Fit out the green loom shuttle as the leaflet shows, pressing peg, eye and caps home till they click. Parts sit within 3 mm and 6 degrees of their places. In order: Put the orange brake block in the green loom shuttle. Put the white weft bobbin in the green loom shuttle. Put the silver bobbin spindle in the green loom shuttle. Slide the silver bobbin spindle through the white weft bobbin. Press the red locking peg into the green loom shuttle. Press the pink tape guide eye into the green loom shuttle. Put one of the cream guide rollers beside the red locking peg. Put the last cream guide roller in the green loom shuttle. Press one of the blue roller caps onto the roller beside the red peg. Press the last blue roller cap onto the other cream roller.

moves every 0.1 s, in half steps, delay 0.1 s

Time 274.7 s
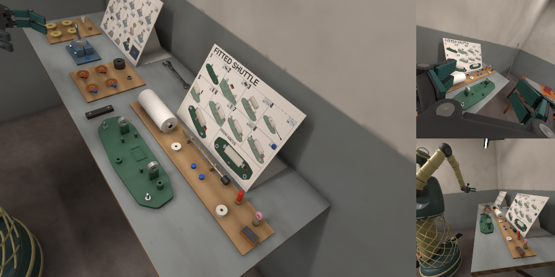C547 R392600428594516470470492405112e373499375

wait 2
R503500500
R510502501499500501500
R517504502497498503500
R524506503496498504500
R531508504496498507500e511500488
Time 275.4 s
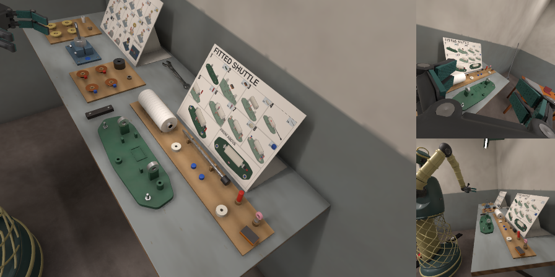C547 R394600428594517470471491405112e375500374

R538508505495496509500e512498487
R544508505492494509500e516498482
R551510504491494510500e520502481
R558512505491494510500e523502478
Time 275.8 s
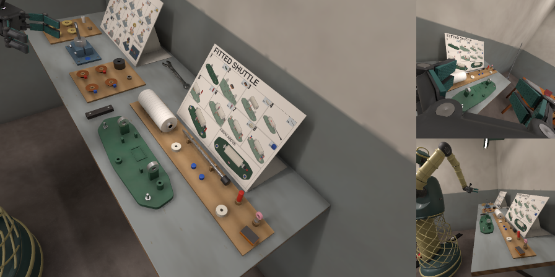C547 R402602429593521471474485405112e377500372

R567512504492492512500e524502473
R574514503489490512500e526502472
R579514499486490512500e528504469
R586514498485488513500e531504466
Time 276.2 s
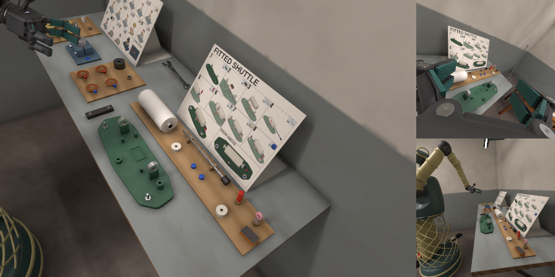C547 R416605430593526474480476405112e382501367

R592516498484486515500e534504463
R599516493482484513500e534506460
R604518490481482512500e535508459
R610520484478480512500e536510455
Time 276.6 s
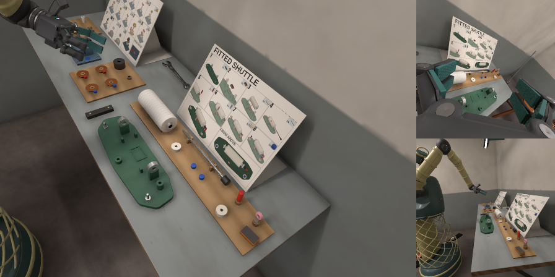C547 R439609429592533479494460408112e391503358

R615520481476476511500e538510453
R619520477475474512500e538512453
R624520475472472510500
R626524472471470508500
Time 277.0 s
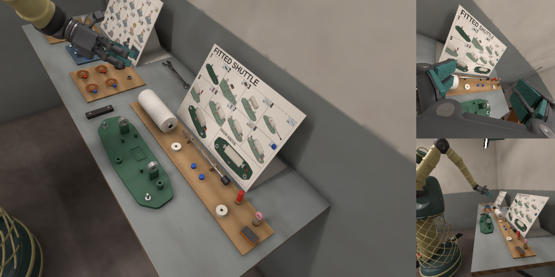C547 R464613426592538488512444418112e399506349

R629528469466466507500
R632528466463462504500
R632530466459458503500
R630532465456456503500
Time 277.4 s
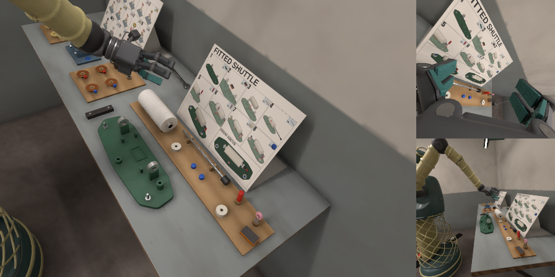C547 R492619419591541501533426441112e407511340

R627534459453452501500
R621536454449450499500
R614538447446448497500e533536467
R604542440442446495500e535540465
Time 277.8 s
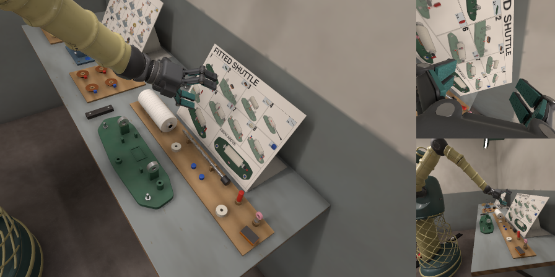C547 R516626412589544514546414479112e412516337

R593546434438444497500e534540466
R581546433436442498500e531538466
R564544439436438498500e528536466
R543544450435434500500e527536465
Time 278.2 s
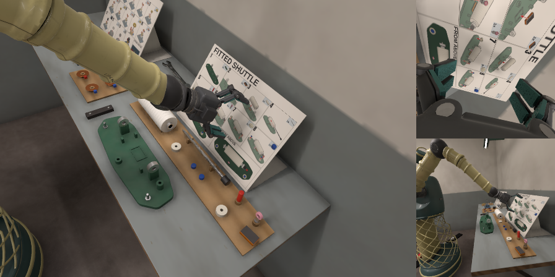C547 R537636399581551528540416538112e419525331

R523540466438430500500
R504534484441428500500
R489524500446428499500
R477514514450428501500
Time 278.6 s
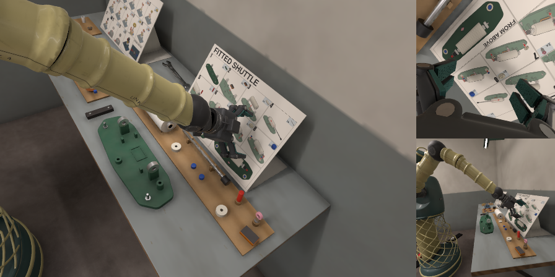C547 R543645392565566538506446584112e424532324

R470508515455430499500
R471504508457434496500e511516467
R474504498457436496500e511518464
R478504485456438495500e510518468
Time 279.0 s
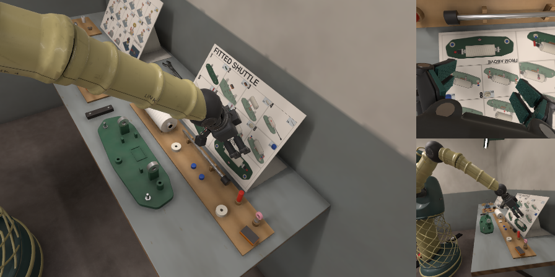C547 R538647394545580540458479588112e426535318

R481506477456440495500e509518470
R484510467457442493500e510520471
R490512455457444493500e510518474
R494514448456448495500e509520476
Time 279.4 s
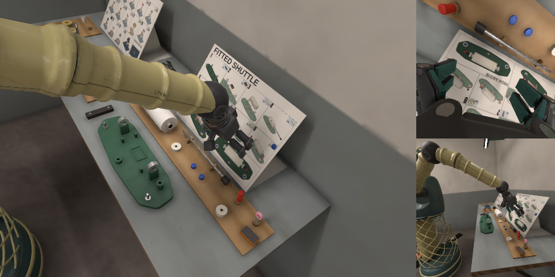C547 R534648389534589530422508562112e428539311

R498512446456450495500e508520477
R500510443457452496500e508520480
R503508440457454496500e508518480
R506504440460458496500e506516481
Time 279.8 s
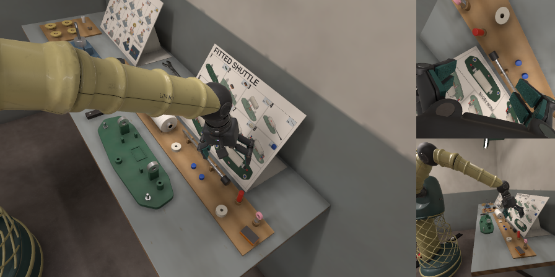C547 R534651377530595512406527522112e430543305

R510500442460460496500e505516483
R512496443462464497500e505516483
R513494444462466497500e505514486
R515492446463468499500e505516486
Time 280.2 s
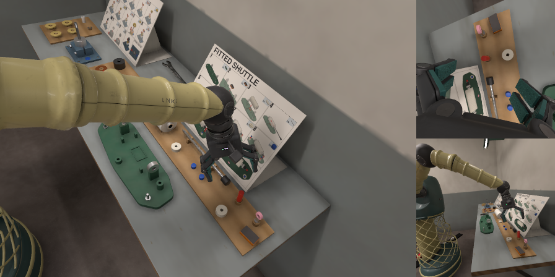C547 R536652364532595493406531484112e431546301

R515488448465472500500e505516486
R515484451466476499500e504512487
R516484453469478498500e502510489
R515484457470480500500e501512487
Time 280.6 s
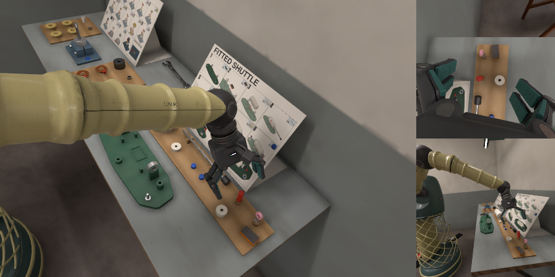C547 R540649352536590476413523457112e432549297

R514482461473482500500e502510489
R513482465473484500500e500508489
R511482467476486500500e501508490
R510484471479490499500e500506494
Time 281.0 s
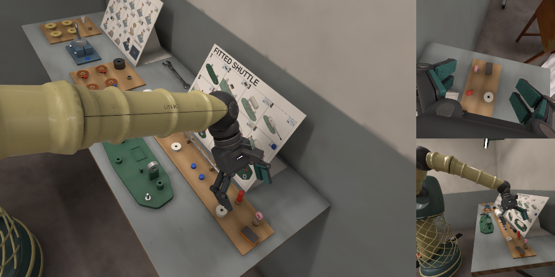C547 R543646343541584464420513441112e433552294

R509484476482492499500e501508493
R508484480484492499500e501506493
R506486481487492499500e500500494
R505490486489494500500e500502497
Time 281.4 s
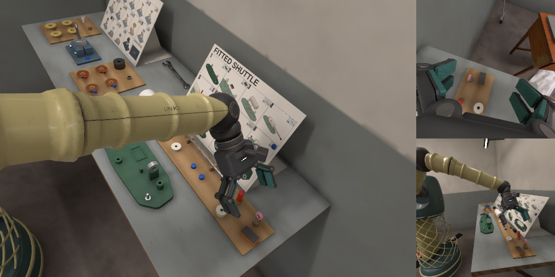C547 R545643337544578456425504434112e433553292

R502492491e501504499
R501494496494498500500e501504499
R500496497e501502501
R499498499
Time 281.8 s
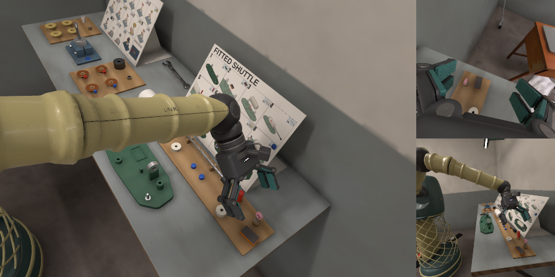C547 R546641335545576452427500431112e433554292

hold
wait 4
R497498503
hold
hold
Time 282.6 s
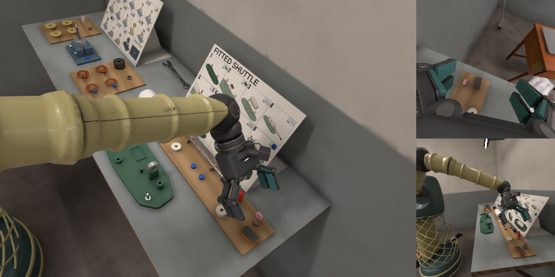C547 R546641335545575452427500431112e433554292

hold
R507490495500500500460
R514486494500500500460
R514518494501500499460
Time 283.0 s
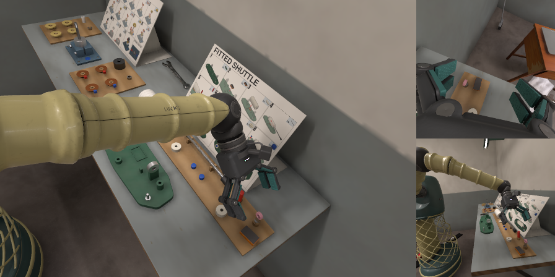C547 R547640334545575452427500431108e433554292

R508558497500500500460
R507582498500498500462e513546512
R507584498e512548508
R503572497e510542509
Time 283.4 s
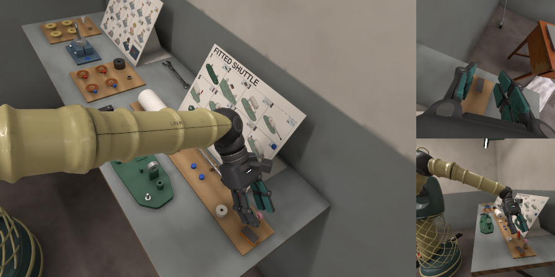C547 R549653333545576453428500431039e435559294

R500552500e506530508
R499534501
R500522500
R500508500
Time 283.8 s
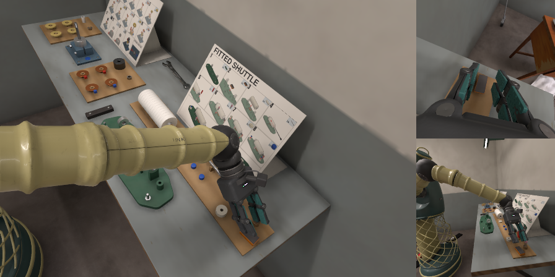C547 R550663333545576453428500431038e436567296

hold
hold
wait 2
R505514494
R511530488
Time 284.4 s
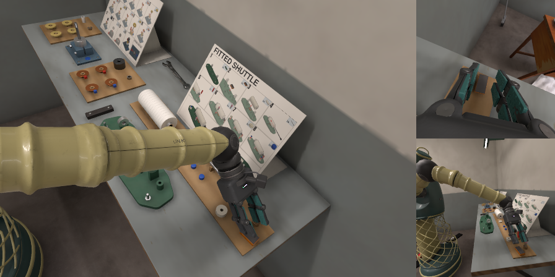C547 R550664333546576453428500431038e436567296

R509536487497498500500
R507530493
R501522496
R500516500e501516499
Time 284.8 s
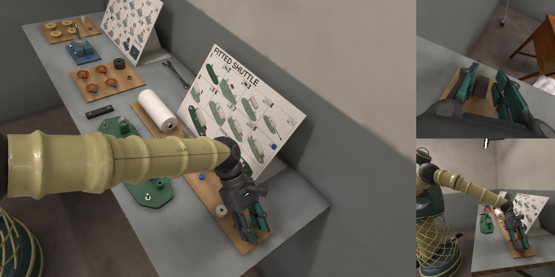C547 R552671331546575452428499430038e437572298

R499508501
hold
hold
R499498501500500500476
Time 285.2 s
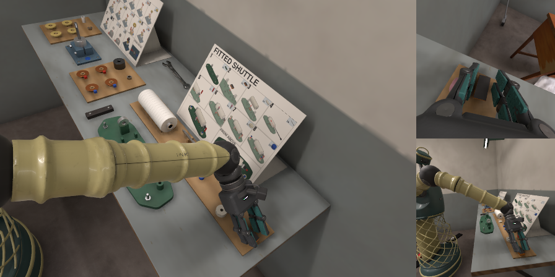C547 R552674330546575452429499430038e437574298

hold
hold
hold
hold
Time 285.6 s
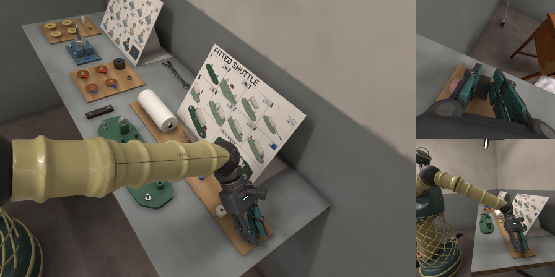C547 R552673330546575452429499430027e437574298

hold
R497482503
R490464507
R467454524500502500500
R444454541500504500500e493454490
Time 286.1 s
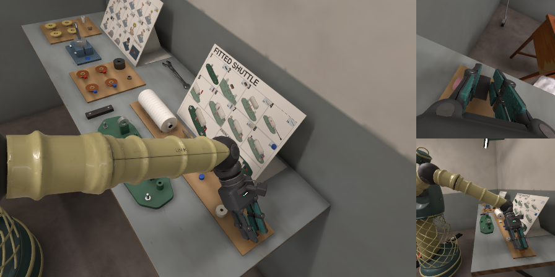C547 R551669332546575453429500430027e437571297

R430456555500504500500e491452495
R425456558500504500500e490450499
R422456561500506500500e489450506
R420456560e489454509
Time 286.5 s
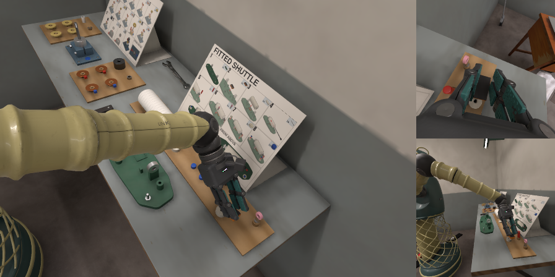C547 R533658345545575452427501432027e434557296

R419460561500504503500e491458516
R418466563500506503500e491462519
R418474566e493468526
R416482567499504501500e493474529
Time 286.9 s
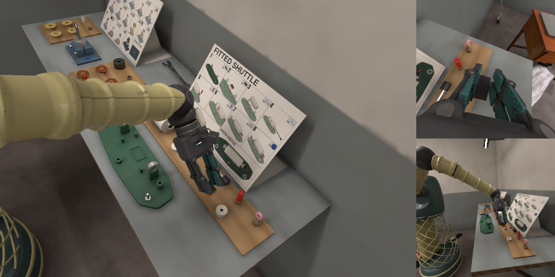C547 R518652356544575451425501434027e433550298

R414490567499504501500e494480533
R414494567500506500500e495482538
R414498567e496486543
R414500567499504501500e496490545
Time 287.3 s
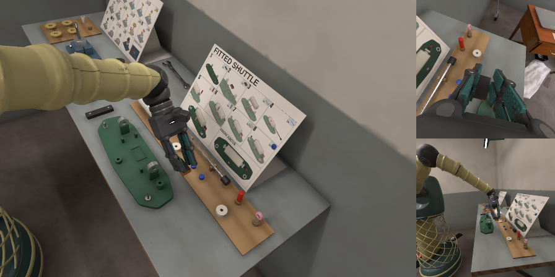C547 R498650371543575449423501436027e431545306

R412500569499504501500e496494548
R414502567500504503500e495494550
R415502566501504501500e492490553
R416508564500504500500e494498557
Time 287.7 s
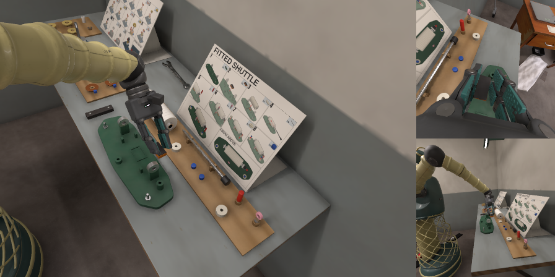C547 R479650385541575448421500438027e429542317

R431534554500506500500e501518555
R452562537e506536549
R477570519499504501500e509542535
R492562506e509540522
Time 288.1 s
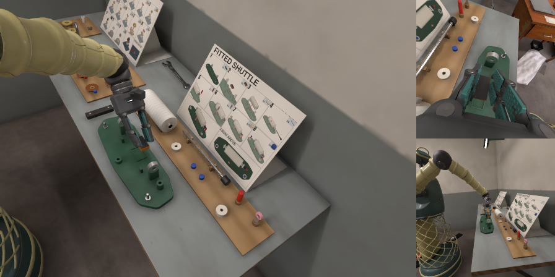C547 R468659393539575447420500441027e430546325

R499542501
R500526500503500500500
R500512500
hold
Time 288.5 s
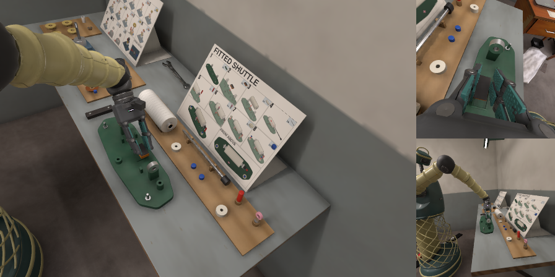C547 R468667394538575447419500442027e431552329

hold
hold
hold
R493502505
R483504509499500499500
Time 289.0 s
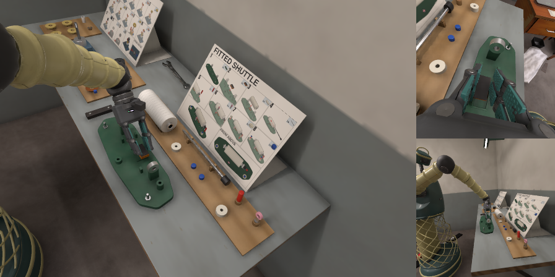C547 R468668394538575447419500441027e431552329

R482506511
R485506511
R492508506499500501500
R496508502
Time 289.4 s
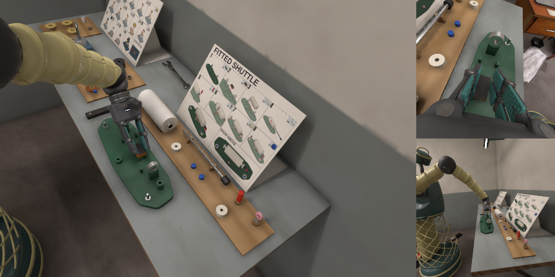C547 R465669396539575446419499441027e431553332

hold
hold
hold
R500502500
R500506503503498500500e503508494
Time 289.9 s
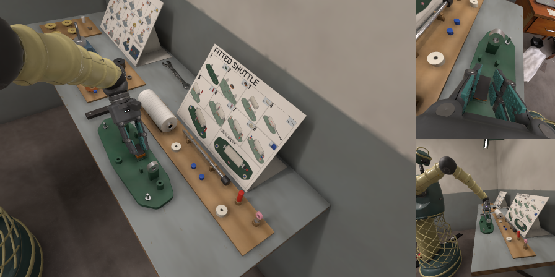C547 R465670396538575446419499441027e431553332

R499508501e504510493
R500506500
R500506500
R500508500
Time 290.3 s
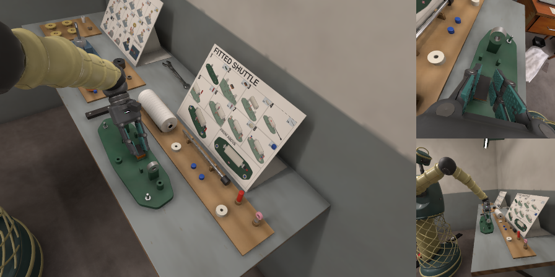C547 R465671396539575447419500441027e431554332

hold
R500510500499500501500
hold
hold
R500498500
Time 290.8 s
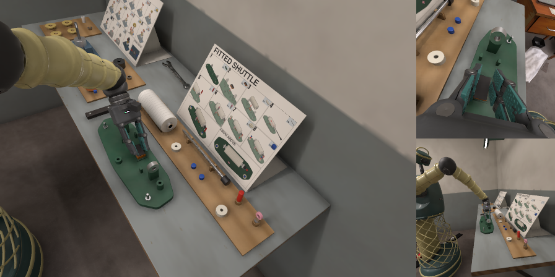C547 R465671396539575447419500441027e431555332

R501488499
R510480495
R517480491
R517490491
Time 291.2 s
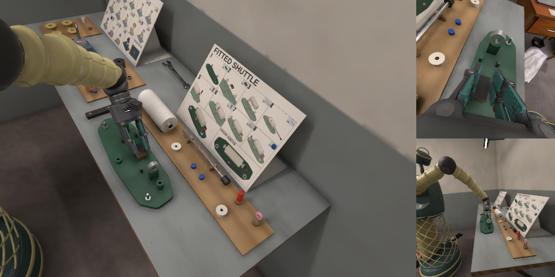C547 R466668395539575447419499441027e431552330

R512498492e504504490
R506500497
hold
hold
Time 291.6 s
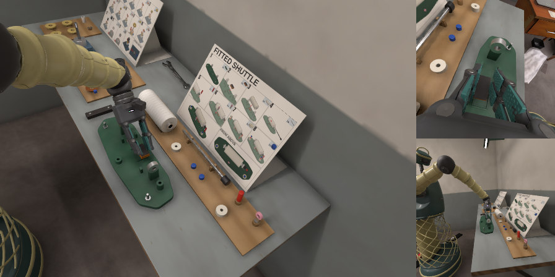C547 R468668394539575447419499441027e431553329

hold
R500500500
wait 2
R493502505
R485504508
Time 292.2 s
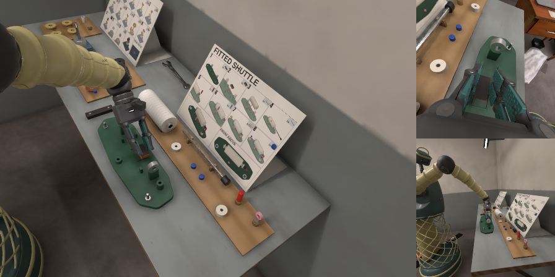C547 R468668394539575447419499441027e431553329

R481506509
R485506508
R490508505
R496508502
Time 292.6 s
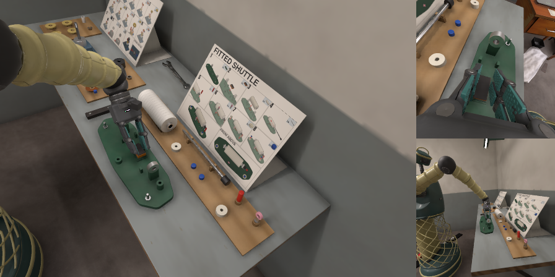C547 R465669396539575447419500441027e431553331

hold
hold
hold
R500502500
R501506501
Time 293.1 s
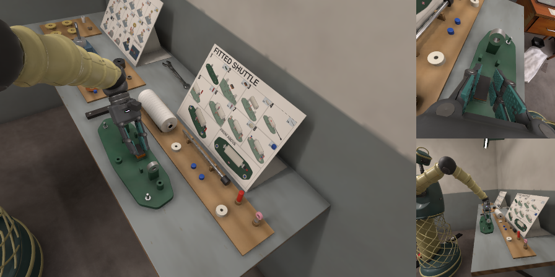C547 R465670396539575447419499441027e431553332

R499508501
R499506501
R500508500
R500510500
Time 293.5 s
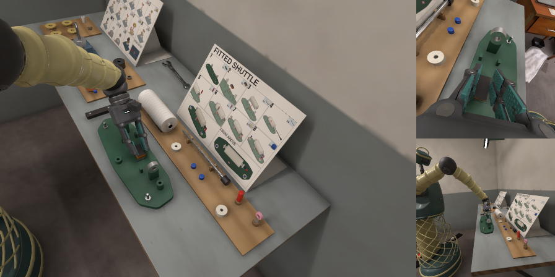C547 R465671396539575446419500441027e431554333

hold
hold
R501498499e502502489
R504488498e501496487
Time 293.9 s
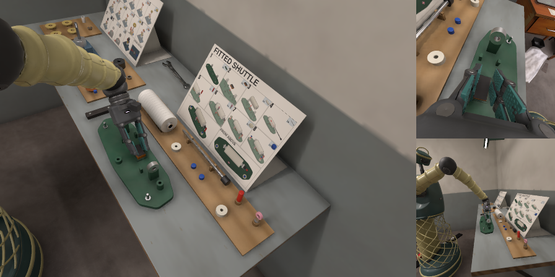C547 R465671396539575446419500441027e431554333

R511482494e501492484
R515482492
R515490492
R513498495
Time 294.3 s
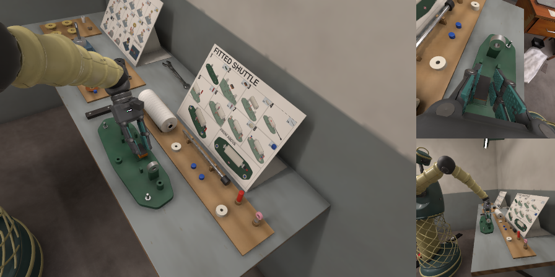C547 R468668394539575447419499441027e431553330

R507500495
hold
hold
hold
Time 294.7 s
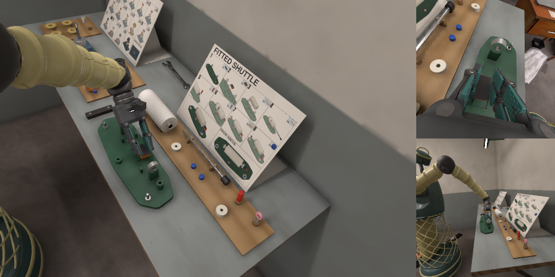C547 R469668394539575447419499441027e431553329

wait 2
R490502505
R483504509
R482504511
R483506509
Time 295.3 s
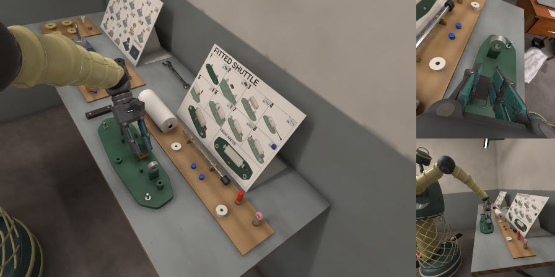C547 R467669395539575447419499441027e431553330

R487508505
R496508502
R500504500
hold
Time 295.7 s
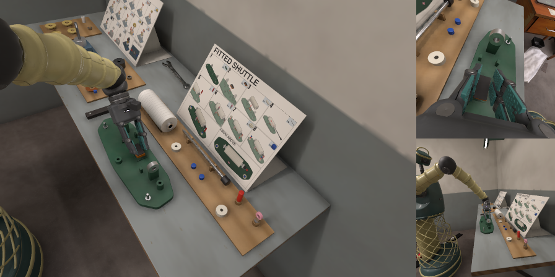C547 R465670396539575447419499441027e431553332

hold
R500502500
R500504500e503508497
R500506500
R500506500
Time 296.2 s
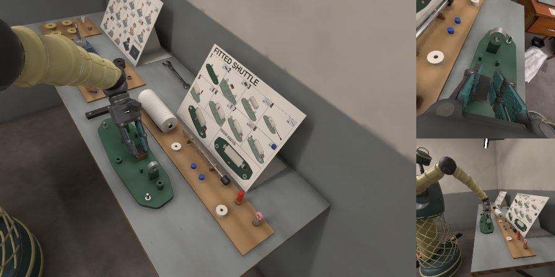C547 R465671396539575447419499441027e431554332

R499506501
R499506501
hold
hold
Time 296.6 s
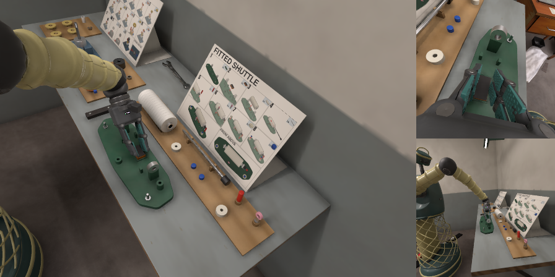C547 R465672396539575447419500441027e431555332

R500500500
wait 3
R500500500500500500513
hold
hold
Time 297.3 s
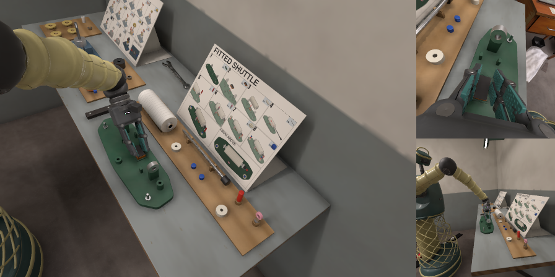C547 R465672396539575447419499441040e431555332

hold
R499494501
R497480503
R496464510503498500500
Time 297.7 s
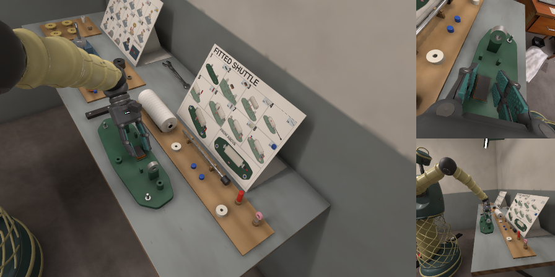C547 R465671396539575447419499441040e431555332

R497454524514496499500e496472478
R497452538524496500540e500476462
R501452547531494499540e500476456
R502454548534492499538e499478453
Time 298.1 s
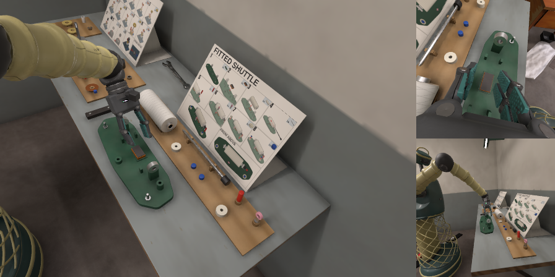C547 R464662402540581457421507439056e430549328

R499458551535492500500e501484455
R502462554535492500500e503492459
R501472558535492500500e504500466
R501484561535492500500e506510473
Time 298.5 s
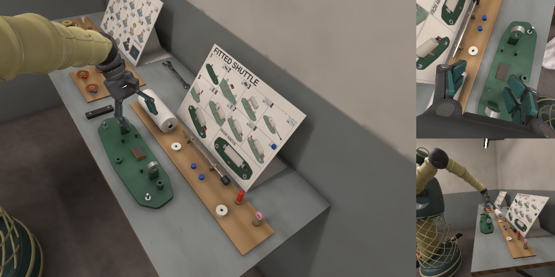C547 R464653413542589482425523438084e430545319

R501492566535492500500e508518480
R501502566535492500500e509524481
R503512565535492500500e512534484
R501522561535492500500e514540485
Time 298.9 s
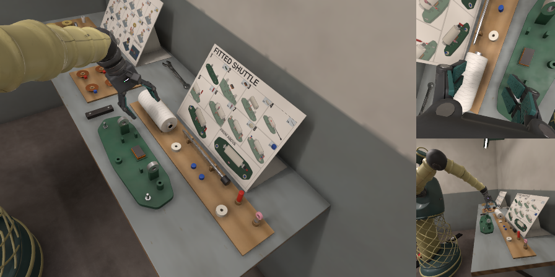C547 R465652429542590510428540443084e432550314

R501530550533494500500e512540487
R500532538527494500500e511540485
R500524527520494499500e509534487
R499514516511496500500
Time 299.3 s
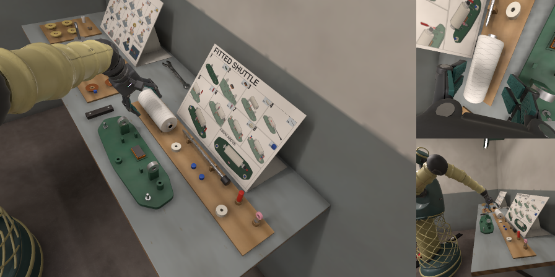C547 R465657437541587527430549448084e434556312

R499506507506498500500
hold
R500502500
hold
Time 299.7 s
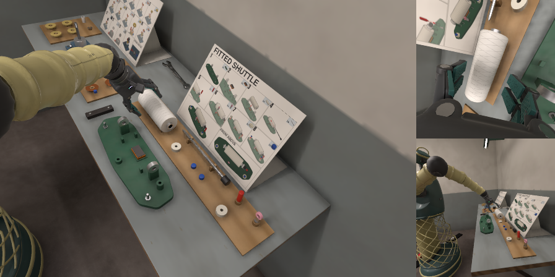C547 R465658438541586531431551449084e435559311

hold
hold
R509514505500500500497
R519530512
R526544519500502500500
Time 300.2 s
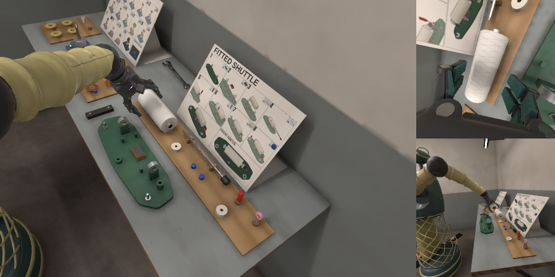C547 R466660439541586531431551449081e435561313

R526544522e505538527
R520536516e504530520
R513526509e502520515
R510518507e502514510
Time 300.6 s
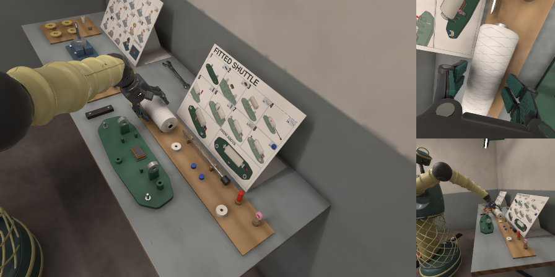C547 R471669443541586530430551450081e436567318

R506514505
R504508504
hold
hold
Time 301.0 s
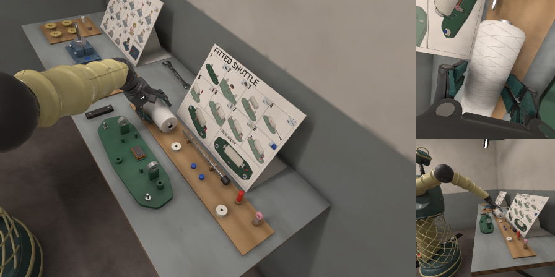C547 R473672444541586530431551450081e436569319

R499498499500500500474
hold
hold
hold
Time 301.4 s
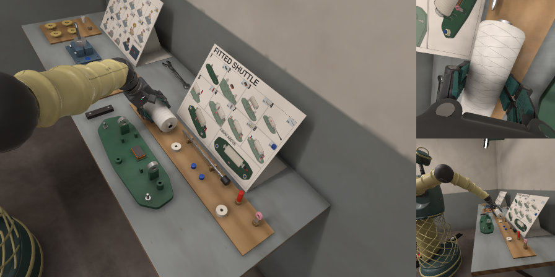C547 R473672444541586530431551450069e436569319

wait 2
R499482499
R497464494
R493446475501500499500e497468465
R488438451501500496500e497466438
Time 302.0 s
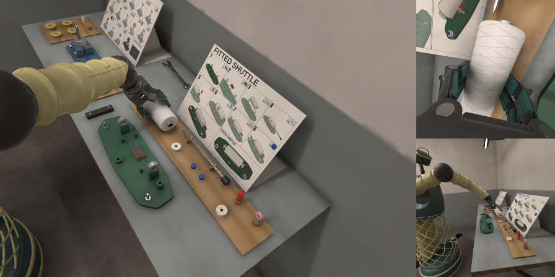C547 R473669443541586530431551450069e436566318

R484432434
R484436426501502499500
R482446419501502499500e489468408
R479458410503500497500
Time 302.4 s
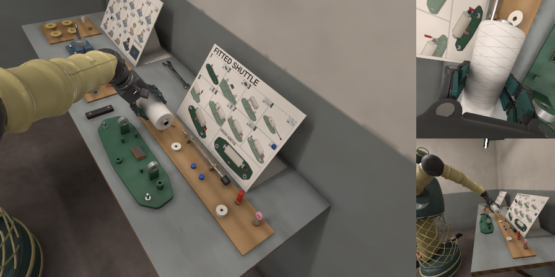C547 R470656430544584531432554450069e435558303

R479474405503500497500
R478486403e482494402
R478496406501502499500e480504403
R481504414e481510412
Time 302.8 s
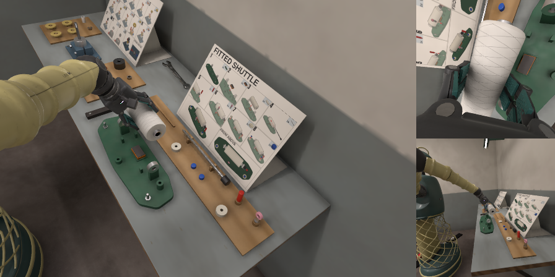C547 R466650410545583532433556452069e431554281

R486520441501500499500
R493534469500500497500
R495534490
R497522500
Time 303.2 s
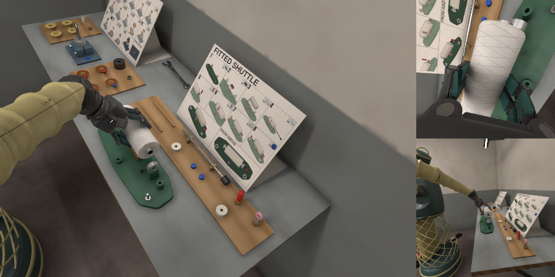C547 R463654397547582533433557452069e429558268

R497508500
hold
hold
hold
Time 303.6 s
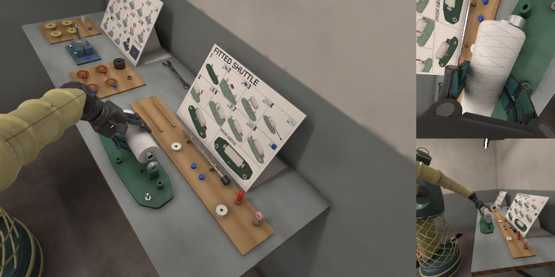C547 R463657397547582533433557452069e430559269

hold
R499510499
R501522499
R501524499
R500518500e504518498
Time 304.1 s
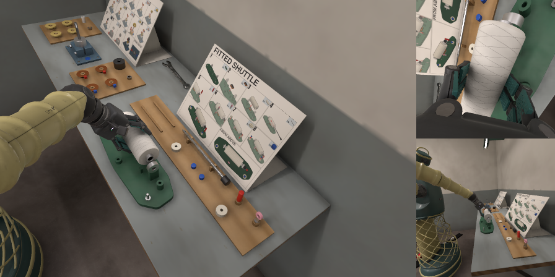C547 R463660397547582533433557452069e430560269

R497514500
R499514499
R499514499
R497516500
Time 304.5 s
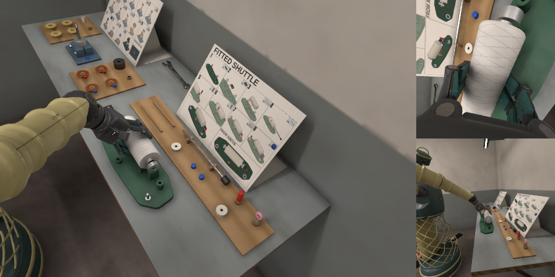C547 R463664396547582533433557453069e431563270

R497512500
R499508499
R500504500
R500504500500500500500
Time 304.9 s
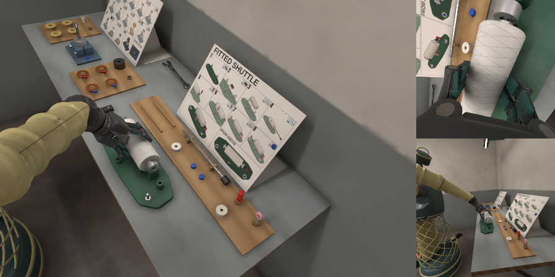C547 R463667396547582533433558453069e431565270

hold
hold
R500498500
hold
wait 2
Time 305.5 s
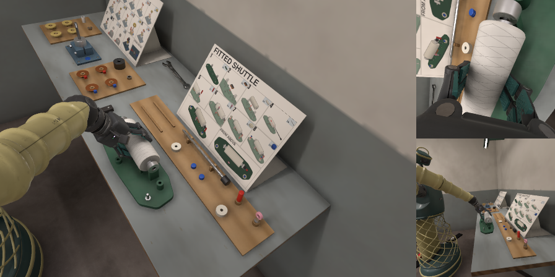C547 R463667396547582533433558453069e431565270

R499500501500500500512
hold
hold
hold
R497496497
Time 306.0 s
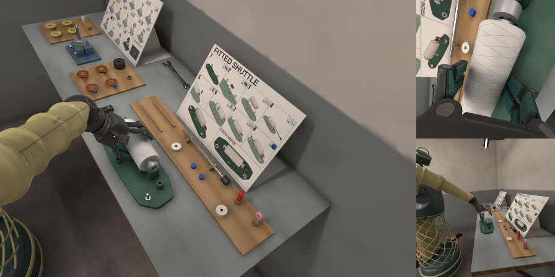C547 R463667396547582533433558453082e431565270

R490486493
R483470489
R481456485
R492442485e485472472
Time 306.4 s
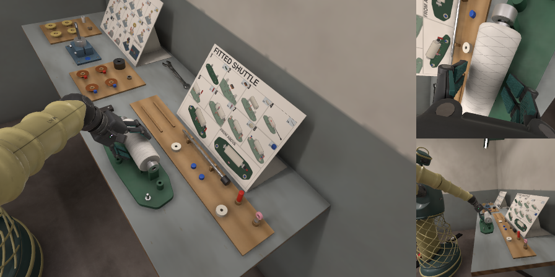C547 R461664395547582533433558453082e430563268

R514432491e483466474
R539426496e484462479
R559430498e487468488
R573440497499498501460e491476495
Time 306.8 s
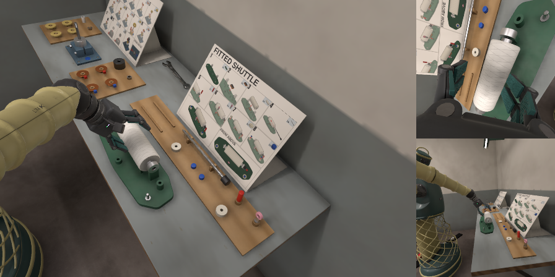C547 R466648392547582533433558453082e426554262

R589464495500498500460e497488500
R597488494500500500463e503500508
R597510494500500500500e509512517
R592530495e514522523
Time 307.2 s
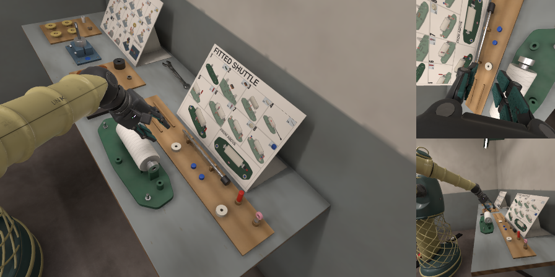C547 R482642391546582533433557452040e426553263

R585550494e517528526
R576562494e518536528
R569568496e520540532
R558566496e517540526
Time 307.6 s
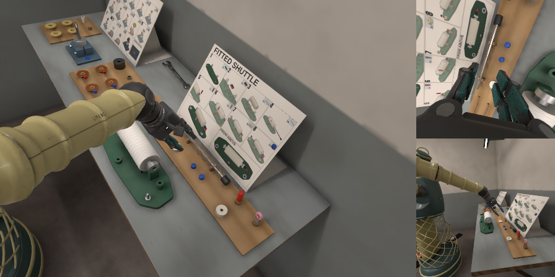C547 R501651390546582534433557452040e430559269

R547554497
R534538499500498497500
R521524498
R511514500
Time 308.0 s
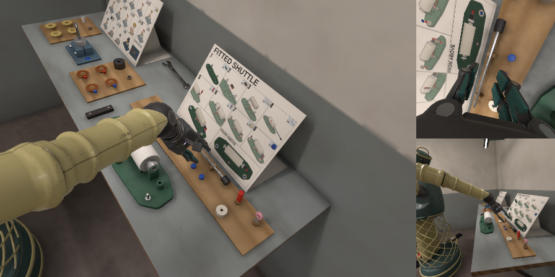C547 R512662390546582534434557452040e433565274

R503506500
hold
hold
hold
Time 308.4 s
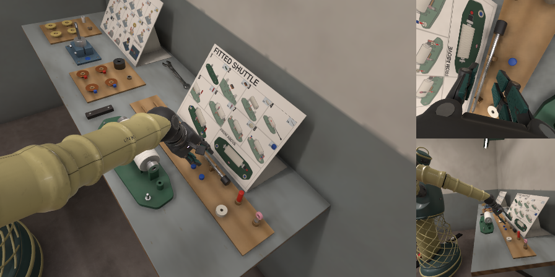C547 R514664390547582534434558452040e433567275

hold
R506512505500500500482
R512522511
R515528514
R513526512
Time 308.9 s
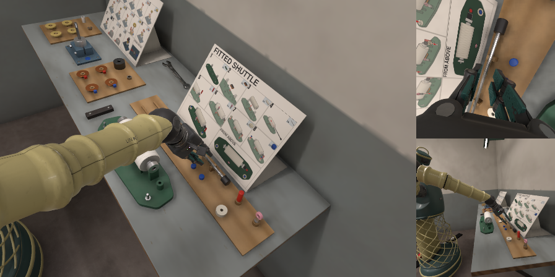C547 R515667391546582534434558452022e434568277

R510522509e506518517
R509518508e505516513
R507514507e503510511
R506510505e503510508
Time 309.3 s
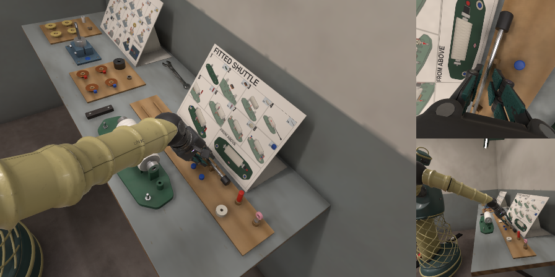C547 R518672393546582534434558452022e435571281

R503504503
R500500500
hold
R500498500500502500478
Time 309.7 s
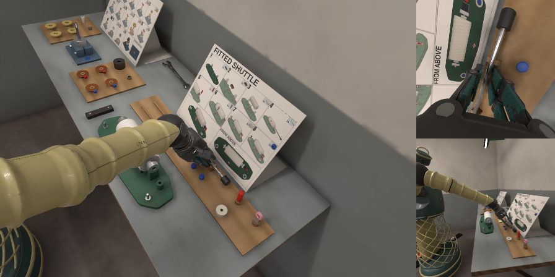C547 R519673394546582534434558452022e435572282

hold
R499498501500500500500
hold
hold
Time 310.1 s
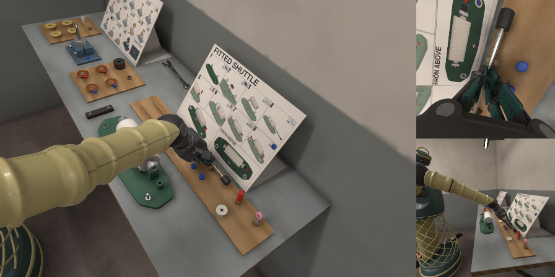C547 R519674394546582534434558452010e435572282

hold
hold
R497480497
R497462489
R487452464
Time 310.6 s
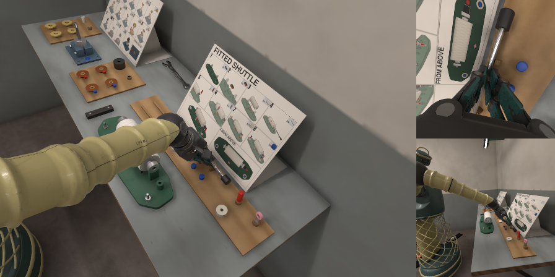C547 R519671393547582534434558452010e435572282

R477454436e478478426
R474454416e471482405
R473456408e465484400
R471466405
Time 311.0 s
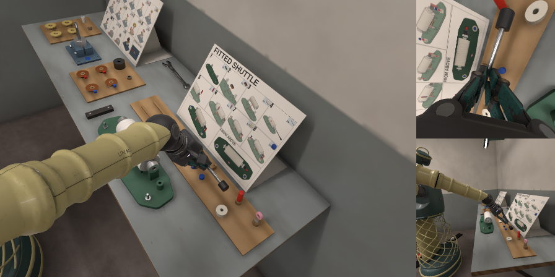C547 R514661378547582534434558452010e431566267

R468476402500502500500
R467486399
R469494398e451514403
R469500398
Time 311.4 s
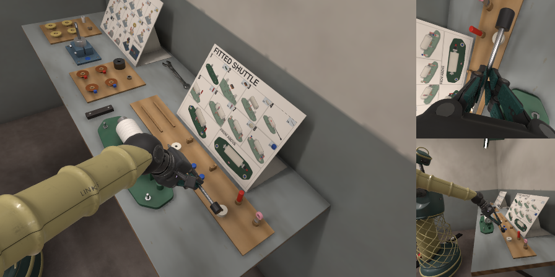C547 R508657357548581534434558453010e422565246

R471504405500500500500
R477520433
R487534464
R494536486500500500500
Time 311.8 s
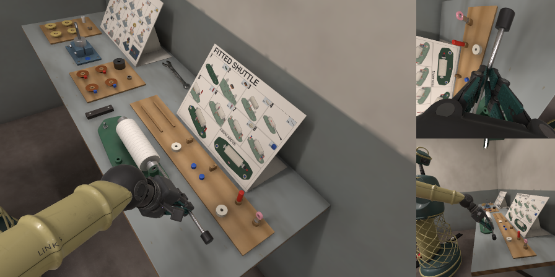C547 R503660340548581534434559453010e412569229

R498524496
R499510499
hold
hold
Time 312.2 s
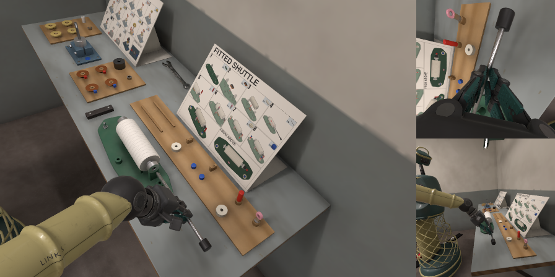C547 R503665338548581534434559453010e411571228

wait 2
R497496503
R493496507
R492496509
R490496507
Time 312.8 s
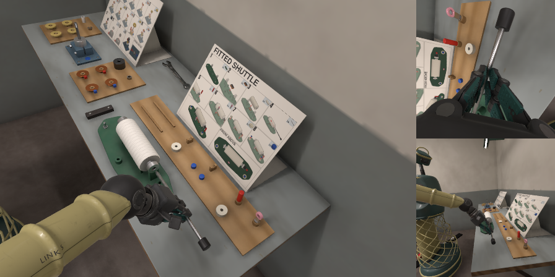C547 R502664339548581534434559453010e411570228

R492496509
R492498509500502500500e503508503
R493498510
R493498510
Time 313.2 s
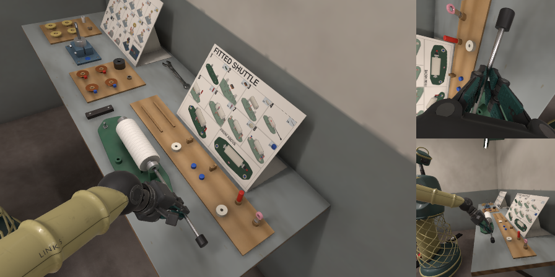C547 R501664341548581534433558454010e412571229

R492498512
R491498510
R492498509
R492498509
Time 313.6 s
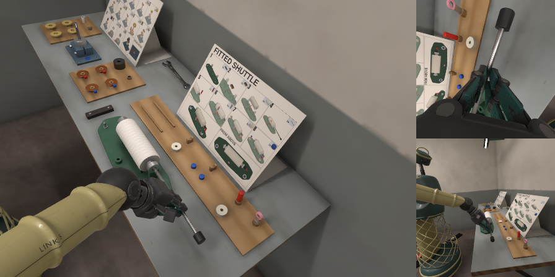C547 R499664343548581534433559454010e412571229

R493498510499500499500
R493498510
R493498510
R493498510
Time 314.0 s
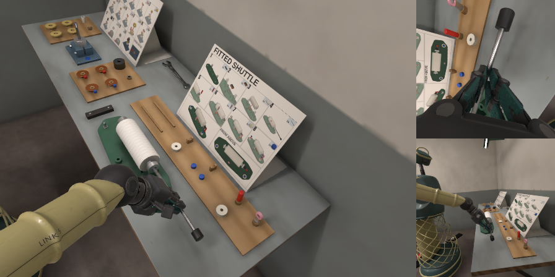C547 R498664345548581534434559454010e413571230

R493498510
R492498512
hold
R497498506
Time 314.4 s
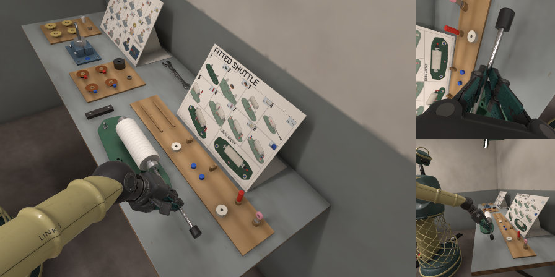C547 R496664347548581534434559454010e413570231

R497498503
hold
hold
R489498515
R480498531
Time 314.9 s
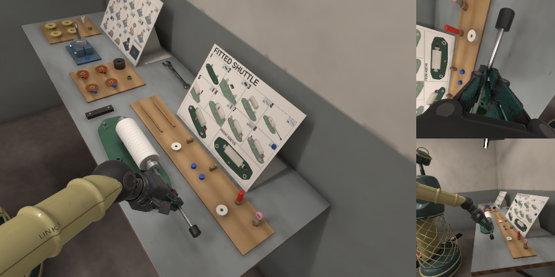C547 R496664347548581534434559454010e414570231

R473498541
R472498542
R472498542e514502521
R472500542
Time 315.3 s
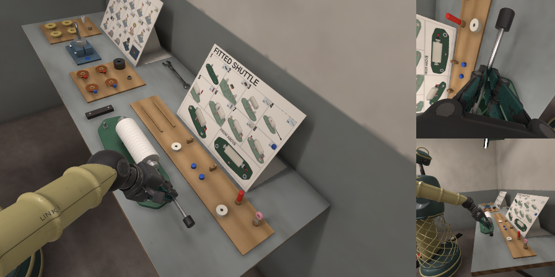C547 R491664354548581533434559453010e416569235

R471500541
R471500541
R476500535
R484500523501500501514
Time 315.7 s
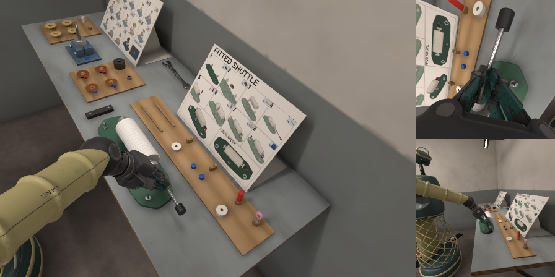C547 R485664364548581533434559454010e420568241

R492500512
R497500506
hold
R501498499
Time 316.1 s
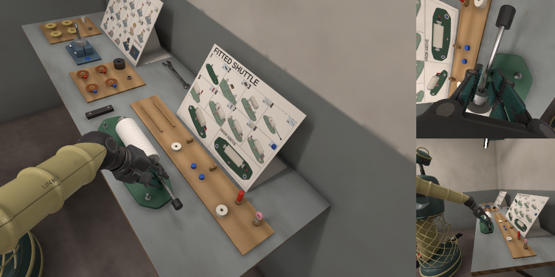C547 R483664366548581534433559454024e420568242

R509498484
R521500468500500500514e488510475
R532500453
R539500443
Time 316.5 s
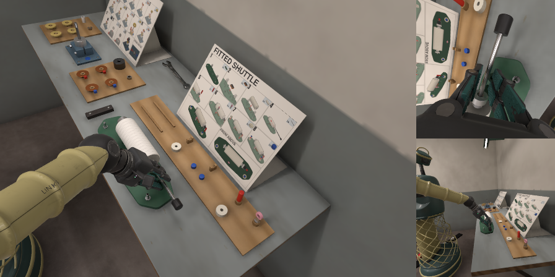C547 R486664363548581534433559454028e419569240

R541500440
R543500439
R539502443
R535500450e483510474
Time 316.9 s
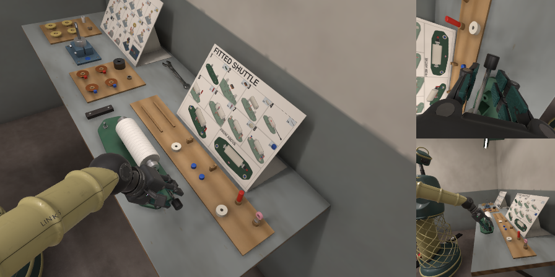C547 R496664348548581534433559454038e414570232

R524500465
R515500478
hold
R501500499
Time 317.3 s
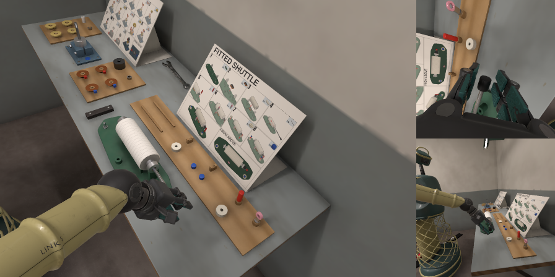C547 R500665342548581534433559454038e412571229

hold
hold
hold
R499496499499498499500
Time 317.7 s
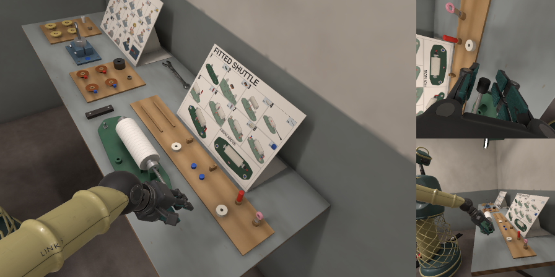C547 R501665341548581534433559454038e412571229

R500494497499498499471
R499494499
hold
hold
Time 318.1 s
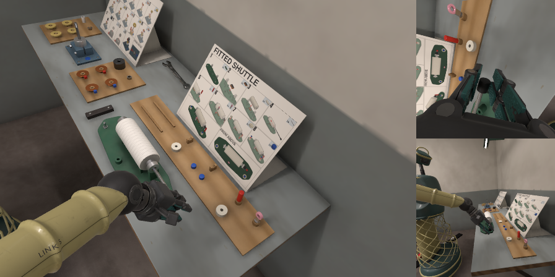C547 R501664341548581534434559453023e412571229

R497500503
R488500516
R479500532
R471500544
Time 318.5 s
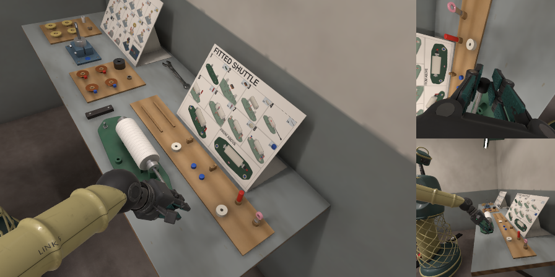C547 R499664343548581534434559453023e412571229

R467502548
R467502548
R468502547e515500522
R473502538
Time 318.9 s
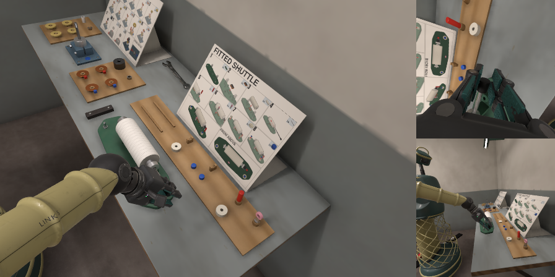C547 R493664352549581534434559453023e415569234

R480504528
R489504515
hold
hold
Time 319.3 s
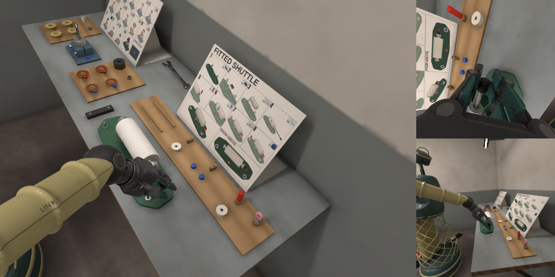C547 R490664357549581534434559453023e417569236

R495504506
R492504512
R489504515
R489504515
R489504515
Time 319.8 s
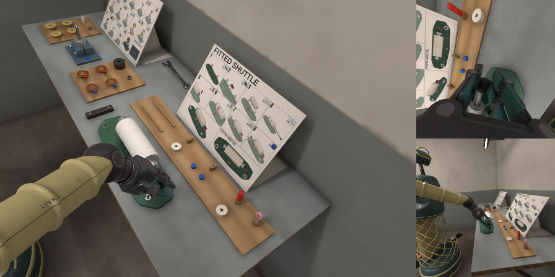C547 R488664358549581534434559453023e418569237

R489504515
R489504515
R489504515
R489502515
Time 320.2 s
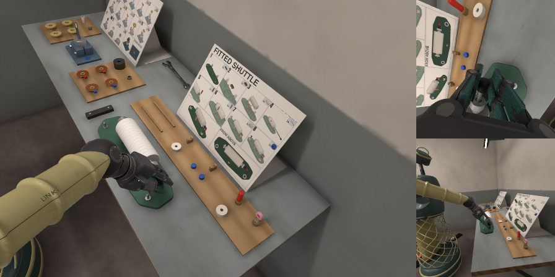C547 R487664361549581534434559453023e419569239

R491502513
R491500513
R489500515
R489498515
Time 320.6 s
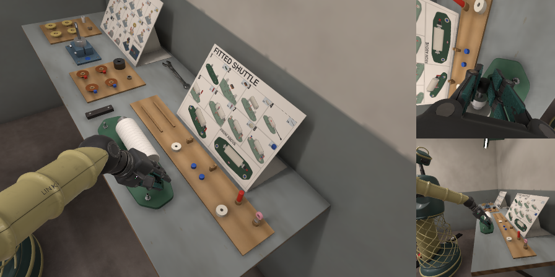C547 R485664364548581534434559453023e419568241

R489498515
R491498513
R491498510e503504506
R495498506500500500500e501506501
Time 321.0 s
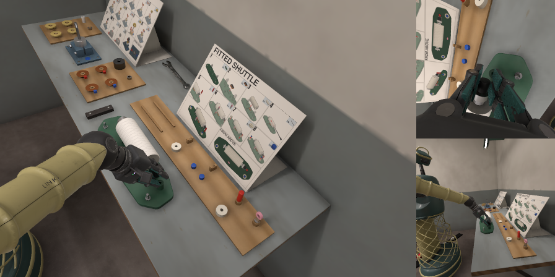C547 R483664366548581534434559453023e420568243

hold
R497498503
hold
R496498504
R492498509
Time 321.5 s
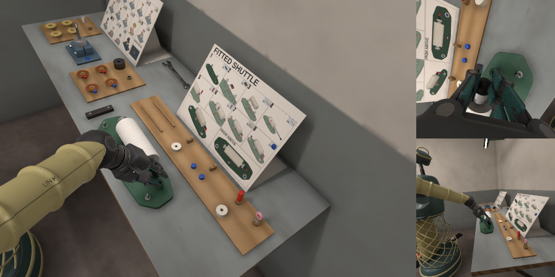C547 R483664367548581533434559453023e421568243

R491498513
R492498512
hold
R497498503
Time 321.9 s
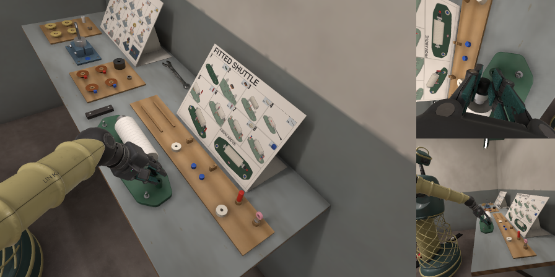C547 R482664368548581533434559453023e421568244

hold
hold
R499498501
R500498500
hold
hold
R499498499
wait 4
R500498500
R501498499
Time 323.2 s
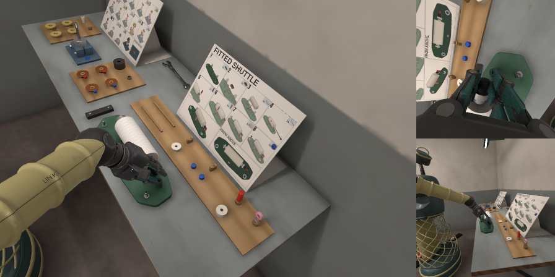C547 R482664368548581533434559453023e421568244

hold
hold
hold
R497498500500500500513
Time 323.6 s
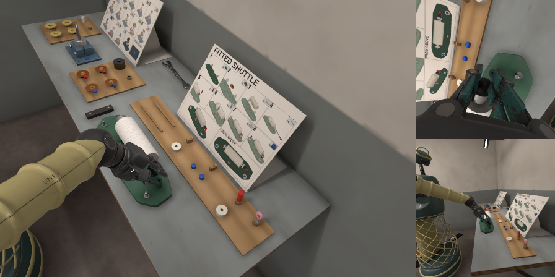C547 R482664368548581534434559453023e421568244

hold
hold
hold
R494492497
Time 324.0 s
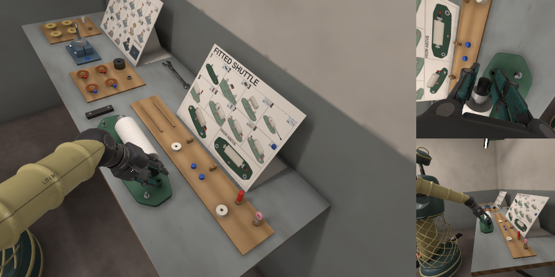C547 R482664368548581534434559453036e421568243

R487476491
R492458488496496496500
R509448490488488495500e490476491
R529450492481480494500
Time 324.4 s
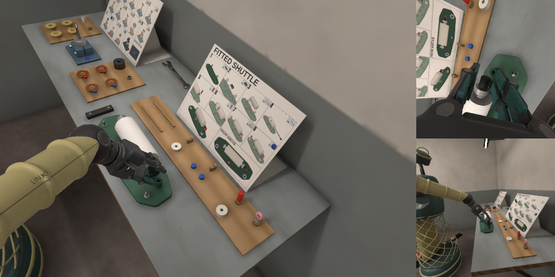C547 R481658365549581533436559450036e419566241

R546452494477476490500
R556458495475474488494
R561468493475474488500
R566478493475474488500e510476531
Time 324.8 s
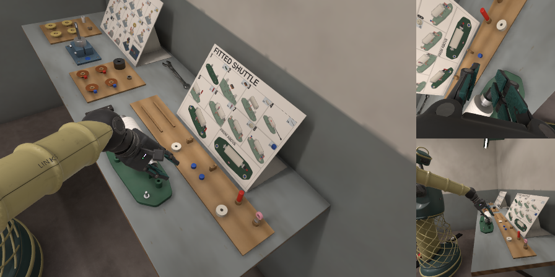C547 R491649364549582528451553431031e419559243

R569488493475474488500e513484533
R572496493475474488500e516486539
R572498493474474487500e517488543
R572502493474474487500e517492543
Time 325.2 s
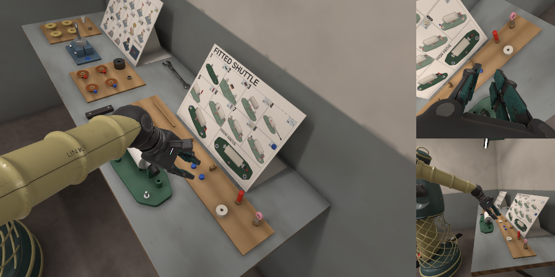C547 R506647362551583523471542414030e421554250

R572506493475474488500e517496543
R572508493475472488500e517502540
R572510493474472487500
R570514491474474487500
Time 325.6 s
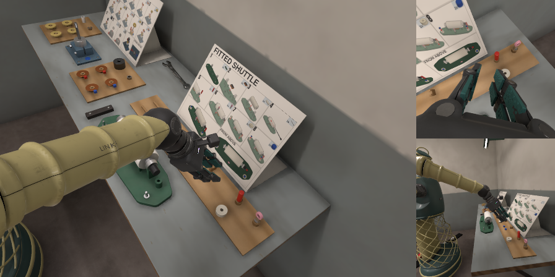C547 R522648361554582518493526404030e425553260

R569516493477474487500
R568516491477474487500e517516537
R562518492478476488500e517520537
R551514495481482491500e514516535
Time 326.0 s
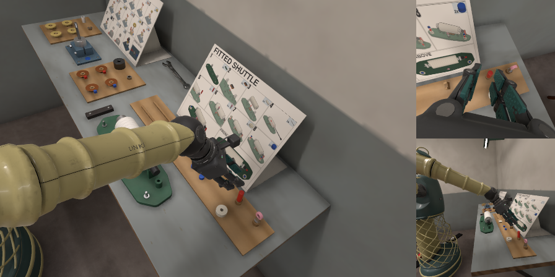C547 R537652359558580515514508401030e429555269

R532510497487488493500
R517502499494492495500
R504500498
hold
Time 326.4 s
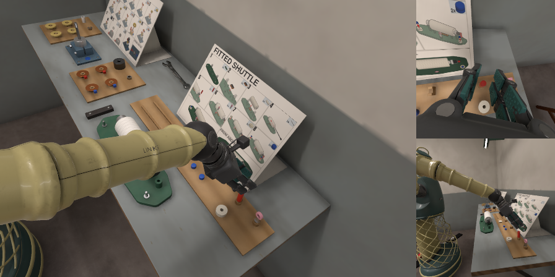C547 R544654358560578514522500403030e431558274

hold
hold
hold
R504510501
R511524502
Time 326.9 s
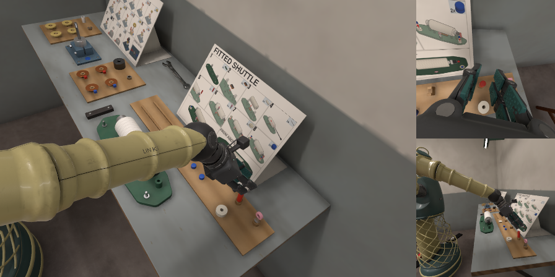C547 R544654358561578514522500403030e431558274

R514532502500502500500
R513530501
R506524500
R501520501
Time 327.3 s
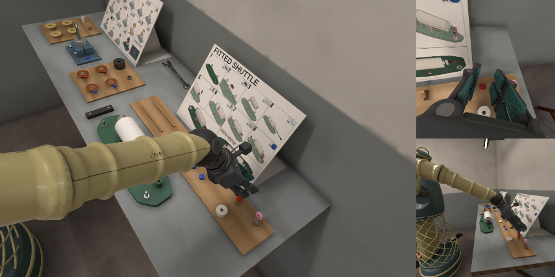C547 R547660359561578513521500402030e432561278

R500514503e503512503
R499510501e504512501
R497506500
hold
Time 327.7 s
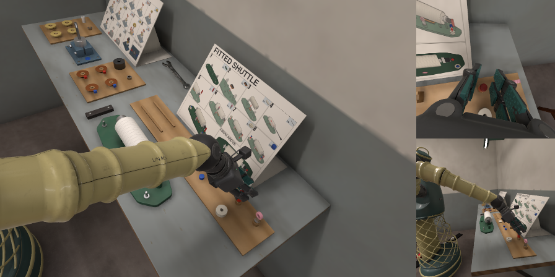C547 R547664359561578513521500402030e433564279

hold
R500498500500500500470
hold
hold
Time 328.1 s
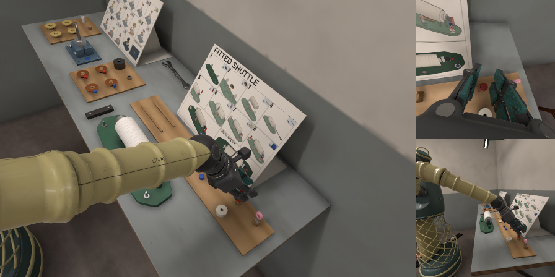C547 R547664359561578513521500402023e433564278

hold
hold
hold
R499486501
R496476502
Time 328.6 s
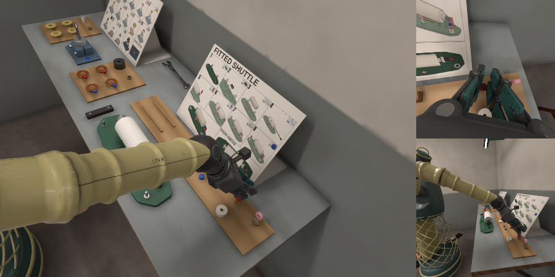C547 R547664359561578513521500402015e433564278

R483472504500508500500
R468474506500516500500
R452476508497526500500e494472503
R441482508499534501500
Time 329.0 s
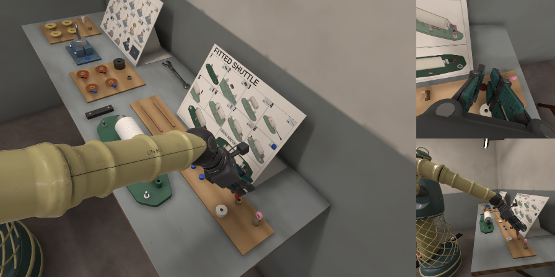C547 R544659359562578510516500401015e432559278

R435484508500536500500
R432484509499536501500
R432484509499538501500e497474521
R431488510499538501500e498480523
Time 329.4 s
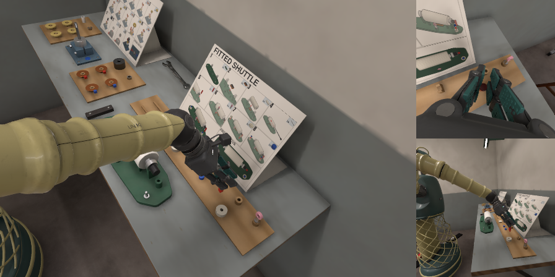C547 R531656360562578495491501400015e431552280

R431494510499538501500e500482527
R430498509499538501500e500482530
R430500509499538501500e501486534
R430500509499536501500e501488534
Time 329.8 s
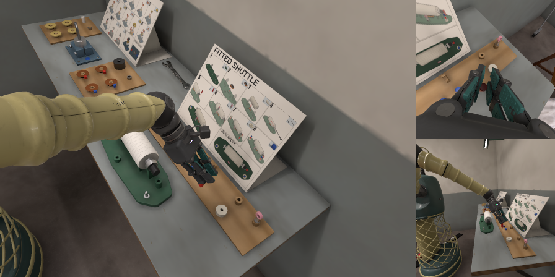C547 R516654362558579478464501407015e430548284

R430498509499538501500e501490534
R430498509499538501500e501492534
R435498508499534501500e501494531
R444500508499530501500e503496527
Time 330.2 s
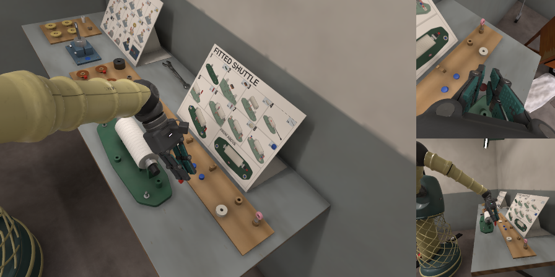C547 R501654363550579464441500420015e430546290

R459500506499522501500e502498521
R473500505499514501500e501498514
R486500503500508500500e500502506
hold
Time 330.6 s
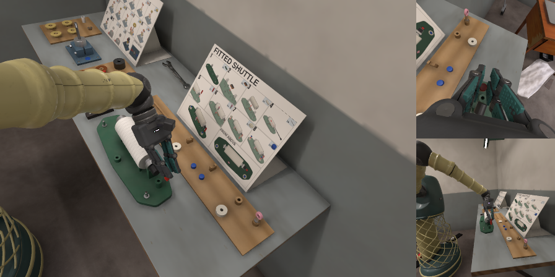C547 R491654365542579455428500431015e431545295

R499500499
hold
hold
hold
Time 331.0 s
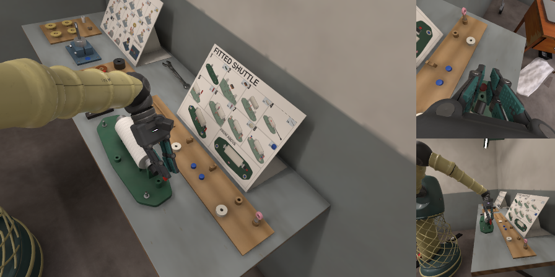C547 R491654364542579455427500432015e431545295

R490500505
R482502505
R478502507
R478502507497500500500
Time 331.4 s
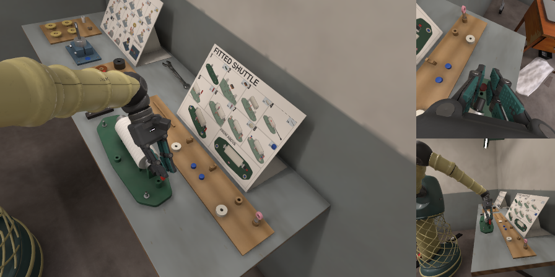C547 R488655365542579455427500431015e430545295

R482506505
R489508503
R496510502
R500508500
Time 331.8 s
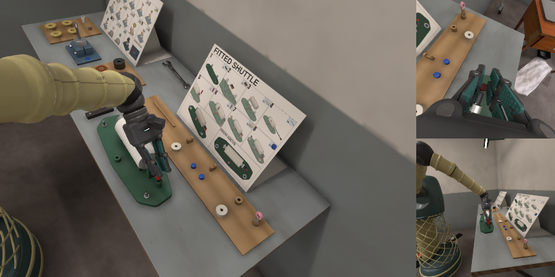C547 R486656366542578454427499431015e430544297

R500508500
R500506500
R500506500
R500504500
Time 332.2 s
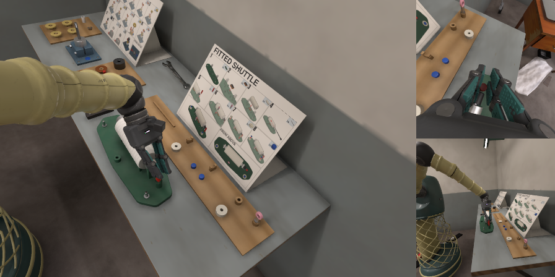C547 R486658366542578454427499431015e431545297

R499504499
hold
hold
R500506500e503508497
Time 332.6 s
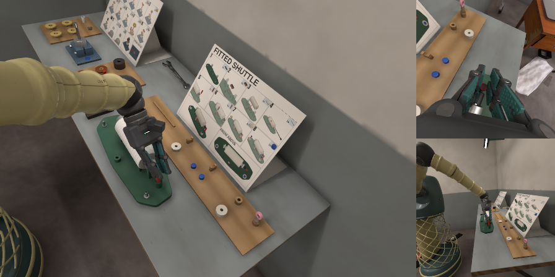C547 R486658366542578455427500431015e431545297

R500510500e504512498
R500514500
R500514500
R500516500
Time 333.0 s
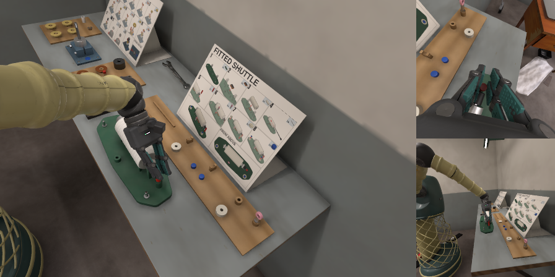C547 R486659366542578454427499431015e431547297

R501518499
hold
hold
R500504500
R500500500
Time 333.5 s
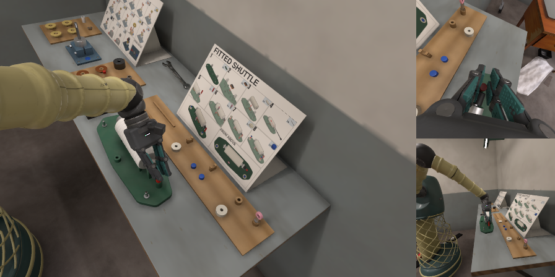C547 R486660366542578454427499431015e432547298

R500498500
hold
R500496500
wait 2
R499498501
hold
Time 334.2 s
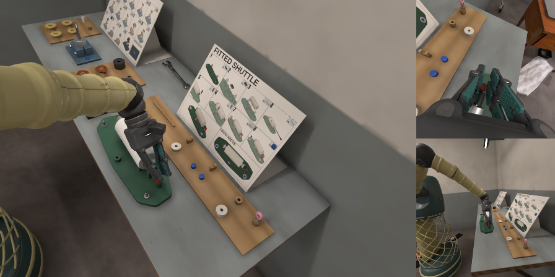C547 R486660366542579455427499431015e431547298

hold
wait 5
R500500500500500500510
hold
hold
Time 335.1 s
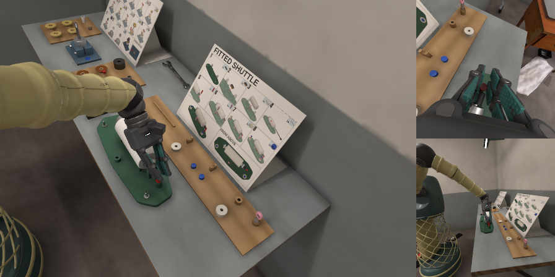C547 R486660366542579454427499431021e431547298

hold
R499494501
R497476503
R501460501
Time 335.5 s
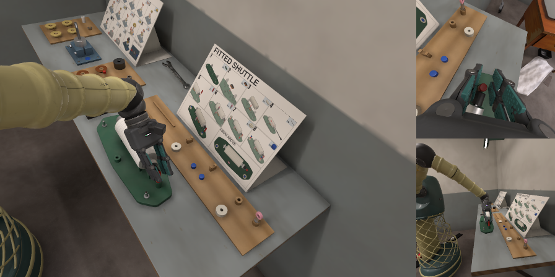C547 R486660366542579454427499431025e431547298

R524458495501502499500e494486486
R553464484500504497500e498498487
R581478474499504499500e503508494
R596488469497504500507e506516500
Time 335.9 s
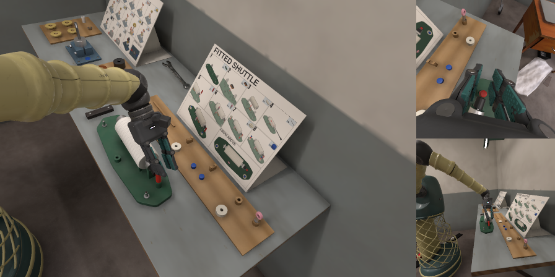C547 R491652365542578454426500432025e430544296

R602492466499504499500e509522505
R602492466498504496500e510526509
R603494465498504496500e512532514
R603500467497504497500e512536522
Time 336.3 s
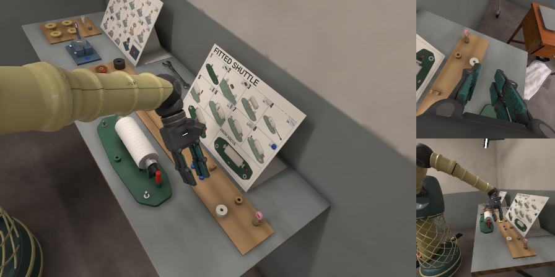C547 R513650358540578452424499435032e432548297

R603506467499504499500e514542529
R603512467498504496500e514550532
R599516466498504496500e514556538
R594516469498504496500e512560541
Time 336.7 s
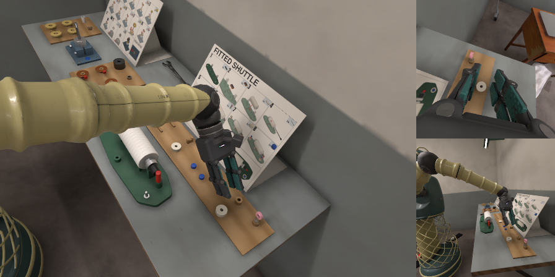C547 R536651350539577449421499438032e435558302

R580514475
R561512480498500496500
R541506488498500496500
R522504493
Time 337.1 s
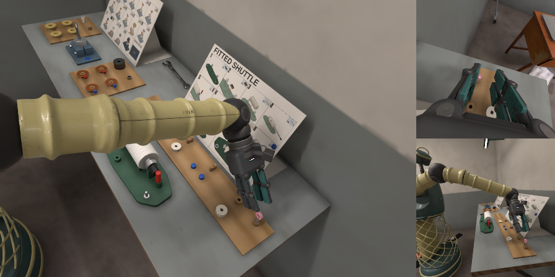C547 R554655344538576447419499441032e437572312

R510500498
hold
hold
hold
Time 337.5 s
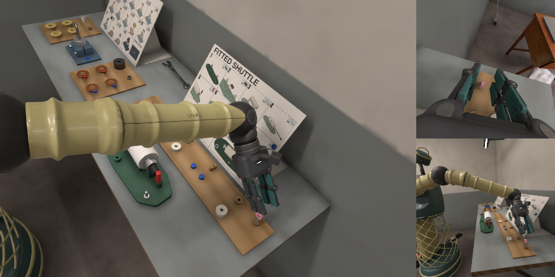C547 R556655343539576447420500440032e437573313

hold
R503514497500502500494
R504528493
R505540488
R505538488
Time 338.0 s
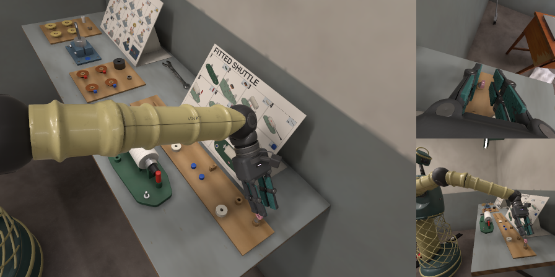C547 R557658343538576447419500441026e437575314

R502534491
R500524497
R500516500e501516499
R499512501
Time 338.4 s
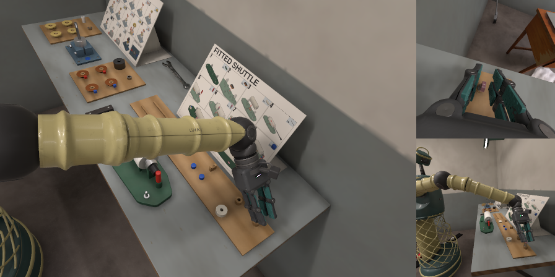C547 R558666341538576447419500441026e438581315

R499508501
hold
hold
R500496500500500500474
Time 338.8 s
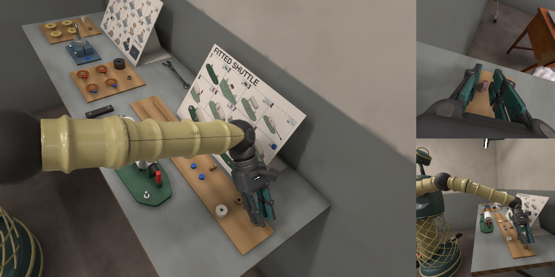C547 R558668341538576447419500441026e438582315

hold
hold
hold
R497500500
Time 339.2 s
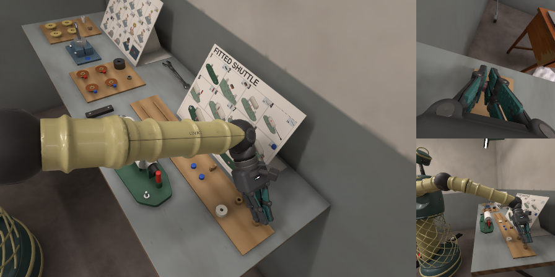C547 R558668341538576447419500441008e438582315

hold
hold
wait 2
R499488501
R499474501
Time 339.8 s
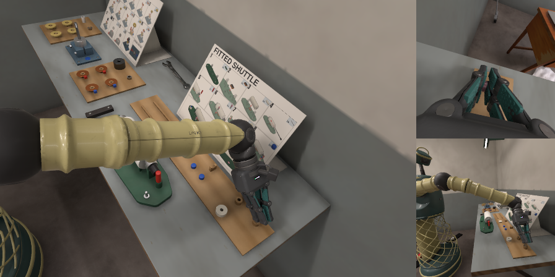C547 R558667341538576447419500441008e438581315

R490464505
R478462509
R464450516500502500500e496450472
R449440523
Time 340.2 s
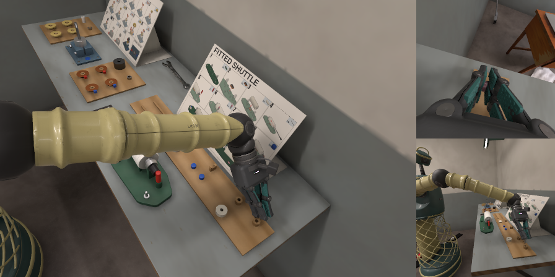C547 R555660342539575447419500441008e437572311

R436432528
R426432533
R418440539e485434472
R414452540500502503500e485444475
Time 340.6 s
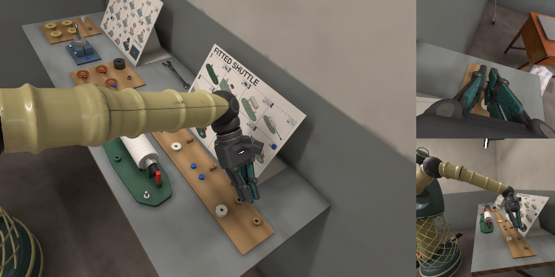C547 R541646348539575447419501441008e434556304

R408470541e487452482
R404482542e487458491
R401492545e489466498
R401498545e490470502
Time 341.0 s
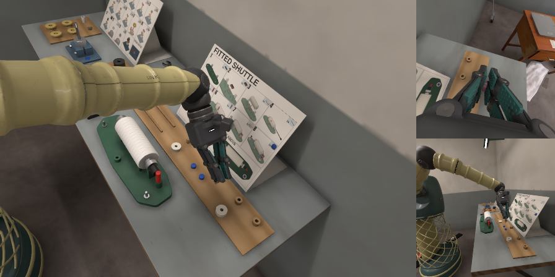C547 R521641356539575447419500441008e431546300

R401500545e492474506
R401500545e493478510
R400498547e492478514
R400500547500504503500e492480517
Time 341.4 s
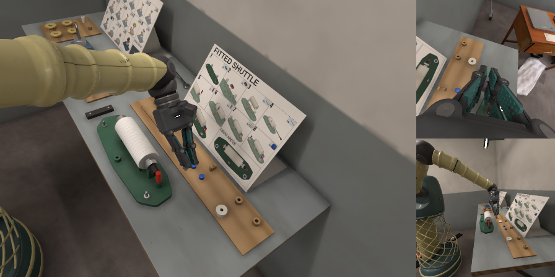C547 R502641364539575447419500441008e430542301

R401500545e494484521
R404498545e494484524
R401500545e493482529
R401500545e493484534
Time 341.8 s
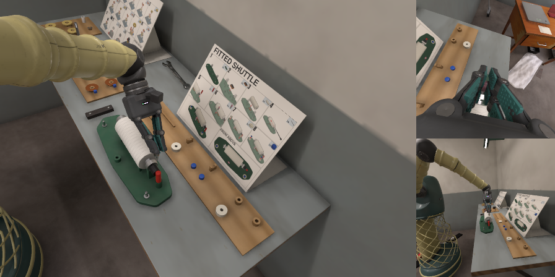C547 R481640374537576446418500443008e428537304

R401506545e494490536
R408516543500502500500e497498541
R432546533e506518544
R457574520e513538542
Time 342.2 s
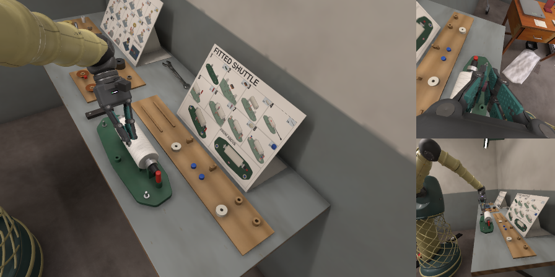C547 R460642382538576446418500443008e427535312

R481580509e515544530
R493566505e514540521
R497542500
R497526500
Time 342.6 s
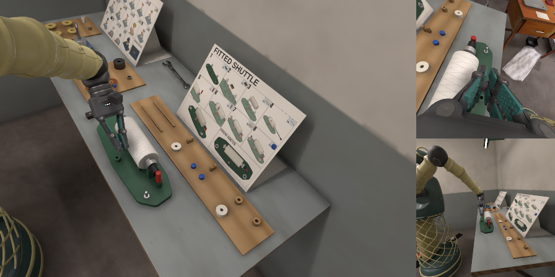C547 R455657385537576446418499443008e429543319

R499510501
hold
hold
hold
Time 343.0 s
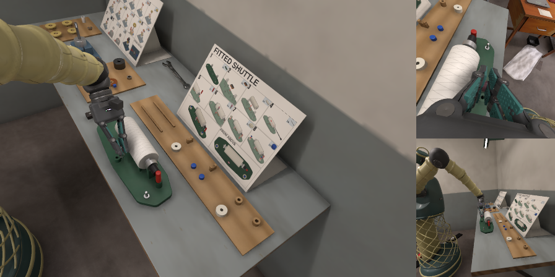C547 R454660385537576446418500443008e430545320

hold
R490502505
R483504509
R479504511500498500500
R479504511
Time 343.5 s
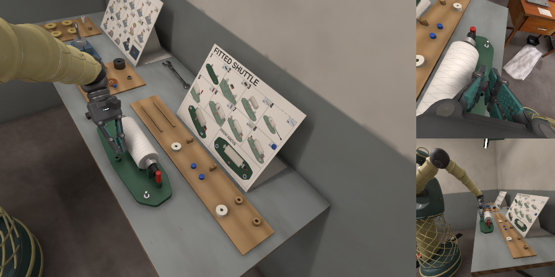C547 R452661386537576446418500443008e430545321

R485506508
R490508505
R496510502
R497510500e503510503
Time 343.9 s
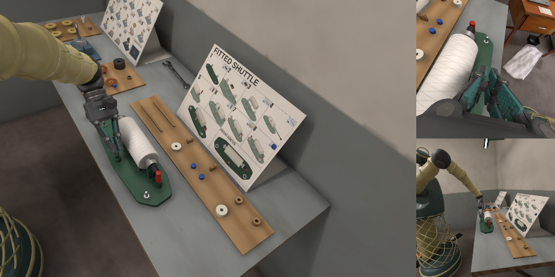C547 R449663388537576447418500443008e430545323

R500508500e503510500
R500506500e503508500
R500506500e501506501
R500506500e501504501
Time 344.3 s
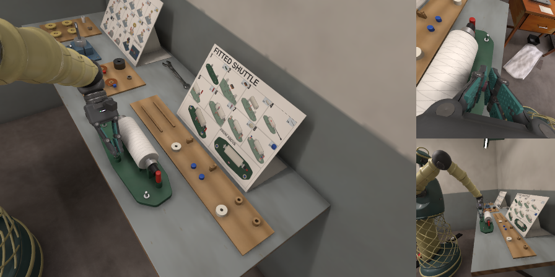C547 R449665388537576447418500443008e430547324

hold
hold
hold
R500504500499498499500
R500508500
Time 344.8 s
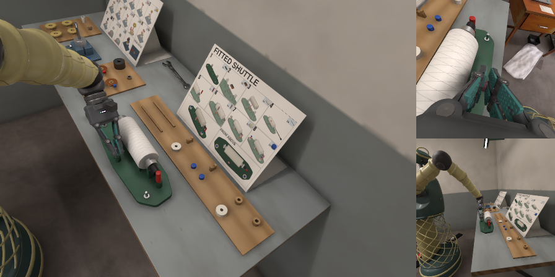C547 R449665388538576447418500442008e430547324

R499510499
R499510499
R499512499
R501514499
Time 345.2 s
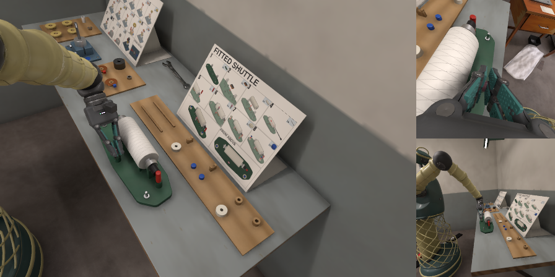C547 R449666388538575447419500442008e430547325

R501516499
hold
R500514497
hold
R500512497
R500508497
R500502497
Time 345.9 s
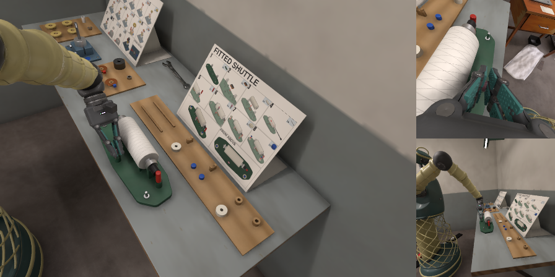C547 R449667388538575447419500442007e430548325

R499500499
R499498499
Re503504494
hold
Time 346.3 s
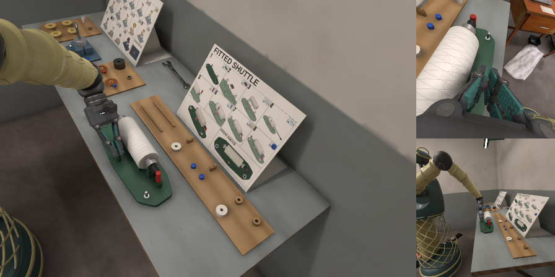C547 R449667388538575447419500442007e430547325

hold
hold
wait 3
R500498500500500500512
hold
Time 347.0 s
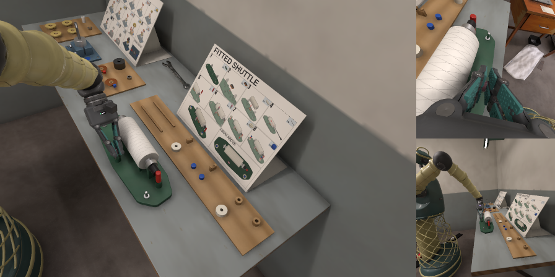C547 R449667388538576447419500442007e431548325

hold
hold
hold
R497484503
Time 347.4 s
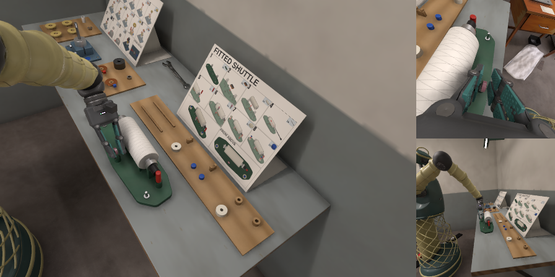C547 R449666388538576447419500442020e430548324

R496464504
R495444506500496500500e490468488
R496434504499492501500e488462481
R511432497500484500500e486456468
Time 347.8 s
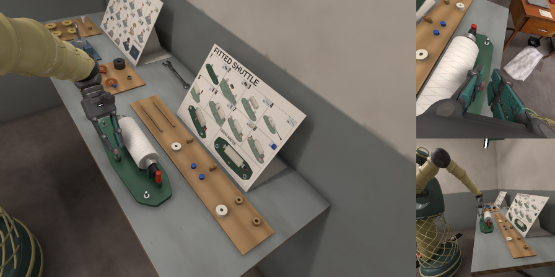C547 R449656389540575448421500439020e428541322

R532436486500474500500e487456452
R558458472500468500500e492470435
R585484458500466500528e498488428
R596500452499466501500e502502421
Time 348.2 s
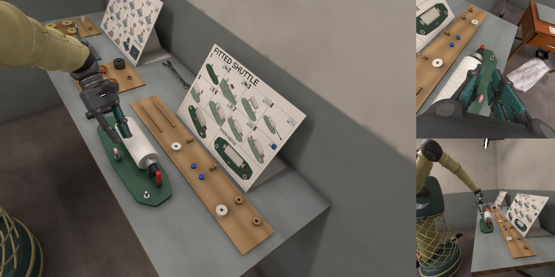C547 R458647385549575456433500425020e427535313

R598500452500466500500e501504419
R596500452500466500500e498506419
R596500452500466500500e498510419
R597504451501466499500e497514421
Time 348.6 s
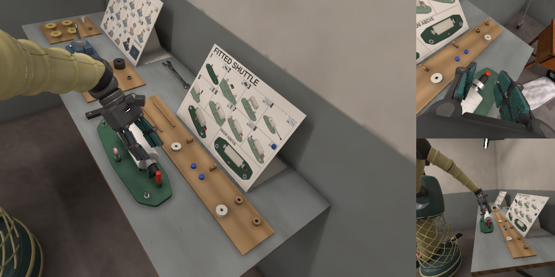C547 R479647374557576469454499411048e427535296

R597508451501466499500e495518422
R594516454500464500500e497526429
R594524454500464500500e499530434
R591536454503464500500e500536441
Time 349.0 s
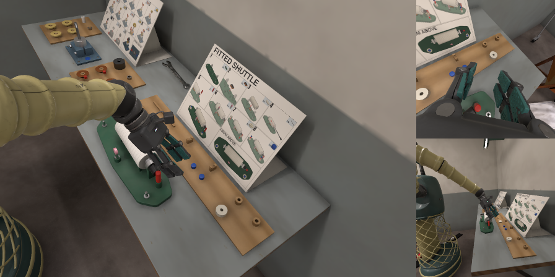C547 R500649364563576484478498403048e426540281

R589544454503466500500e502540450
R586548457501466499500e504544457
R583546460501466499500e504542466
R571540464500470500500e503534476
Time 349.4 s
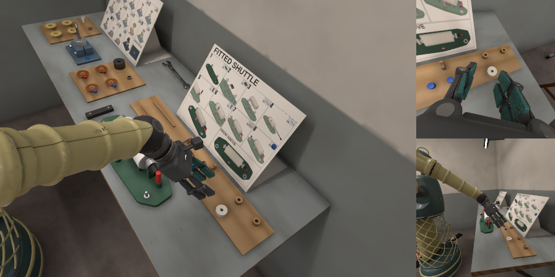C547 R521659354565576503506499400048e427549269

R555532469500476500500e504528484
R537520480501484499500
R524512489501490499500
R513506495
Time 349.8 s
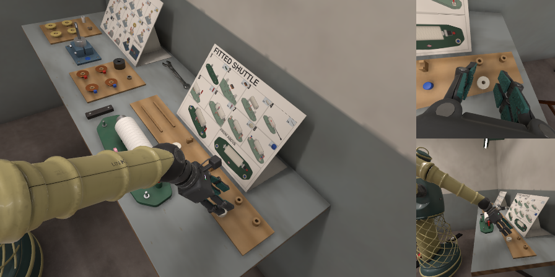C547 R530664349564576511518499402048e428553267

hold
hold
hold
hold
R506514503
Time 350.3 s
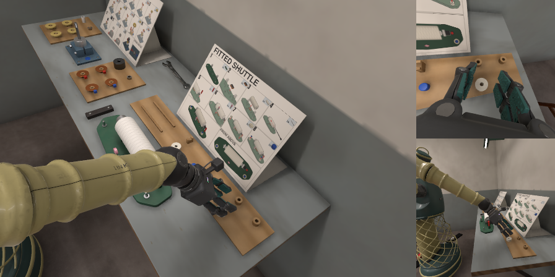C547 R531665349564576512519499402048e428554267

R512528505501500501500
R512534505
R507528504
R503522500e506520503
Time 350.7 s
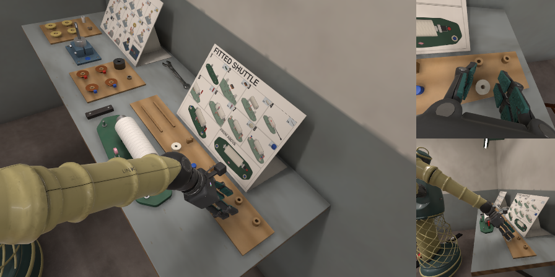C547 R533671350563576513519500402048e429557270

R499516499
R499508499
hold
hold
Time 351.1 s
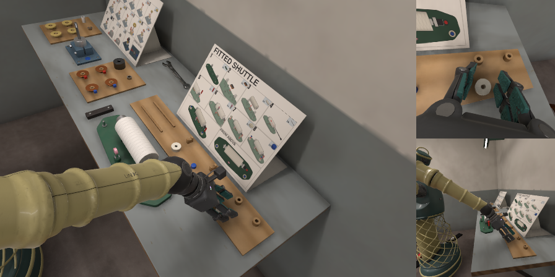C547 R534674350563576513519500402048e430560270

R499498501500500500472
hold
hold
hold
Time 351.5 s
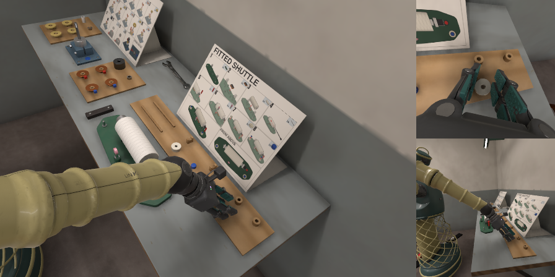C547 R534673350563576513519500402033e430560271

hold
hold
R496482502
R487464502500498500500
R459458503500492500500
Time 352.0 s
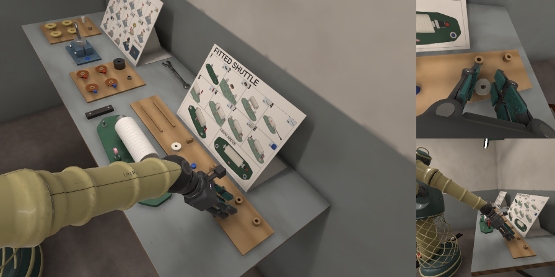C547 R533671350563576513520500402032e430559270

R431462507500484500500e474472446
R413464509500478500500e467476432
R403466508500474500500e465474432
R397472509499474501500e465478435
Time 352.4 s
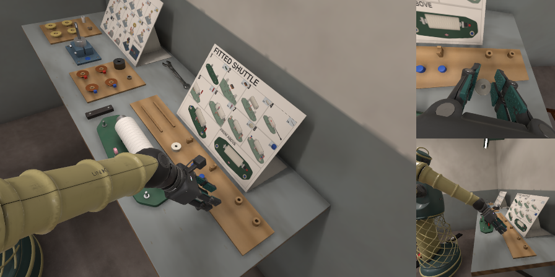C547 R518663351562576521532500405032e425553260

R394478512500474503500e466486439
R394488512500474503500e468492443
R396498510500474503500e471498449
R396508510500474503500
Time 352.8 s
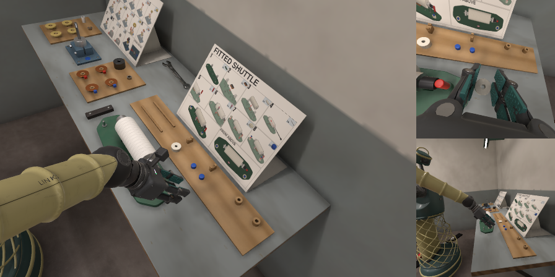C547 R496659352557576531549499413032e417550246

R401514510500476500500
R420518508500480500500
R438520505500484503500
R458518505500488503500
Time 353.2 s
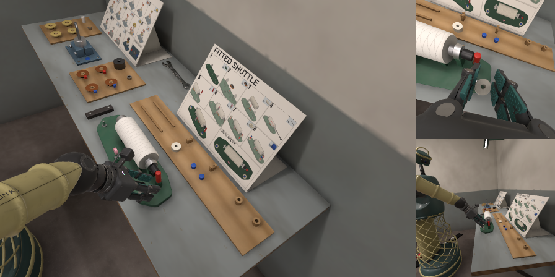C547 R477662354551576540562499422032e413552237

R475510504
R487504502500496500500
hold
hold
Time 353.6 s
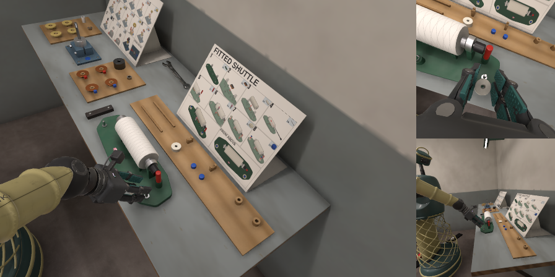C547 R472665354548577542566500425032e412553235

hold
hold
R502498504
R506498505e503504503
R507500507
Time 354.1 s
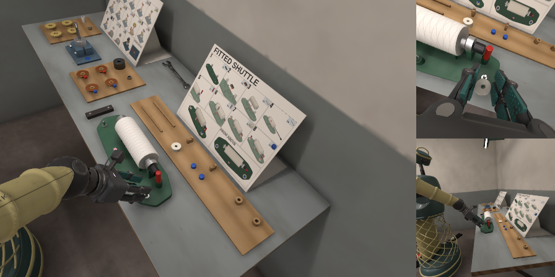C547 R472664354548577542566500425032e412553235

R507500507
R509498508
R509498508
R509500508
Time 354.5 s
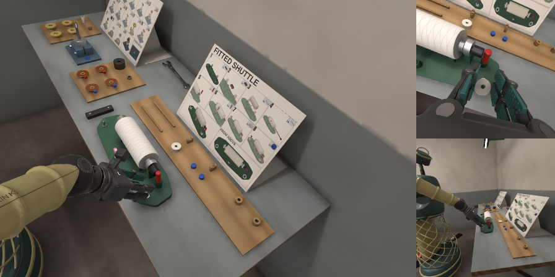C547 R474664356548577542566500425032e413553237

R507500507
R507498507
R507498510
R507500510
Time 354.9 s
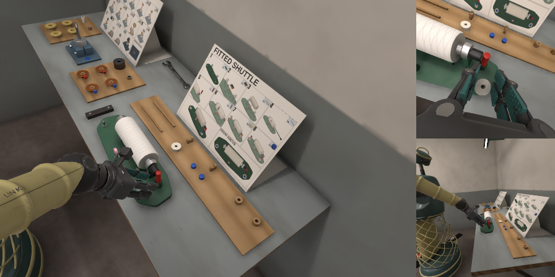C547 R476664357548577542566500425032e414552239

R509502508
R509502505
R506504503
R501508501
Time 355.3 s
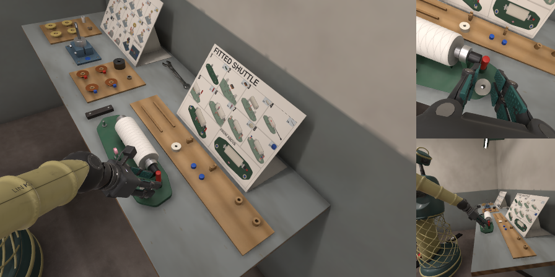C547 R478665359548577542566500425032e416552242

R499508501
R499508501
R497508500
R499512501
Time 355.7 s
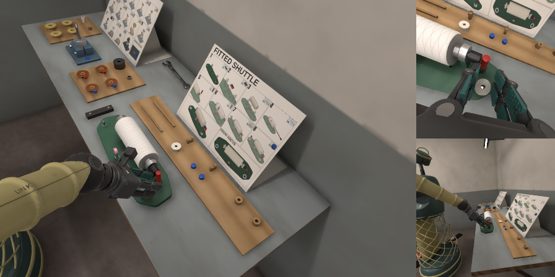C547 R478666359548577542566500425032e416553242

R500516500
R501512501
R500510500
R499510501
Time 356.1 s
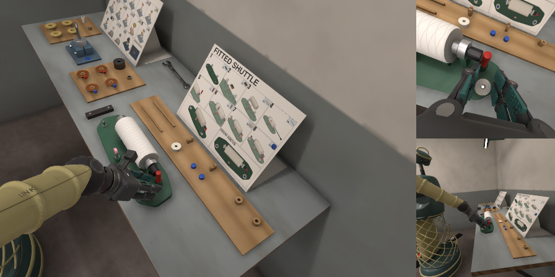C547 R478669359548577542566500425032e417555243

R500512500
R500508500
R499504501
hold
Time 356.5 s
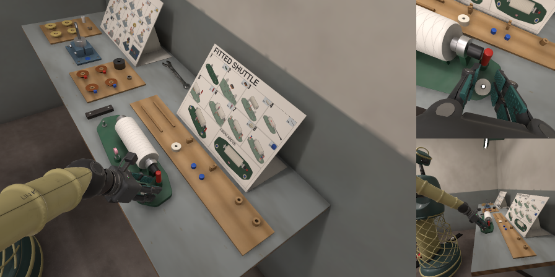C547 R478671359548577542566500425032e418556243

hold
R500500500
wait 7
R499500501500500500510
hold
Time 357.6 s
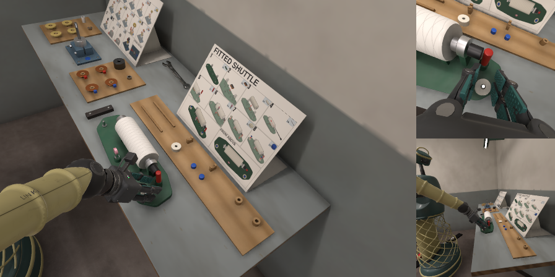C547 R478671359548577542566500425032e418556243

hold
R500498500
R500494500
R497480500
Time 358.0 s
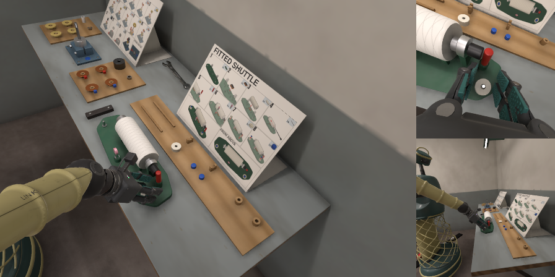C547 R478671359548577542566500425043e418556243

R497462503
R501440514500502500500
R507426531499504501500e494440527
R515418552496506502500
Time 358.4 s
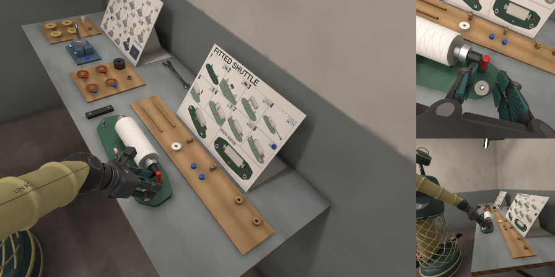C547 R478664359549576543566500424043e416551243

R521422568497506503505
R528444585497506503500
R532474595499506501500e530468606
R533504601499506501500e539498609
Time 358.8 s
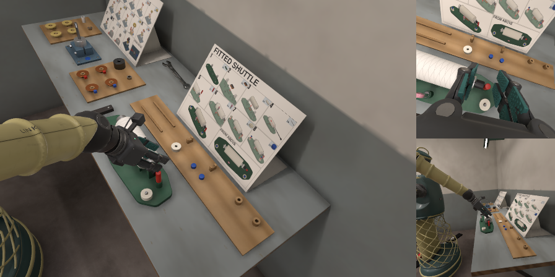C547 R482648373549578539562500422043e417536259

R532530598499506501500e540514610
R529548589499506501500e540530604
R525558580499504501500e536542593
R521556563497504500500e530544577
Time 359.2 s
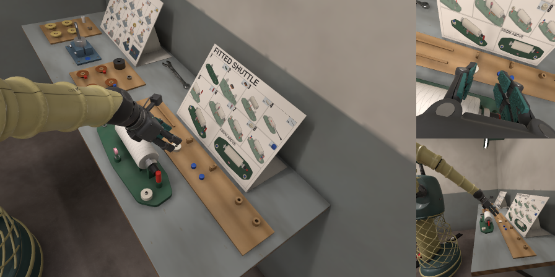C547 R489653394549579536559500419048e426537282

R518546549e522538559
R511532532501502499500e514528538
R506518520e508518521
R502508507e503508508
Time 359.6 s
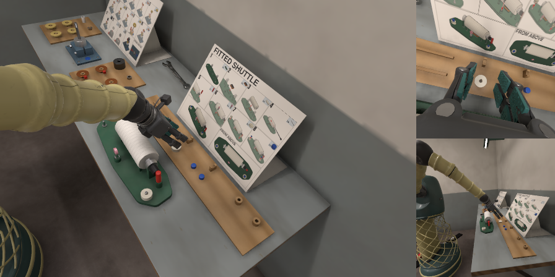C547 R493663405549580534557500418048e430544297

R500502500500500500500e501504501
hold
R500500500
hold
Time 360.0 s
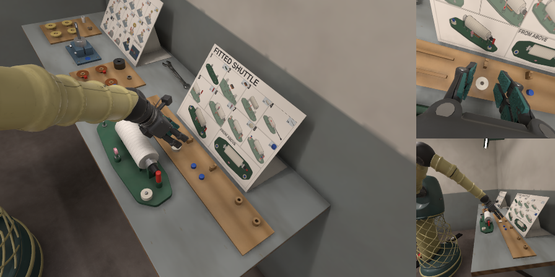C547 R493665406549580534557500418048e431545298

hold
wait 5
R507516504
R513530507
R512536508
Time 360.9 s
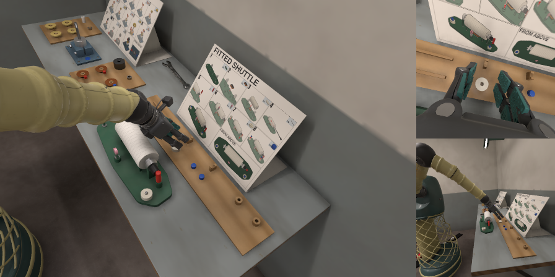C547 R494667407549580534557500418048e431546298

R507530507
R503522503
R499516501e506518497
R499508501
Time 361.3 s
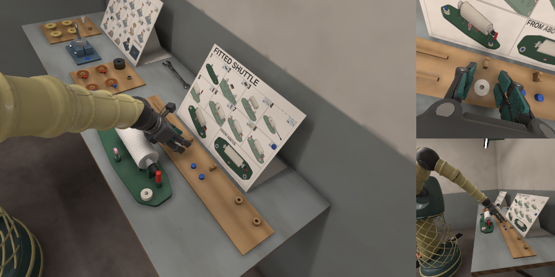C547 R496673408549580534557500418048e433552301

R500502500
hold
R497500500500500500472
hold
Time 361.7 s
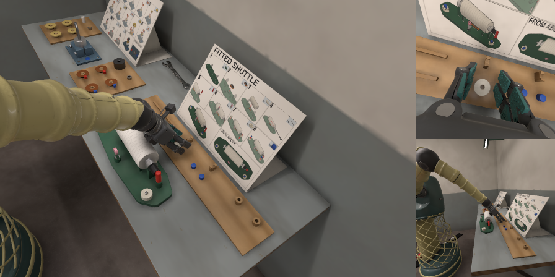C547 R496674408549580534557500418048e433552301

hold
hold
hold
hold
R497480503
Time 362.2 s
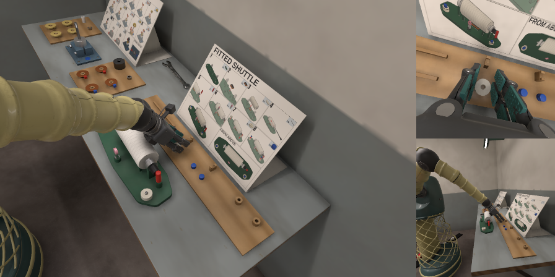C547 R496674408549580534557500418032e433552301

R492460503
R468444508500498500500
R442440512500496500500e484456482
R426432516500494500500e481452480
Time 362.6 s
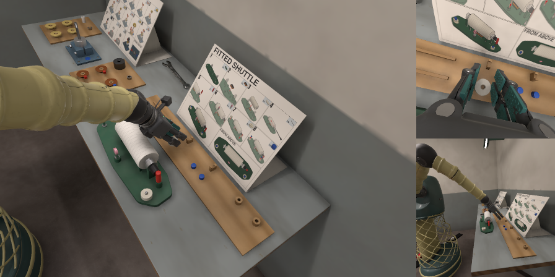C547 R489663409549580535558500419032e430544299

R421430517499494501500e477446484
R417432519499494501500e477446490
R412438519499494501500e477450492
R405450521499494501500e480458495
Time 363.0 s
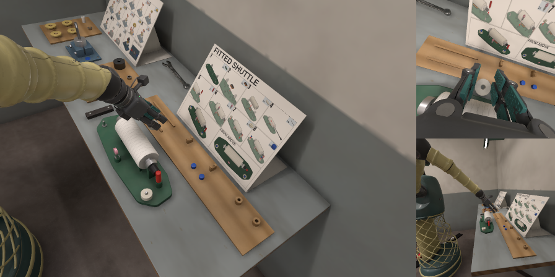C547 R474651412548580537561500421032e427536296

R402466521499494501500
R398480523500492500500
R393496524500492500500e496488516
R396514524500494500500e505506524
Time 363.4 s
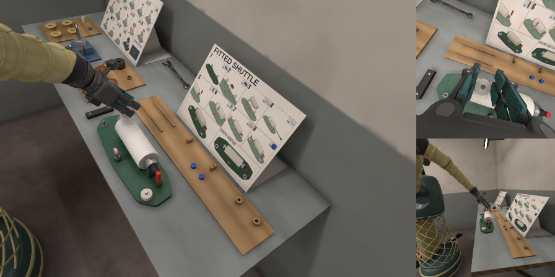C547 R452644416546580539565499424032e423528296

R403534522500494503500e513520531
R416556518500492503500e520538535
R428568516500492500500e524552539
R444566511e523552534
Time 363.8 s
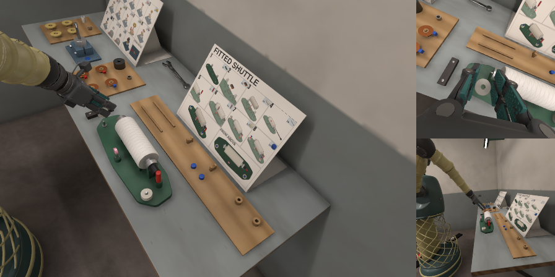C547 R433653421543580541569499427032e426532303

R458554507500496500500e518546528
R473534505
R483520504
R492510500
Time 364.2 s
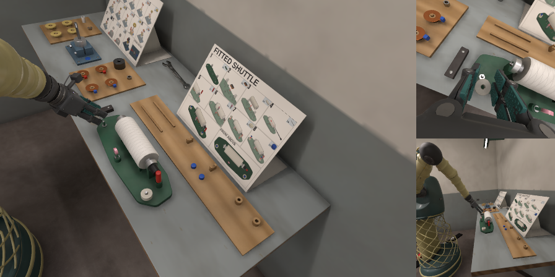C547 R425663422543580541570499429032e429541309

R497504500
R500500500
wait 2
R501500501
R506500505
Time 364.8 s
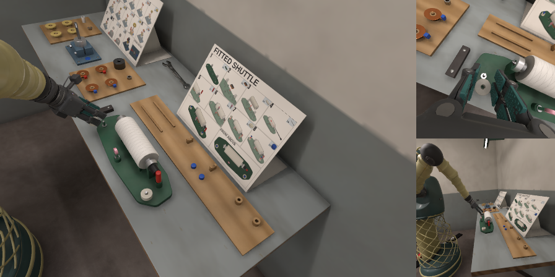C547 R424664422543580541570499429032e430542310

R506500508
R507500510500498500500
R509500508
R507500507501500501500
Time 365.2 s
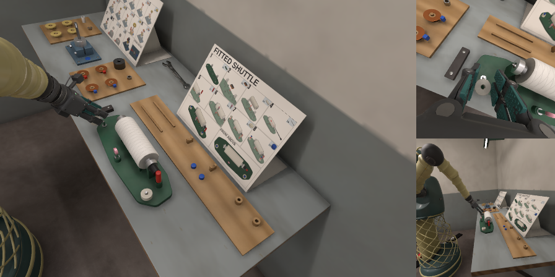C547 R426664424542580542571499430032e430542311

R506500508
R507500510
R509502508
R509502508
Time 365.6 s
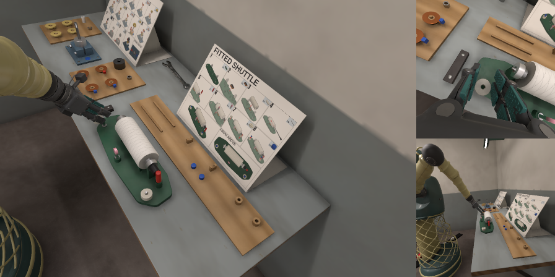C547 R427664425542580542571500429032e430542311

R507500507
R506500508
R506500508
R505504507
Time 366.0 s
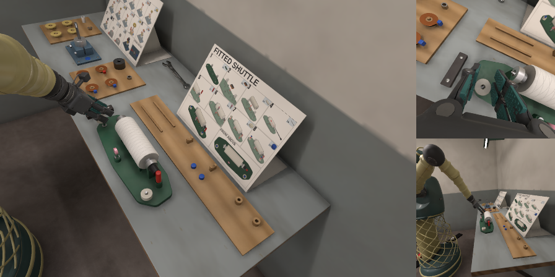C547 R429665427542580542571500429032e430542313

R504508504
R501510501
R500508500
R499508501e504512498
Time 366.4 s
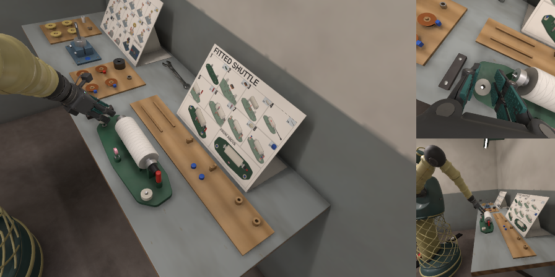C547 R430667428542580542571500429032e430544314

R499506501e504512498
R500508500
R500510500
R499510501
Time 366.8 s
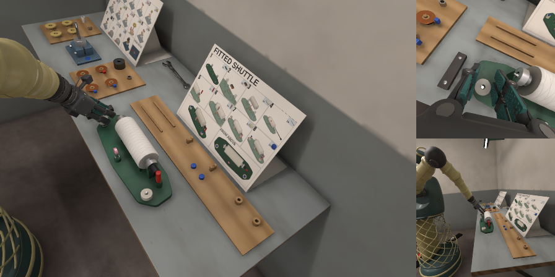C547 R430668428542580542571500429032e431545314

R499510501
R500512500
R500512500
R500510500
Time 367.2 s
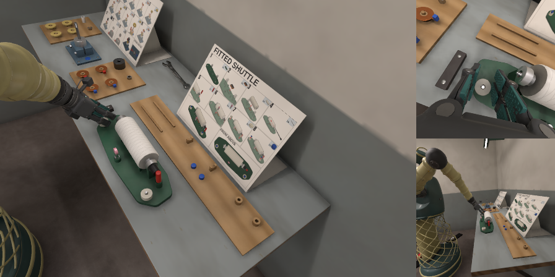C547 R430671428542580542571500429032e432548315

R499506501
R499504501
hold
hold
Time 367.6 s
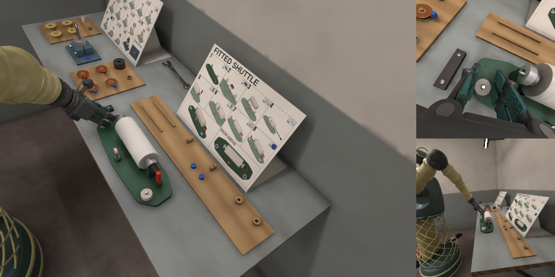C547 R430672428542580542571500429032e432548315

R500500500
hold
hold
hold
R499500501500500500510
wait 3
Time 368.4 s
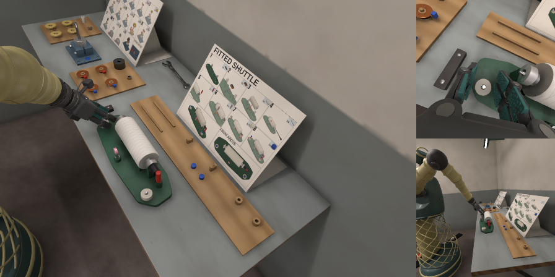C547 R430672428542580542571500429043e432548315

R500496500
R499482499
R497464497
R496442496500502500500
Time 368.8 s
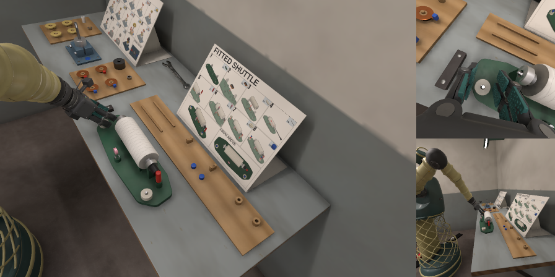C547 R430669428542580542571500429043e431547315

R498426496500506500500e478444485
R511414494501510499500e476438473
R528414485501512499490e474440466
R555440469499512499500e481460455
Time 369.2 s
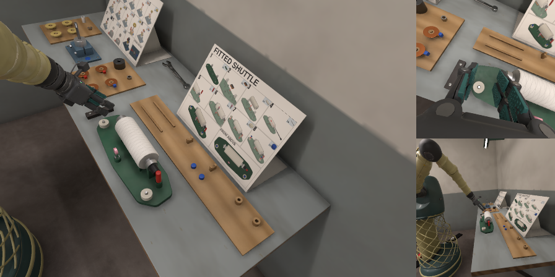C547 R431653426545580541567500426042e427535311

R579472456499512499500e492486449
R591494448501512499500e499502448
R594500448501512499500e501508449
R591500448501512499500e501510452
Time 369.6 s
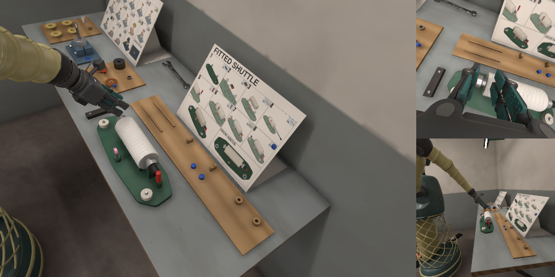C547 R448647417549579537560500420033e425530300

R590500450501512499500e501510455
R591500448500512497500e501510460
R590504447500512497500e501512466
R588506448500512497500e502514469
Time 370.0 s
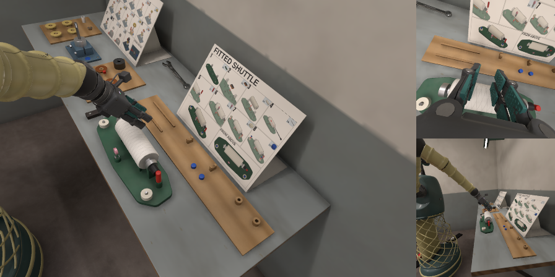C547 R468648406552579533553500415033e425533290

R588512448500512497500e505518474
R588522448501512499500e506524479
R586528451501512499500e509530484
R586538451500512497500e512536490
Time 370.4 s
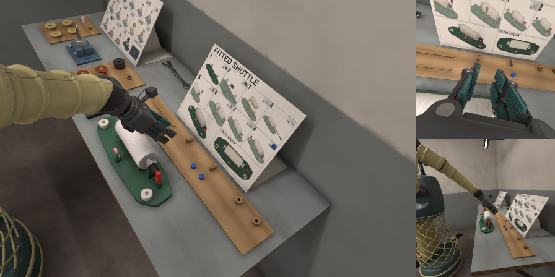C547 R488651395556578529545500411033e426537284

R582540453500510497500e514536491
R580540454500510497500e514538494
R576538456501510499500
R562534462501510499500
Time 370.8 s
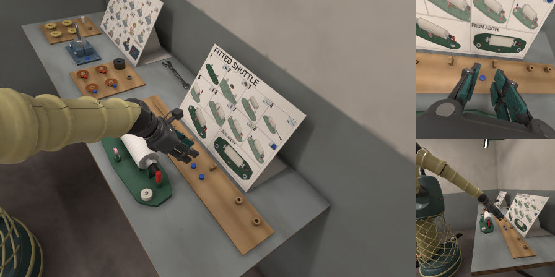C547 R506660385559577525538500408033e428544283

R547524473500508497500
R529516483
R518508492501502499500
R508502497501502499500
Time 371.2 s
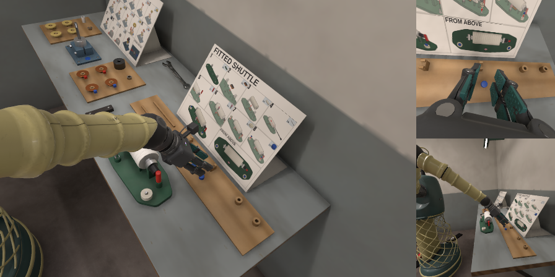C547 R515665379560577522534500406033e430549283

hold
hold
hold
hold
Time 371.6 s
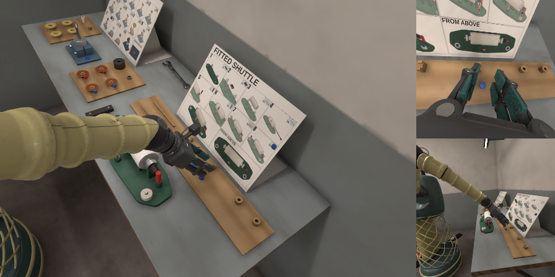C547 R516665379561576522533501406033e430550283

hold
R506514500e506514503
R511528502e509522511
R510534501e509524511
R507528501499502499500e507522507
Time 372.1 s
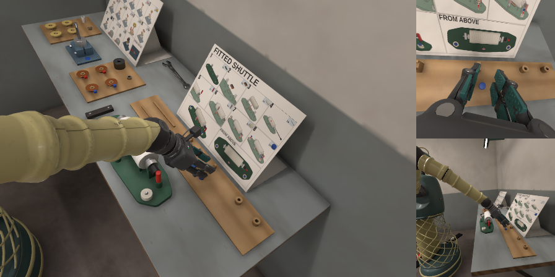C547 R517668379561576522533501406033e431552284

R501520499
R499516501
hold
hold
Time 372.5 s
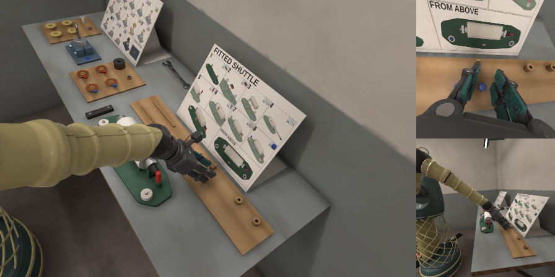C547 R518674379561576521533500405033e433556286

hold
R499498499500500500467
hold
hold
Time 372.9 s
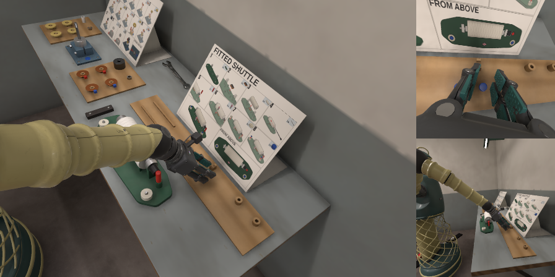C547 R518673379561576521533500405029e433556286

R499500501
hold
hold
hold
R497484500
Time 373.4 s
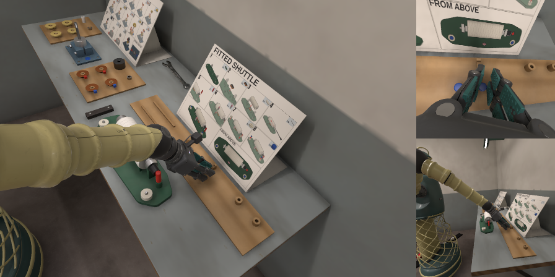C547 R518674379561576521533500405017e433556286

R493466499
R476448491500504500500e486466477
R457440485500508500500e480460463
R442436477499512501500e476454459
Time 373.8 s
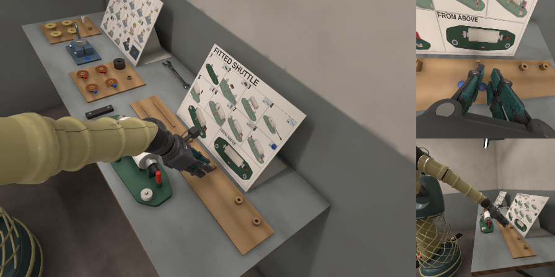C547 R515666377562576520531500405017e431552283

R435436473499514501500e473454456
R425442472499514501500e473458456
R419452469499516501500e474464457
R414466467500516500500e476472459
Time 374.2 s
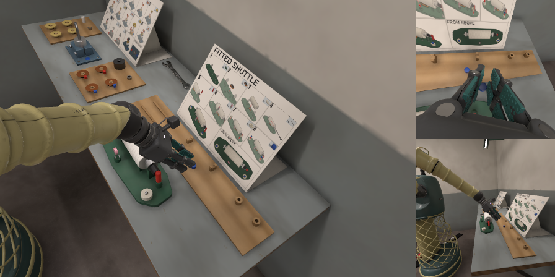C547 R498652371563576513520500402017e424541270

R409482466500514500500e479480461
R408492464499514501500e481488464
R412502465499516501500e488496472
R428530472499516501500e501510490
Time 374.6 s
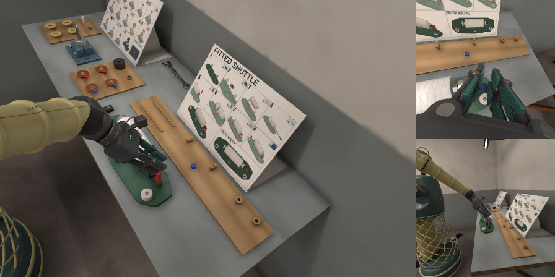C547 R481649364564576507511500401017e421538263

R448554480497514500500e515524511
R471562490497512500500e521530522
R490554496499510501500
R497536500
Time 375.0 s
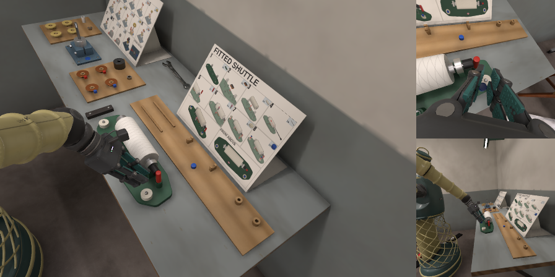C547 R472661360564577500500499400017e424543265

R499522501500502500500
hold
R500504500
hold
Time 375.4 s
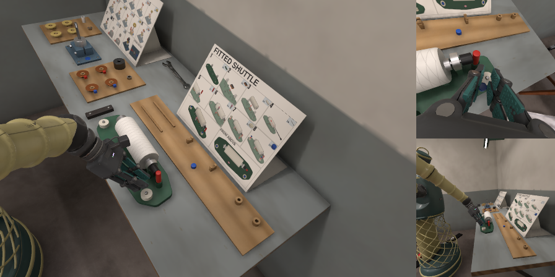C547 R472664360564577499499499400017e425545267

hold
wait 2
R508498497
R517500494501502499500
R522500493
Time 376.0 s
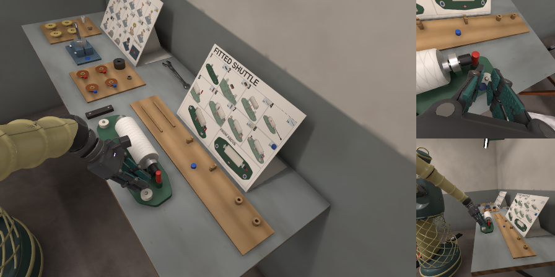C547 R473664359564577499499499400017e425545267

R522500493
R521500492
R517502494e501508493
R510506498e503510497
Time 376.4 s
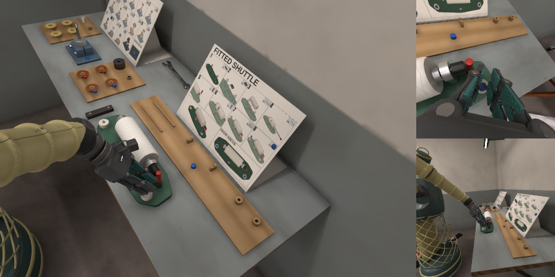C547 R478665358565576499499500400017e424545266

R504510498e503508500
R500510500e503508503
R499506501
R499506501
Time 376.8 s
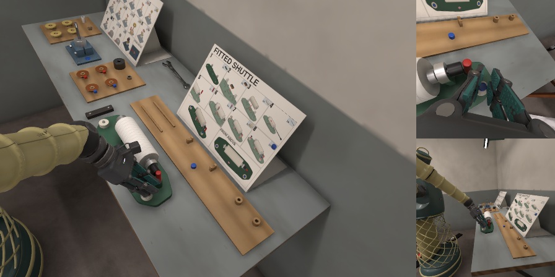C547 R479667357565576499499500400017e425547266

R500508500
R501510499
R501508499
R503510500
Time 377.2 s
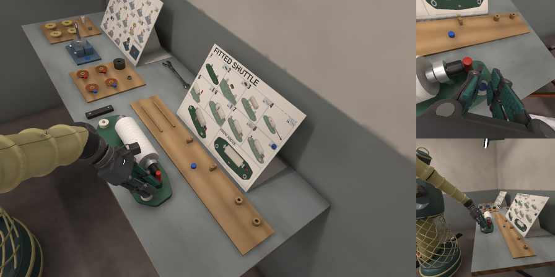C547 R478668357565576499499500400017e425548266

R503512500
hold
hold
R501506499
R501502499
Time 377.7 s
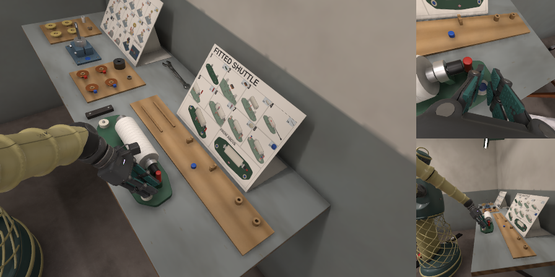C547 R478668358565576499499500400017e425548266

R501498499
hold
hold
R500500500
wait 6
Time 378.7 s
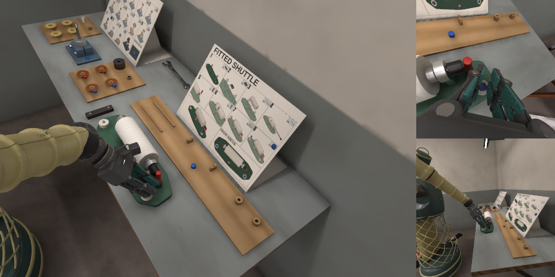C547 R478668357565576499499500400017e425547266

hold
R500500500500500500510
R500500500500500500509
hold
hold
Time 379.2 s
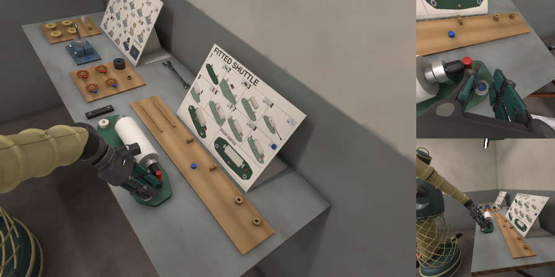C547 R478668357564576499499500400026e425547266

R499494501
R496478502
R494460500
R494444500500496500500e481470477
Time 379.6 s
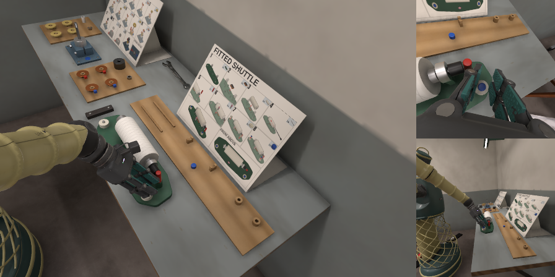C547 R478664357565576499499500400026e424545265

R502436507500490500500e478468474
R525444526500484500500e486472492
R549460547500480500506e498480520
R564482564500478500500e510490542
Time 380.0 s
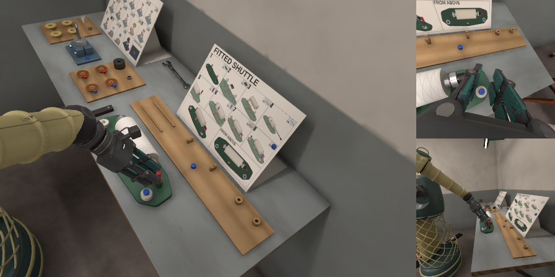C547 R483652362564576506510500400030e421539264

R569498569500478500500e519502553
R569512566500478500500e524514557
R566524564500480500500e525522558
R560538558500480500500e525530556
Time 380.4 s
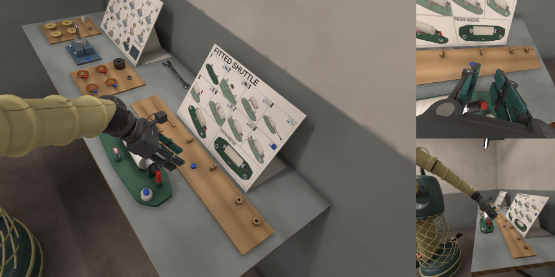C547 R496653375563577515523500403032e424539273

R552544553501482499500e525534550
R540540542501484499500e520532540
R530532530501488499500e514526529
R521522519501492499500e509518519
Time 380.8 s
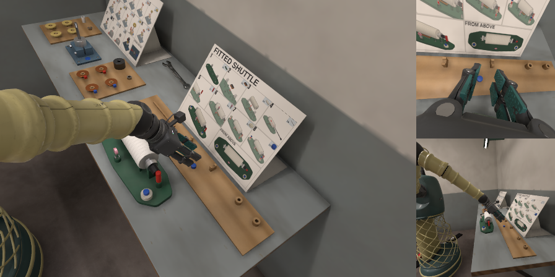C547 R506662386560577522535500406032e429545285

R512514511e506512511
R503506506500498500500e503508503
Re501504499
hold
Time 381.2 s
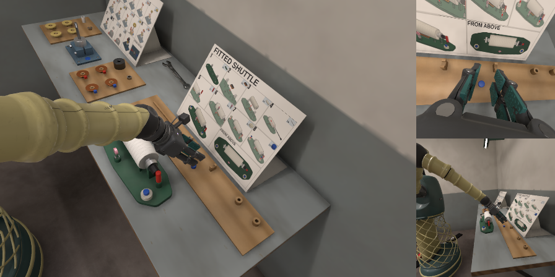C547 R509664388560577524538500407032e431548288

hold
hold
hold
R507516504
R514532508
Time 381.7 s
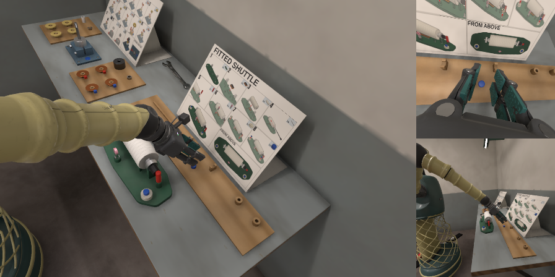C547 R509664388560576524538500407032e431548288

R514538508500498500500
R507532504
R501522501
R499516501
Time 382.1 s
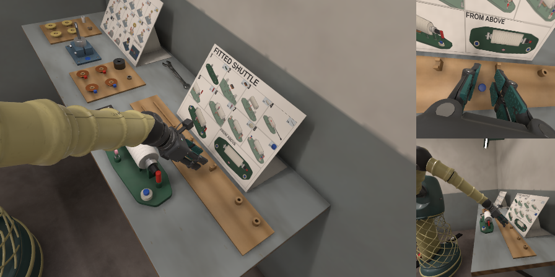C547 R511672389559577525538500408032e433553291

R499508501
hold
hold
R500500500500500500468
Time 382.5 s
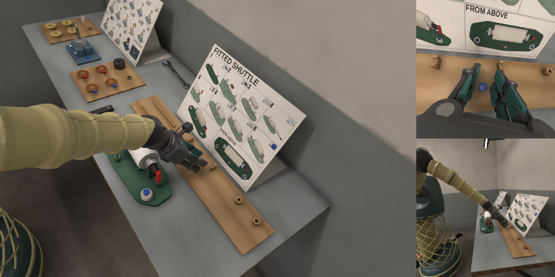C547 R511674389560576525538500408032e433555292

hold
hold
hold
hold
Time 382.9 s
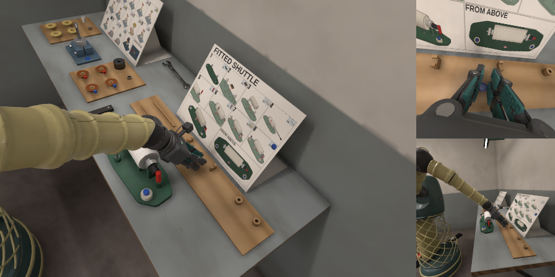C547 R511674389559576525538500408017e433555292

hold
R496482502e497492492
R490464505e493478490
R468452514500498500500e488466489
R444450525500494500500e487462491
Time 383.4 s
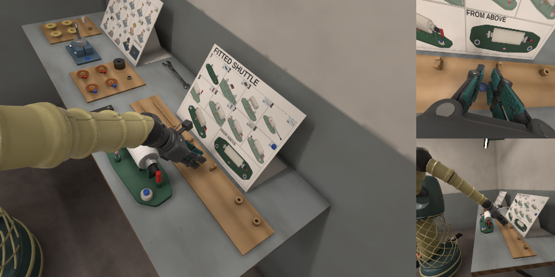C547 R511671389559576525538500408017e433553291

R428450531499494501500e486460492
R422448534499492501500
R419448535500492500500
R418448536500492500500
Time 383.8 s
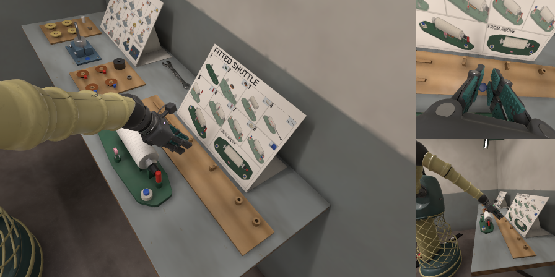C547 R497660395558577527543500410017e429544289

R415452536499492501500e485462502
R412458539500492503500e486468503
R408470541501492501500e491474510
R407480539500492500500e492478520
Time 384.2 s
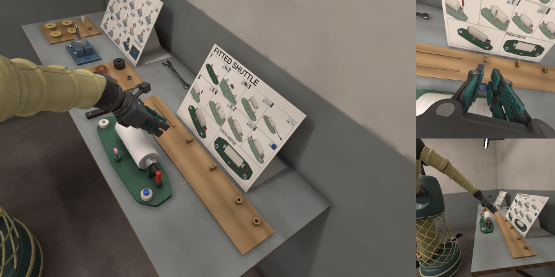C547 R478650403556577531548500412017e426536289

R405490541500492500500e495484526
R404496542499492501500e498490531
R405500541499492501500e500494535
R407508542500490500500e503498541
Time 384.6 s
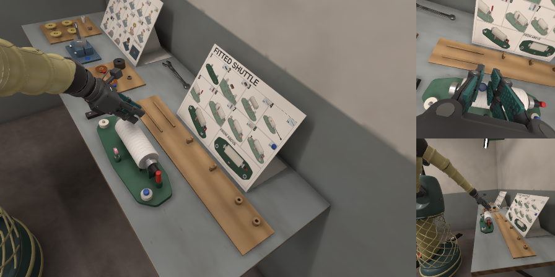C547 R455647412554577534554500416017e425532296

R410522539500490500500e508510545
R414536538500492500500e512522552
R421550533500492500500e516534553
R432556530500492500500e518540552
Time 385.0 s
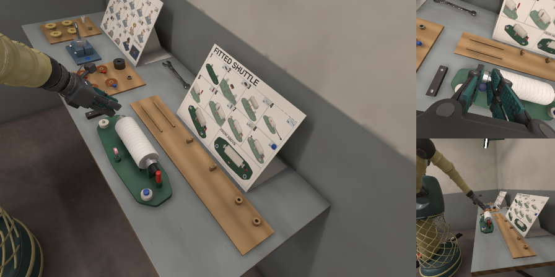C547 R436652420552577537559499419017e427536307

R443552524501494501500
R457540517501494501500
R472526510
R483516506500498500500
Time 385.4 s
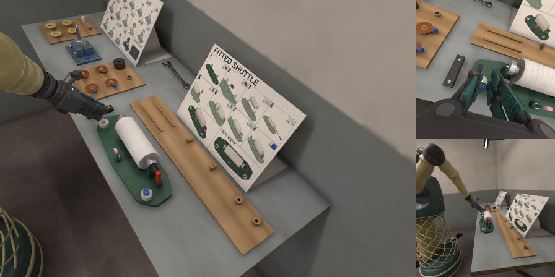C547 R426662424550577540562500422017e429542314

R492508503
hold
hold
hold
hold
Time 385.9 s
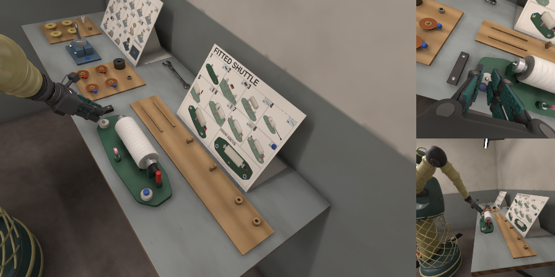C547 R423664425550577540563500422017e430543316

R509502505
R520502508
R524502509e501504499
R524502509e503504497
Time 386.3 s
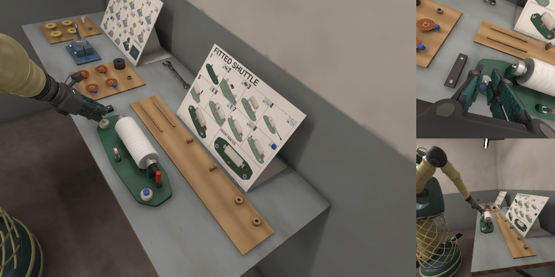C547 R426664426550577540563500422017e430543316

R517506508500498500500e502508504
R512508505e502506504
R506510503e503508503
R500508500e502508504
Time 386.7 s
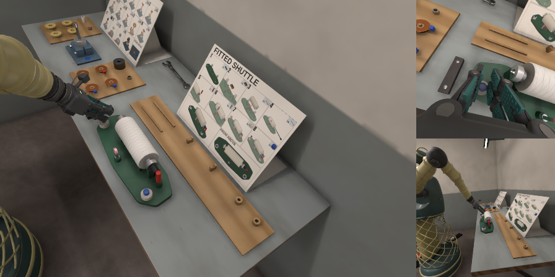C547 R430666428549577541563500423017e430545316

R499508499e503508500
R500508500e503508500
R500508500e502506504
R499508501e502506504
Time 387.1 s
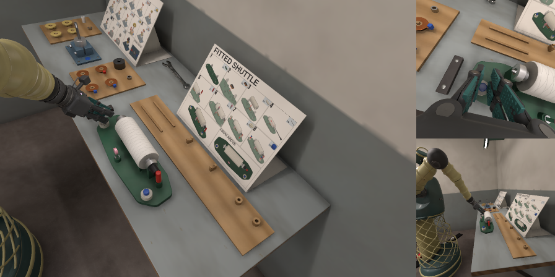C547 R430668427549577541563500423017e431546316

R499508501e502508504
R500510500e502510504
R501512501e503510503
Re502508504
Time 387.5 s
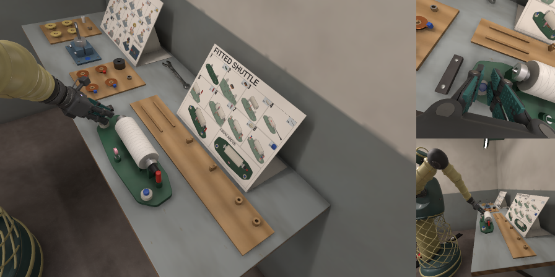C547 R430668427550577541563500423017e431547317

hold
hold
R501506501
R501502501
R500500503
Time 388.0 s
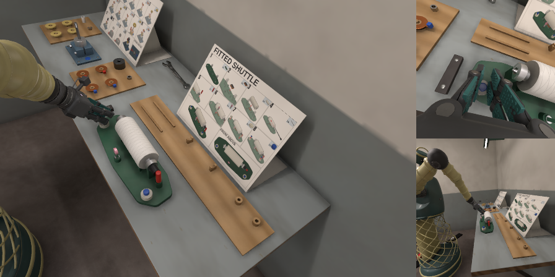C547 R430668427549577541563500423017e431546317

R499498501
hold
hold
R500498503499500499510
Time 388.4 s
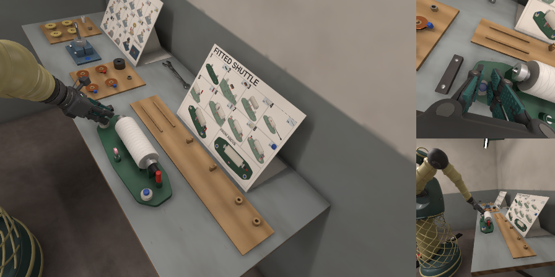C547 R430668427549577541563500423017e431546317

R500498503499500499509
hold
hold
R499490499
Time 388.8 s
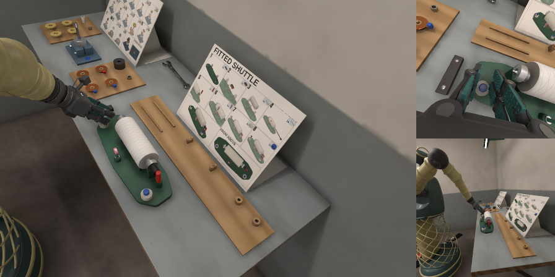C547 R430668428550577540563499423026e431546317

R496474496e495484487
R491456495e491470481
R490440493e485454478
R490424491e476440476
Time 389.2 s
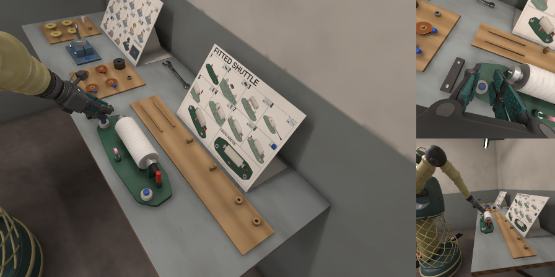C547 R429661427550577540564499423026e430543315

R485412489e470432467
R481410488499500501534e467430465
R480412487e466432466
R475434483
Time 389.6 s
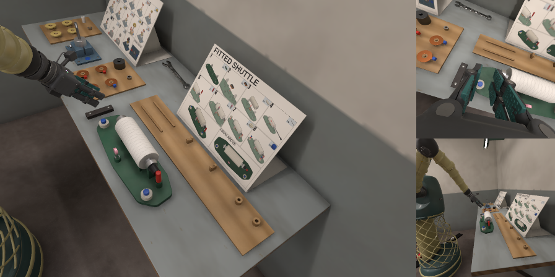C547 R425641424550577540564499423042e422525307

R468468476
R469494474
R478502483
R487502491
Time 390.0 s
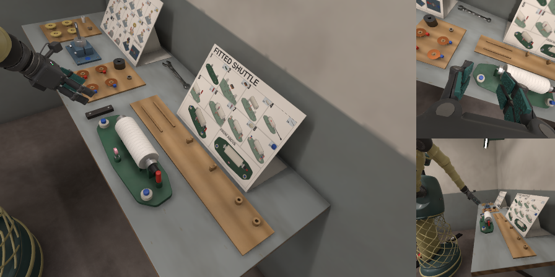C547 R419637419550577540564499423060e420521303

hold
hold
hold
hold
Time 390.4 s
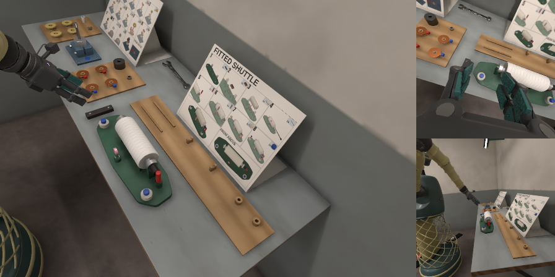C547 R418637418549577540564499423060e419521303

hold
hold
hold
hold
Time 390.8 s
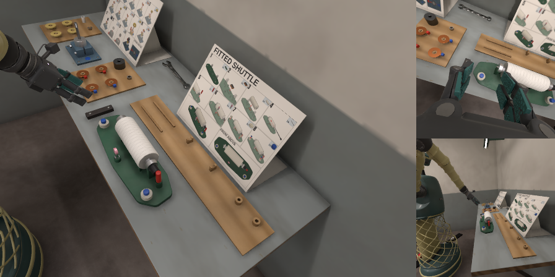C547 R418637418549577540564499423060e419521303

hold
hold
hold
hold
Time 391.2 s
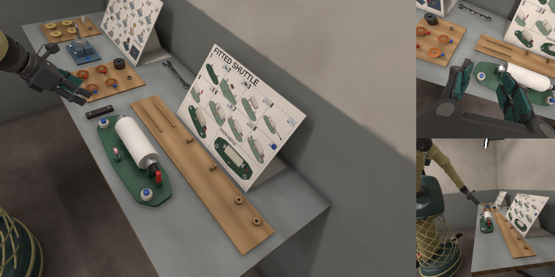C547 R418637418549577540564499423060e419521303

done
